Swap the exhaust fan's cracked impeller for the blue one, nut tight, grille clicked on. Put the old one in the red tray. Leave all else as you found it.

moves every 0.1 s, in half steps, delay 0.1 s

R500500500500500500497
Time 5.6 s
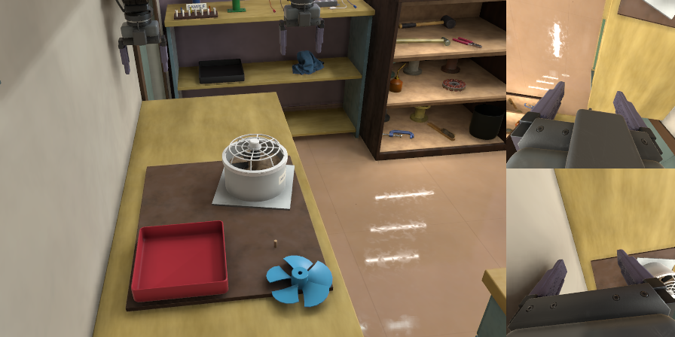C534 R423624556500600500599500511094e412570646 L532622581500600500401500489094e530578671

R505502508500502500500
R517506519500506500490
R534512540500512500500
R550518561500518500483
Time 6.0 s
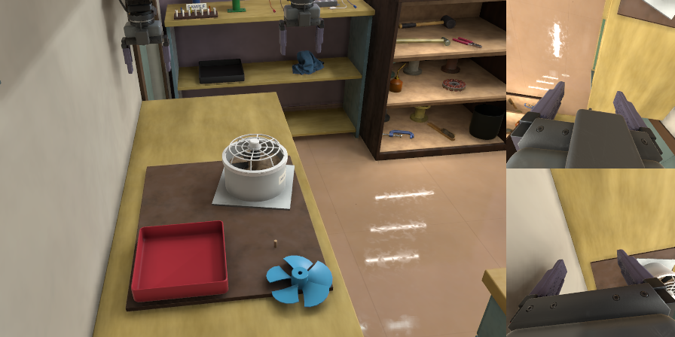C534 R427626561500600500600500506086e413573650 L532622581500600500401500489094e530578671

R560522574500522500500
R563522578500524500492
R565518578500524500500
R565516580500524500495
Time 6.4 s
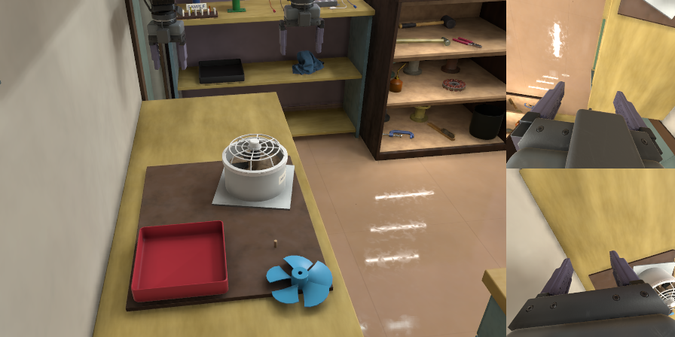C534 R441630578500600499599500488069e415581665 L533622581500600500401500489094e530578671

R565516580502524500500
R563514580502522500497
R565510578500518500500
R565508580500516500496
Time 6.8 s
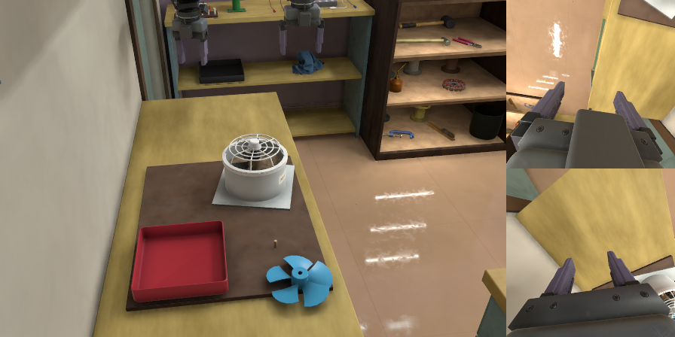C534 R455633595500600500596500472061e415585676 L532622581500600500401500489094e530578671

R565508580500516500500
R565506580500516498497
R565502580502516498500
R565500580502516500496
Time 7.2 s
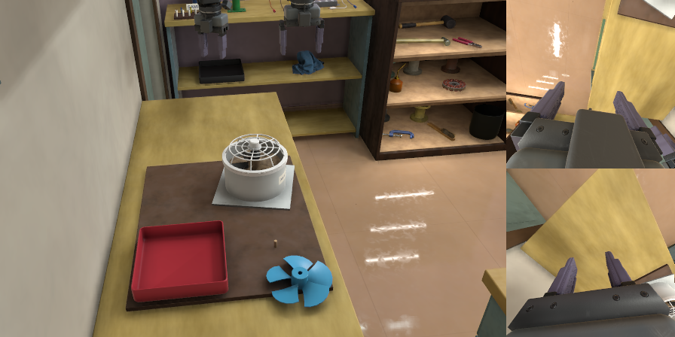C534 R469634614500600500592500460054e414587684 L532622581500600500401500489094e530578671

R565500580500516500500
R565500580500516500500
R561500576500516500500
R558500568500514500497
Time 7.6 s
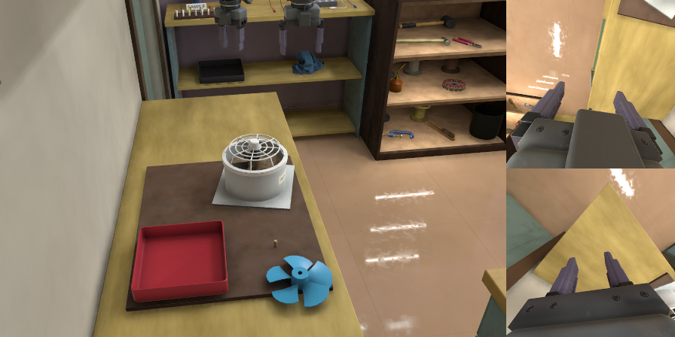C534 R483634631499600499586500449050e413588686 L533622581500600500401500489094e530578671

R543500551502510498500
R524500530502506498500
R511500513500504500500
hold
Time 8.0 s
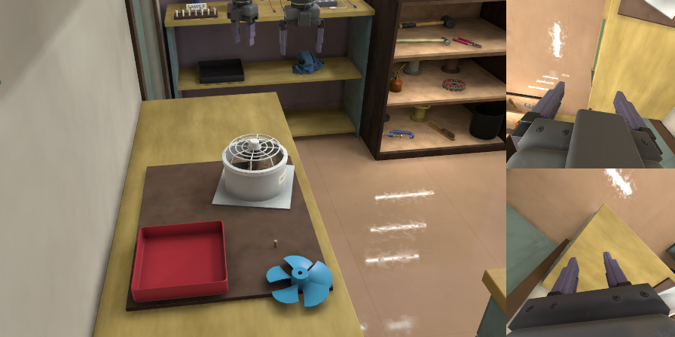C534 R490634639500600500583500444047e415588686 L532622581500600500401500489094e530578671

hold
hold
hold
B501501499
B504505495
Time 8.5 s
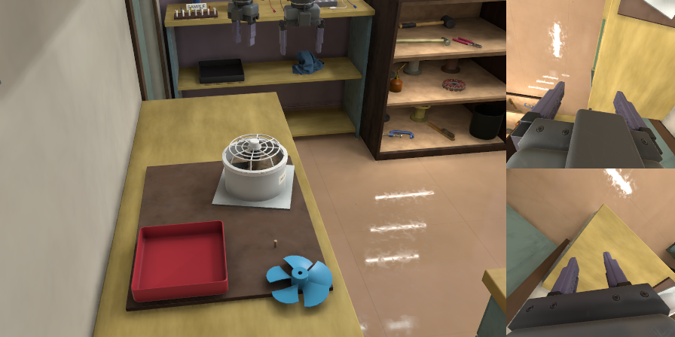C534 R490634639500600500583500444047e415588686 L532622581500600500401500489094e530578671

B509510491
B513514486
B518519482
B522523477
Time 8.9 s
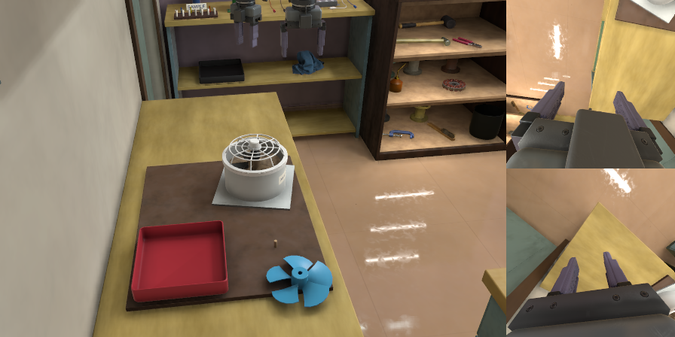C534 R493634633500600500581500441047e420588684 L533622574500600500400500493094e534578663

B525527473
B529531469
B533535465
B537538462
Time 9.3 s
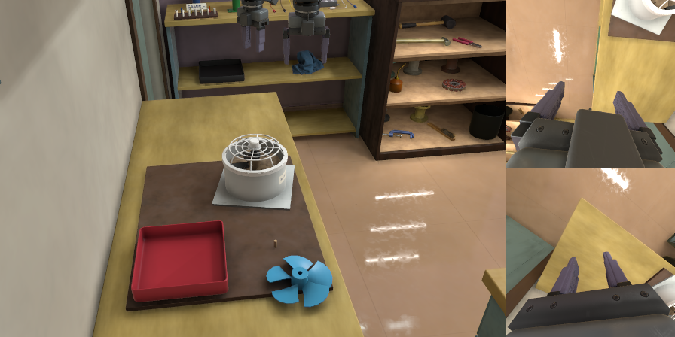C534 R500634620500600500575500434047e432588677 L534622557500600500400500503094e543578646

B540541459
B542543457
B544545454
B546547452
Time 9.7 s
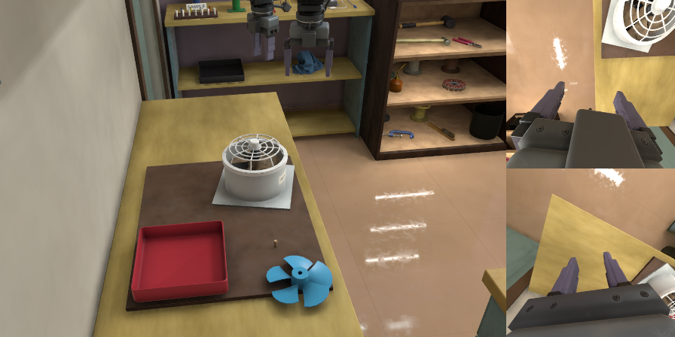C534 R507634599500600500565500424047e447588665 L533622532500600500401500516094e554578620

B548549450
B550550449
B551551448
B551551448
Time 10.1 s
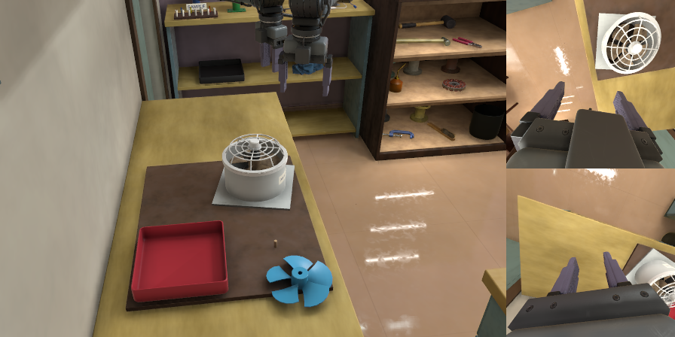C534 R512634574500600500553500415047e463588648 L527622504500600500405500531094e561578587

B550551448
B550551448
B549551449
B548549451
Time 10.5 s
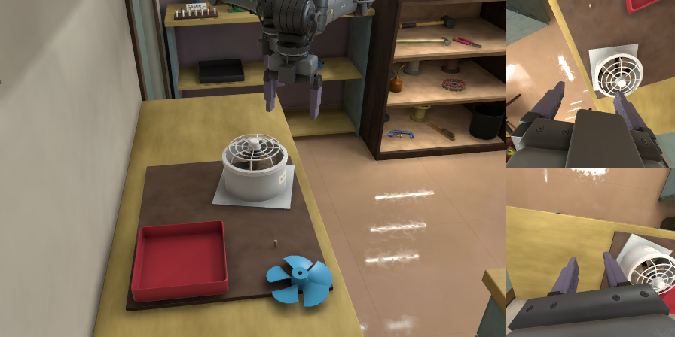C534 R513634548500600500539500408047e477588629 L517622476500600500411500546094e564578553

B547547452
B545545454
B542543456
B539541459
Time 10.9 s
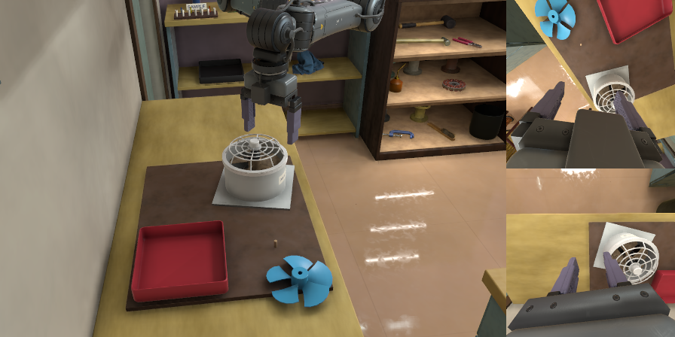C534 R510634525500600500525500403047e486588611 L504622453500600500418500558094e561578523

B536538463
B532534466
B529530469
B525527473
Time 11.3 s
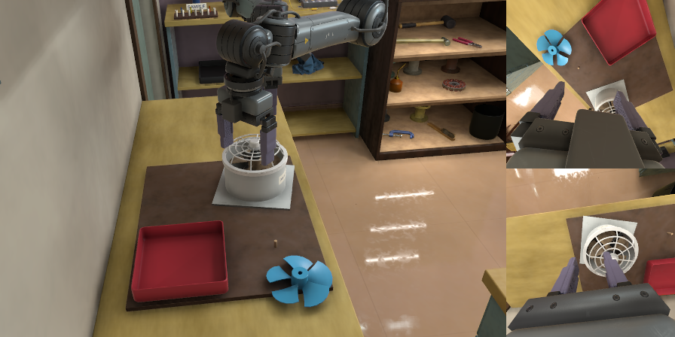C534 R506634508500600500515500401047e491588596 L492622438500600500425500566094e556578501

B521523478
B517519482
B513514486
B509509491
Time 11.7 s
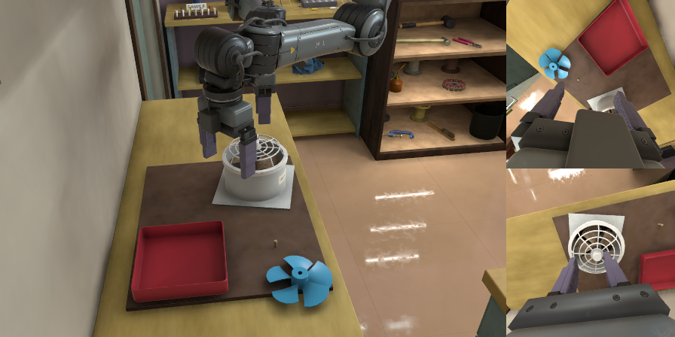C534 R503634499500600500509500400047e493588587 L485622429500600500429500571094e553578489

B504504496
hold
hold
hold
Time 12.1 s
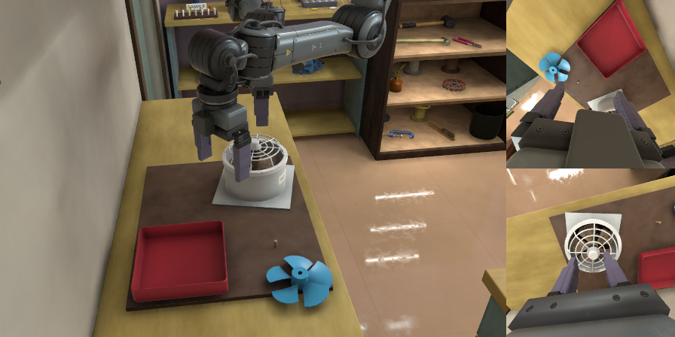C534 R503634499500600500508500400047e493588586 L484622429500600500430500571094e553578487

hold
R500502500 L500502500
R500512500e500510500 L500512500e500510500
R500524500e500524500 L500524500e500524500
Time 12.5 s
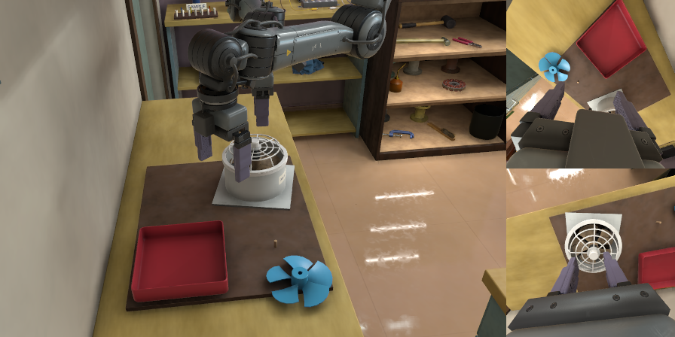C534 R503635498500600500508500400047e493588586 L484623429500600500430500571094e553579487

R500528500e498532500 L500528500e500532500
R500520500e498524500 L500520500e500524500
hold
hold
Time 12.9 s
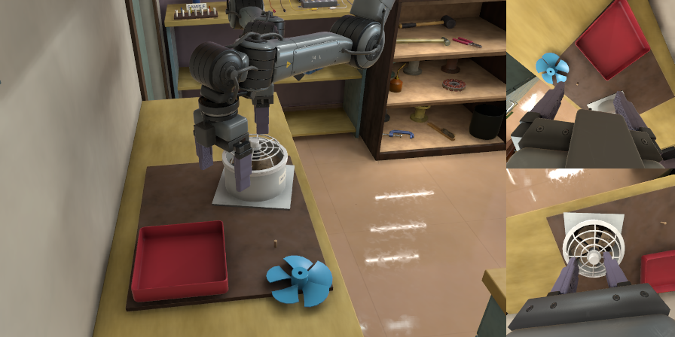C534 R503639498500600500508500400047e493593586 L484627429500600500430500571094e553583487

L500500500
hold
hold
R488506497 L506506506500506502497
R476510493 L511514513500512506489
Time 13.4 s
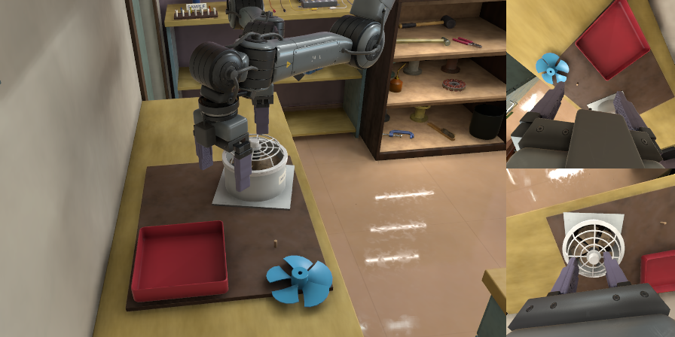C534 R502639498500600500508500400047e493593586 L484627429500600500430500571094e553584488

R478510495 L521524523497518512500
R486506497 L530532532497526516480
R494504500 L536538538497530516500
L534538538497532518492
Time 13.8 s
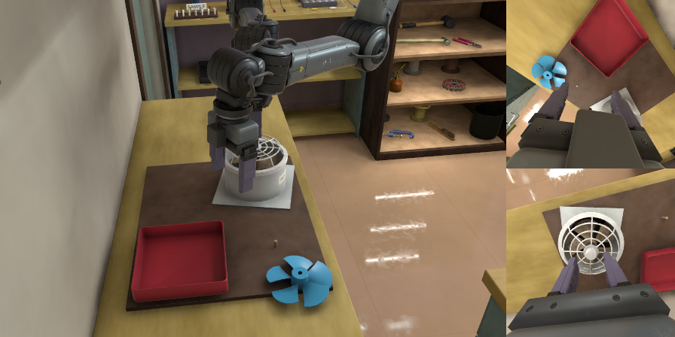C534 R498641497500600500508500400047e494593586 L489633435490600499443495582074e560590500

L532536536497532518500
L532534536497530516500
L521522523497518510500
L506508506
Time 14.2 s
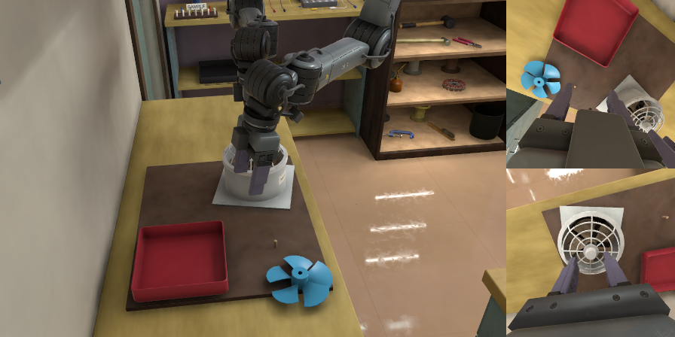C534 R498641497500600500508500400047e494593586 L496641443478598500464491593066e565592513

Le495498490
hold
Le493498488
hold
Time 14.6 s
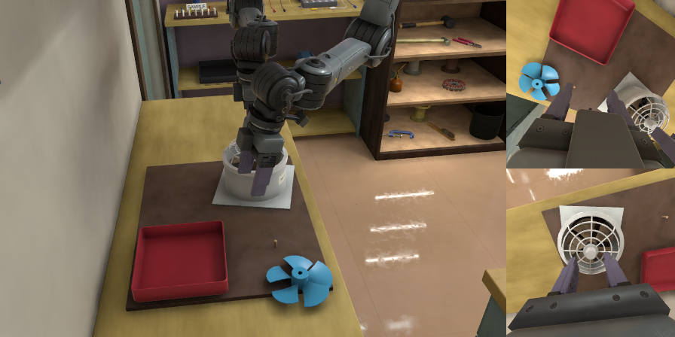C534 R498641497500600500508500400047e494593586 L496641442477597500464492593066e564592511

L502502502500502502491e493498488
L513514517500514508500e502500506
L528530532499526514482
L535538542499532518500
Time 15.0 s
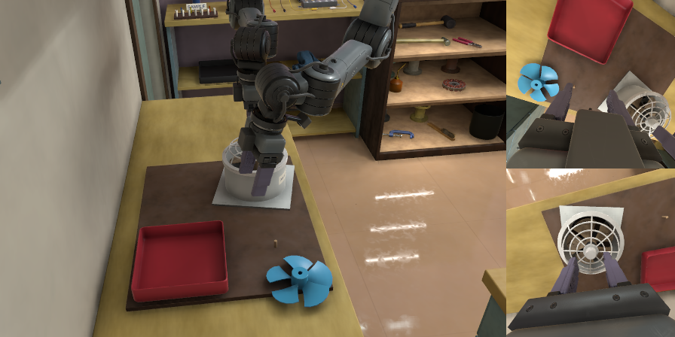C534 R498641497500600500508500400047e494593586 L498643445474596501471491595066e565592513

L536538540497532518474
L534536538495532518500e533506518
L534536538497532518491e542508507
L536536538497530518500
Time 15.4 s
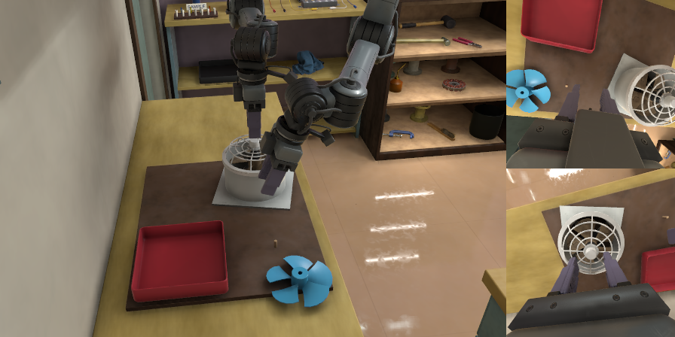C534 R498641497500600500508500400047e494593586 L506651454462592506497492600033e571594519

L536536540497530518492
L535536542499532518500
L536536540499532518493
L532532536497530516500
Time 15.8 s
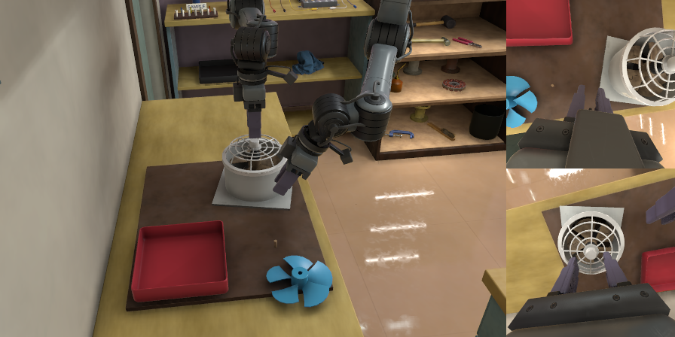C534 R498641497500600500508500400047e494593586 L513659463452586515521495598017e581594520

L530530534497526514500
R500500500 L521520523497518510500e537500492
L511510513500510506500e531500490
L506504504500504502500
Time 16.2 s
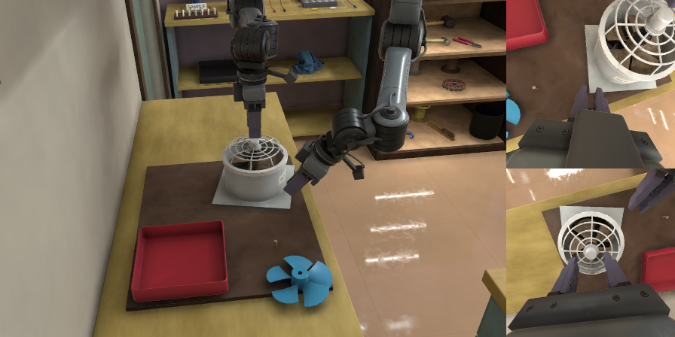C534 R498641497500600500508500400047e494593586 L519665469447582522538500593016e589594519

L500502500500500500497
L498500500500500500497
hold
hold
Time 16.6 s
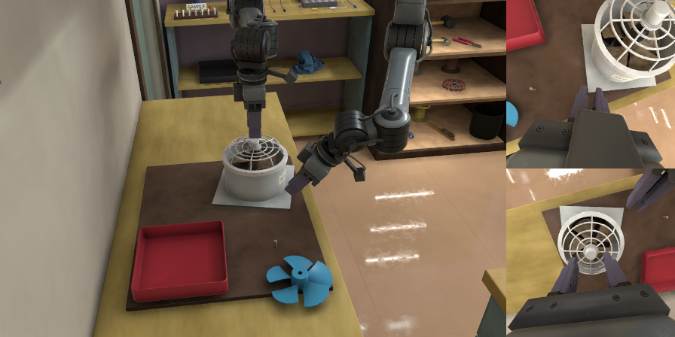C534 R498641497500600500508500400047e494593586 L519665470447582522539500592013e589594519

hold
R500514500 L496514508
R502530500 L487528519
R502536502 L480542531
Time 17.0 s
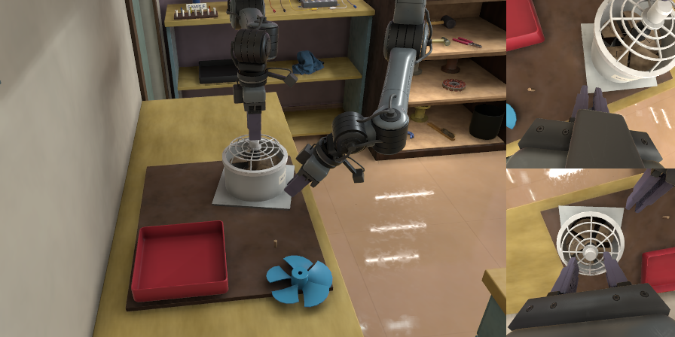C534 R498644497500600500508500400047e495593586 L518668471447582522539500592013e589594520

R500536500 L478548533
R500528500 L483538523
R500518500 L491526511
L498520504
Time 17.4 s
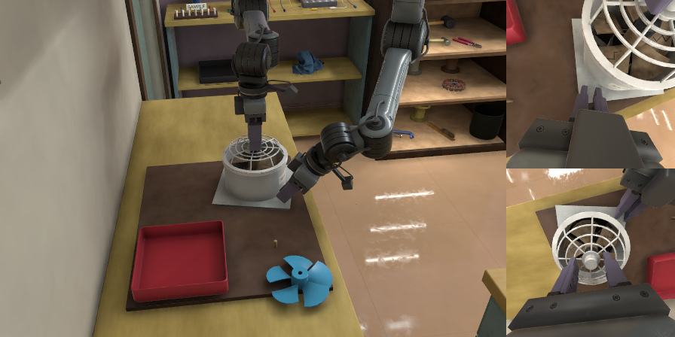C534 R498650497500600500508500400047e497593586 L514676476447582523539500592013e588594522

L500516500
L500512500
R500500500 L500512500
R500500500500500500460 L500514500
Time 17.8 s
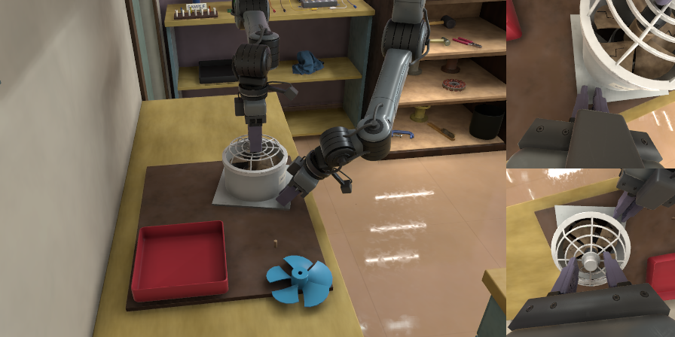C534 R499651497500600500508500400047e497593586 L514678476447581522539500592013e589594521

R500500500500500500460
R500500500500500500460
hold
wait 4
R498500500500500500460
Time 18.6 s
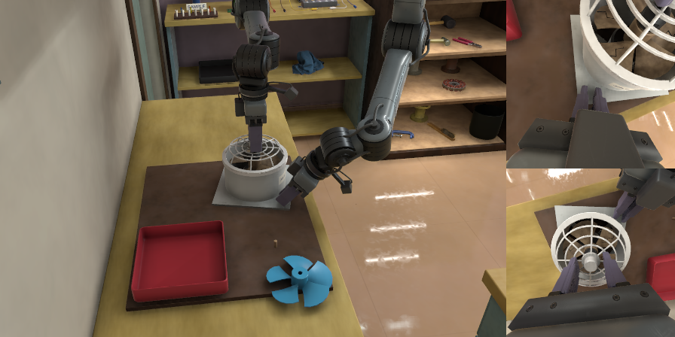C534 R499651497500600500508500400030e497593586 L514678476446581522539500592013e589594521

R498500500500500500470
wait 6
R496500500
hold
hold
R496496500
R496492500
R496486500
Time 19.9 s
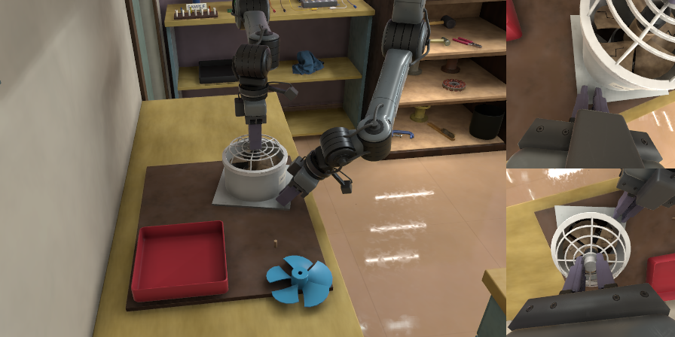C534 R499651497500600500508500400023e497593586 L514678476446581523539500592013e588594521

R496482500
R498488500
R500490500
R500490502
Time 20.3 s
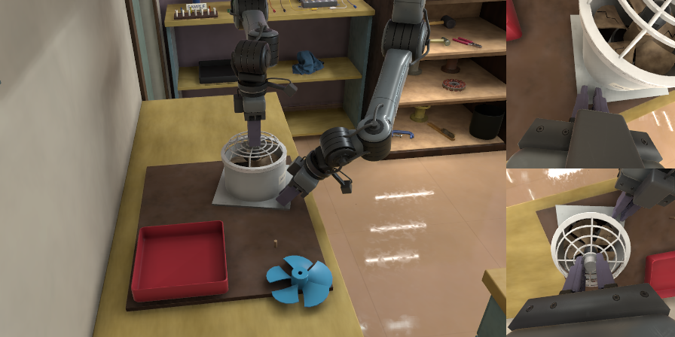C534 R498648497500600500508500400023e496593586 L514678476446581522539500592013e589594521

R500492502
R500496500
hold
hold
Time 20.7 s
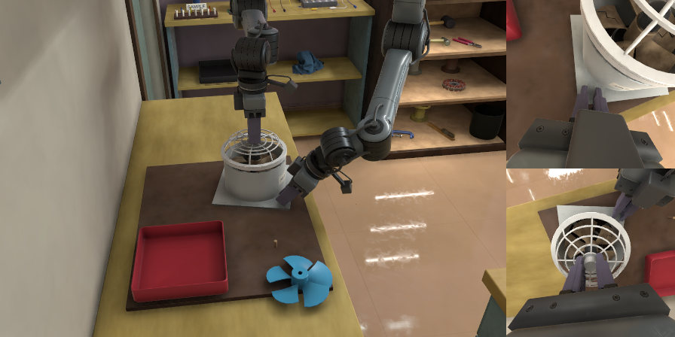C534 R498647497500600500508500400023e496593586 L514678476447581522539500592013e589594521

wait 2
R498482502
R493468512500502500500
R477472541500512500500
R463484572500522500500
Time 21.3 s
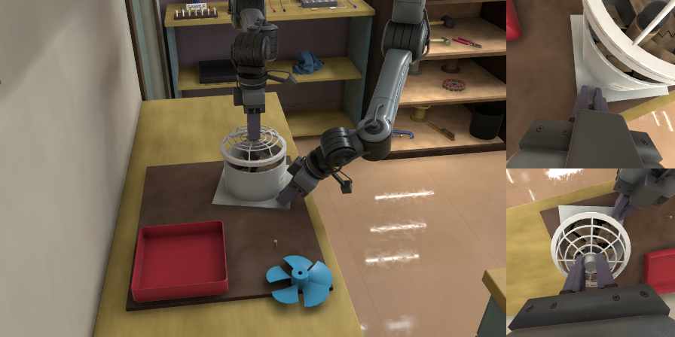C534 R497642499500600500506500400023e493594590 L514678476447581523539500592013e589594521

R454494589500528500500
R452500593502530500500
R450504595502530500500
R450506595500530500500
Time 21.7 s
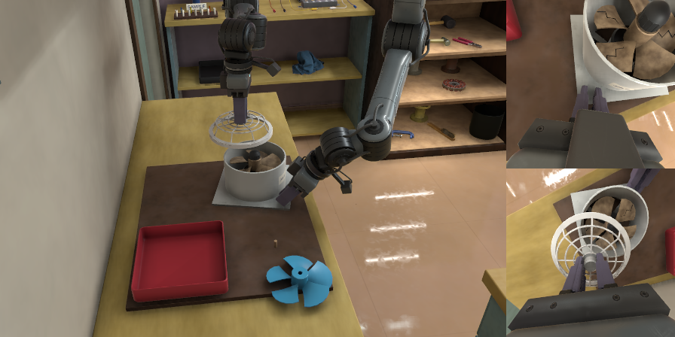C534 R487641518500600500485500401023e489594609 L514678476447581523539500592013e589594521

R450506595500530500500
R452506595500530500500
R450508593502530500500
R452514589502528502500
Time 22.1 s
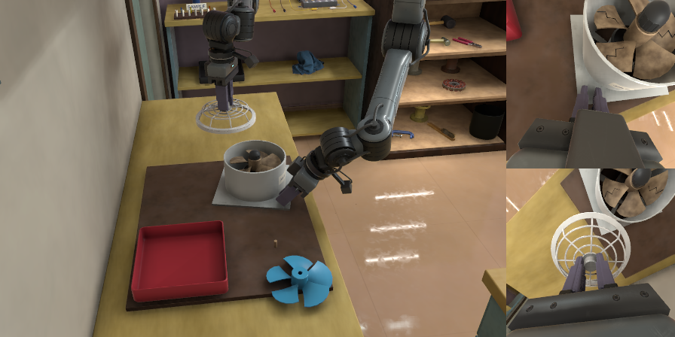C534 R476643539501600499463500407023e493591627 L514678476447581523539500592013e589594521

R462542570500524502500
R475572547500520500500
R489594521500516500500
R496602506502510502500
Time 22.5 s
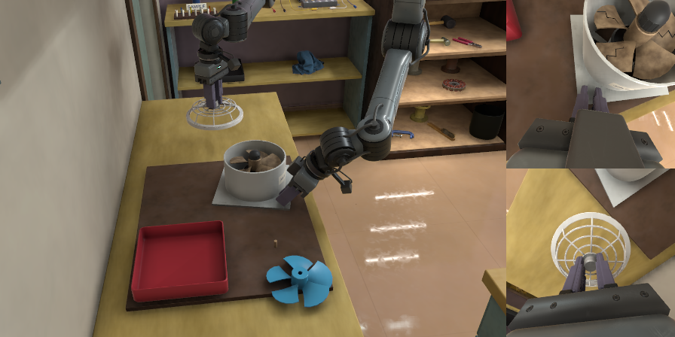C534 R469654553501600500447500415023e513590626 L514678476447581522539500592013e589594521

R502592498502508502500
R502572496500506500500
R502548496
R502528498
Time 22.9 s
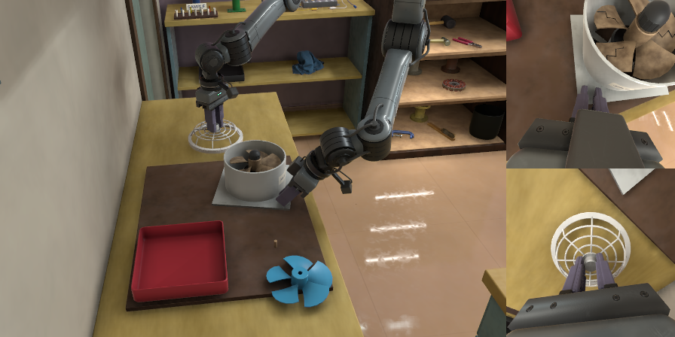C534 R469672553501600500442501419023e523590615 L514678476447581523539500592013e589594521

R500516498
R500510498
R500508500
hold
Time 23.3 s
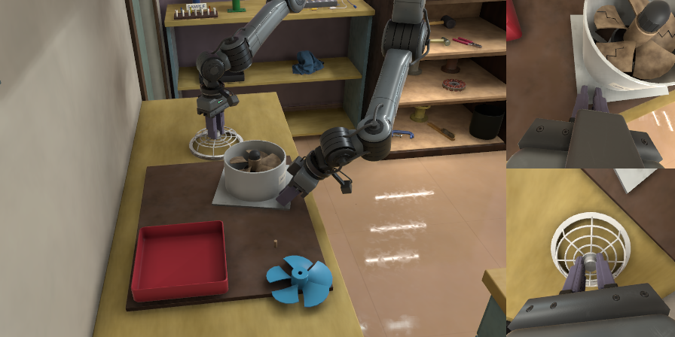C534 R469675553500600500442500419023e524589614 L514678476447581523539500592013e589594521

hold
R500500500
hold
hold
hold
R500500500500500500524
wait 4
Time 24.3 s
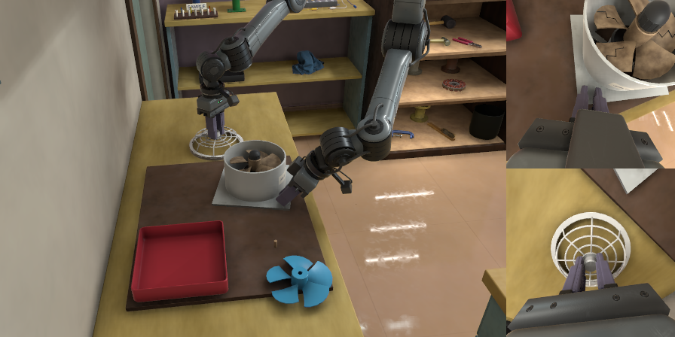C534 R469675553500600500442500418035e524590614 L514678476447581523539500592013e589594521

hold
R498494500
R498482500
R502466492500504500500
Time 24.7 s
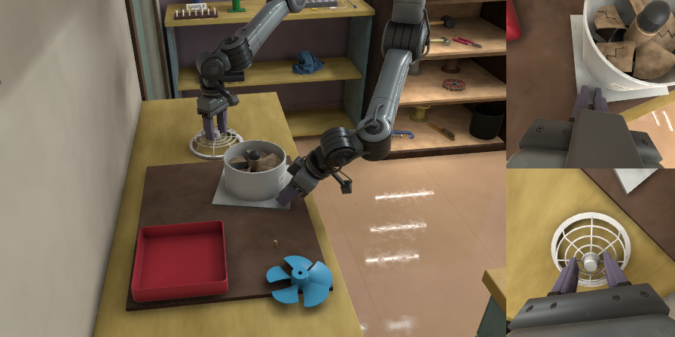C534 R469674553500600500442500419047e524590615 L514678476447581523539500592013e589594521

R514444471500510500500
R525430447500518500500
R534434432500526500500
R539442422500530500500
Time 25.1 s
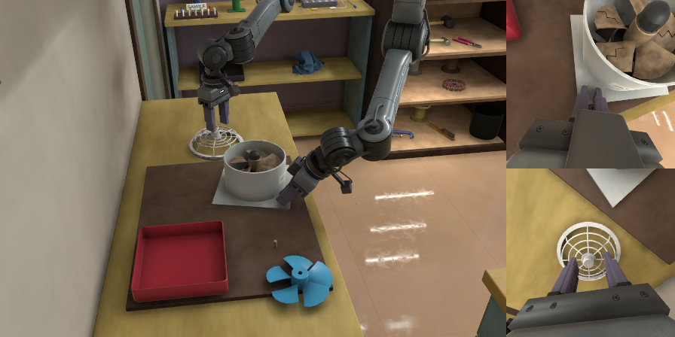C534 R473661545500600500434500425047e507592619 L514678476447581523539500592013e589594521

R543448419500532500500
R541456418500532498500
R541468420500534498500
R539480422500536500500
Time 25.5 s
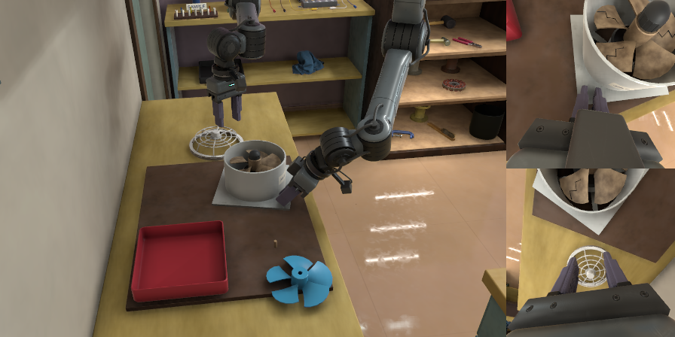C534 R482651528500600500418500443047e487594606 L514678476447581523539500592013e589594521

R539492426500536500500
R539498426500536498497
R539502426500538498500e536496430
R535504428500536500500e542494437
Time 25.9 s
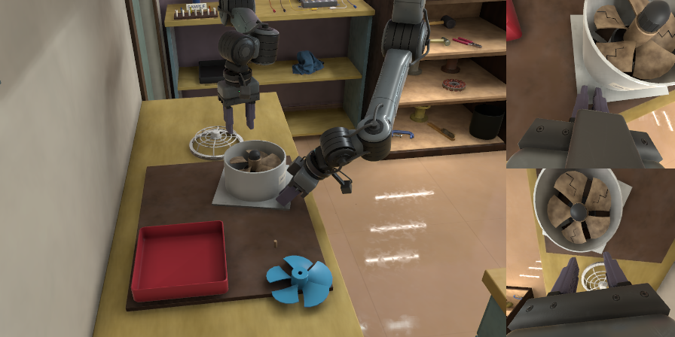C534 R491650511500600500405500468047e490593589 L514678476447581523539500592013e589594521

R532504436498532500500e542490437
R527502448498526500500e538488444
R516500467500516500500e524490465
R507500484500508502500
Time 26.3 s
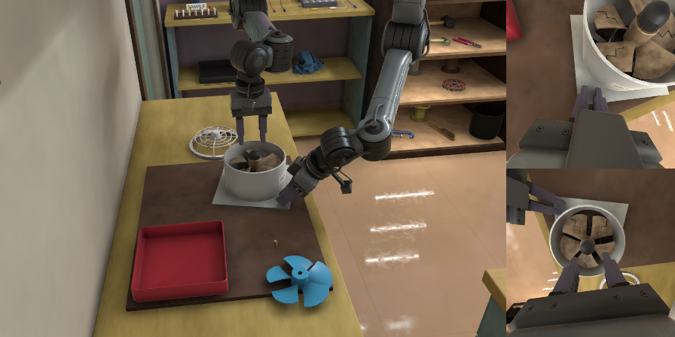C534 R498650498501600500401501489044e497591578 L514678476446581523539500592013e588594521

hold
hold
R498500500
hold
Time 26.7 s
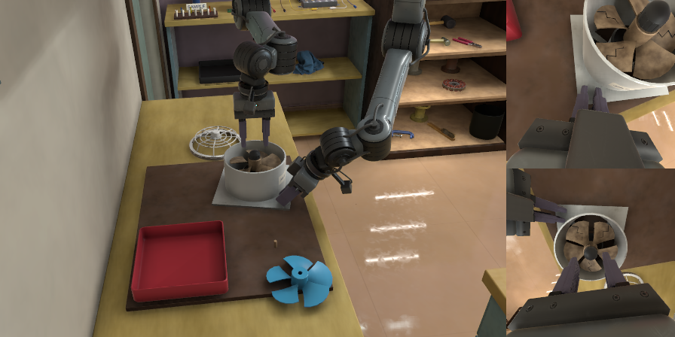C534 R498650497500600500400500492044e498591577 L514678476447581523539500592013e589594521

hold
Re501504510
Re499506518
hold
R500502500e501506516
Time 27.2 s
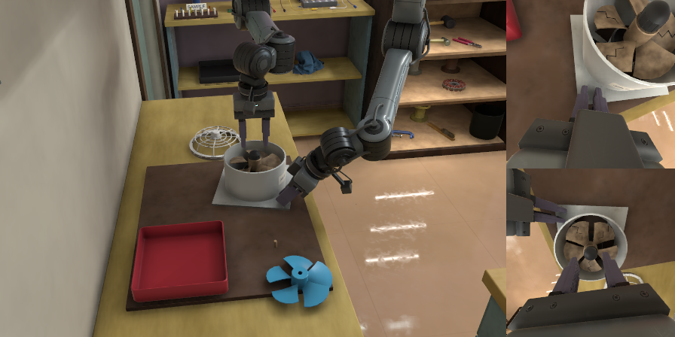C534 R498650497500600500400500492044e497591580 L514678476447581523539500592013e589594521

R500512500e509506517
R498524500500502498500e522504507
R500532498
R500534498
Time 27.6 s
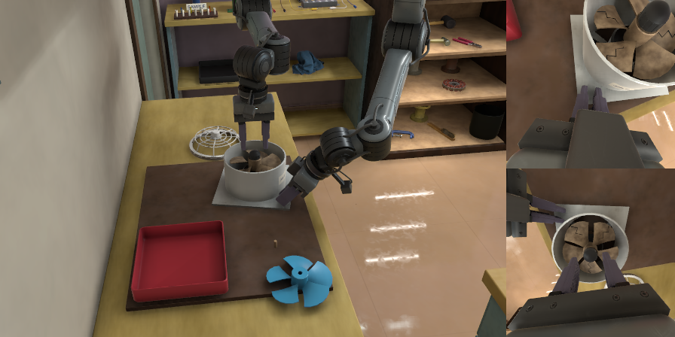C534 R498654497501600500400501492044e501592581 L514678476447581523539500592013e589594521

R500528500
R498516500
R498508502
hold
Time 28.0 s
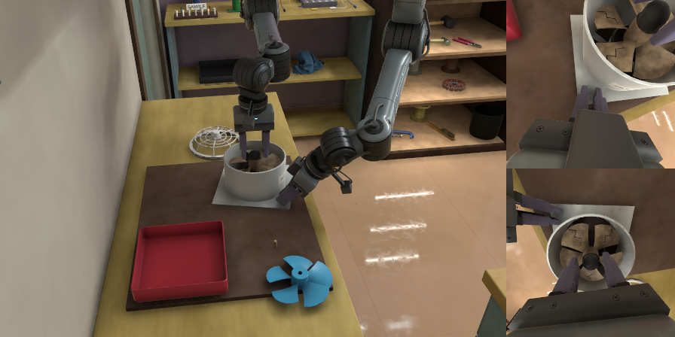C534 R498659497501600500400501492044e504592581 L514678476447581523539500592013e589594521

R500500500
R500500500500500500460
R500500500500500500460
R500500500500500500460
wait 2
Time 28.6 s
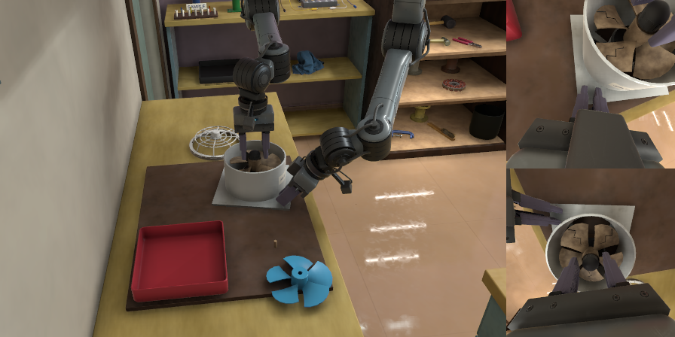C534 R498659497501600500400501492043e504592581 L514678476447581523539500592013e589594521

R500500500500500500464
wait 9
R502500500
hold
hold
R502500500500454500500
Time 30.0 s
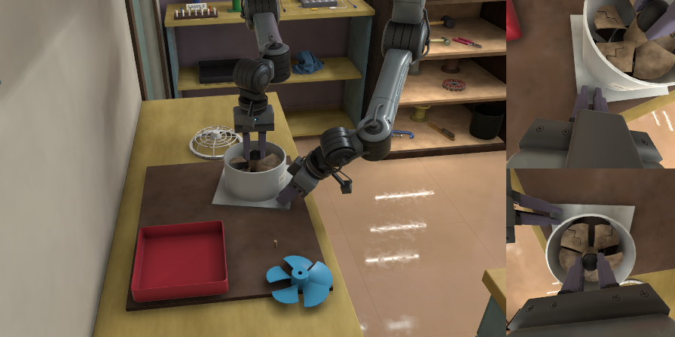C534 R498659497501600500400501492026e504592581 L514678476447581523539500592013e589594521

R502500500500406500500
R502500500500390500500
R502498500500390500500
R502500500500390500500
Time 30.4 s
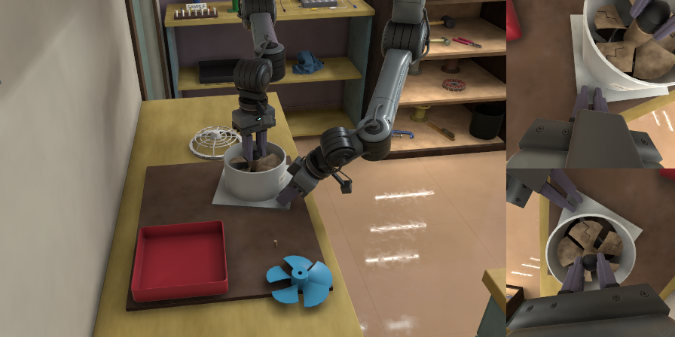C534 R498659497500600500426500433026e501593585 L514678476447582523539500592013e589594521

R500500500500390500500
R500500500500392500500
R500500500500392500500
R500500498500390500500
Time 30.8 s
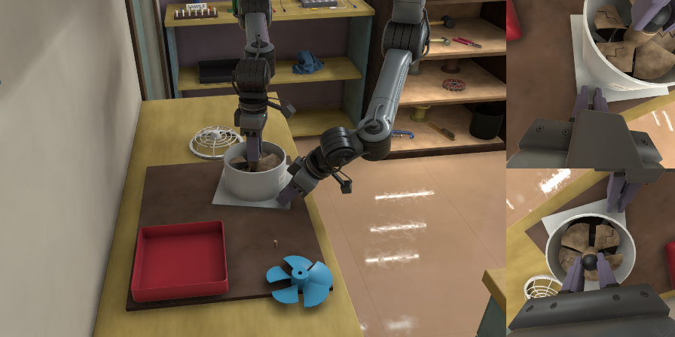C534 R498659497500600500500500400026e498593587 L514678476447582523539500592013e589594521

R500500498500390500500
R500500498500392500500
R502500498500392500500
R502500498500390500500e485496485
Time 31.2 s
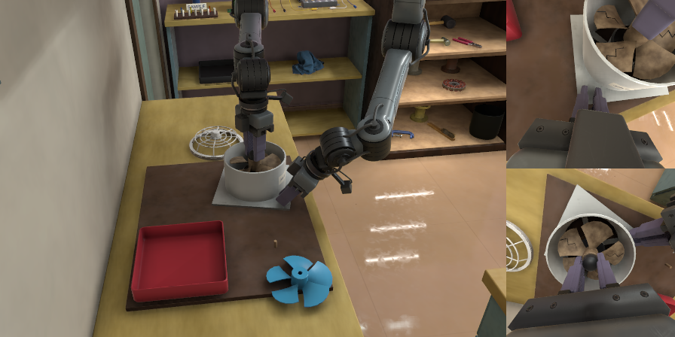C534 R498659497500600500574500433026e496593586 L514678476447582523539500592013e589594521

R502500498500390500500
R502500498500390500500
R502500498500392500500
R502500498500392500500
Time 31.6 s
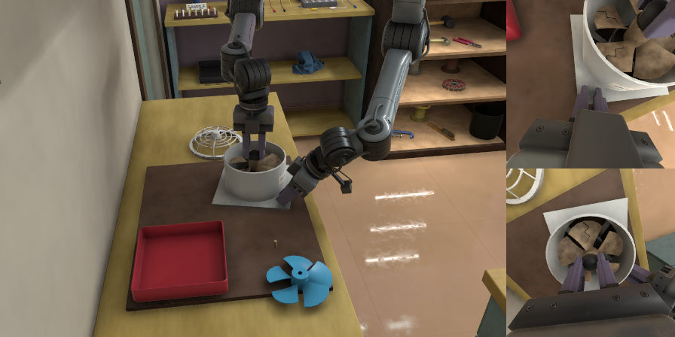C534 R498659497500600500599500510026e493592583 L514678476447582523539500592013e589594521

R502498498500390500500
R502498498500390500500e468486464
R502498498500390500500
R502498498500392500500
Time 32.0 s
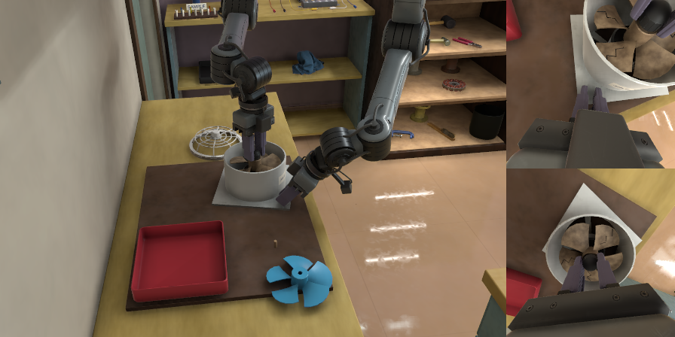C534 R498659497500600500559500581026e486589576 L514678476447582523539500592013e589594521

R502498498500390500500e470486474
R502500498500390500500e489494487
R502498498500392500500e502500496
R502498500500392500500e496496494
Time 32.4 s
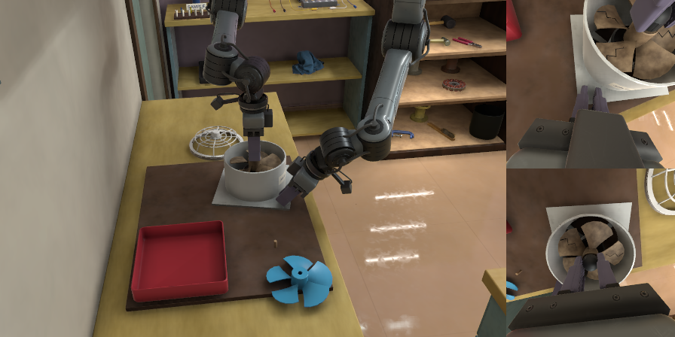C534 R498659497500600500480500598026e482588573 L514678476447582523539500592013e589594521

R502498498500390500500
R502498498500390500500e460478473
R502498500500398500500
R502498500500438500500
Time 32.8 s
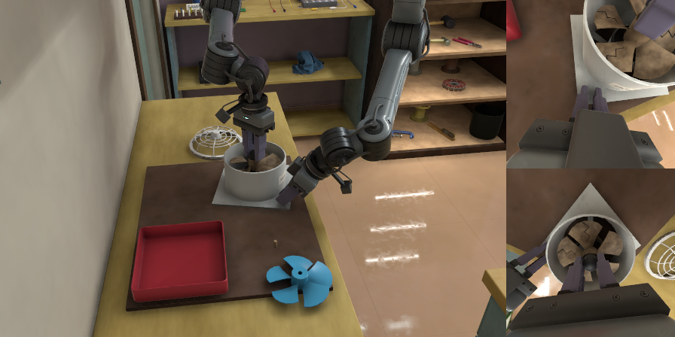C534 R498659497500600500414500552026e474584568 L514678476447582523539500592013e589594521

R502498500500478500500
hold
hold
R500500500500500500500
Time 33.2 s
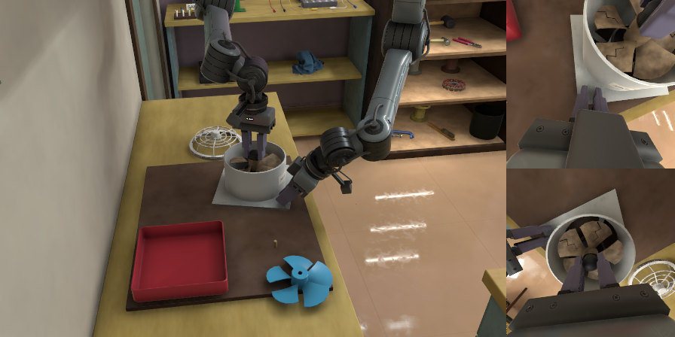C534 R498659497500600500406500534026e473583567 L514678476447581523539500592013e589594521

hold
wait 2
R500500500500502500513
hold
hold
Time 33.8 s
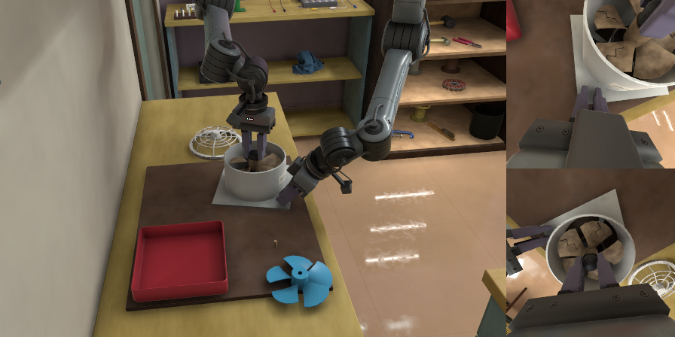C534 R498659497500600500406500534026e473583567 L514678476447581523539500592013e589594521

hold
hold
hold
R500500502500502500500
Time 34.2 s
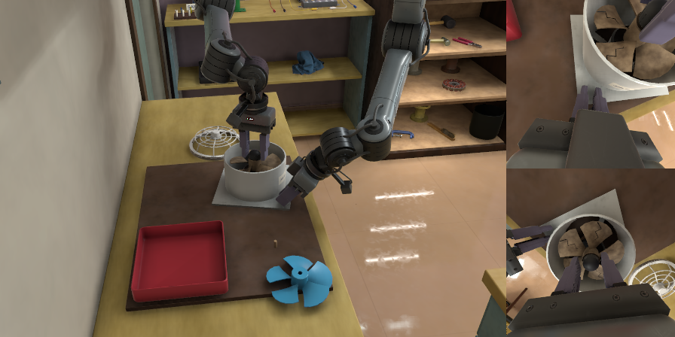C534 R498659497500600500406500534039e473583567 L514678476447581523539500592013e589594521

R500500502500538500500
R500500500500584500500
R502498498500606500500e558528532
R500500500500608500500e568532540
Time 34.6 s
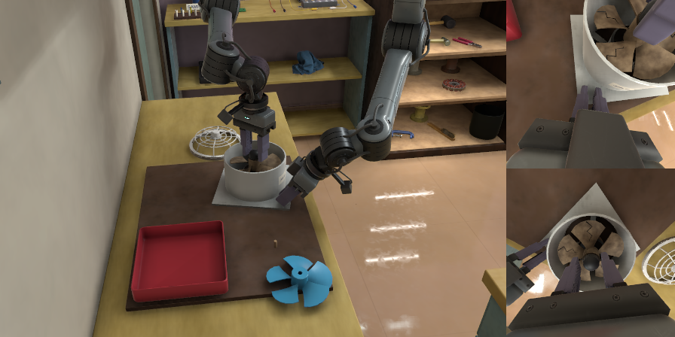C534 R498659496500600500436500577039e480587571 L514678476447581523539500592013e589594521

R500502502500608500500
R498500502500610502500
R500498500500610502500
R500500500500608500500
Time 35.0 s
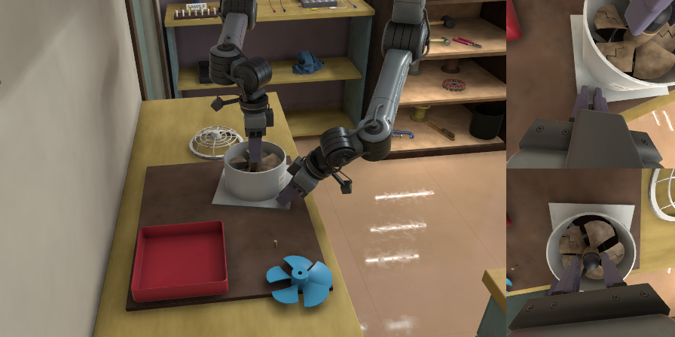C534 R499659497500600500514500599039e490591579 L514678476447581523539500592013e589594521

R498500500500608500500
R498500500500608502500
R500500500500608502500
R500500502500608500500
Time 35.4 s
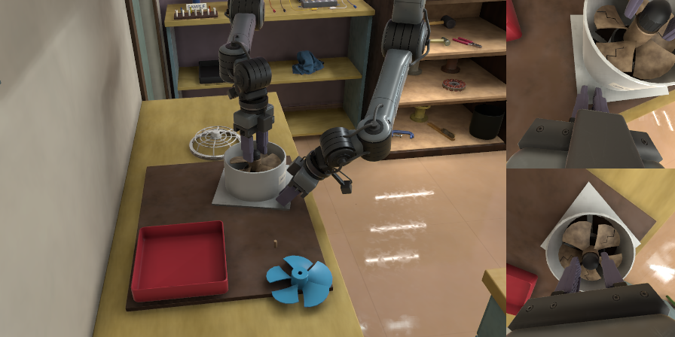C534 R498659497500600500582500557039e495593584 L514678476447581523539500592013e589594521

R500500500500610500500
R500500500500610502500
R498500500500608502500
R498502500500608500500
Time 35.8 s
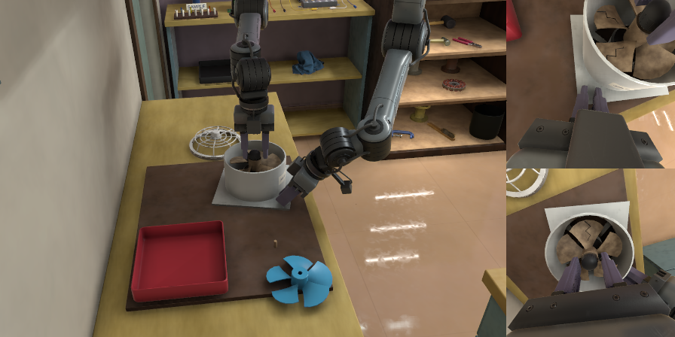C534 R498659497500600501597500477039e497593586 L514678476447581523539500592013e589594521

R500500500498608500500
R500500500500610502500
R498500500500610502500
R500498498500608500500
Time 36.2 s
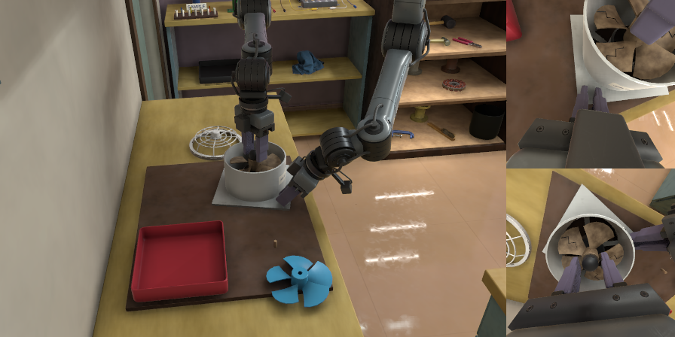C534 R498659496500600500548500412039e499593586 L514678476447581523539500592013e589594521

R500500502500608500500
R498502502500610500500
R498500500500610500500
R500500500500608500500
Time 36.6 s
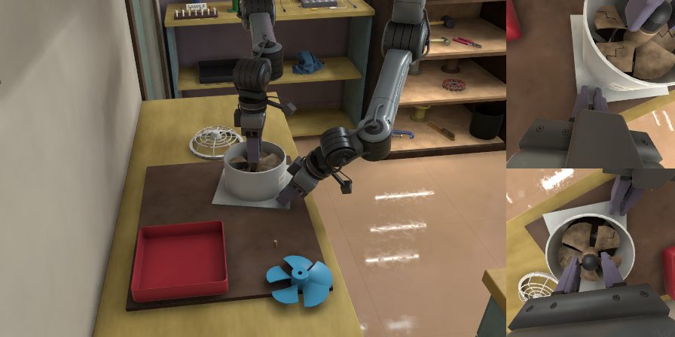C534 R498659497501600500467500406039e503592583 L514678476447581523539500592013e589594521

R500500500502608502500e509494485
R500500502502610502500e502496492
R498500502500610500500e500500498
R500500500500606500500e500502502
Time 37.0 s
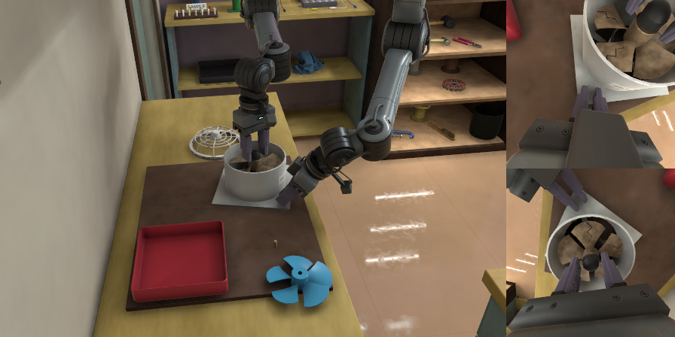C534 R498659497500600500408500461039e504592581 L514678476447581523539500592013e589594521

R500500500500572500500
R498500500500528500500
hold
R500500500500500500461
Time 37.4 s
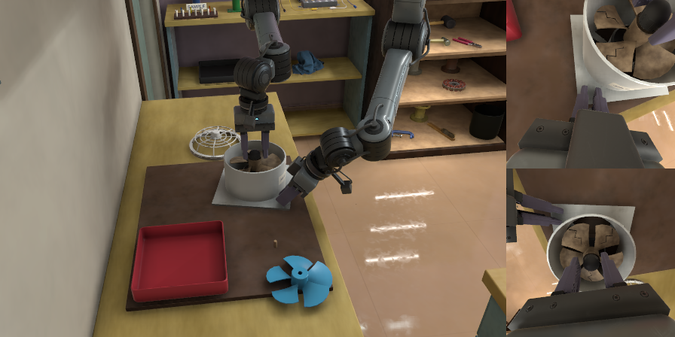C534 R498659497500600500400500492039e504592581 L514678476447581523539500592013e589594521

hold
hold
hold
hold
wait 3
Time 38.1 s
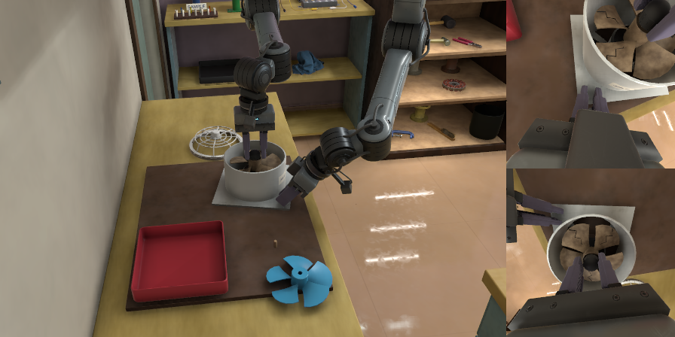C534 R498659497500600500400500492027e504592581 L514678476447581523539500592013e589594521

R502500502500496500500
R502500502500462500500
R502500502500418500500
R500500502500396500500
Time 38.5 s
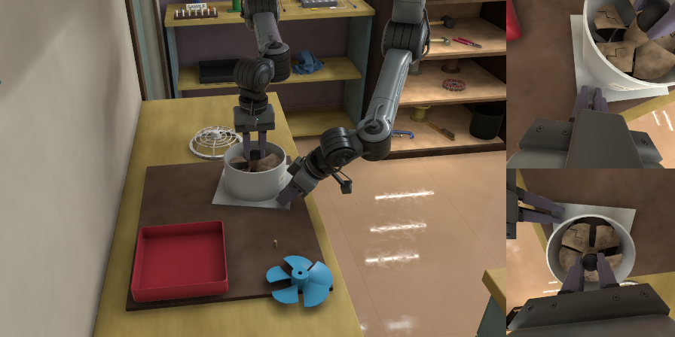C534 R498659497500600500404500472026e503592583 L514678476447581523539500592013e589594521

R500498502500390500500
R500498500500390500500
R500498500500390500500
R500498500500388500500
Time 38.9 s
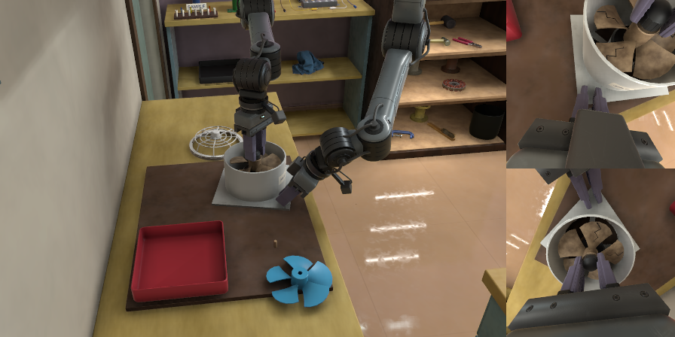C534 R498659497500600500455500411026e500593586 L514678476447581523539500592013e589594521

R500498500500388500500
R500498500500390500500
R500498498500392500500
R500498498500392500500
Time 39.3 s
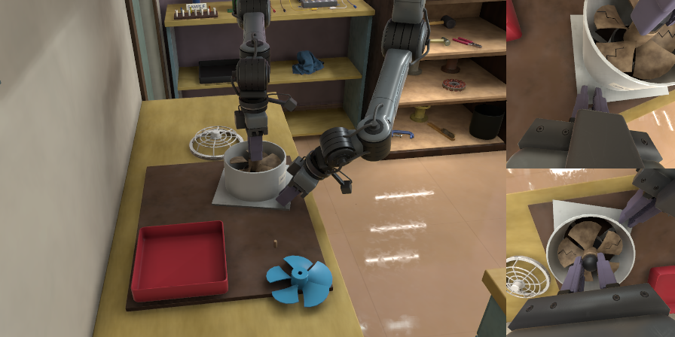C534 R498659497500600500537500407026e498593587 L514678476447581523539500592013e589594521

R500498498500390500500
R500498498500390500500
R500498496500392500500e483496481
R500498496500392500500
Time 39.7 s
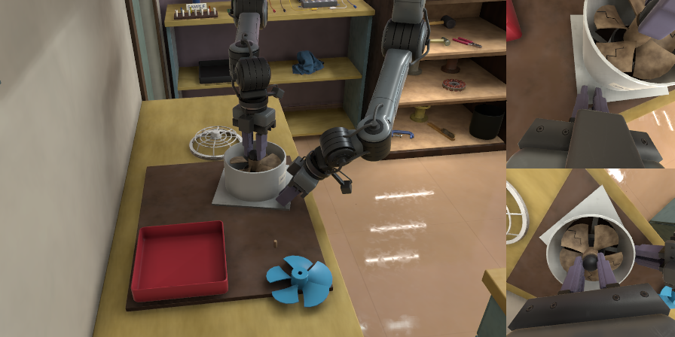C534 R498659497500600500594500465026e495593585 L514678476447582523539500592013e589594521

R500496496500390500500
R502496496500390500500
R502496496500392500500
R502496496500392500500
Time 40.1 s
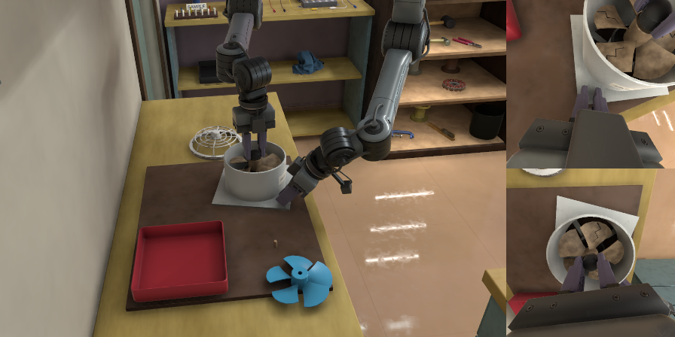C534 R498659497500600500589500546026e491591580 L514678476447582523539500592013e589594521

R502496496500390500500
R504496496500390500500
R504496498500390498500e472488472
R504496498500392498500e489494485
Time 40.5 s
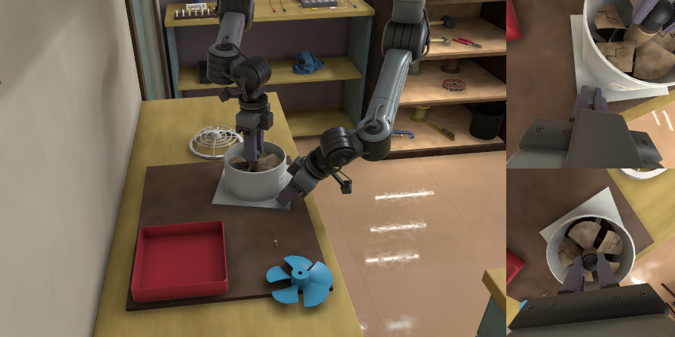C534 R498659497500600500526500597026e484589574 L514678476447582523539500592013e589594521

R504496498500390500500e502498496
R504496498500390500500e508500499
R504496500500392498500e508502499
R504494500500392500500e508502499
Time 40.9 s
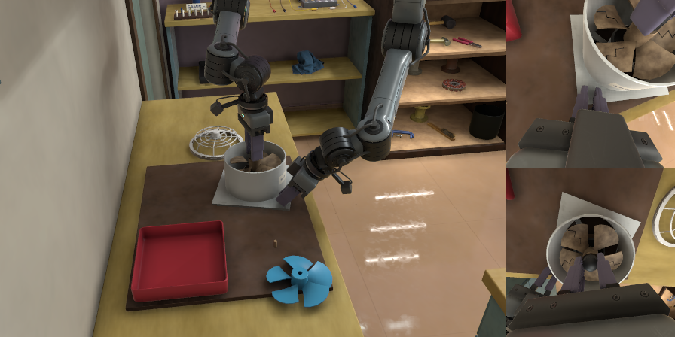C534 R498659497500600500445500584026e484589574 L514678476447581523539500592013e589594521

R502494500500392500500e508500499
R502494500500428500500
R502494502500472500500e508500499
hold
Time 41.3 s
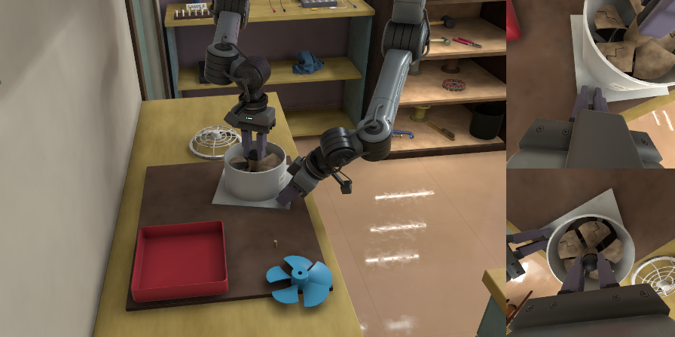C534 R498659497500600500406500535026e483588574 L514678476447581523540500592013e589594521

hold
R500500502500500500500
hold
hold
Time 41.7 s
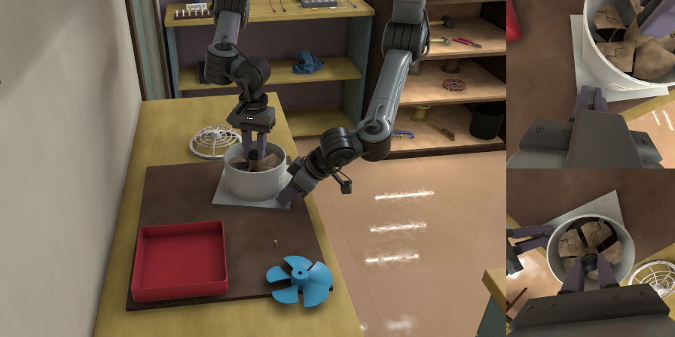C534 R498659497500600499406500533026e483588574 L514678476447581523540500592013e589594521

hold
R500500502500500500500
hold
hold
hold
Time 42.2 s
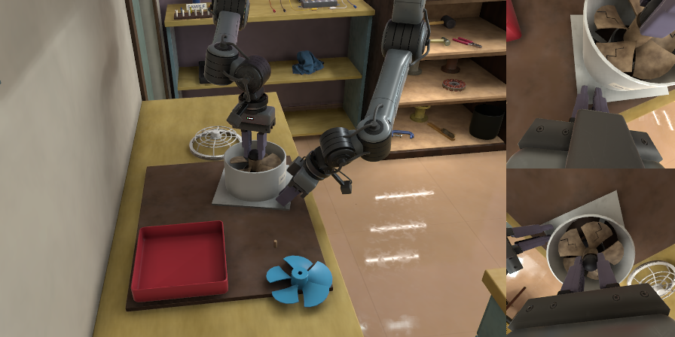C534 R498659497500600499405500532026e483588574 L514678476447581523540500592013e588594521

hold
R500500502500502500513
hold
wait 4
R500500500500526500500
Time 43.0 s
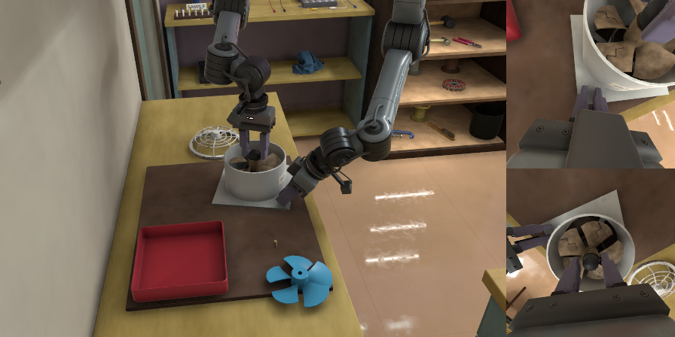C534 R498659497500600499406500533039e483588574 L514678476447581523540500592013e588594521

R500498500500570500500
R502496500502600500500
R502498500500608500500
R500500500500610500500
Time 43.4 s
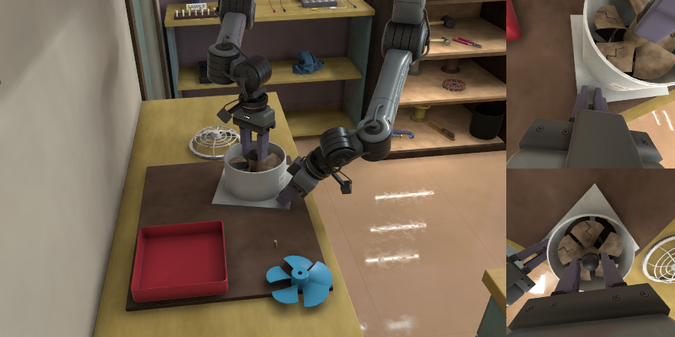C534 R499658497500600500437500578039e490591578 L514678476447581523540500592013e588594521

R498500502500610500500
R500500500500610500500
R500502502500608502500
R498500500500608502500
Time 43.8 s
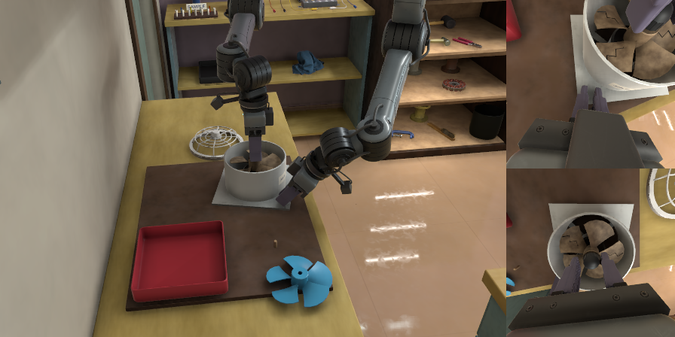C534 R498658497501600500516500599039e495593584 L514678476447581523540500592013e589594521

R498500500500608500500
R500500500500608500500
R500500500500608502500
R500500500500610502500
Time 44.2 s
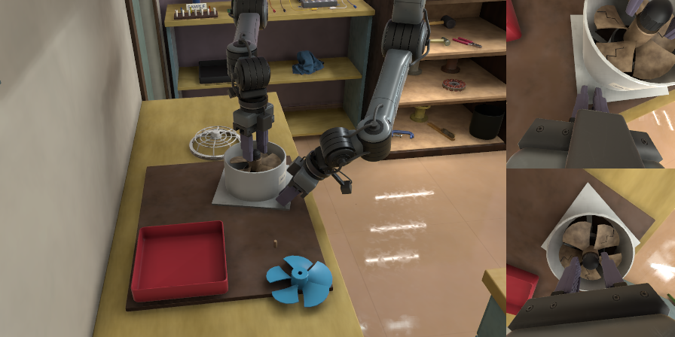C534 R498658497500600500584499555039e497593586 L514678476447581523540500592013e588594521

R500500500500610500500
R500500500500608500500
R500500500500608500500
R500502500500610500500
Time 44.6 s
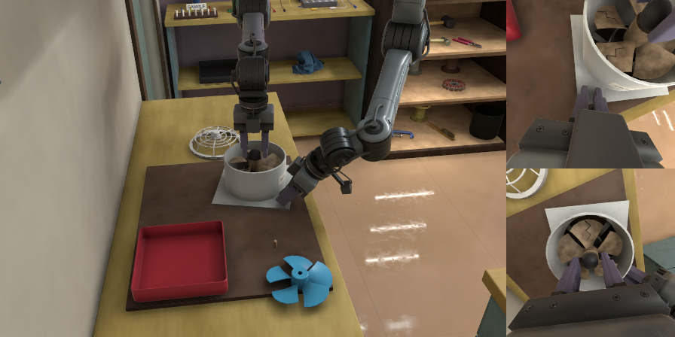C534 R498658497501600500597500475039e499593586 L514678476447581523540500592013e589594521

R498502500500610502500
R498500500500608502500
R498500500500610500500
R500500502500610500500
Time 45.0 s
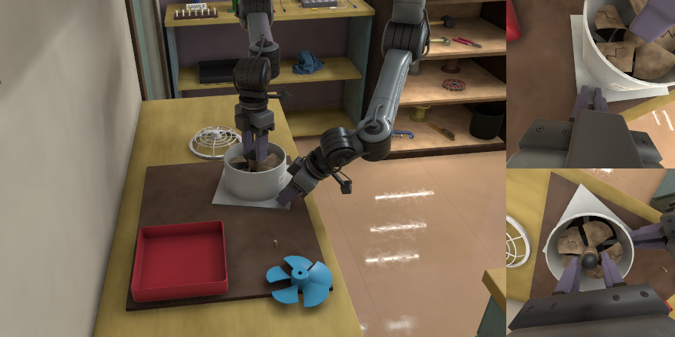C534 R498658497500600500546500411039e501593584 L514678476447581523540500592013e589594521

R500500502500608500500
R500500502500608500500e511496485
R500500500502610500500e502498492
R498502500502610500500e498498498
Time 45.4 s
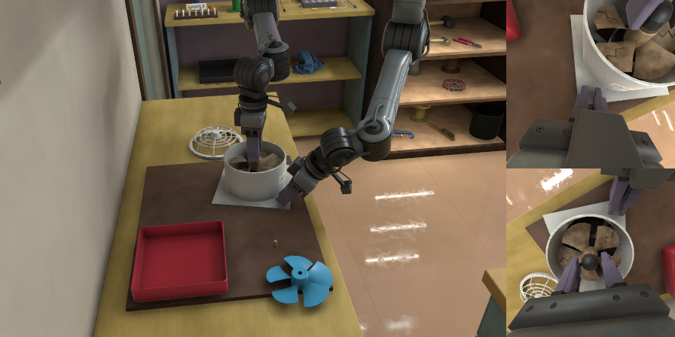C534 R499658497501600500465500406039e504592581 L514678476447581523540500592013e588594521

R498502500500608502500e500500500
R500500502500610502500e502500498
R500500500500610500500e500500500
R500500500500588500500
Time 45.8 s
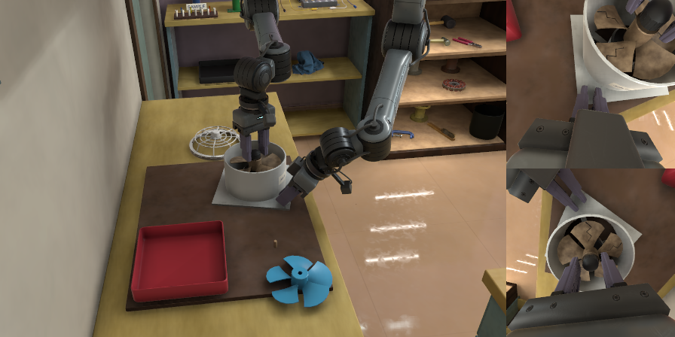C534 R498658497500600500407500463039e504592581 L514678476447581523540500592013e588594521

R500500502500546500500e500500502
hold
hold
R500500500500500500460
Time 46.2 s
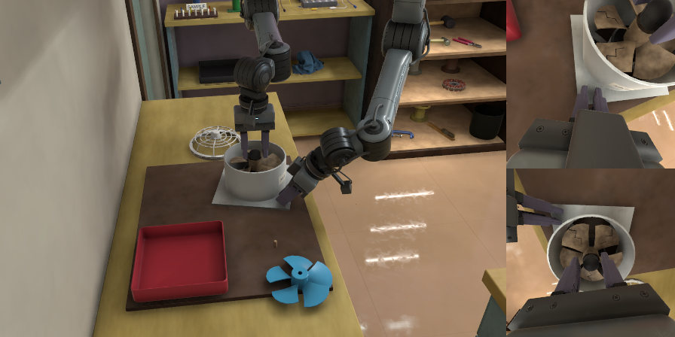C534 R498658497500600500400500492039e504592581 L514678476447581523540500592013e588594521

hold
hold
hold
hold
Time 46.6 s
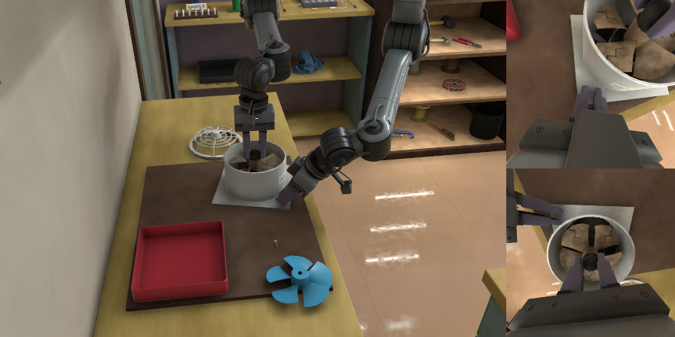C534 R498658497500600500400500493027e504592581 L514678476447581523540500592013e588594521

hold
R500500500500478500500
R500500500500434500500
R500500500500402500500
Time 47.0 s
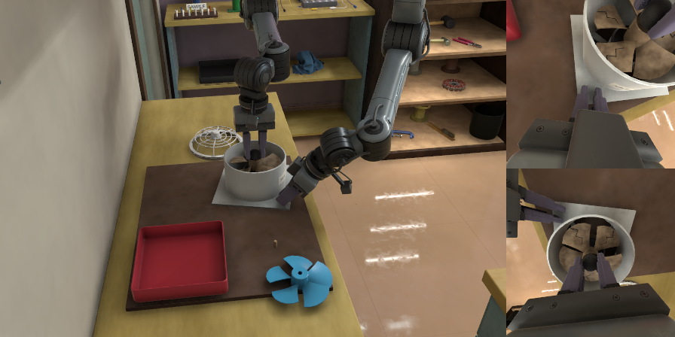C534 R498658497500600500405500470027e503592582 L514678476447581523540500592013e589594521

R500500500500392500500
R500500500500390500500
R498500500500390500500
R498500500500390500500
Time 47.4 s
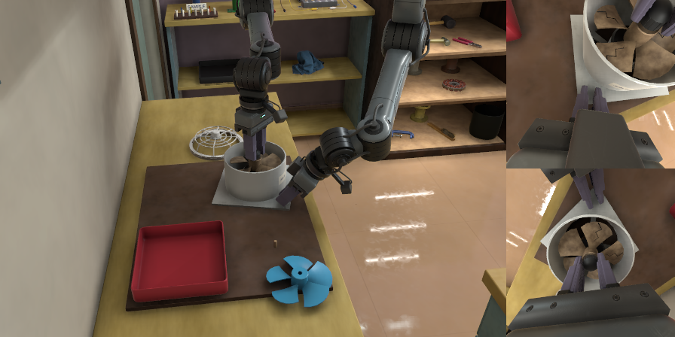C534 R499658497500600500457500410027e500593586 L514678476447581523540500592013e589594521

R498500500500390500500
R498500498500390500500
R498500498500390500500
R498500498500390500500
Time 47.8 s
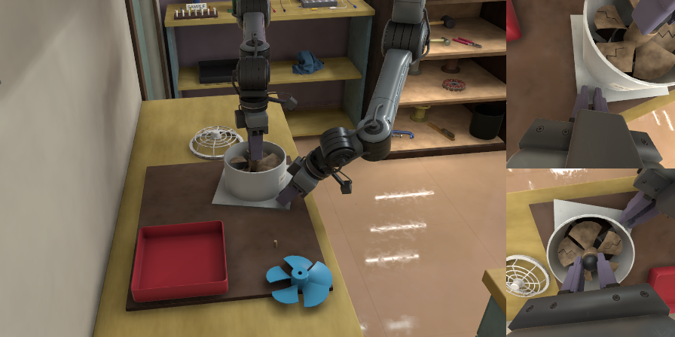C534 R499658497500600500539500408027e498593587 L514678476447581523540500592013e588594521

R498498498500390500500
R498498496500390500500
R498498496500390500500
R500498496500390500500
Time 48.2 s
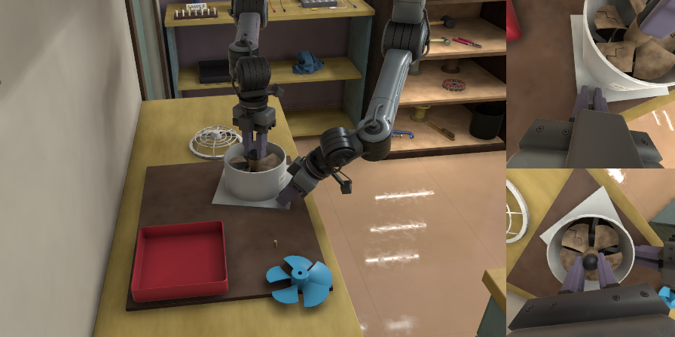C534 R498658497501600500594499467027e496593586 L514678476447581523540500592013e588594521

R500498496500390500500
R500498496500390500500e478494473
R500498496498390500500
R502498496498390500500
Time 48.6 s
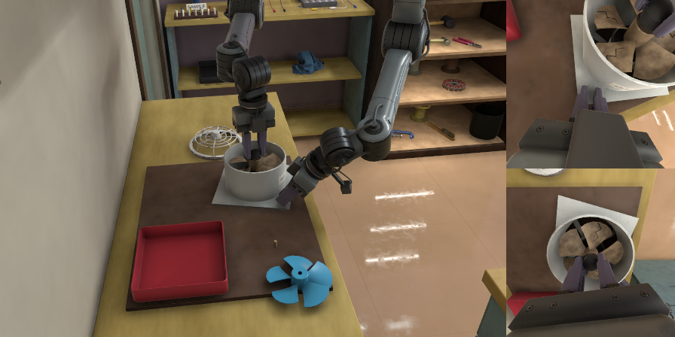C534 R498658497501600500588499547027e492592581 L514678476447582523540500592013e589594521

R502498496498390500500
R502498496498390500500
R502498496498390500500e468488472
R504496496498390500500e481492485
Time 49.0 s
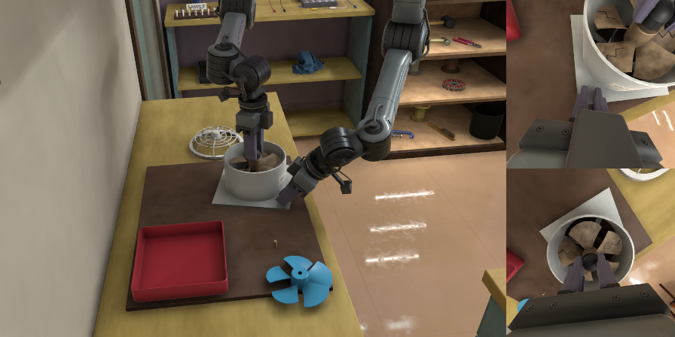C534 R498658497500600500524499597027e486589575 L514678476447582523540500592013e589594521

R504496498498390500500e494498496
R504496498498390498500e502500500
R504496498500390498500e504502502
R504496500500390498500e504500502
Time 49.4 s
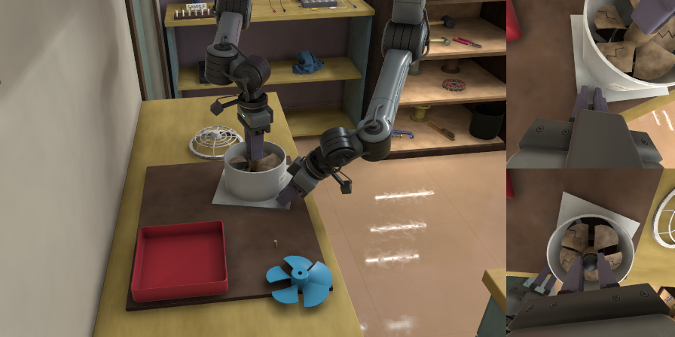C534 R498658497500600500444499583027e485589574 L514678476447581523540500592013e589594521

R504496500500390498500e504502502
R502496500500412498500e506502500
R502496500500456498500
R502496502500488498500
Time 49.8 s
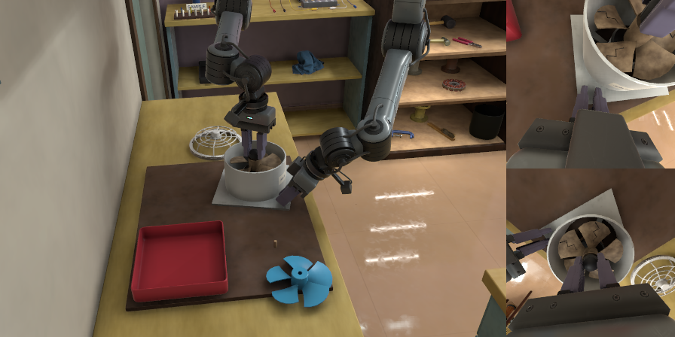C534 R498658497499600500407500536027e485589574 L514678476447581523540500592013e588594521

hold
hold
R500500502500500500500
hold
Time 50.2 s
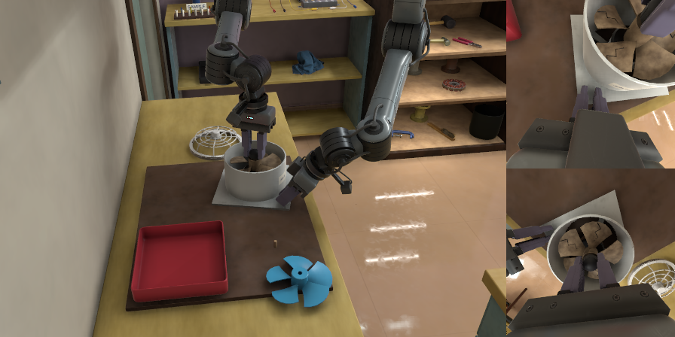C534 R498658497499600500406499534027e485589574 L514678476447581523540500592013e588594521

hold
hold
R500500502500500500500
hold
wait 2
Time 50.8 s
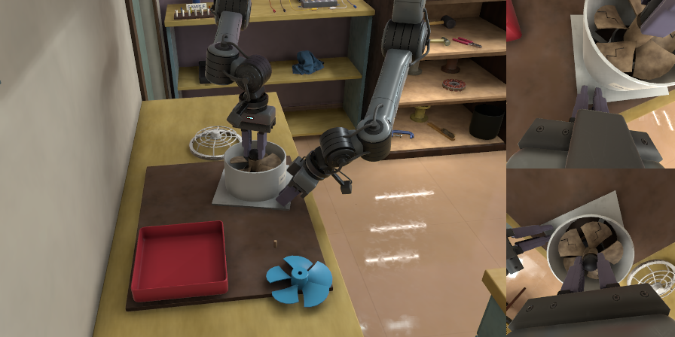C534 R498658497499600500406499534027e484589574 L514678476447581523540500592013e588594521

R500500502500502500513
hold
hold
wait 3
R500500500500508498500
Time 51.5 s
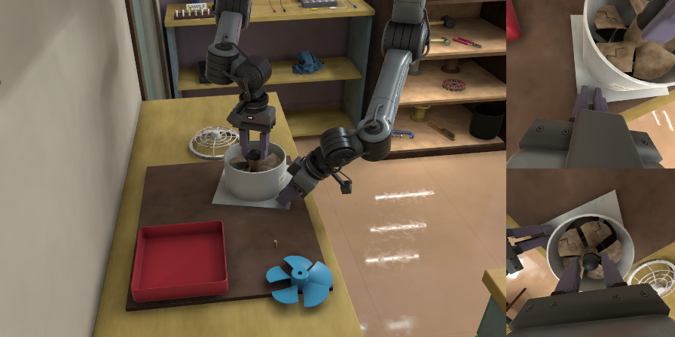C534 R498658497499600500406499534040e485589574 L514678476447581523540500592013e588594521

R500498500500548498500
R502496500500590500500
R502498500500608500500
R500500500500610500500
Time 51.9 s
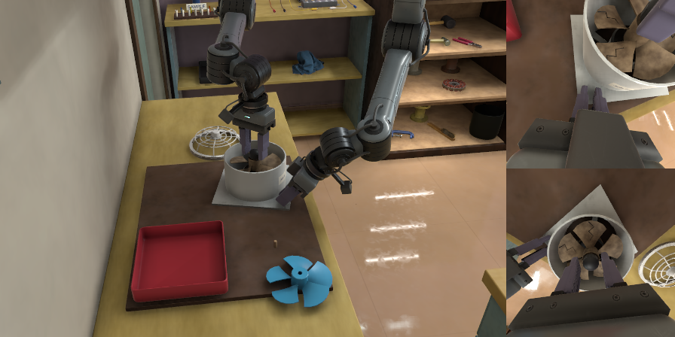C534 R499658497500600500431500572040e491591578 L514678476447581523540500592013e588594521

R498500500500608502500
R500500500500608502500
R500502502500610500500
R500502502500610500500
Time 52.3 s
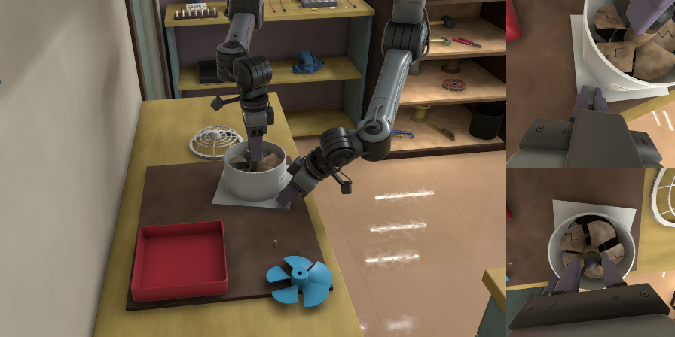C534 R498658497500600500507500600040e495592583 L514678476447581523540500592013e588594521

R498500500500608502500
R500500500500608502500
R500500500500608500500
R500500500500610500500
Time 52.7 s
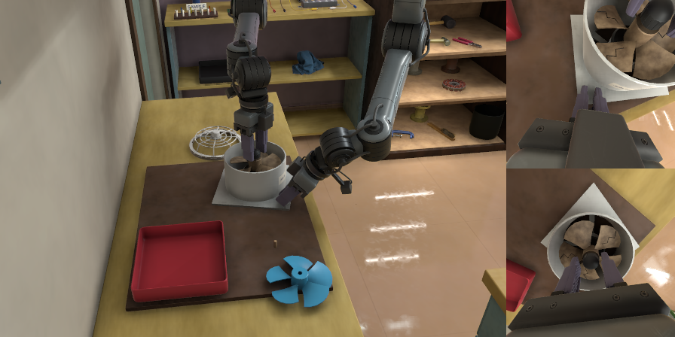C534 R498658497500600500579500562040e497593586 L514678476447581523540500592013e588594521

R500500500500610502500
R500500500500608502500
R498500500500608500500
R500500500500610500500
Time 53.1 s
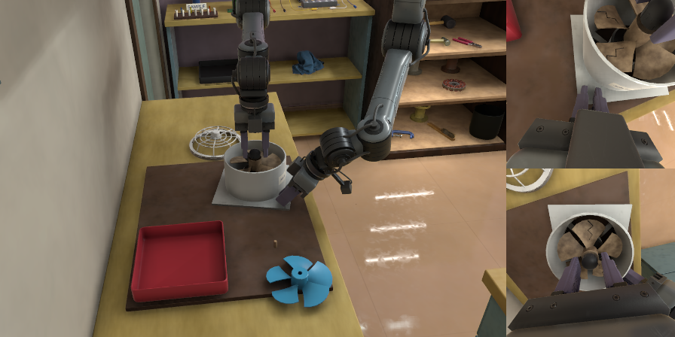C534 R498658497500600500599500483040e499593586 L514678476447581523540500592013e588594521

R500502502500610500500
R498500502500608502500
R498500500500608502500
R500500498500610500500
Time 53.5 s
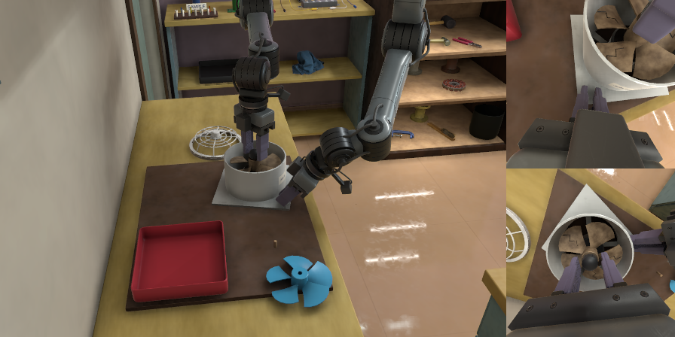C534 R498658497500600500554500416040e501593584 L514678476447581523540500592013e588594521

R500502500500610500500
R500502502500608500500e511496485
R500500502500608500500e504498492
R498500502500610500500e500498496
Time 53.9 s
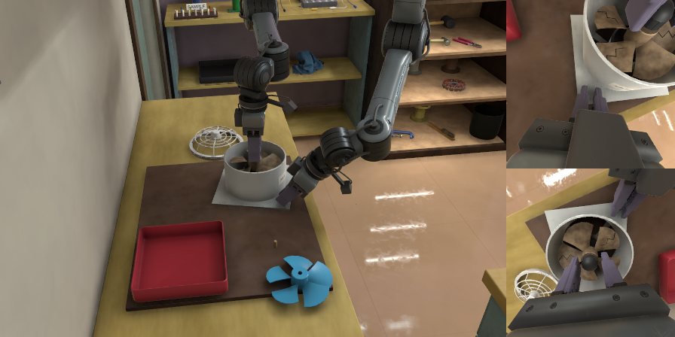C534 R499658497501600500473500404040e504592581 L514678476447581523540500592013e588594521

R500500500500610500500e500498498
R500500500500610500500e498500500
R500502502502608500500e498500500
R498500502500602500500e498500502
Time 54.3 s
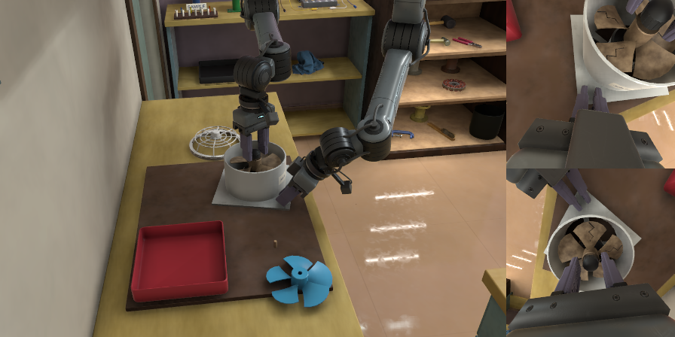C534 R498658497500600500411500455040e504592581 L514678476447581523540500592013e588594521

R500500500500564500500
R500500500500522500500
R500500500
R500500502500500500460
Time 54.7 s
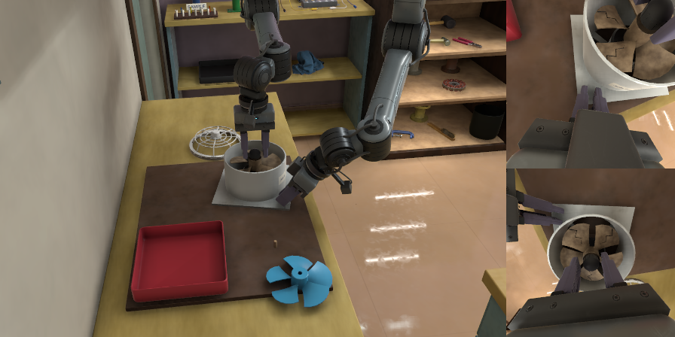C534 R498658497500600500400500492040e504592581 L514678476447581523540500592013e588594521

hold
hold
hold
hold
hold
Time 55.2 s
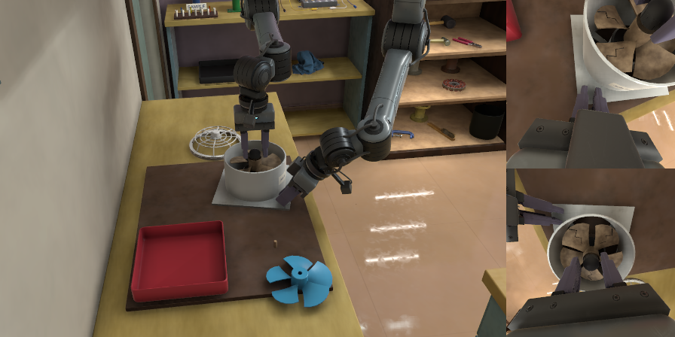C534 R498658497500600500400500493027e504592581 L514678476447581523540500592013e589594521

hold
hold
R500500500500492500500
R500500500500452500500
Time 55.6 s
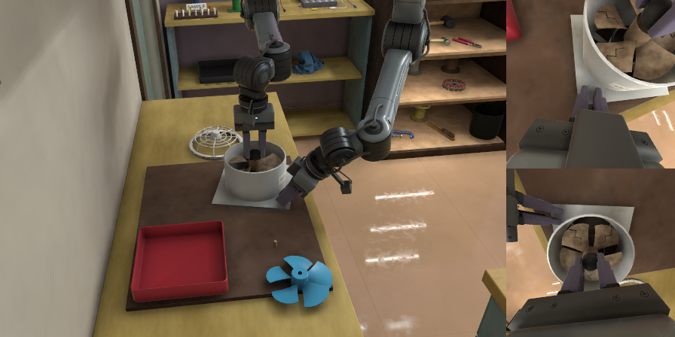C534 R498658497500600500400500490026e504592581 L514678476447581523540500592013e589594521

R500500500500412500500
R500500500500394500500
R500500500500390500500
R500500500500390500500
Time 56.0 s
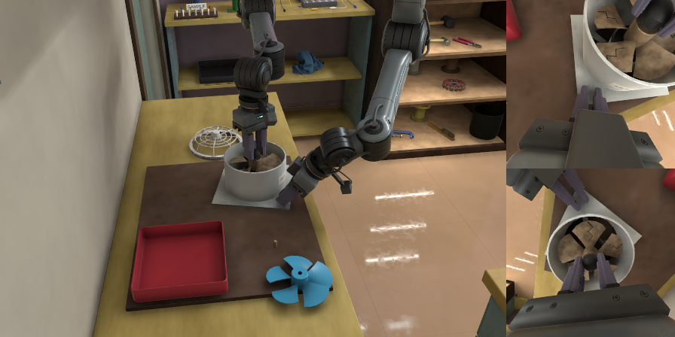C534 R498658497500600500434500425026e501593585 L514678476447581523540500592013e589594521

R500500500500392500500
R500500500500392500500
R498500498500390500500
R498500498500390500500
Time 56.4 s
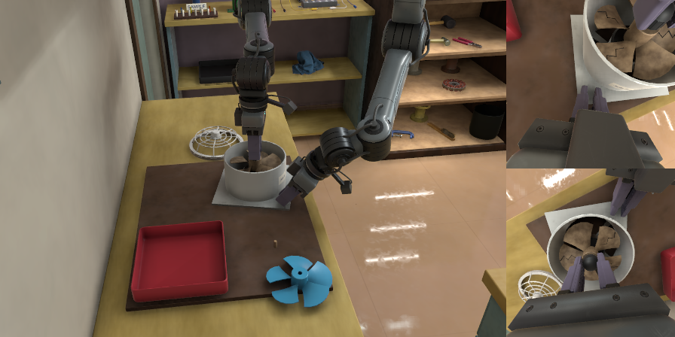C534 R498658497500600500511500401026e499593587 L514678476447581523540500592013e589594521

R498498498500392500500
R500498498500392500500
R500498498500390500500
R500498496500390500500
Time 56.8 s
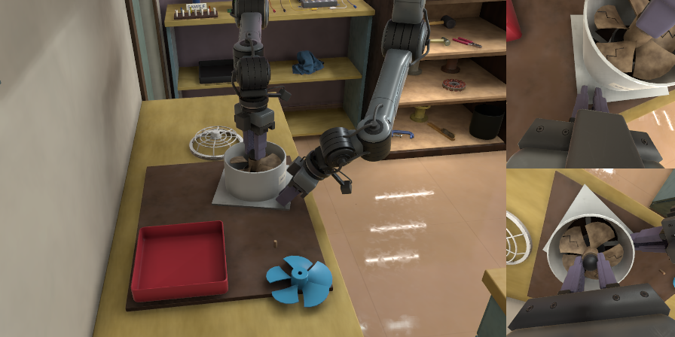C534 R498658497500600500581500441026e497593587 L514678476447581523540500592013e589594521

R500498496500392500500e485496481
R500498496500392500500
R500498496500390500500
R500498496500390500500
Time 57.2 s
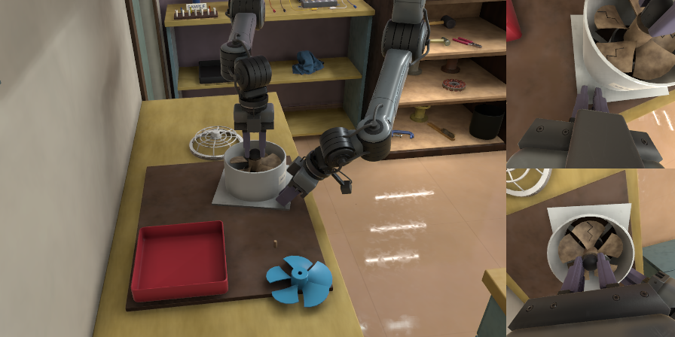C534 R498658497500600500598500520026e494592583 L514678476447581523540500592013e589594521

R502498496500390500500
R502498496500390498500
R502498496500392498500e470486464
R502496496500392500500
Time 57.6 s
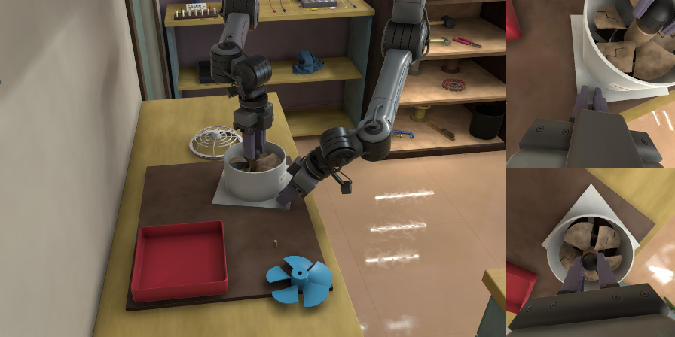C534 R498658497500600500551500586026e488590577 L514678476447581523540500592013e589594521

R502496498500390500500e477488477
R502496498500390500500e497496490
R502498498500392500500e504500496
R502500500500390500500e504500498
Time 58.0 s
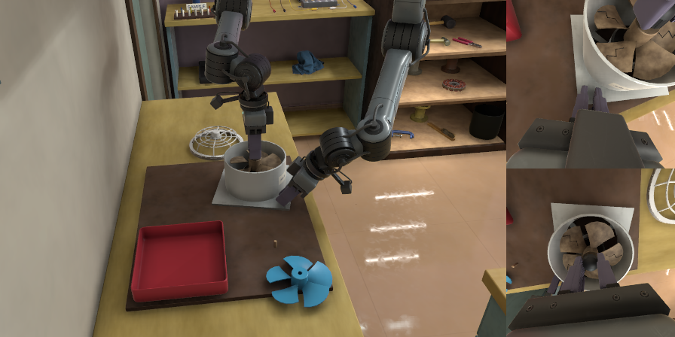C534 R498658497500600500470500595026e485589574 L514678476447581523540500592013e589594521

R502500500500390500500e502500500
R502500500500390500500e502500500
R500500500500398498500e502500500
R500500500500436498500
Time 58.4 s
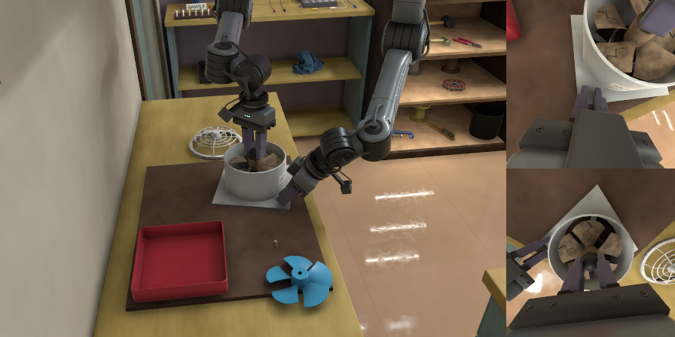C534 R498657497500600500410500544026e486589574 L514678476447581523540500592013e589594521

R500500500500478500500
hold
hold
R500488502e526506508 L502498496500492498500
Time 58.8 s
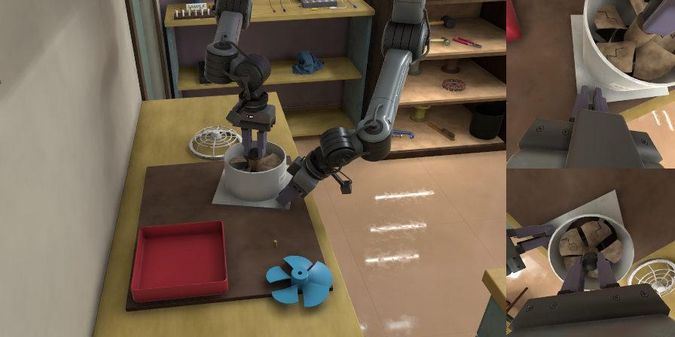C534 R498657497500600500406500535026e485589574 L514678476447581523540500592013e588594521

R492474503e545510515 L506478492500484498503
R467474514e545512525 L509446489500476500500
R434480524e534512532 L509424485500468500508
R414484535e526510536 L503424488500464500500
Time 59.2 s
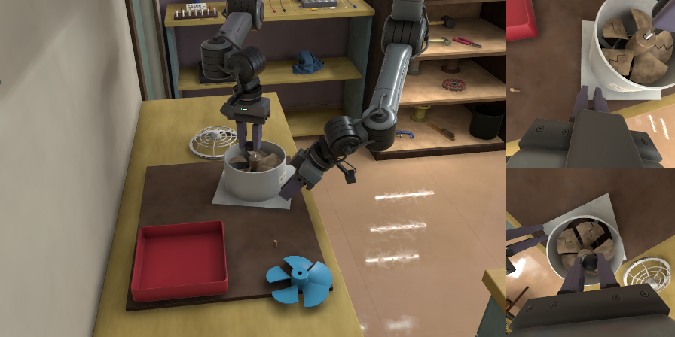C534 R491652499501600500406501535027e495591579 L516668474444582513523500597019e589593530

R412486535e518508529 L500432492500464500507e521486555
R414488533e509504519 L498438496500462500500e541484543
R414488533e503502510 L494444502500464498508e548482541
R410488534e498500502 L477454523500470494500e544482537
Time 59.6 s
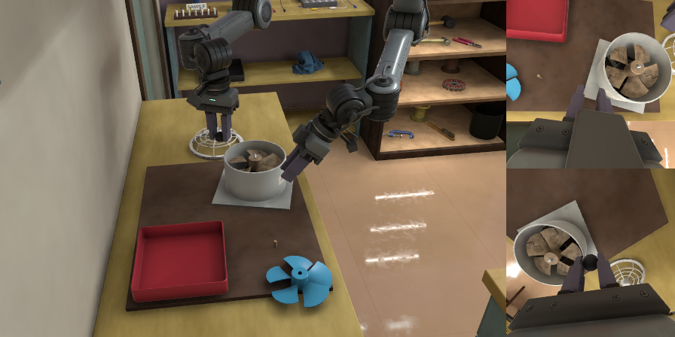C534 R472649507501600500406501535026e498592583 L515654473444582498495500600034e595590541

R410490534e494502502 L461466546501478490508e532484534
R422490529e492500500 L448486565501486486500e525488522
R436492524 L441502576501492484506
R459494513 L443508575503494484500
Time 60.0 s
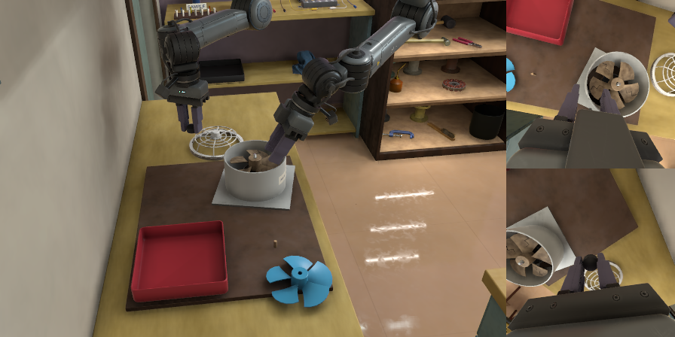C534 R454647514500600500406500535026e496592582 L504650486452588492483500599048e601587544

R478496507 L452508565503494484500
L469504544501496490500
L485504523500498494500
R502502500 L493502510
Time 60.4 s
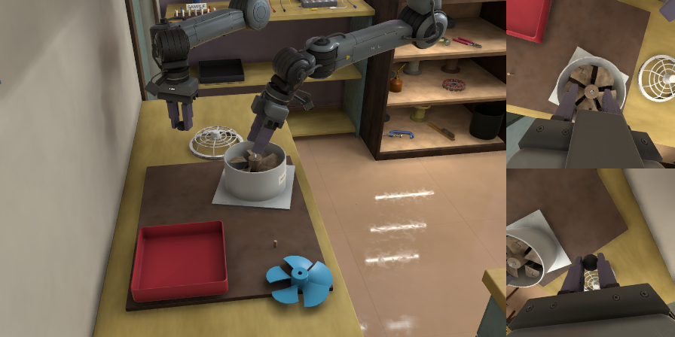C534 R451647514500600500406500535026e496592582 L497651496460591492481500598048e602590535

hold
hold
hold
L500516500
L500532500
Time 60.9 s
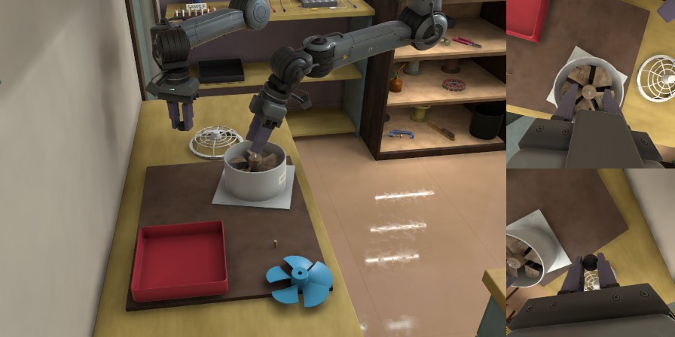C534 R451647514500600500406500535026e496592582 L497651497460591492480500598048e602590535

L500538500
L498538500
L500530500
L500518500
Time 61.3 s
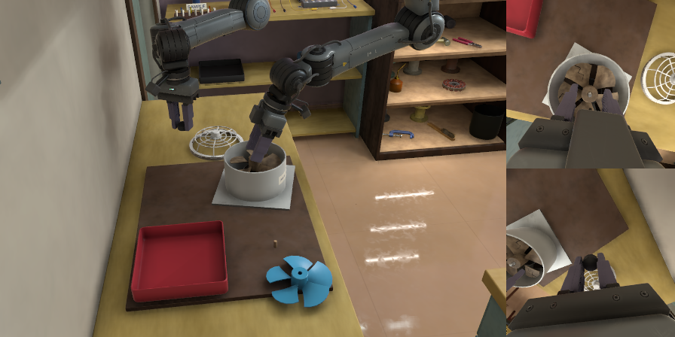C534 R451647514500600500406500535026e496592582 L497660497460591492480500598048e600590535

L500508500
hold
hold
L500500500500500500460
L500500500500500500460
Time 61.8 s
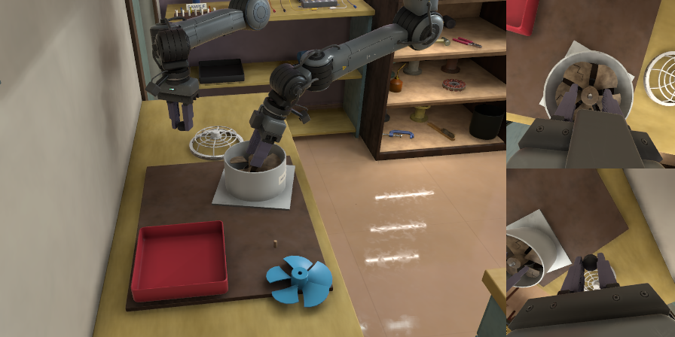C534 R451647514500600500406500535026e496592582 L497661497460591492480500598048e600590535

L500500500500500500460
L500500500500500500460
L500500500500500500468
hold
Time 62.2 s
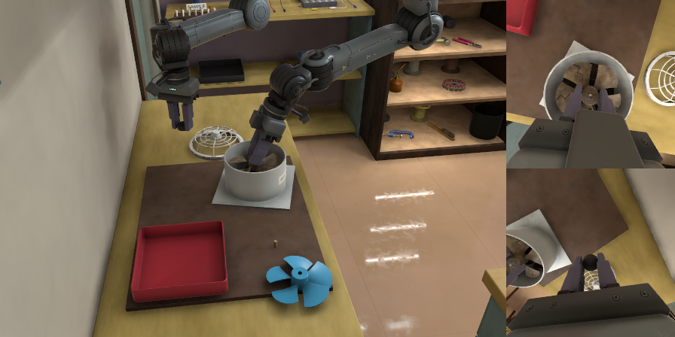C534 R451647514500600500406500535026e496592582 L497661497460591492480500598032e600590535

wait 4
L500488500
L500476500
L500460500
L498446498
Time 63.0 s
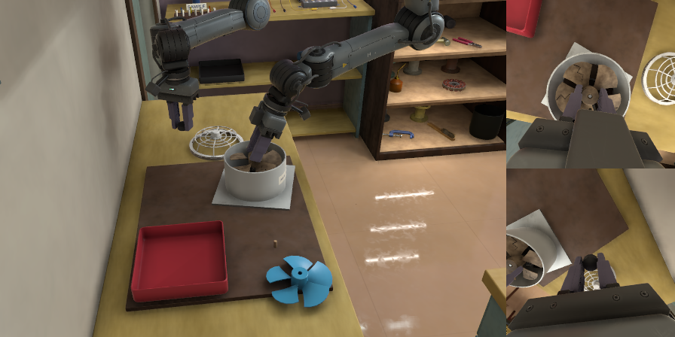C534 R451647514500600500406500535026e496592582 L497656497460591492481500598032e601590535

L493444488500498500500
L484452471500494500500
L468472442498486500500
L455492419500482500500
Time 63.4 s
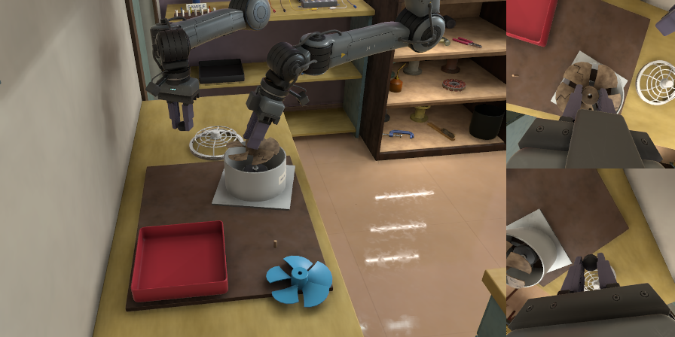C534 R452647514500600500406500535026e496592582 L493647490461591490475500597032e598592531

L450500407500480500500
L450502407500478500500
L452504407500478500500
L452502409500478500500
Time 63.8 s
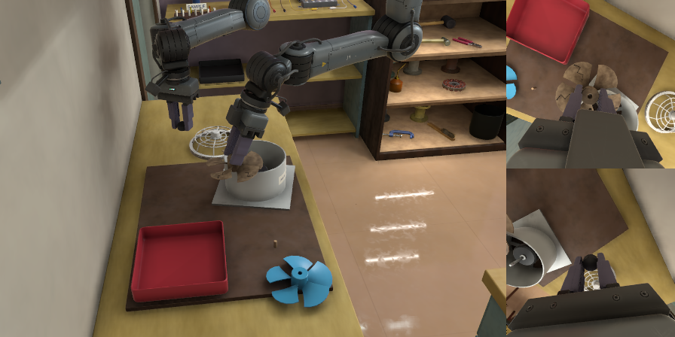C534 R452647514500600500406500535026e496592582 L482647470463592484460500592032e581594523

L452502409498478500500
L452504407498480500500
L454510409500482502500
L453518411500484502500
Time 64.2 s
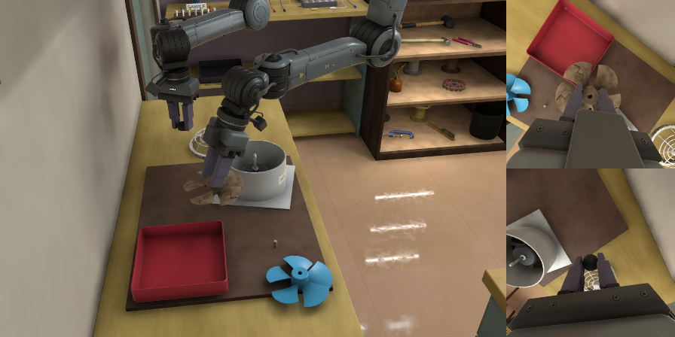C534 R451647514500600500406500535026e496592582 L472649449466591479447500585032e565592512

L457532415498490500500
L459544421498496500500
L464546432
L471542444
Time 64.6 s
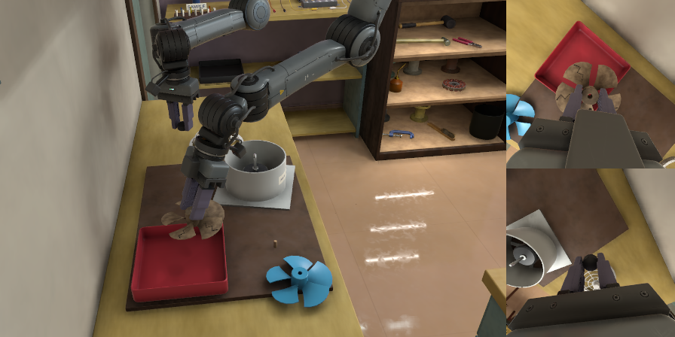C534 R451647514500600500406500535026e496592582 L463657432467591477442500582032e551586499

L482528463
L491514481
L498506494
hold
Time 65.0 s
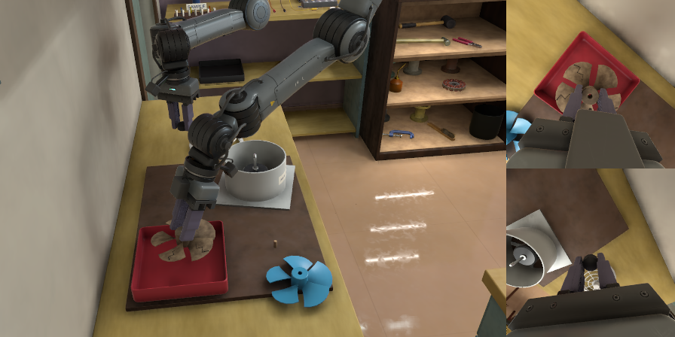C534 R451647514500600500406500535026e496592582 L460661427467591476443500582032e545581492

hold
hold
L500516500
L500534500
L500544498
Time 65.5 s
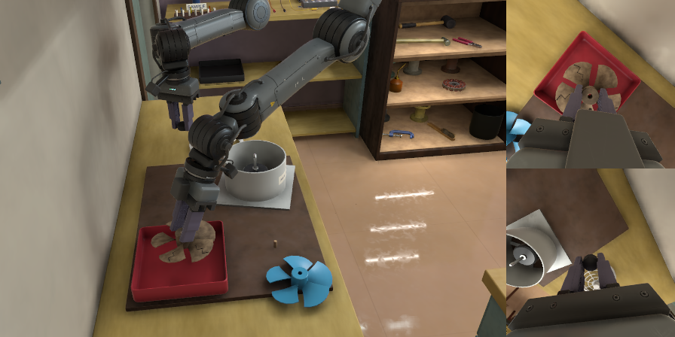C534 R451647514500600500406500535026e496592582 L460664427467591477443500582032e544580491

L498548496
L500538498
L500524500
L500516502
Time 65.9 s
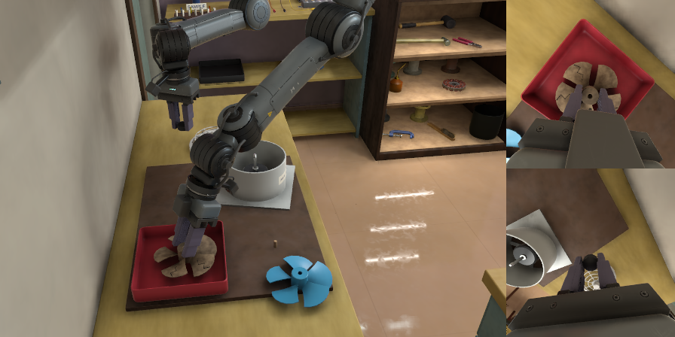C534 R451647514500600500406500535026e496592582 L460673426467591476443500582032e540575486

L500510500
L502506500
hold
hold
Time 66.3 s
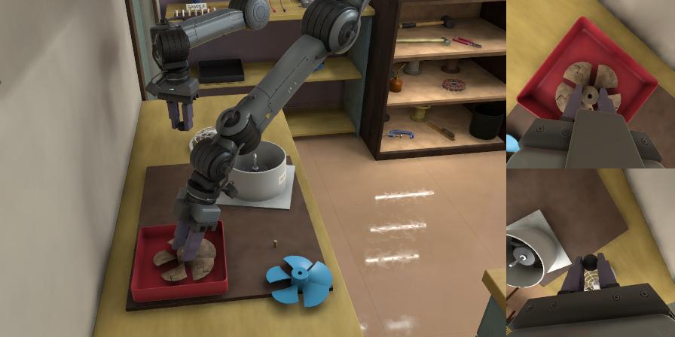C534 R451647514500600500406500535026e496592582 L459674426466591476443500582032e538574484

L502500502
hold
hold
hold
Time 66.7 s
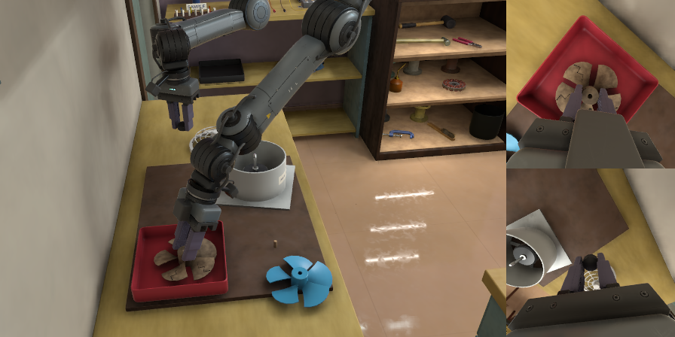C534 R451647514500600500406500535026e496592582 L460674426466591476443500582032e539574485

L500500500500500500519
hold
hold
hold
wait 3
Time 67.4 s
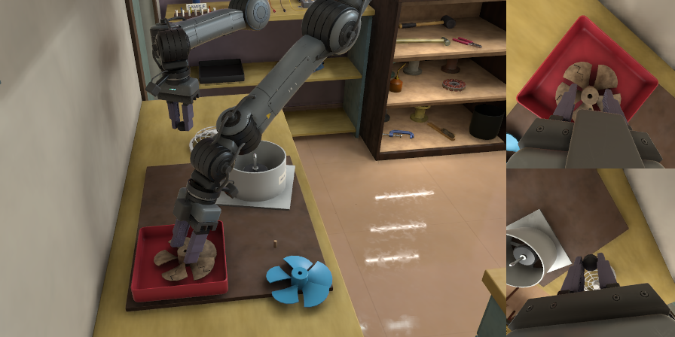C534 R451647514500600500406500535026e496592582 L460674426466591476443500582051e539574485

L500492500
L502480500
L514458497502498498500
L531438492502494498500
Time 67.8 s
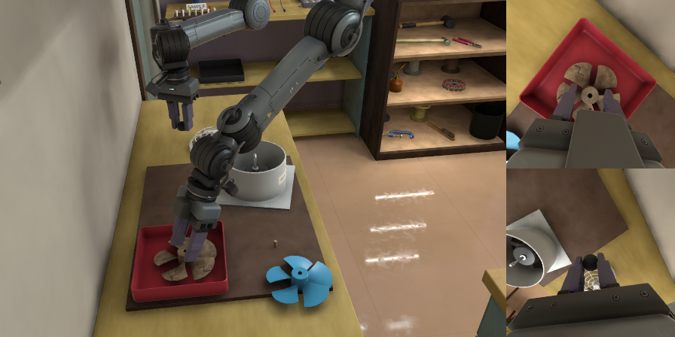C534 R451647514500600500406500535026e496592582 L460671426467591477443500582051e543579489

L557450484504488496500
L586480477508484493500
L600500470509482491500
L602504468509480491500
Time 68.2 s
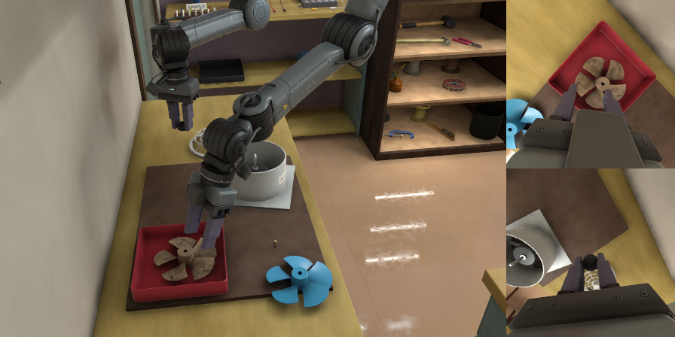C534 R451647514500600500406500535026e496592582 L475662422473594478435499576051e554586494

L600506472508480493500
L600506472508480493500
L602506472509480491500
L600504470509480491500
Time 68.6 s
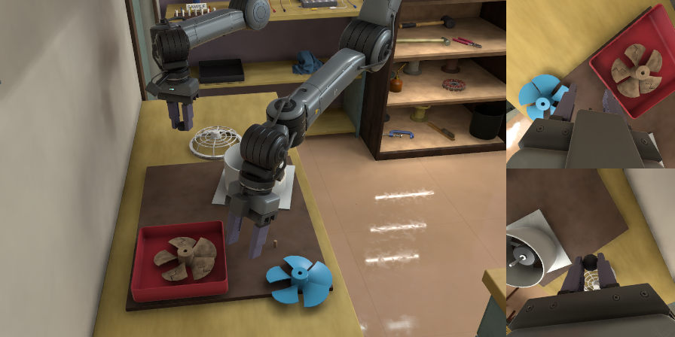C534 R451647514500600500406500535026e496592582 L497664416482596481424498565051e563589495

L594504474509482491500
L584504477508484493500
L561502484504488494500
L535502490502494496500
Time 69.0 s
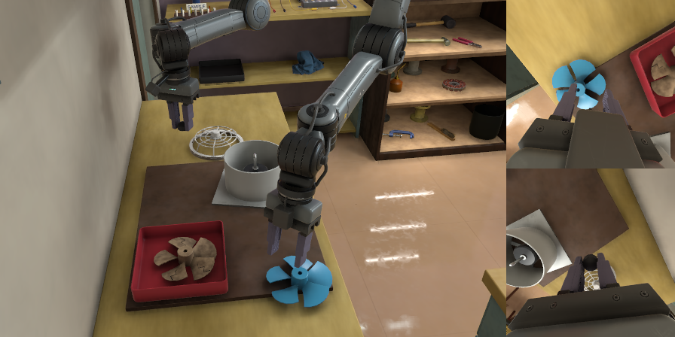C534 R452647514500600500406500535026e496592582 L517664410490598485416500554051e568590495

L512502497
L502500498
L500498500500500500500
hold
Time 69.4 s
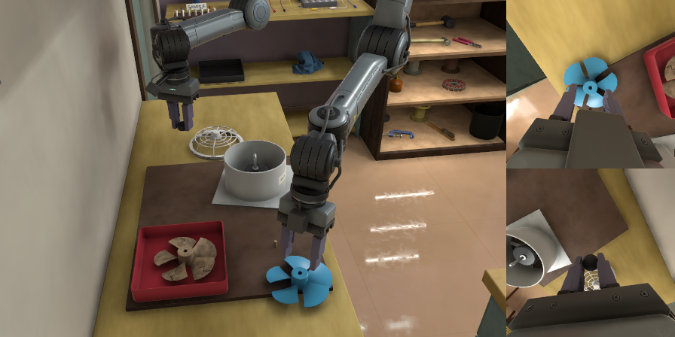C534 R451647514500600500406500535026e496592582 L520664410491598485415500553051e569590494

hold
L498508500
L498518500
L498528500
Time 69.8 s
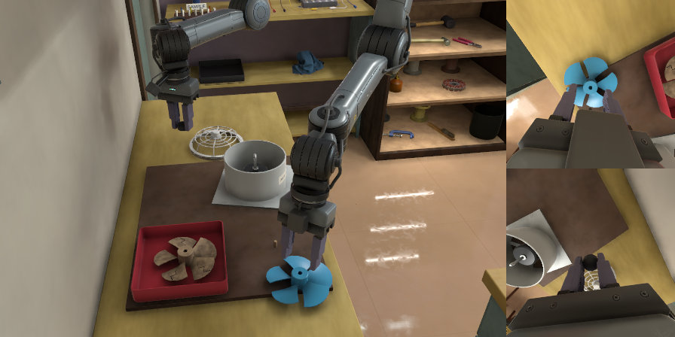C534 R451647514500600500406500535026e496592582 L519666410491599485415500553051e568590494

L498536500
L500536500
L500532500
L500522500
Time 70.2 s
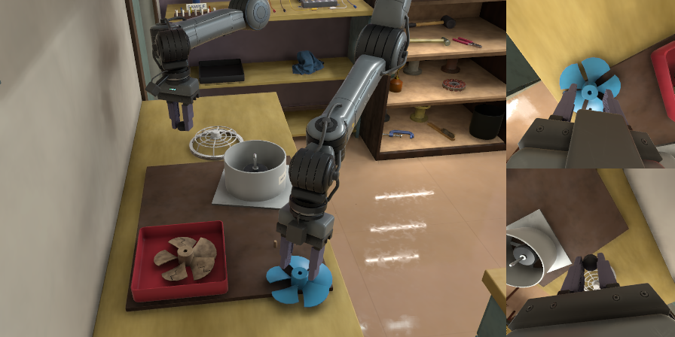C534 R451647514500600500406500535026e496592582 L519673410491599485415500553051e567589492

L500514500
hold
hold
L500500500500500500460
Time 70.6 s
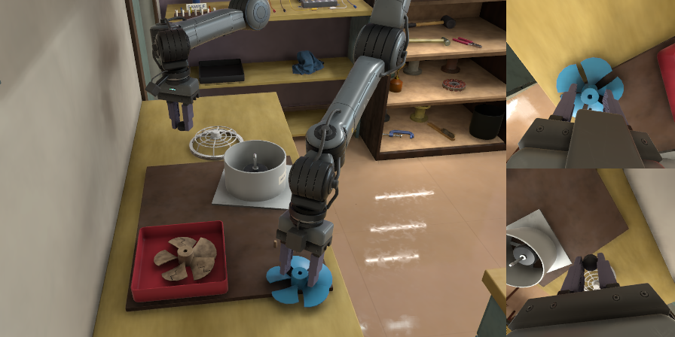C534 R451647514500600500406500535026e496592582 L519676410491598485415500553051e566589491

L500502500500500500460
L500500500500500500460
hold
L500500500500500500465
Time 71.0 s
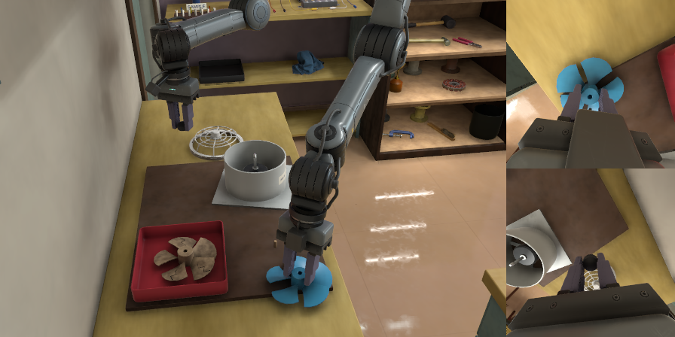C534 R451647514500600500406500535026e496592582 L519676410491598485415500553032e566589491

hold
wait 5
L500484500
L500466502
L498440508
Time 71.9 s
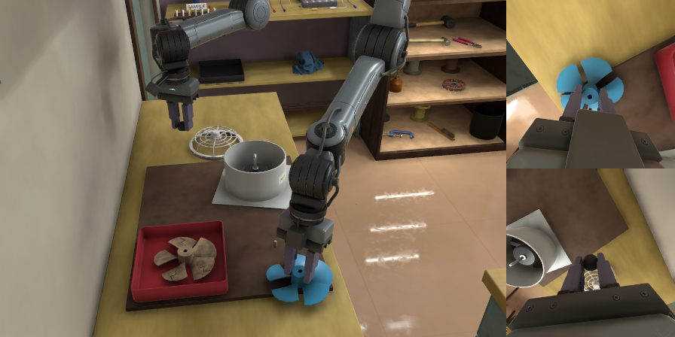C534 R451647514500600500406500535026e496592582 L519672410491598485415500553032e567590493

L495422520500504500500
L487428549500514500500
L481448577502524500500
L476458593502528500500
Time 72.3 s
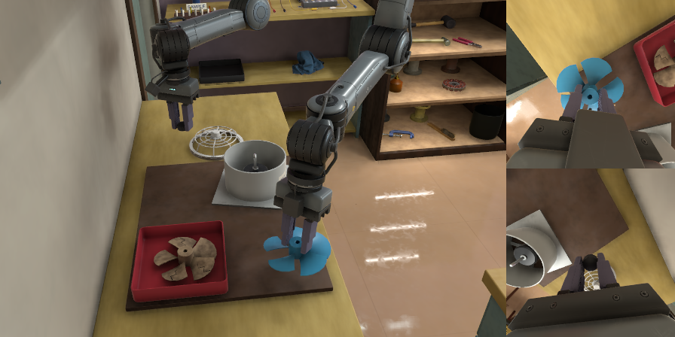C534 R451647514500600500406500535026e496592582 L517657420489598486421500561032e573593502

L474460593500528500500
L474460593500526500500
L476464595500526500500
L476474597502528500500
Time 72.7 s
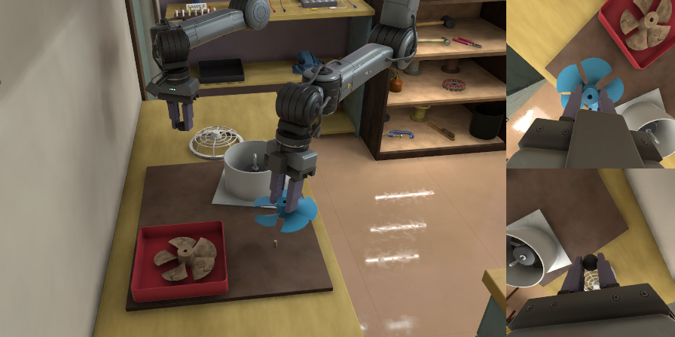C534 R451647514500600500406500535026e496592582 L511648441487598488435500576032e581594513

L476484597502528500500
L474494599500526500500
L474504601500526500500
L476508601502526500500
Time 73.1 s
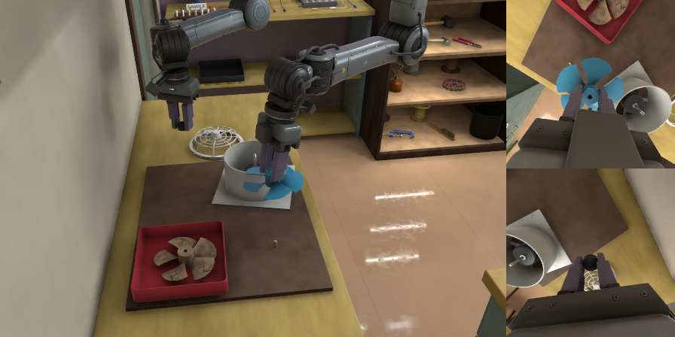C534 R452647514500600500406500535026e496592582 L505647462485598491452500588032e588594519

L474508601502526500500
L474508599500526500500
L476508599500526500500
L478508591502524500500
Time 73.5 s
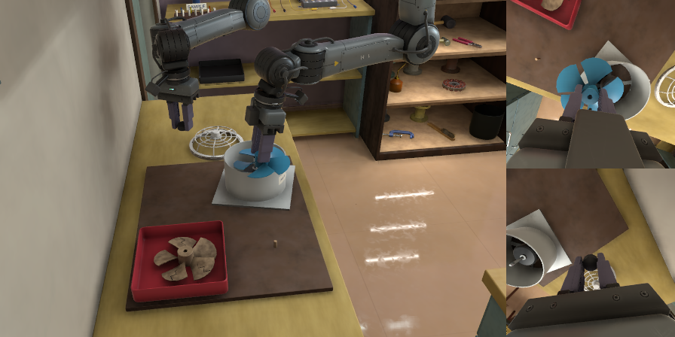C534 R451647514500600500406500535026e496592582 L500649484484599494470501595032e594594518

L481506577502520500500
L487502551500512500500
L492502526500506500500
L497502510
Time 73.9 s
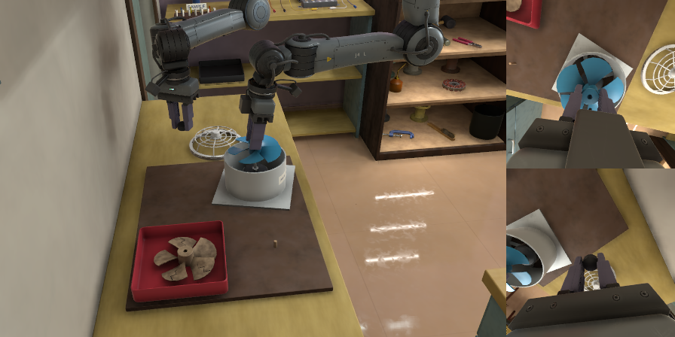C534 R451647514500600500406500535026e496592582 L497650496483599496480500598032e595594517

hold
hold
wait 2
L500504500
L500508498
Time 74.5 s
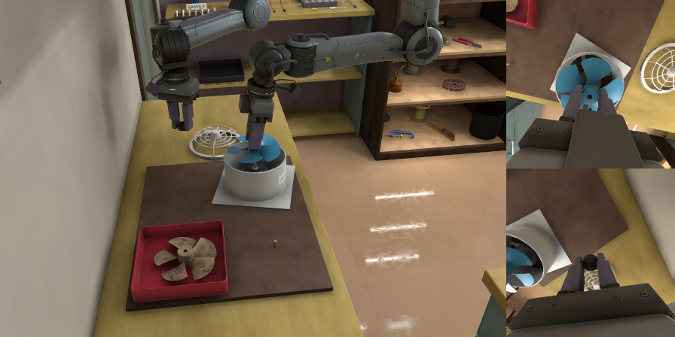C534 R451647514500600500406500535026e496592582 L497650497483599497480500598032e595594517

L500510498
L500512500
L500512500
L500510500
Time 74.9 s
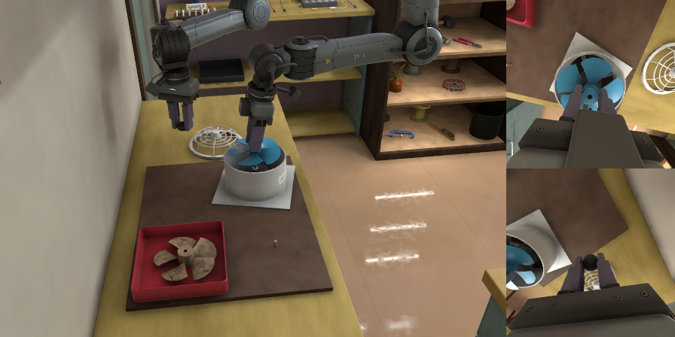C534 R451647514500600500406500535026e496592582 L497652497483599497480500598032e594594517

L500510500
L500512500
L500512500
L500510500
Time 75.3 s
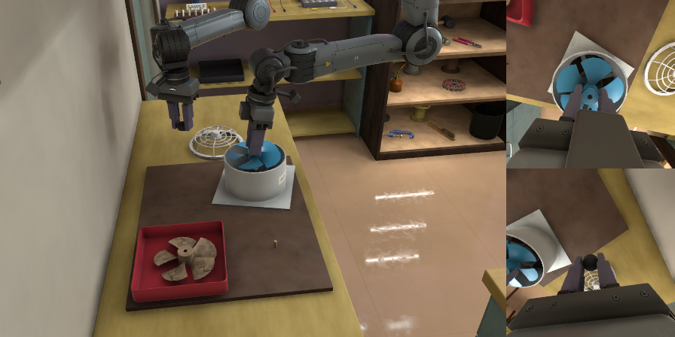C534 R451647514500600500406500535026e496592582 L497655497483599497480500598032e594594517

L500510500
L500510500
L500510500
L498510500
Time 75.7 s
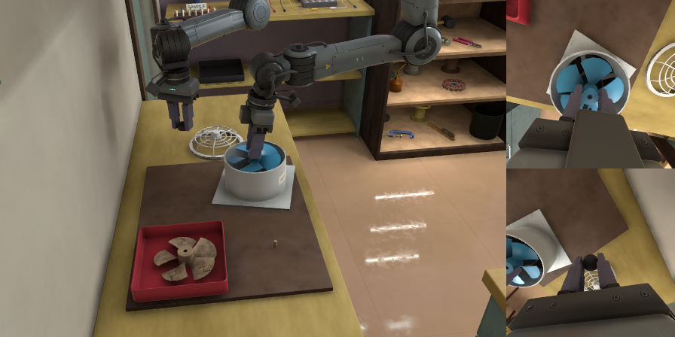C534 R451647514500600500406500535026e496592582 L497657497483599497480500598032e594594518

L500512500
L500512500
L500510500
L500510500
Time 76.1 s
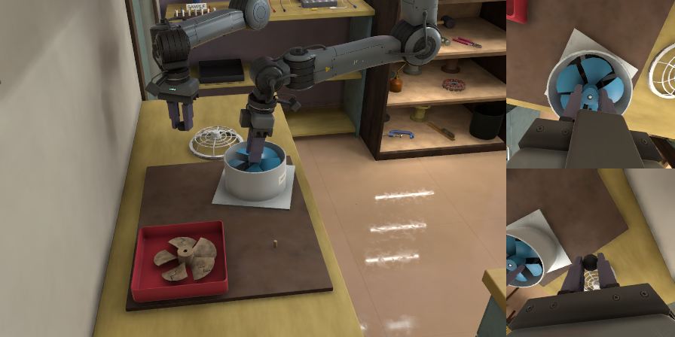C534 R451647514500600500406500535026e496592582 L497660497483599497480500598032e594594518

L500512500
L500510500
L498506500
hold
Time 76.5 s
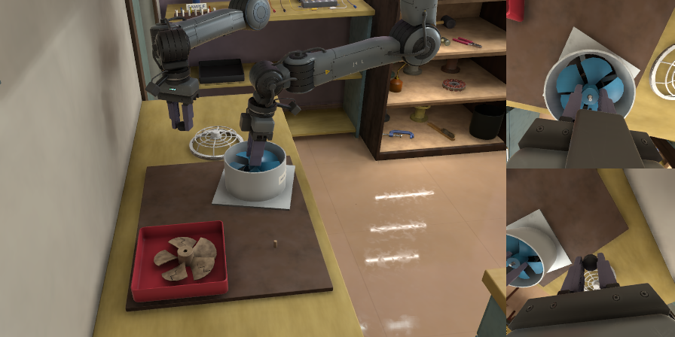C534 R452647514500600500406500535026e496592582 L497662497483599497480500598032e593594518

hold
L500500500
hold
hold
hold
L498500500500500500515
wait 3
L500500500
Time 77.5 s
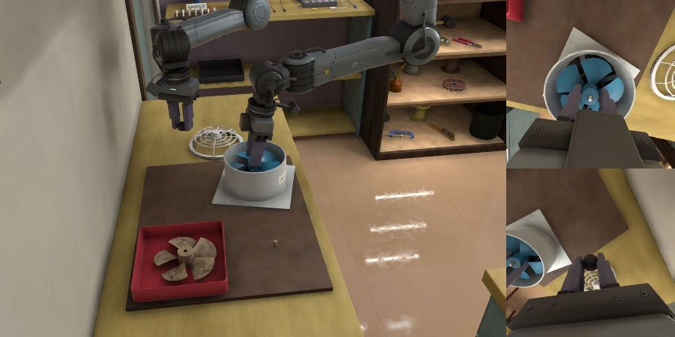C534 R451647514500600500406500535026e496592582 L496662497483599497480500598047e593594518

hold
hold
L500492500500500502500
L498478500500500508496
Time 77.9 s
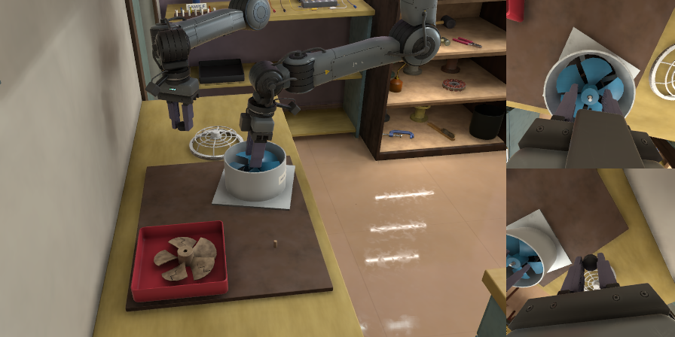C534 R451647514500600500406500535026e496592582 L496661497483598497480500598047e594594518

R510502497 L502458492497502514500
R527504490 L511438479497502522485
R553506479 L529444456496502528500
R578508471 L546474435494504530473
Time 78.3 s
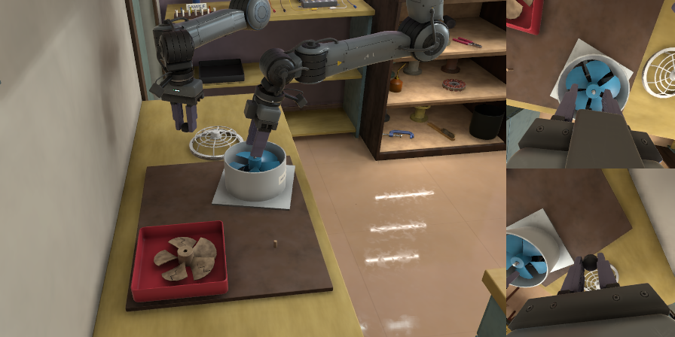C534 R457648512500600500406500535026e497592583 L499650492468594495482499598033e602592526

R594512466 L559494422494506530500
R599512462 L561500418494506530494e479484575
R599512462 L552510433496510526500e485496521
R599514460 L541526452497516520500
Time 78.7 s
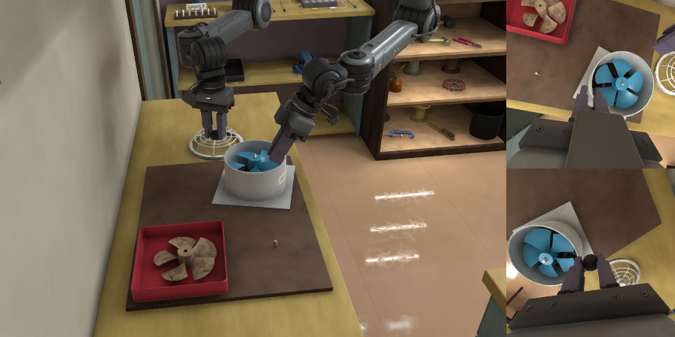C534 R479650504500600500406500535026e497592584 L511650476448585493487500599014e600589541

R592516464 L526536472499524514500
R582516469 L513544491500532506500
R560514476 L502548500500536500500
R533508486 L500554506500536498500
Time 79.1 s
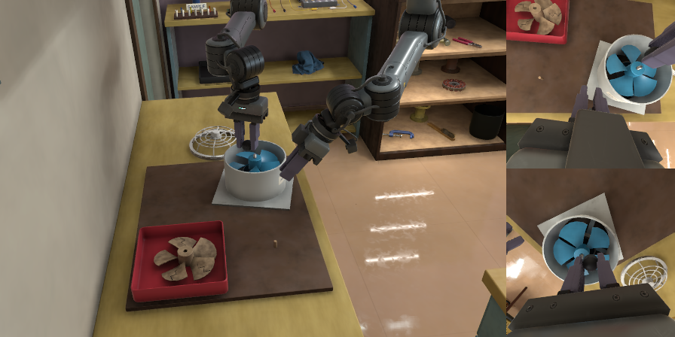C534 R497654498500600500406500535026e495592581 L515659472443582505510500600014e601591529

R512502495 L497558510500534500500
L495562516500534500500e484508443
L495558516500530500500e479508453
L493546514500522500500
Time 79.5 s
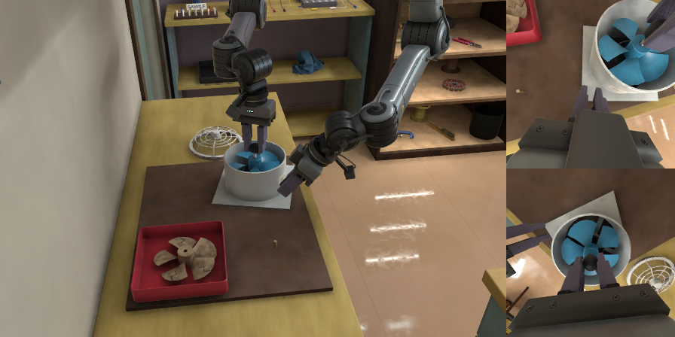C534 R498654497500600500406500535026e495592580 L514672475446582520534500594014e599593517

L495534510500512500500
L498524504
L498516500
L500512500500500498500
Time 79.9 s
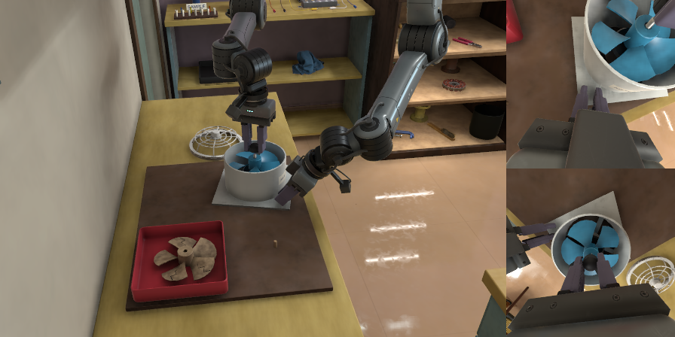C534 R498654497500600500406500535026e495592580 L513678476447581523539500592014e597594513

hold
hold
R500508500
R498514500
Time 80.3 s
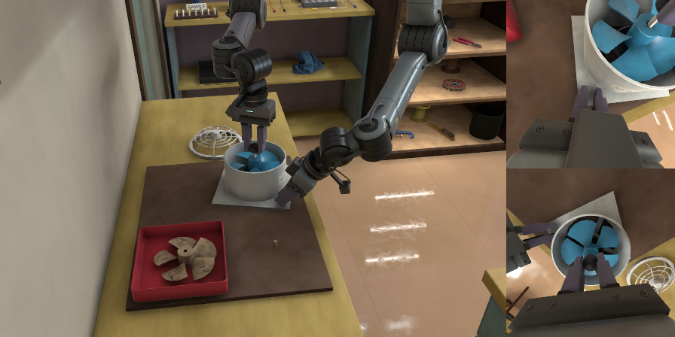C534 R498655497500600500406500535026e494591580 L513678476447582523539500592014e597594513

R498512500
R500508498 L500508500
R500510500
R498510500
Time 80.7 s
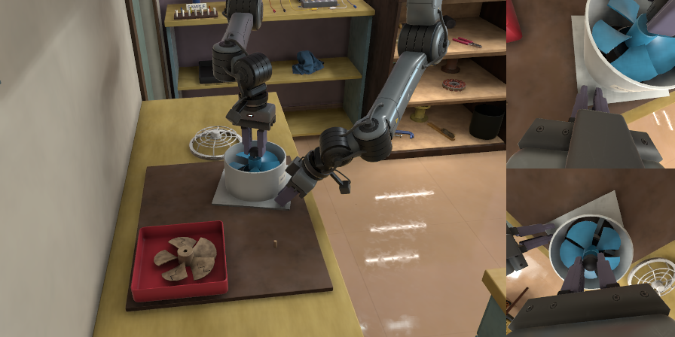C534 R498657497500600500406500535026e492591580 L513678476447582523539500592014e597594513

R498510500
R498512500
R500514502
hold
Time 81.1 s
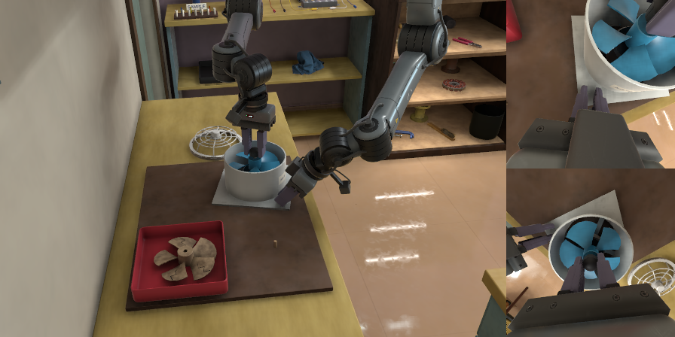C534 R498657497500600501406500535026e492591580 L513678476447582523539500592014e597593513

hold
R500504500
R500504500500508500500
R500504500500546500500
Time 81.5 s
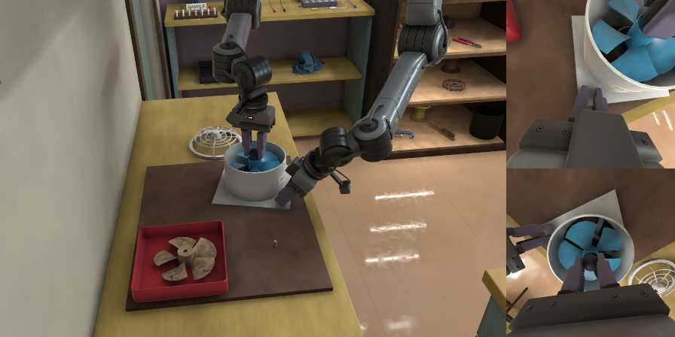C534 R498658497500600500407500537026e492591580 L513678476447582523539500592014e597594513

R500504500498588500500
R500504498500608500500
R500504498500612500500
R500504498500612500500
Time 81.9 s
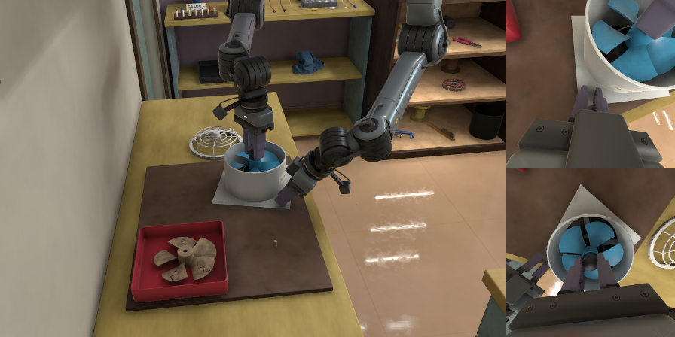C534 R498658497500600500455500590026e495592584 L513678476447582523539500592014e597594513

R500504498500612500500
R500504498500612500500
R500504498500612500500
R500504496500612500500
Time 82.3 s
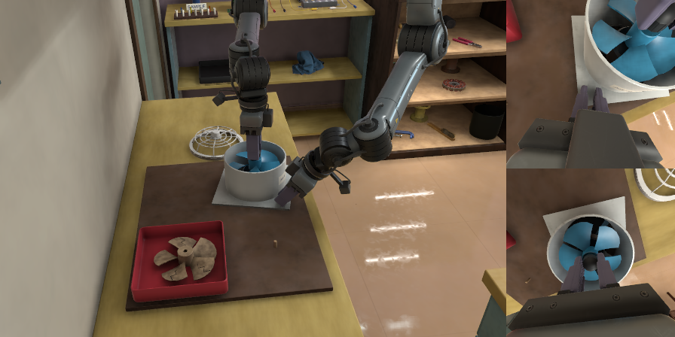C534 R498658497500600500537500593026e497593587 L513678476447582523539500592014e597594513

R500504496500612500500
R500504496500612500500
R500504496500612500500
R500504496500610500500
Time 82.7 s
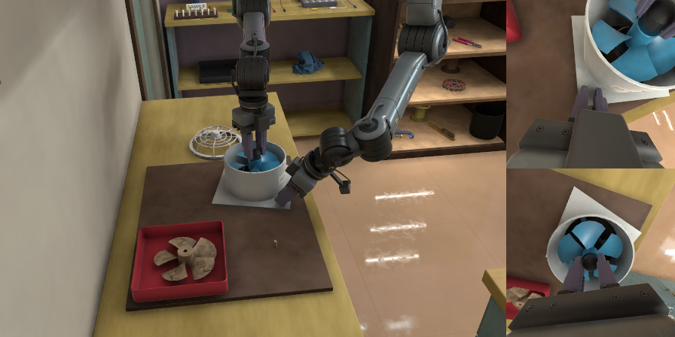C534 R498658497500600500594500535026e499593587 L513678476447582523539500592014e597594513

R500504496500612500500
R498502496500612500500e517494479
R498502496500612500500
R498502496500612500500
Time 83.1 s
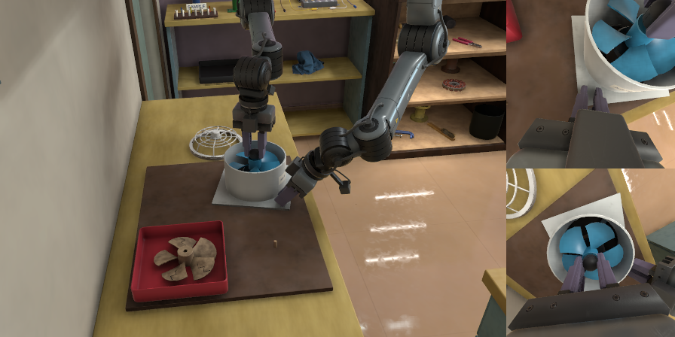C534 R498658497500600500589500454026e502592583 L513678476447582523539500592014e597593513

R498502496500612500500e515496481
R498502496500612500500e509498491
R496502496500612500500e504498496
R496502496500612502500e502500498
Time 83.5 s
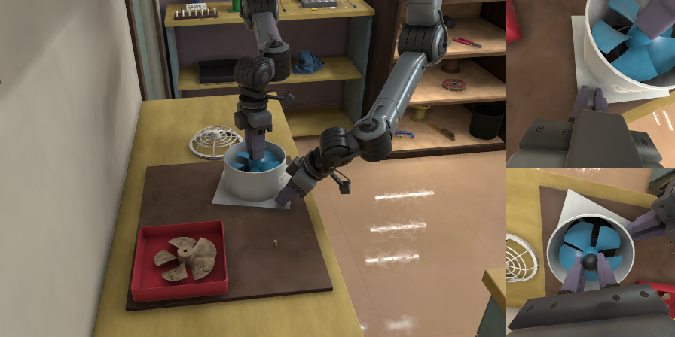C534 R499658497501600500526500403026e504592581 L513678476447582523539500592014e597593513

R496502498500610502500e500500500
R496502498500612500500e502500498
R496502498500612500500e502500496
R496502498500612502500e500500498
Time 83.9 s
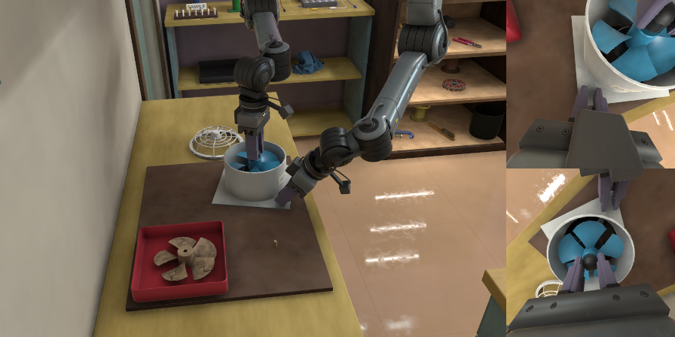C534 R498658497500600500446500416026e504592581 L513678476447582523539500592014e597594513

R498502498500612500500e500500500
R498502500500612500500e500500500
R498502500500604500500e498500500
R498502500500566500500
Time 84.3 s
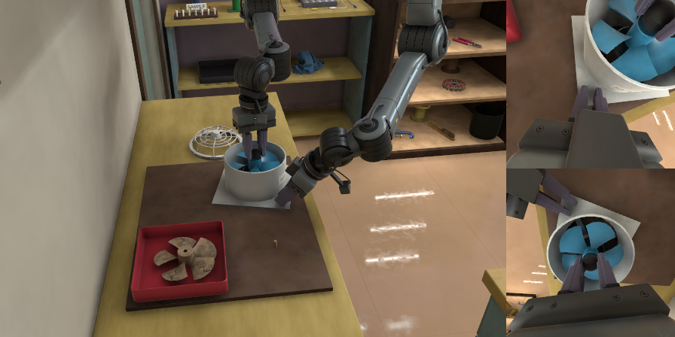C534 R498658497500600500402500482026e504592581 L513678476447582523539500592014e597594513

R498502500500524500500
hold
hold
R498500500
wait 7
R498500500500500500513
hold
hold
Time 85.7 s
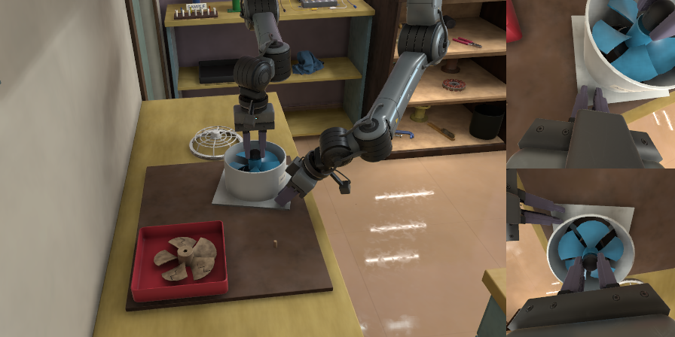C534 R498658497500600500400500492026e504592581 L513678476447582523539500592014e597594513

hold
hold
hold
R502500500500490500500
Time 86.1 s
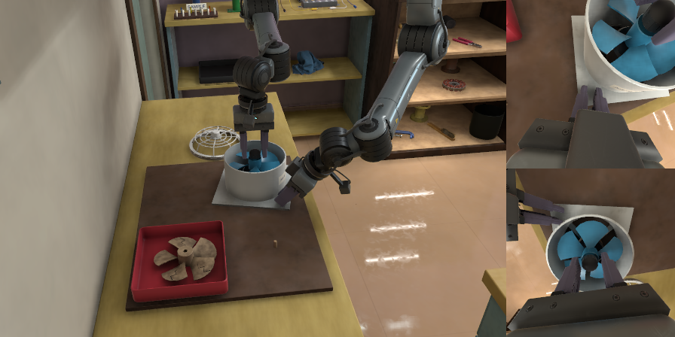C534 R498658497500600500400500492039e504592581 L513678476447582523539500592014e597594513

R502500500500450500500
R500502500500410500500
R498502500500392500500
R500500500500390500500
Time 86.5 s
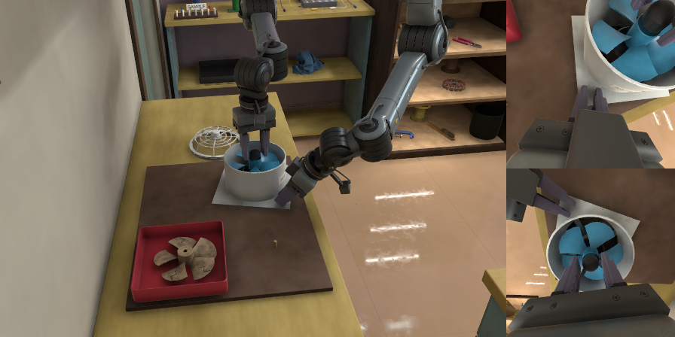C534 R498659497500600500415500448039e501592584 L513678476447582523540500592014e597594513

R500500502500392500500
R500500500500392500500
R500500500500390500500
R498500500500392498500
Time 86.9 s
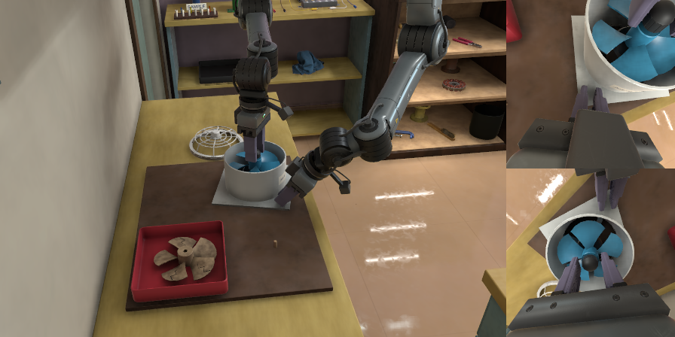C534 R498659497500600500482500402039e499593586 L513678476447582523540500592014e597594513

R500500500500392498500
R500500500500390500500
R500500500500390500500
R500500500500392500500
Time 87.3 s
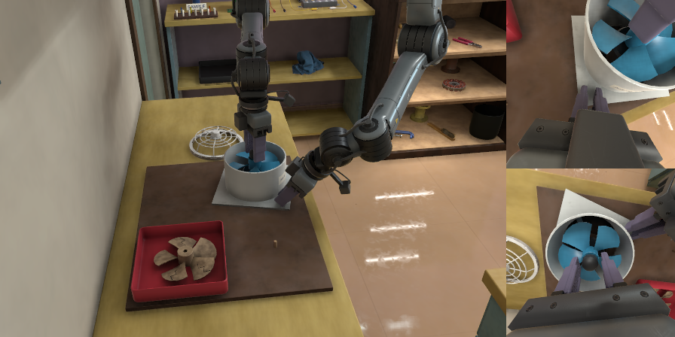C534 R498659497500600500561500420039e497593587 L513678476447582523540500592014e597594513

R500500500500392500500
R498500500502390500500
R498500500502390500500
R500500500500390500500e483494477
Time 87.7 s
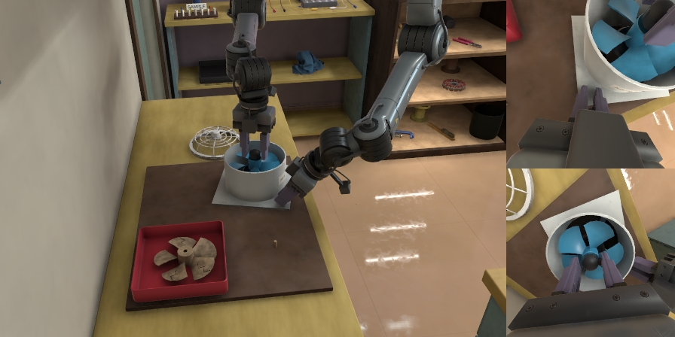C534 R498659497500600500600500492039e494592584 L513678476447582523540500592014e597594513

R500498500500392498500
R500498500500392498500
R502500500500392500500
R498502500500392500500
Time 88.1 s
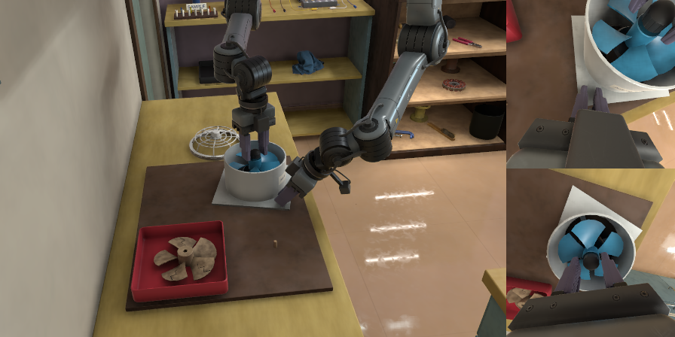C534 R498658497500600499573500568039e489591579 L513678476447582523540500592014e597594513

R498500500502390500500
R500500500502390500500e470486472
R500500500500392500500e485492487
R500500502500392500500e498498498
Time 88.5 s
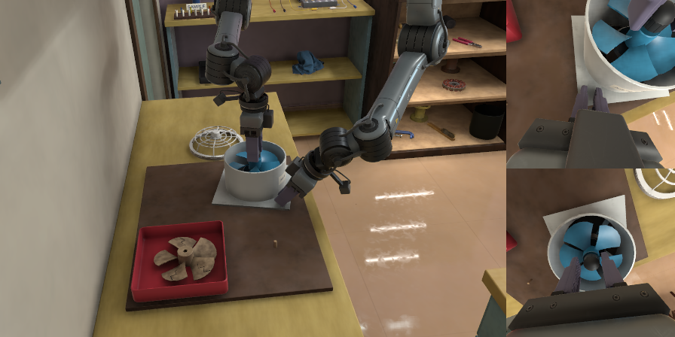C534 R498658496500600500498500600039e483588573 L513678476447582523540500592014e597594513

R500500502500390500500e502500500
R500500500500390500500e496498496
R498500500500392500500e496498496
R498500500500402500500e500498498
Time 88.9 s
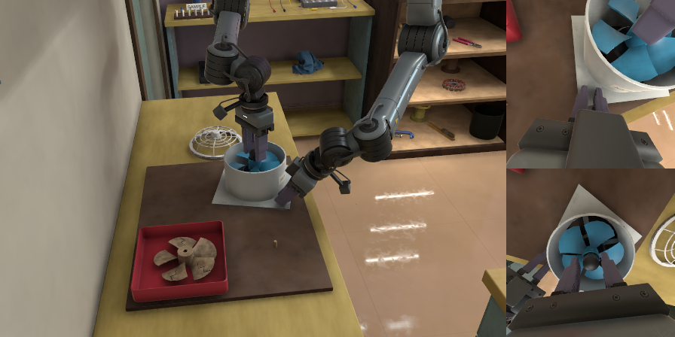C534 R498658497500600500425500566039e483588573 L513678476447582523540500592014e597594513

R500500500500440500500
R500500500500480500500
hold
R500500502500500500461
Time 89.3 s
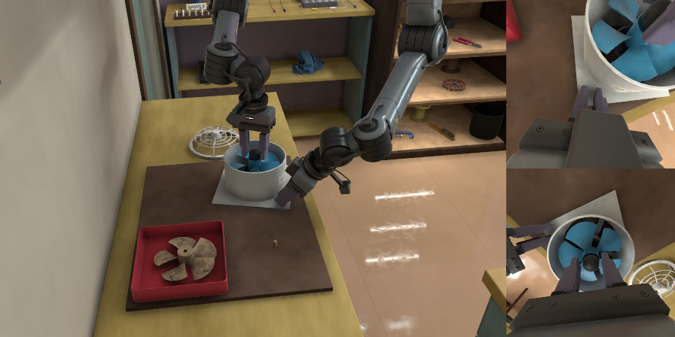C534 R498658497500600500406500535039e482588573 L513678476447582523540500592014e597594513

hold
hold
hold
hold
hold
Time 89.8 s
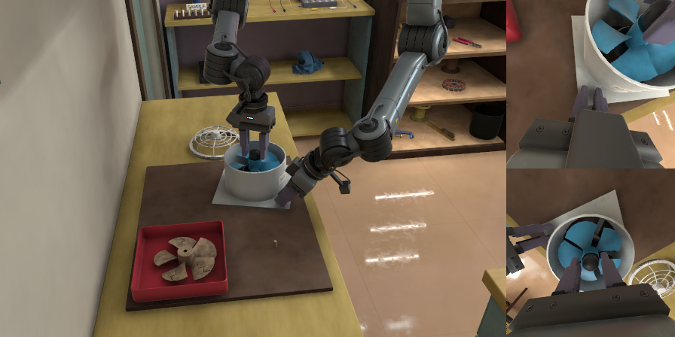C534 R498658497500600500406500534027e482588573 L513678476447582523540500592014e597594513

hold
hold
R500502500500512500500
R500502500500552500500
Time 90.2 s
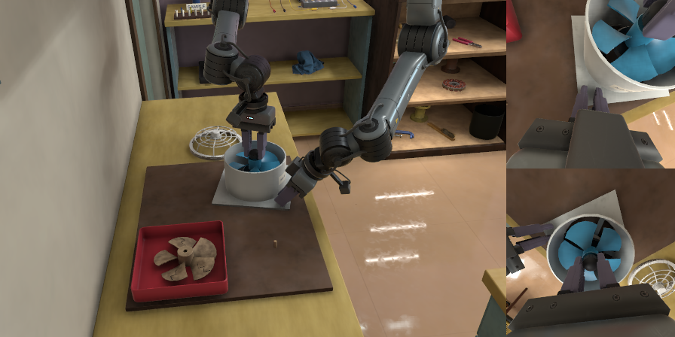C534 R498658497500600500407500538026e483588573 L513678476447582523540500592014e597594513

R500502500500590500500e540516529
R500502500500608500500
R500502498500612500500
R500502498500612500500
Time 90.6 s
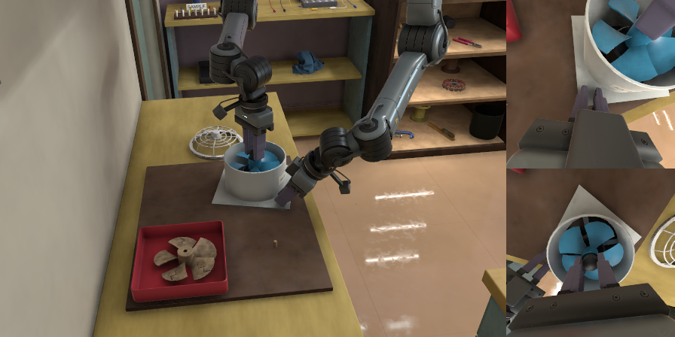C534 R498658497500600500457500590027e491591579 L513678476447582523540500592014e597594513

R500502498500612500500
R500502498500612500500
R500502498500612500500
R500502498500612500500
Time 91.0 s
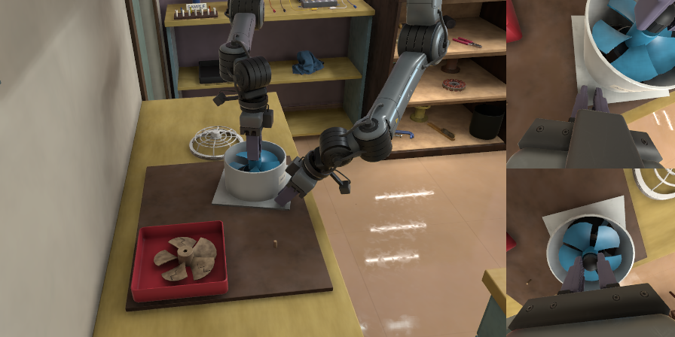C534 R498658497500600500539500592027e495593584 L513678476447582523540500592014e597594513

R500502496500610500500
R500502496498612500500
R500502496498612500500
R500502496500612500500
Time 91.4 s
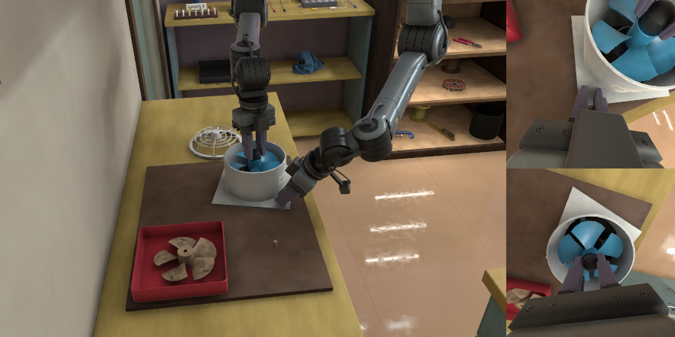C534 R498658497500600500594500533027e497593587 L513678476447582523539500592014e597594513

R500502496498610500500
R500502496498612500500
R498502496500612500500
R498502496500612500500
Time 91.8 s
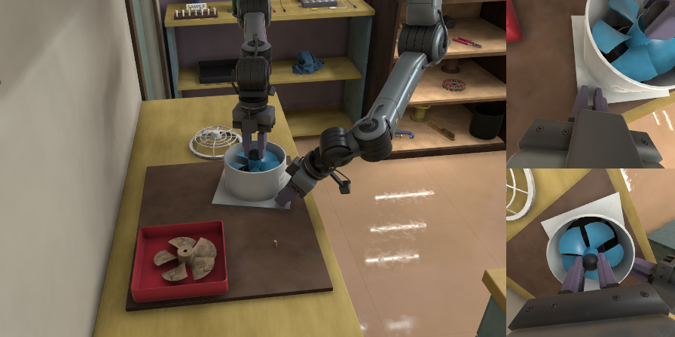C534 R498658497501600500588500453027e499593586 L513678476447582523539500592014e597594513

R498502496500612502500
R498502496500612502500
R498502496500612502500
R498502496500612502500
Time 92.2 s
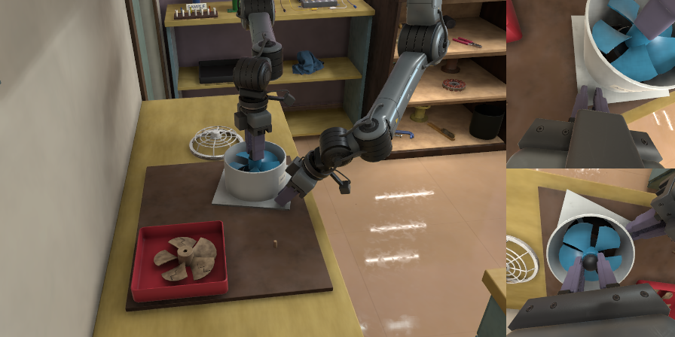C534 R498659497500600500524500403027e502592584 L513678476447582523539500592014e597594513

R498502498500612500500e513494481
R498502498500612500500e507498490
R498502498500610500500e500498496
R498502498500610500500e500498496
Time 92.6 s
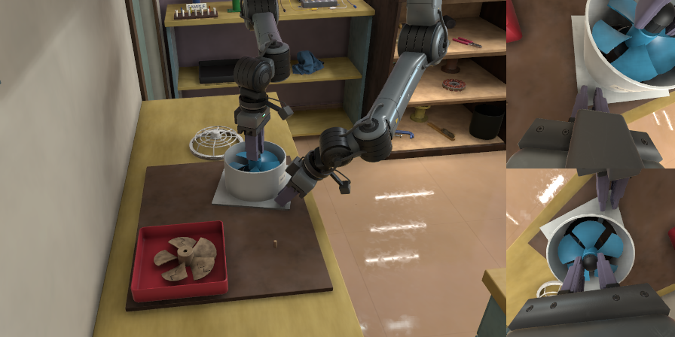C534 R498659497500600500444500417026e504592582 L513678476447582523539500592014e597594513

R498502498500612500500e502498496
R498502500500612500500e500500496
R498502500500602500500e500500498
R498502500500560500500
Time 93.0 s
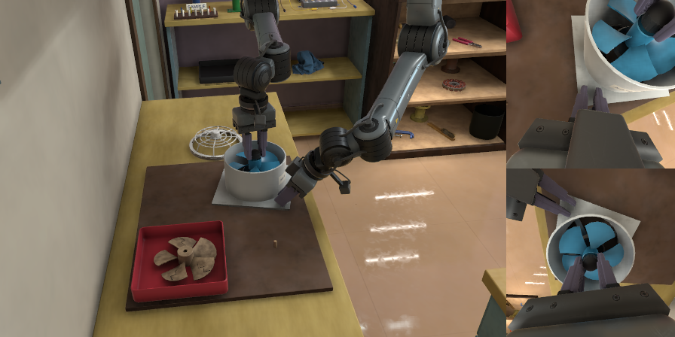C534 R498659497500600500401500483026e504592581 L513678476447582523539500592014e597594513

R498502500500520500500
hold
hold
R500500500
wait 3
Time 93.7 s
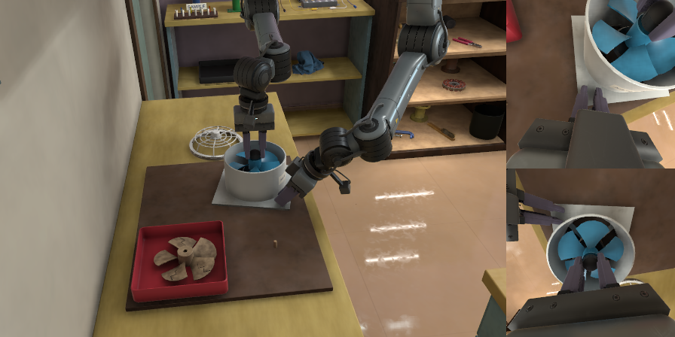C534 R498659497500600500400500492026e504592581 L513678476447582523539500592014e597594513

R500500500500500500513
hold
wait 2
R498500500500494500500
R498500500500458500500
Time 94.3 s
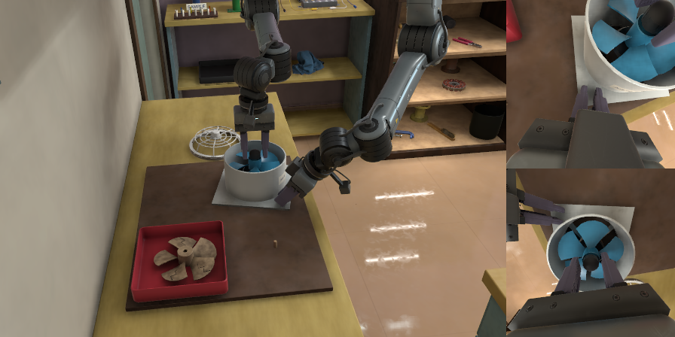C534 R498659497500600500400500492039e504592581 L513678476447582523540500592014e597594513

R498502500500416500500
R500502500500394500500
R500500500500390500500
R500500502500390500500
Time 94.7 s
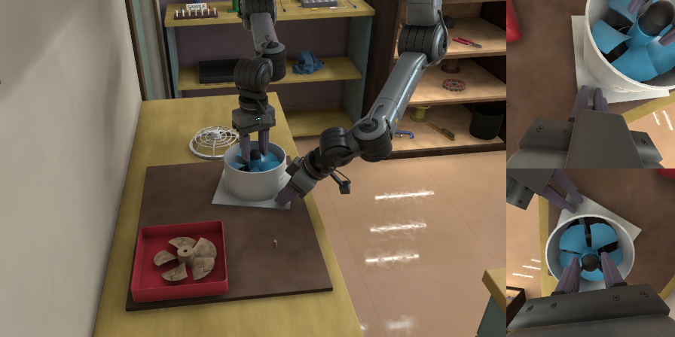C534 R498659496500600500425500434040e501593584 L513678476447582523540500592014e597594513

R500500502500392500500
R500500500500392500500
R498500500500392500500
R498500500500392498500
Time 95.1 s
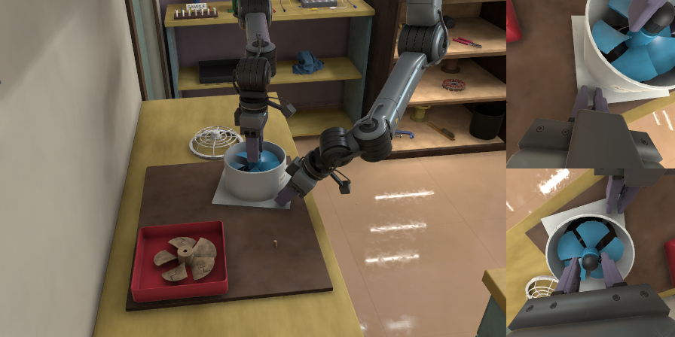C534 R498659497500600500498500400040e498593587 L513678476447582523540500592014e597594513

R500500500500390498500
R502500500500390500500
R500500500500390500500
R500500500500392500500
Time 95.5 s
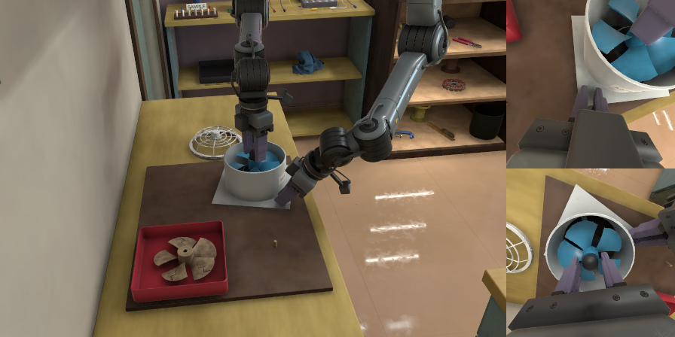C534 R498659497500600500573500432040e496593586 L513678476447582523540500592014e597594513

R500500500500392500500
R498500500502390500500e483494479
R498500500502390500500
R500500500500392500500
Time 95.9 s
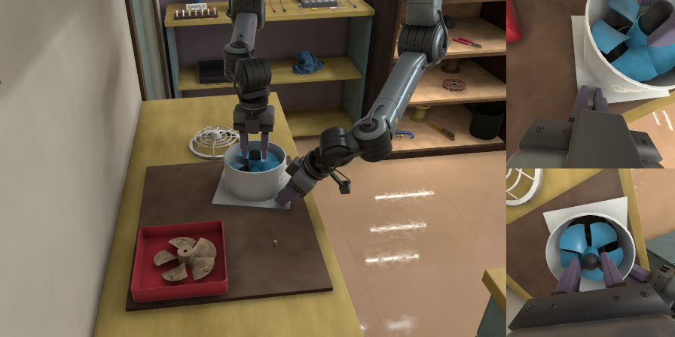C534 R498659497500600500600500509040e493592583 L513678476447582523540500592014e597594513

R502500500500392498500
R500500500500392498500
R500500500500392500500
R500500500502392500500
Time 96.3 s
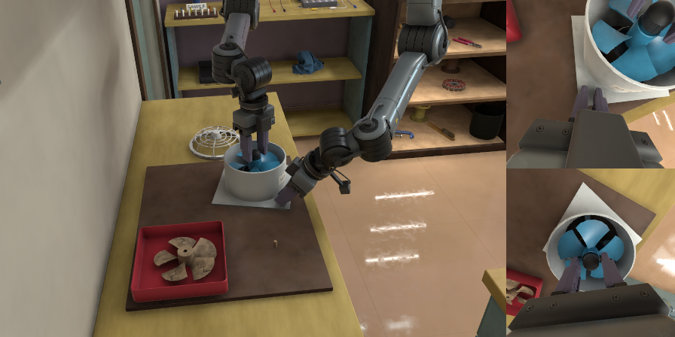C534 R498659497500600499561500579040e488590578 L513678476447582523540500592014e597594513

R498500500502390500500
R498500500500390500500e475490480
R498500502500392500500e494498496
R502500502500392500500e504500500
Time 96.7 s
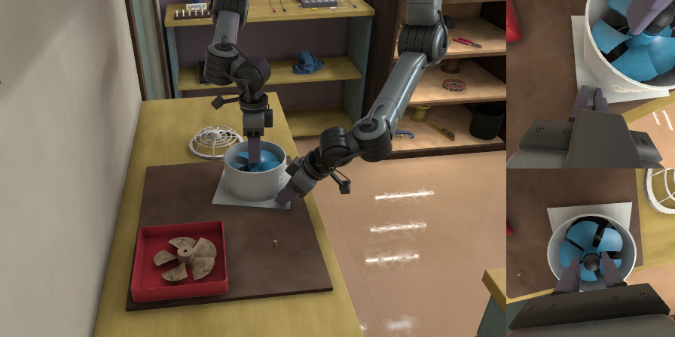C534 R498659497500600500482500598040e483588573 L513678476447582523540500592014e597594513

R500500500500390500500e502500500
R500500500500392500500e502500500
R500500500500396500500e498498498
R500500500500432500500
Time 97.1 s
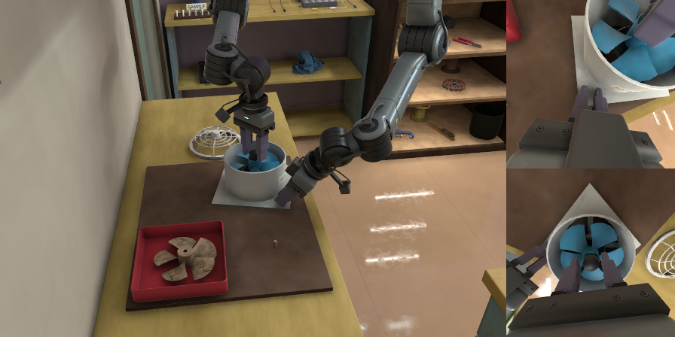C534 R498659497500600500416500554040e483588573 L513678476447582523540500592014e597594513

R498500500500474500500
hold
R500500502500500500460
hold
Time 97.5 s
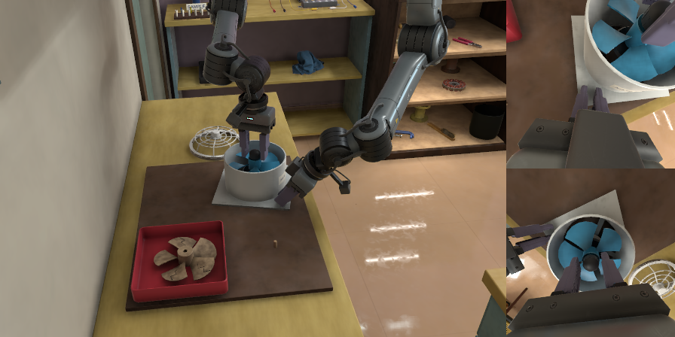C534 R498659497500600500406500535039e482588572 L513678476447582523540500592014e597594513

hold
hold
hold
hold
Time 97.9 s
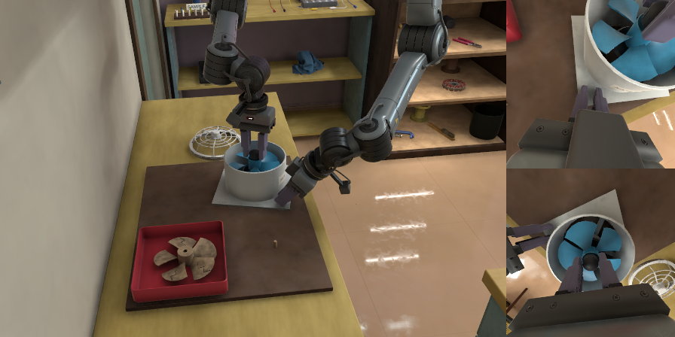C534 R498659497500600500406500535027e482588572 L513678476447582523540500592014e597594513

R500500500500506500500
R500500498500542500500
R500500498500584500500
R500500498500606500500
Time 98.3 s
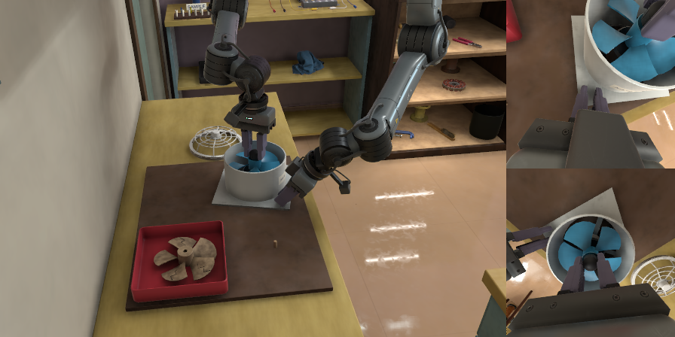C534 R498659497500600500416500554026e485589575 L513678476447582523540500592014e597594513

R500502498500612500500
R500500498500612500500
R500500498500610500500
R500500498500610500500
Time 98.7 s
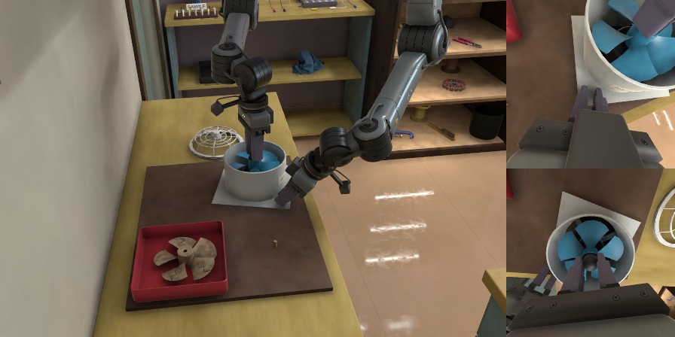C534 R498659497500600500483500599026e492592581 L513678476447582523540500592014e597594513

R500502498500612500500
R500502498500612500500
R500502498500610500500
R500502498500610500500
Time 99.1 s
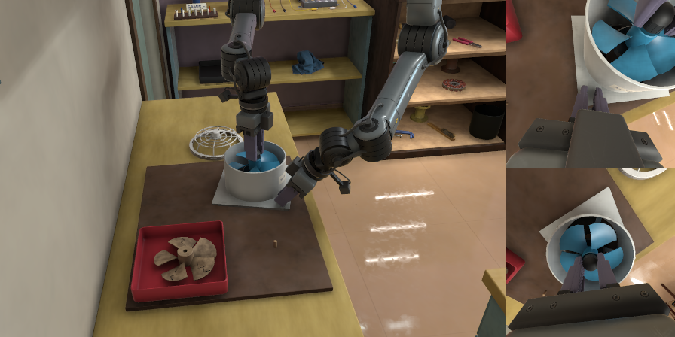C534 R498659497500600500562500578026e495593585 L513678476447582523540500592014e597594513

R500502496500612500500
R500502496500612500500
R500502496500612500500
R500502496498610500500
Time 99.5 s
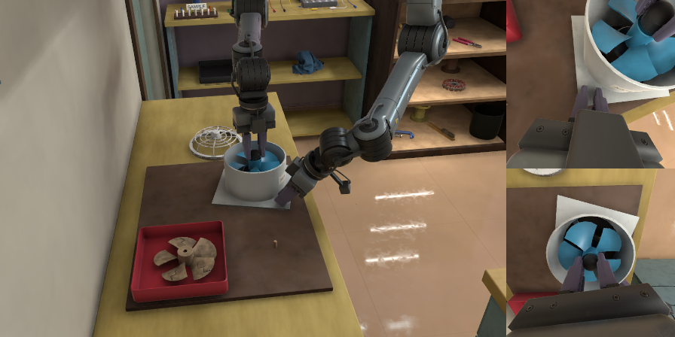C534 R498659497500600500600500507026e498593587 L513678476447582523539500592014e597594513

R500502496498610500500
R498502496500612500500
R498502496500612500500
R498502496500610502500
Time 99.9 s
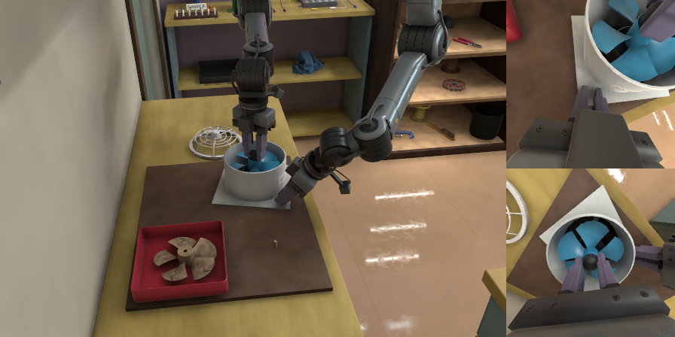C534 R498659497500600500572500430026e500593586 L513678476447582523539500592014e597594513

R498502498500610502500
R498502498500612502500
R498500498500612502500
R498500498500612500500e511496483
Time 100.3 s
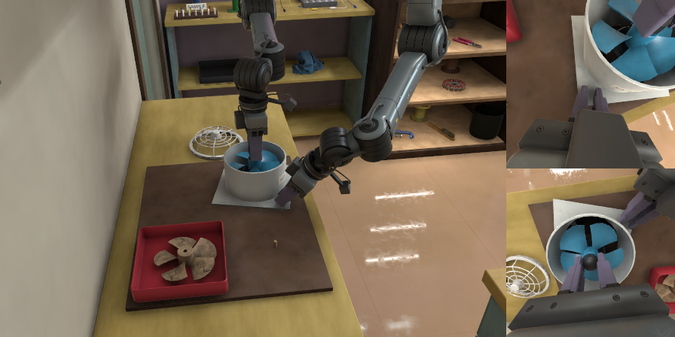C534 R498659497500600500497500400026e503592582 L513678476447582523539500592014e597594513

R498500498500610500500e504498492
R498500498500610500500e500500498
R498500498500610500500e498500500
R498500498500610500500e498500500
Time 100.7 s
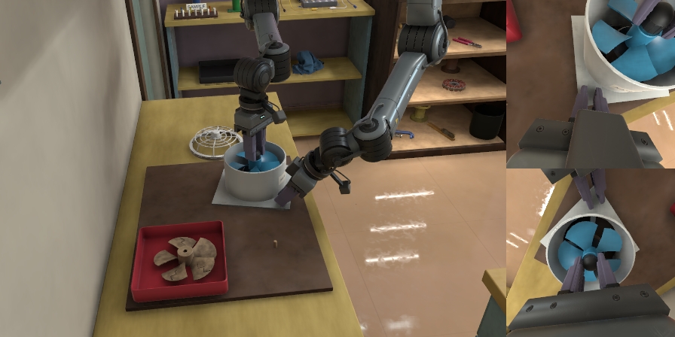C534 R498659497500600500424500435026e504592581 L513678476447582523540500592014e597594513

R498502500500606500500e500498498
R498500500500568500500
R500500500500526500500
hold
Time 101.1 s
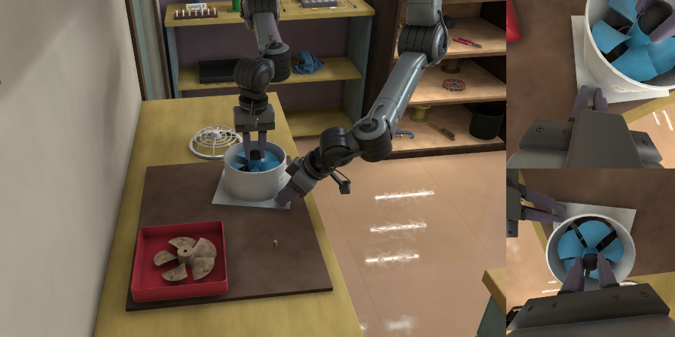C534 R498659497500600500400500491026e504592581 L513678476447582523540500592014e597594513

hold
R500500500500500500513
hold
hold
hold
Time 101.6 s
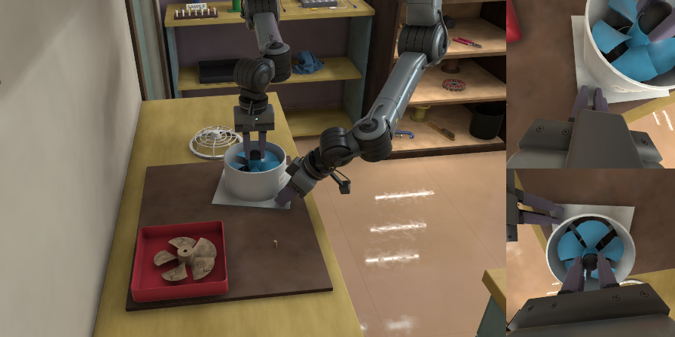C534 R498659497500600500400500492035e504592581 L513678476447582523540500592014e597594513

hold
hold
R498500500500478500500
R498502500500434500500
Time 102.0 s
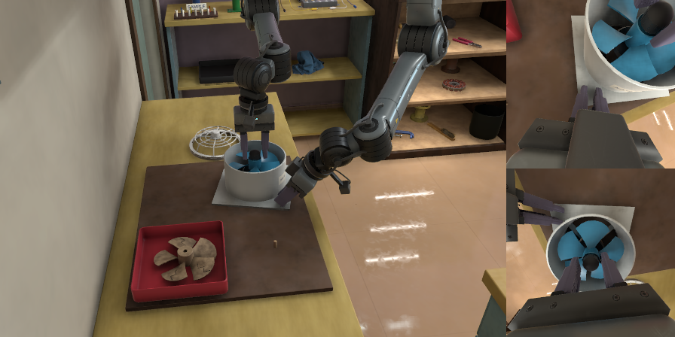C534 R498659497500600500401500486039e504592581 L513678476447582523540500592014e597594513

R498502500500402500500
R500500502500392500500
R500498500500390500500
R500500500500392500500
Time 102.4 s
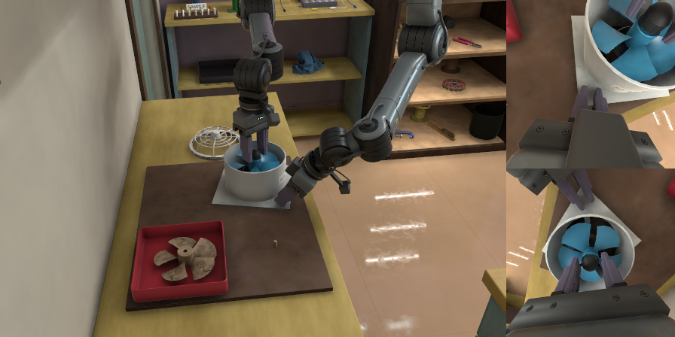C534 R498659497500600500440500420039e500593585 L513678476447582523540500592014e597594513

R500500500500392500500
R500502502500392500500
R498500500500390498500
R500500500500390498500
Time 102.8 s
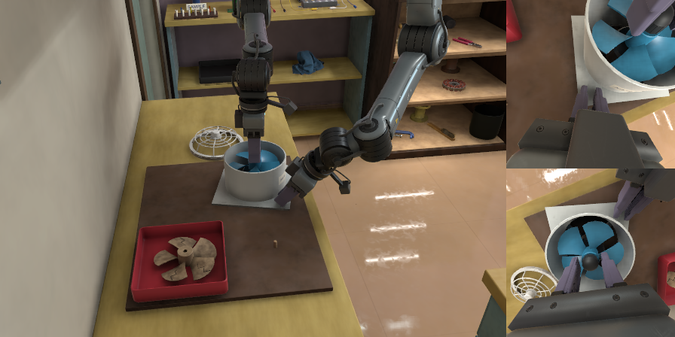C534 R498659497500600500519500402039e498593587 L513678476447582523540500592014e597594513

R500500500500392500500
R500500500500392500500
R500500500500390500500
R500500500500390500500
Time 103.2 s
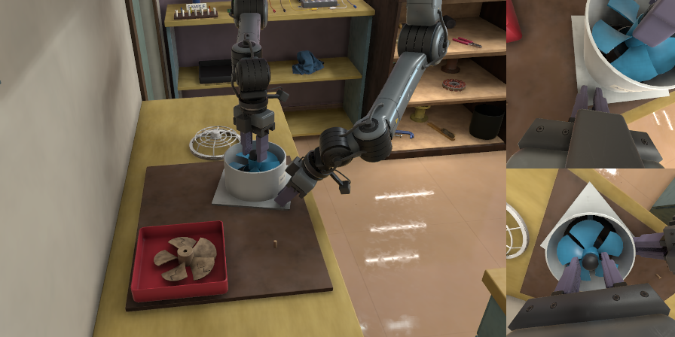C534 R498659497500600500586500448039e496593586 L513678476447582523540500592014e597594513

R498500500502392500500e483496481
R500500500502392500500
R500500500500390498500
R500500500500390498500
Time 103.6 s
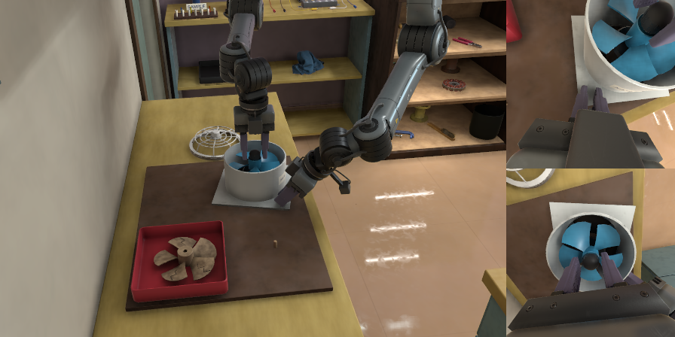C534 R498659497500600500596500529039e492592582 L513678476447582523540500592014e597594513

R500500500500392500500
R502500500500392500500e468486466
R500500500502392500500
R498498500502392500500
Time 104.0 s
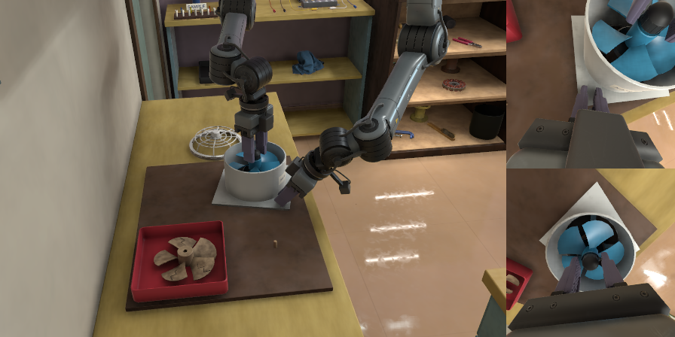C534 R498659496500600500543500590039e486589575 L513678476447582523540500592014e597594513

R500500502500392500500
R498500500500390500500
R498500500502390500500
R500500500502392498500
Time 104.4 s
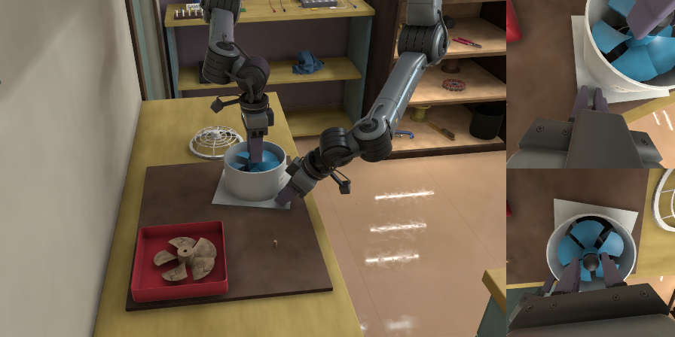C534 R498659496499600500461500592039e475584568 L513678476447582523540500592014e597594513

R500502502502392498500
R498500500500392500500e465478480
R498498500500412500500
R500500502500456500500
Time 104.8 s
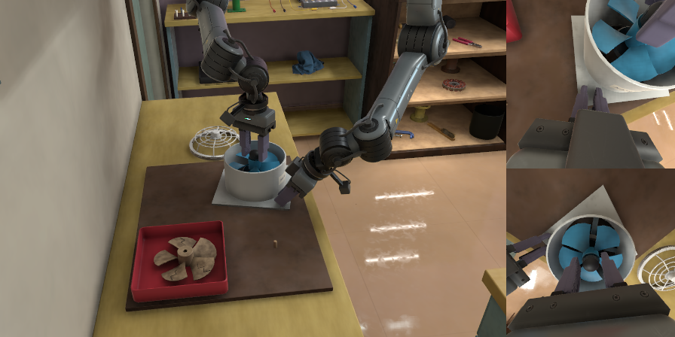C534 R498659497500600500408500540039e467579563 L513678476447582523540500592014e597594513

R500500500500488498500
hold
R500500500500502500460
R500500500
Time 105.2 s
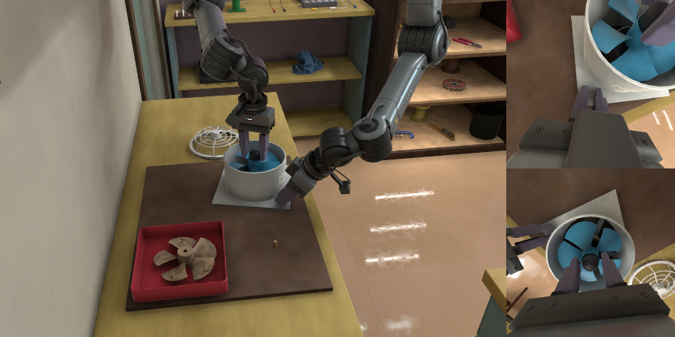C534 R498659497500600500406500535039e467579563 L513678476447582523540500592014e597594513

hold
hold
hold
hold
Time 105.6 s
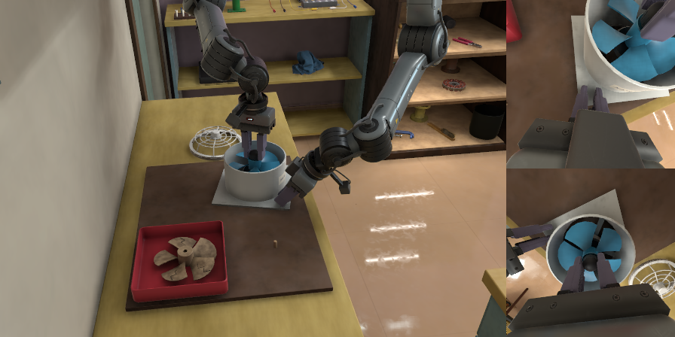C534 R498659497500600500406500535026e467579563 L513678476447582523540500592014e597594513

R500500500500520500500
R500500500500564500500
R500500500500598500500
R500500500500608500500e540526527
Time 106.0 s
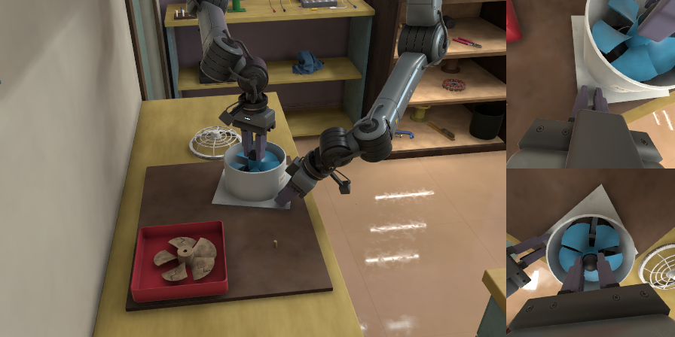C534 R498659497500600500429500571026e470581565 L513678476447582523540500592014e597594513

R500500500500610500500
R502500498500610500500e552528529
R502500498500610500500e564532538
R502500498500610500500
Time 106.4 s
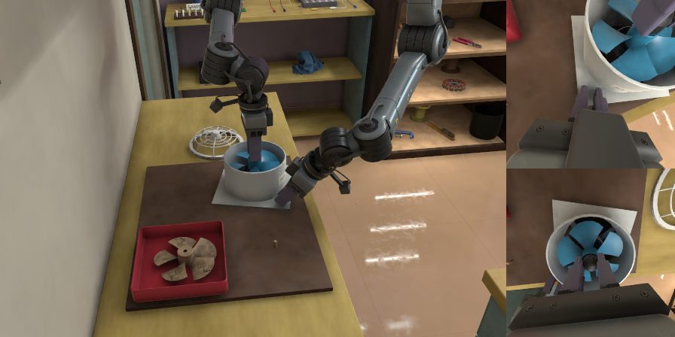C534 R498659497500600500505500600026e482588573 L513678476447582523540500592014e597594513

R502500498500610500500
R502500498500610500500
R502500496500610500500
R502500496500610500500
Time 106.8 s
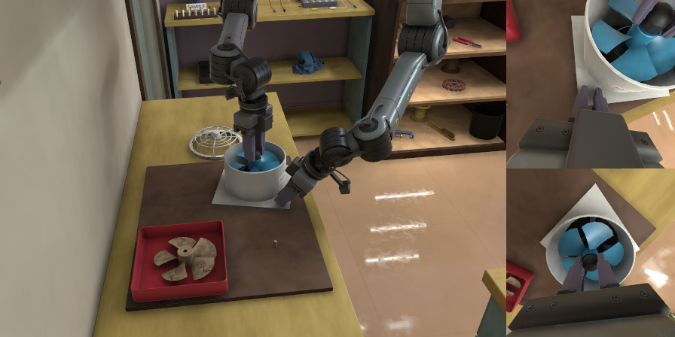C534 R498659497500600500577500564026e491591580 L513678476447582523540500592014e597594513

R502500496500610500500
R500500496500610500500
R500500496498610500500
R500500496500610500500
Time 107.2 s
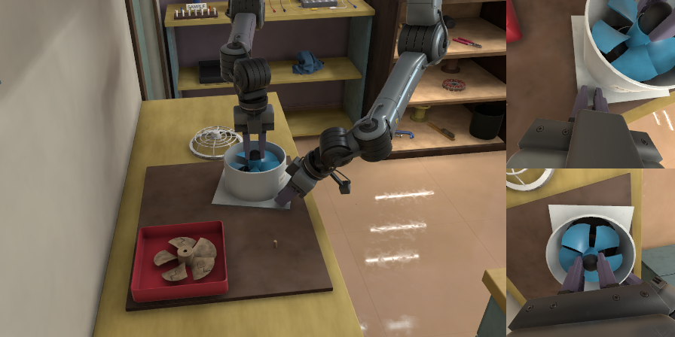C534 R498659497500600500599500485026e495593585 L513678476447582523540500592014e597594513

R500500496500610502500
R498500496500610502500
R498500496500610502500
R498500496500610502500
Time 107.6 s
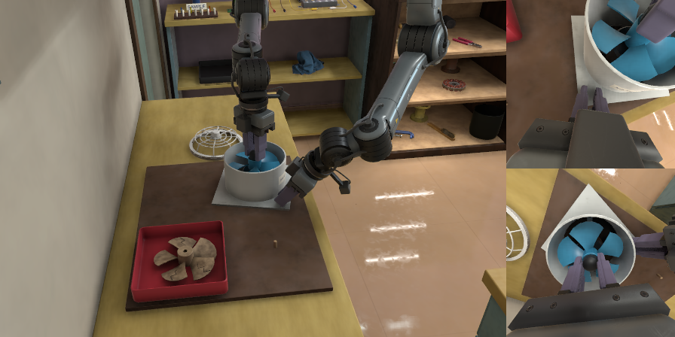C534 R498659497501600500555500417026e498593587 L513678476447582523540500592014e597594513

R498500496500608502500
R498500498500610502500
R498500498500610502500
R498500498500610500500
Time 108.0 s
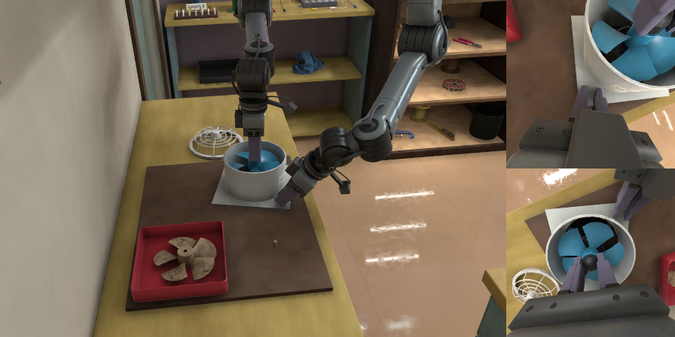C534 R498659497500600500476500403026e500593586 L513678476447582523540500592014e597594513

R498500498500596500500e507498490
R500500500500462500500 L500500500500500500500
hold
L498500500
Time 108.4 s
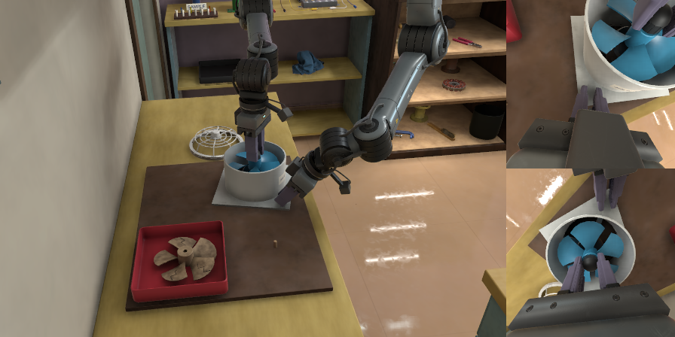C534 R498659497500600500470500405026e500593586 L513678476447582523540500592014e597594513

hold
hold
R498500500500506502500 L500504500
R498500500500516502500 L500506500
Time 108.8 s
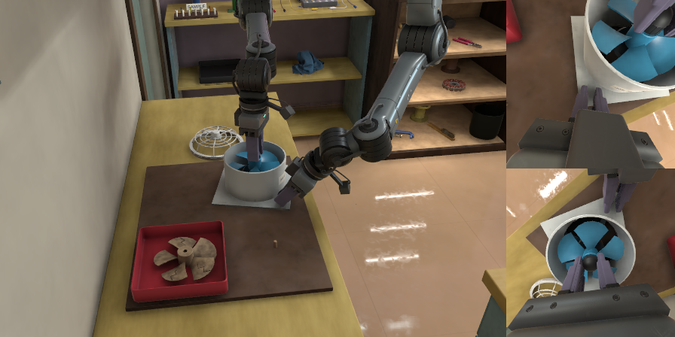C534 R498659497500600500470500405026e500593586 L513678476447582523540500592014e597594513

R498500500500530502500 L500508500
R498500500500542502500 L500510500
R500500502500550500500
R500500502500554500500
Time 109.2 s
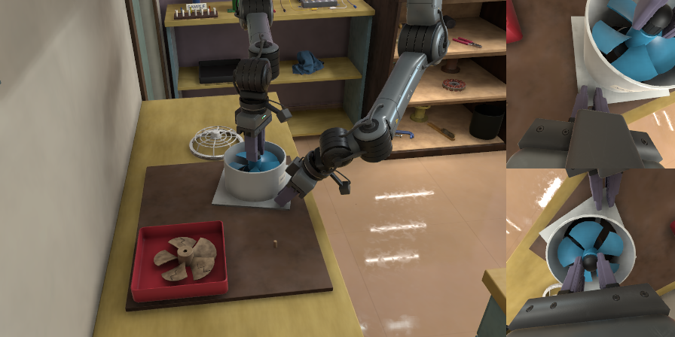C534 R498659497500600500446500416026e500593585 L513678476447581523540500592014e597594513

R500500502500554500500
R500500502500548500500
R500500502500530500500
R500500502500514502500
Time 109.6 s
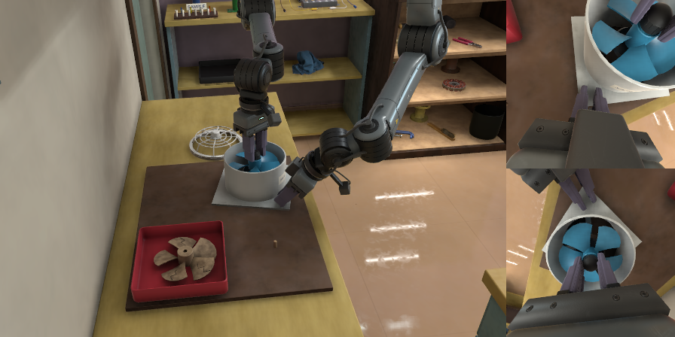C534 R498659497500600500424500435027e502593584 L513678476447581523540500592014e597594512

hold
R500500502500504500500
hold
hold
R500500502500504500517
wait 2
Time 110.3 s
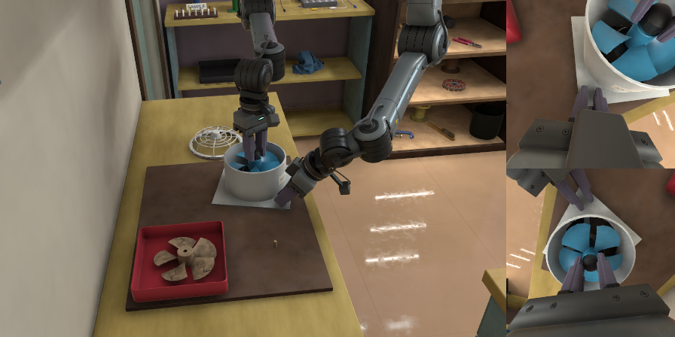C534 R498659497500600500423500437026e502592584 L513678476447581523540500592014e597594512

hold
hold
hold
R498496500
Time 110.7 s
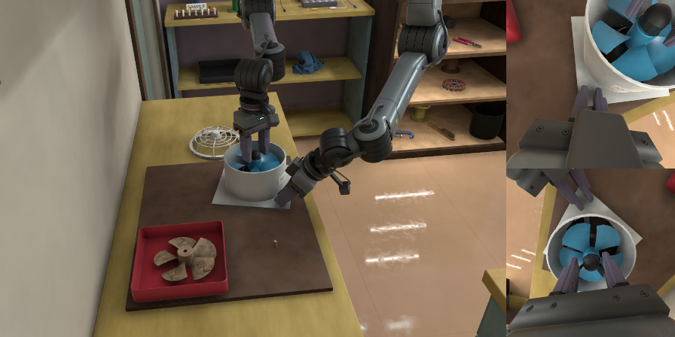C534 R499659497500600500422500438043e502593584 L513678476447581523540500592014e597594512

R498482500500498500500
R498466504500496500500
R486456525500492500500
R473456552500488500500
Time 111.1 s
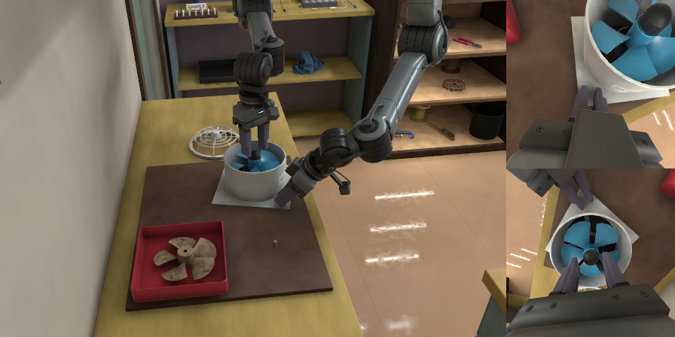C534 R497653499500600500424500435043e497593587 L513678476447581523540500592014e597594512

R459474578500486500500
R452492589500486500500
R448502597502486500500
R448506597502484500500
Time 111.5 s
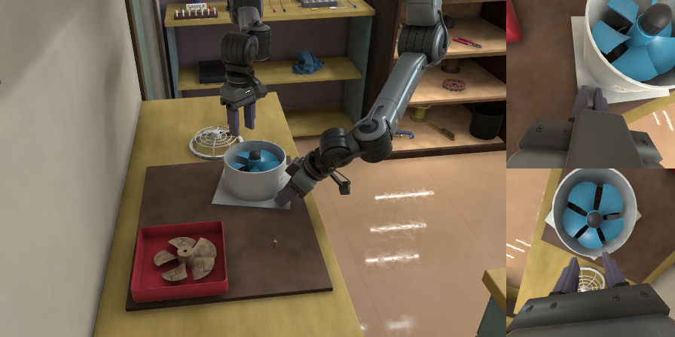C534 R487649517500600500431499427043e493594605 L513678476447581523540500592014e597594512

R450516595500486500500
R450526593500488500503
R452536587500488500500
R455544583500490500500
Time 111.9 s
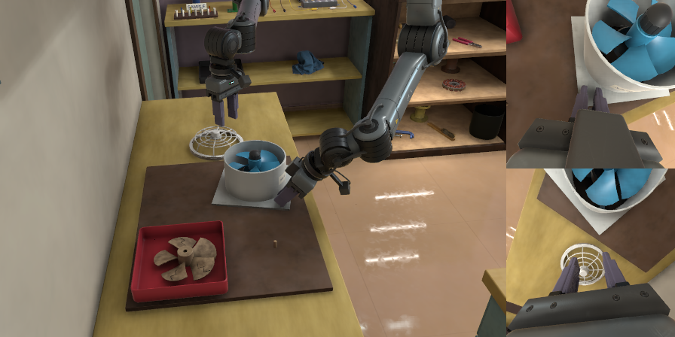C534 R476654537500600499439500421046e502592622 L513678476447581523540500592014e597594512

R459546578502492502500
R464542566502494502500
R475528545500496500500
R489514523500498500500
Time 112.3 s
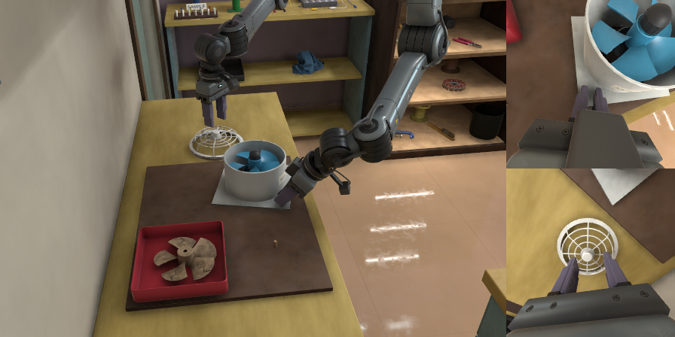C534 R469663552500600500443500418046e516589625 L513678476447581523540500592014e597594512

R493506510
R498502504
hold
hold
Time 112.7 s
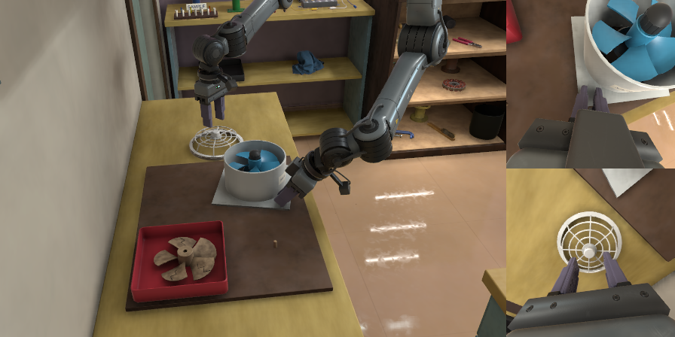C534 R468664553500600500443500418046e516589625 L513678476447581523540500592014e597594512

hold
hold
hold
R498500498
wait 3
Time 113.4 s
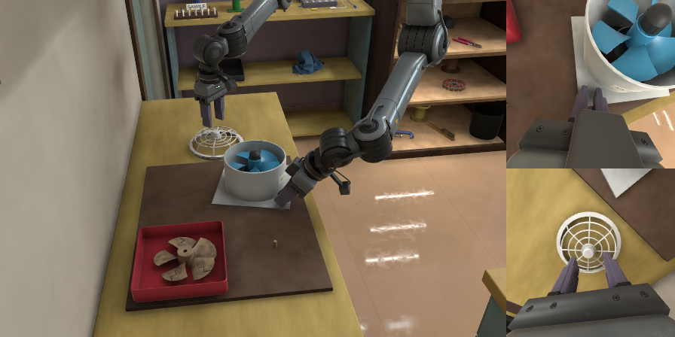C534 R468664552500600500443500418046e516589625 L513678476447581523540500592014e597594512

R502510502
R504522504
R504530504
R502534504
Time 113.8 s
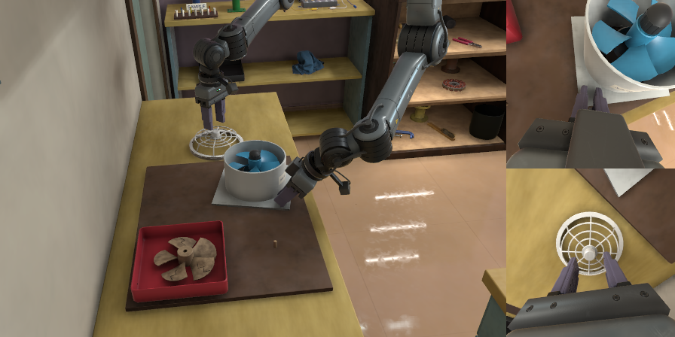C534 R468668553500600500443500418046e518589624 L513678476447581523540500592014e597594512

R500536502
R500530500
R500520500
R500510500
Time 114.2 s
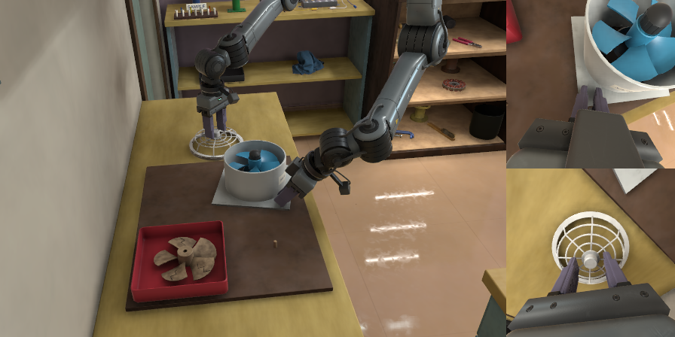C534 R468674553500600500443500418046e520590620 L513678476447581523540500592014e597594512

R500504502
R498502502
hold
R498500500500500500460
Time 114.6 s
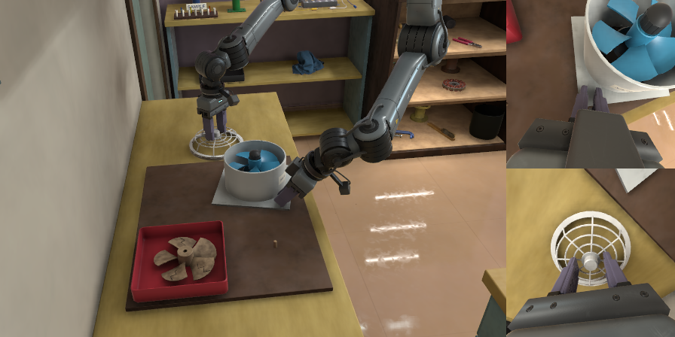C534 R468675553500600500443500418046e520590620 L513678476447581523540500592014e597594512

R500498500500500500460
R500498500500500500460
hold
R500500500500500500462
hold
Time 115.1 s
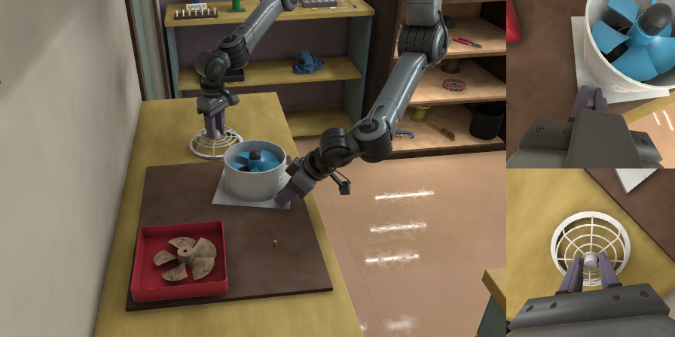C534 R468675553500600500443500418023e520590620 L513678476447581523540500592014e597594512

hold
hold
R500486502500498500500
R498466502500496500500
R498436500500492500500
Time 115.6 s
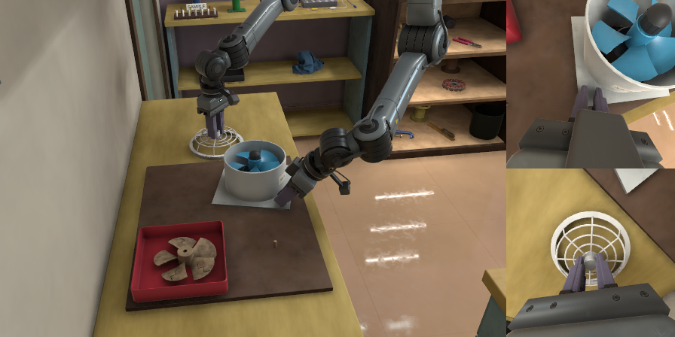C534 R469673553500600500444500417023e519589622 L513678476447581523540500592014e597594512

R500412498500490500500
R502400498502488500500
R505402490502486498500
R516416465500480498500
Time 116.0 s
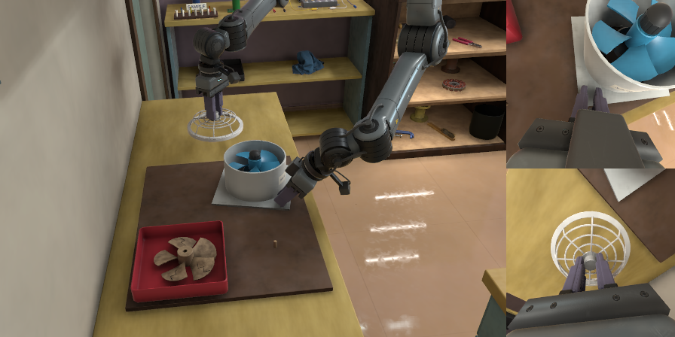C534 R469653553499600500451500413023e508588632 L513678476447581523540500592014e597594512

R530438442500476500500
R539464424500472500500
R544486413500470500500
R548496405500470498500
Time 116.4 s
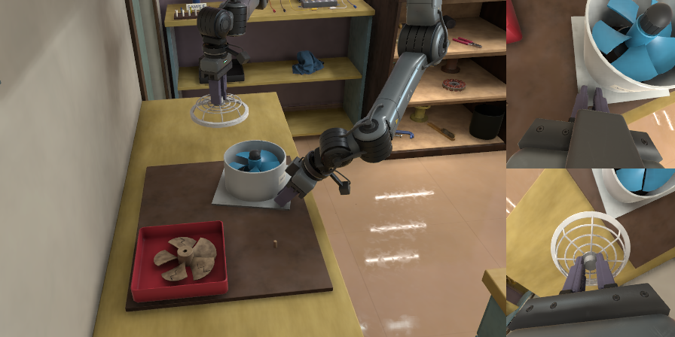C534 R476642539500600500469500405023e495592624 L513678476447581523540500592014e597594512

R546496407500472498500
R548496407498472500500
R548498407498470500500
R548500409500470500500
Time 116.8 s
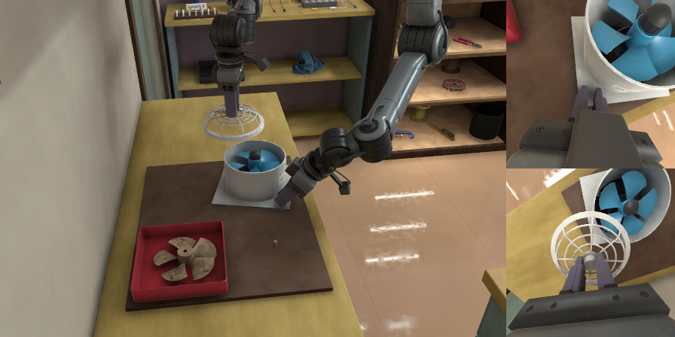C534 R487641519499600500490500400023e493594606 L513678476447581523540500592014e597594512

R548502411500472500500
R539512422498482500500
R532522438498490498500
R520520461
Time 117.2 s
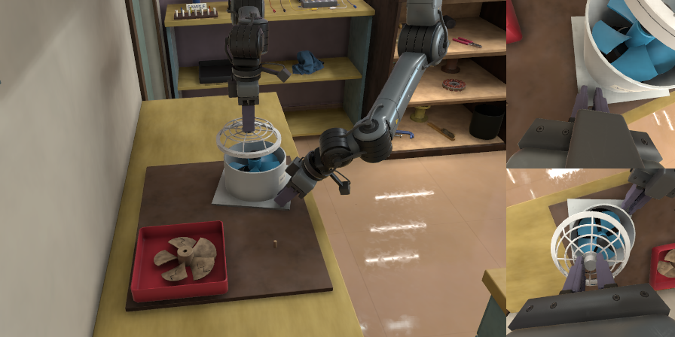C534 R496643501500600500507500400023e496594589 L513678476447581523540500592014e597594512

R509512483
hold
R500500500
hold
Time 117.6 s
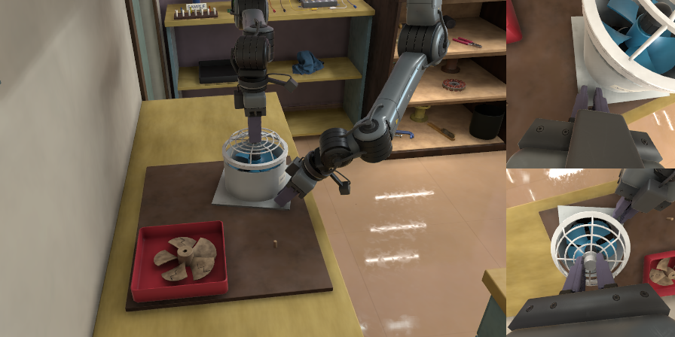C534 R499646497500600500508500400023e497593587 L513678476447581523540500592014e597594512

hold
R498508500
R498516500
R498518502
R500516502
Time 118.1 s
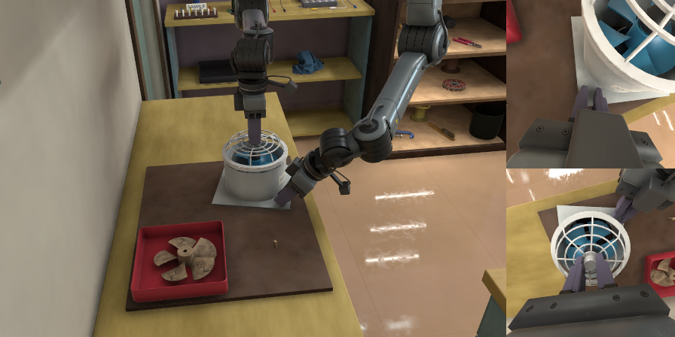C534 R498648497500600500508500400023e497593587 L513678476447581523540500592014e597594512

R500516500
R500516500
R498512500
R498516502
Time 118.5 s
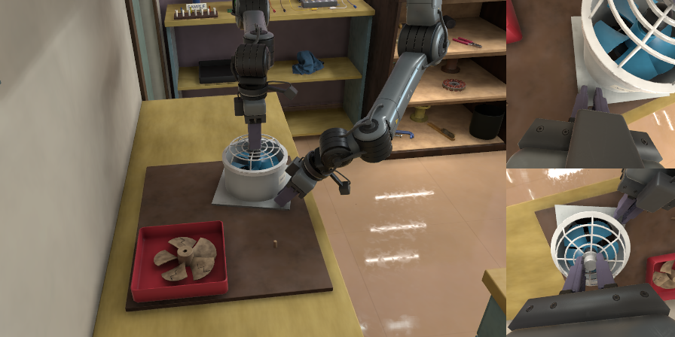C534 R498651497500600500508500400023e498593587 L513678476447581523540500592014e597594512

hold
hold
R500510500
R500504500
R500500500
R500498500
hold
hold
R500498500500500500533
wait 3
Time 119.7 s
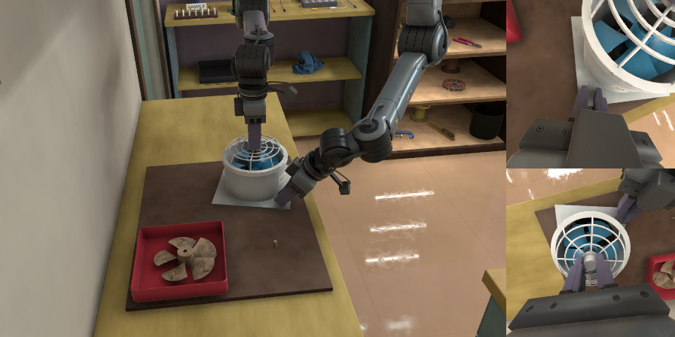C534 R498651497500600500508500400028e498593587 L513678476447581523540500592014e597594512

hold
hold
hold
hold
R498492502 L502504500
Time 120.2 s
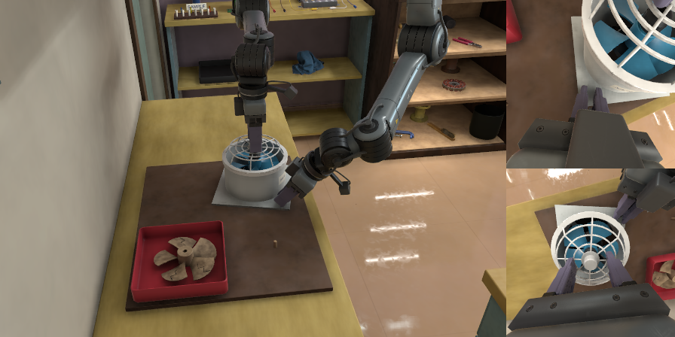C534 R498650497500600500508500400056e498593587 L513678476447581523540500592014e597594512

R498476502 L504490496
R497458510500500500508 L509464491500498500506
R492442528 L513434481500494500500
R483448555502500500524 L518426475500486500531
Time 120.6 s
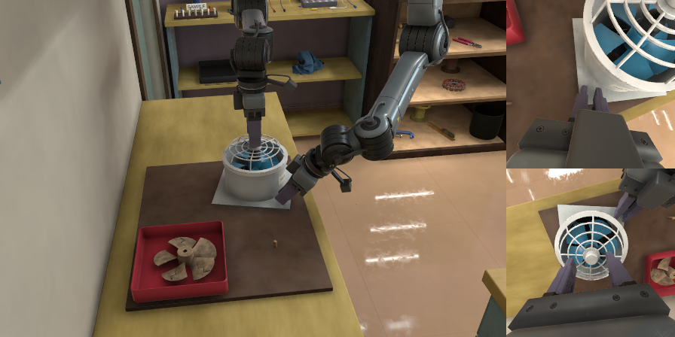C534 R498643499500600500508500400056e495594590 L514673474446581522539500592014e599593514

R471472582 L518434473500476500500e516496533
R468488592500500500533 L520442473500468500540
R471494586 L520444473500464500540
R478496563500500500507 L520448469500466500540
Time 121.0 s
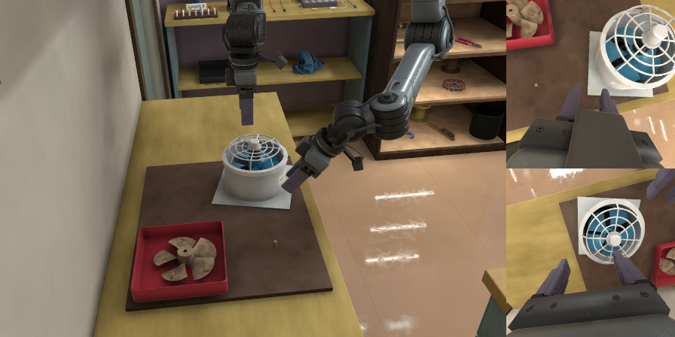C534 R492637516500600500508500400091e493594607 L519658469443582511520500598053e603592522

R488498535 L516452471500470500530
R493500516 L511464479500478500520
L507480486500488500500
L504492494
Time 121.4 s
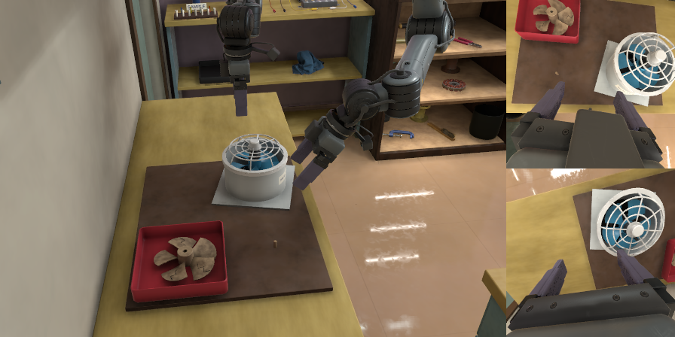C534 R489636523500600500508500400094e493594612 L522649463443582500500500600094e604592526

R500500498 L500496498500498502500
hold
L500500500500500500500
R500500500
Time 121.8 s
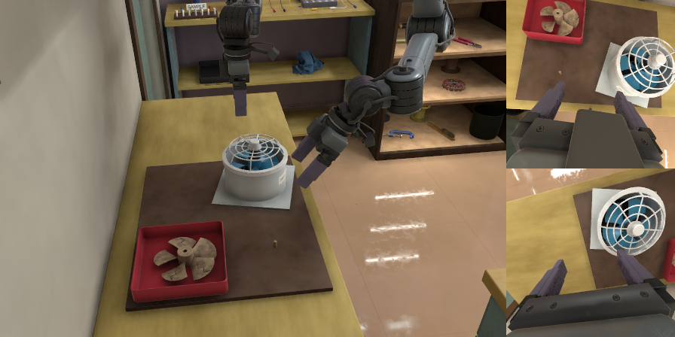C534 R489636523500600500508500400094e493594612 L522648463442581499498500600094e604591526

L500500500
hold
hold
hold
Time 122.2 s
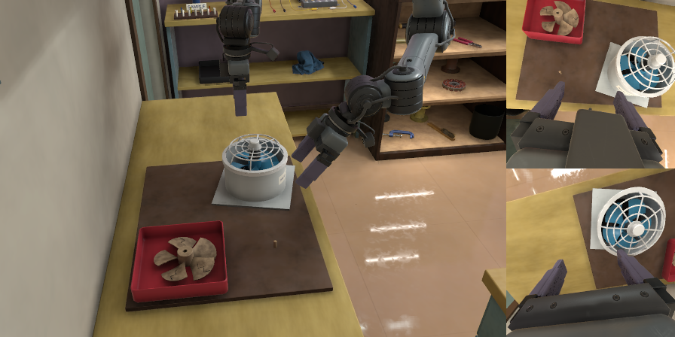C534 R489636523500600500508500400094e493594612 L522648463442582499498500600094e604591526

hold
hold
hold
hold
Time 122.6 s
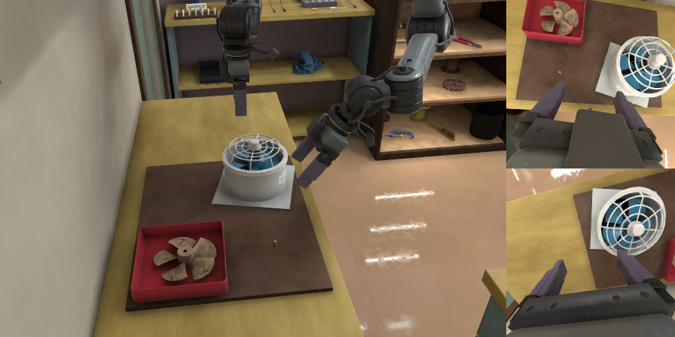C534 R489636523500600500508500400094e493594612 L522648463442582499499500600094e604591526

hold
hold
hold
hold
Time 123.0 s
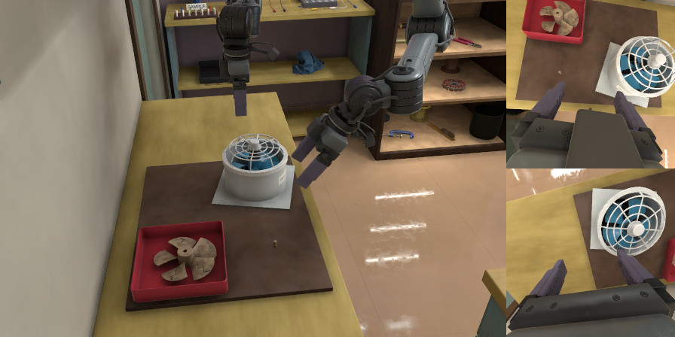C534 R489636523500600500508500400094e493594612 L522648463442582499499500600094e604591526

done
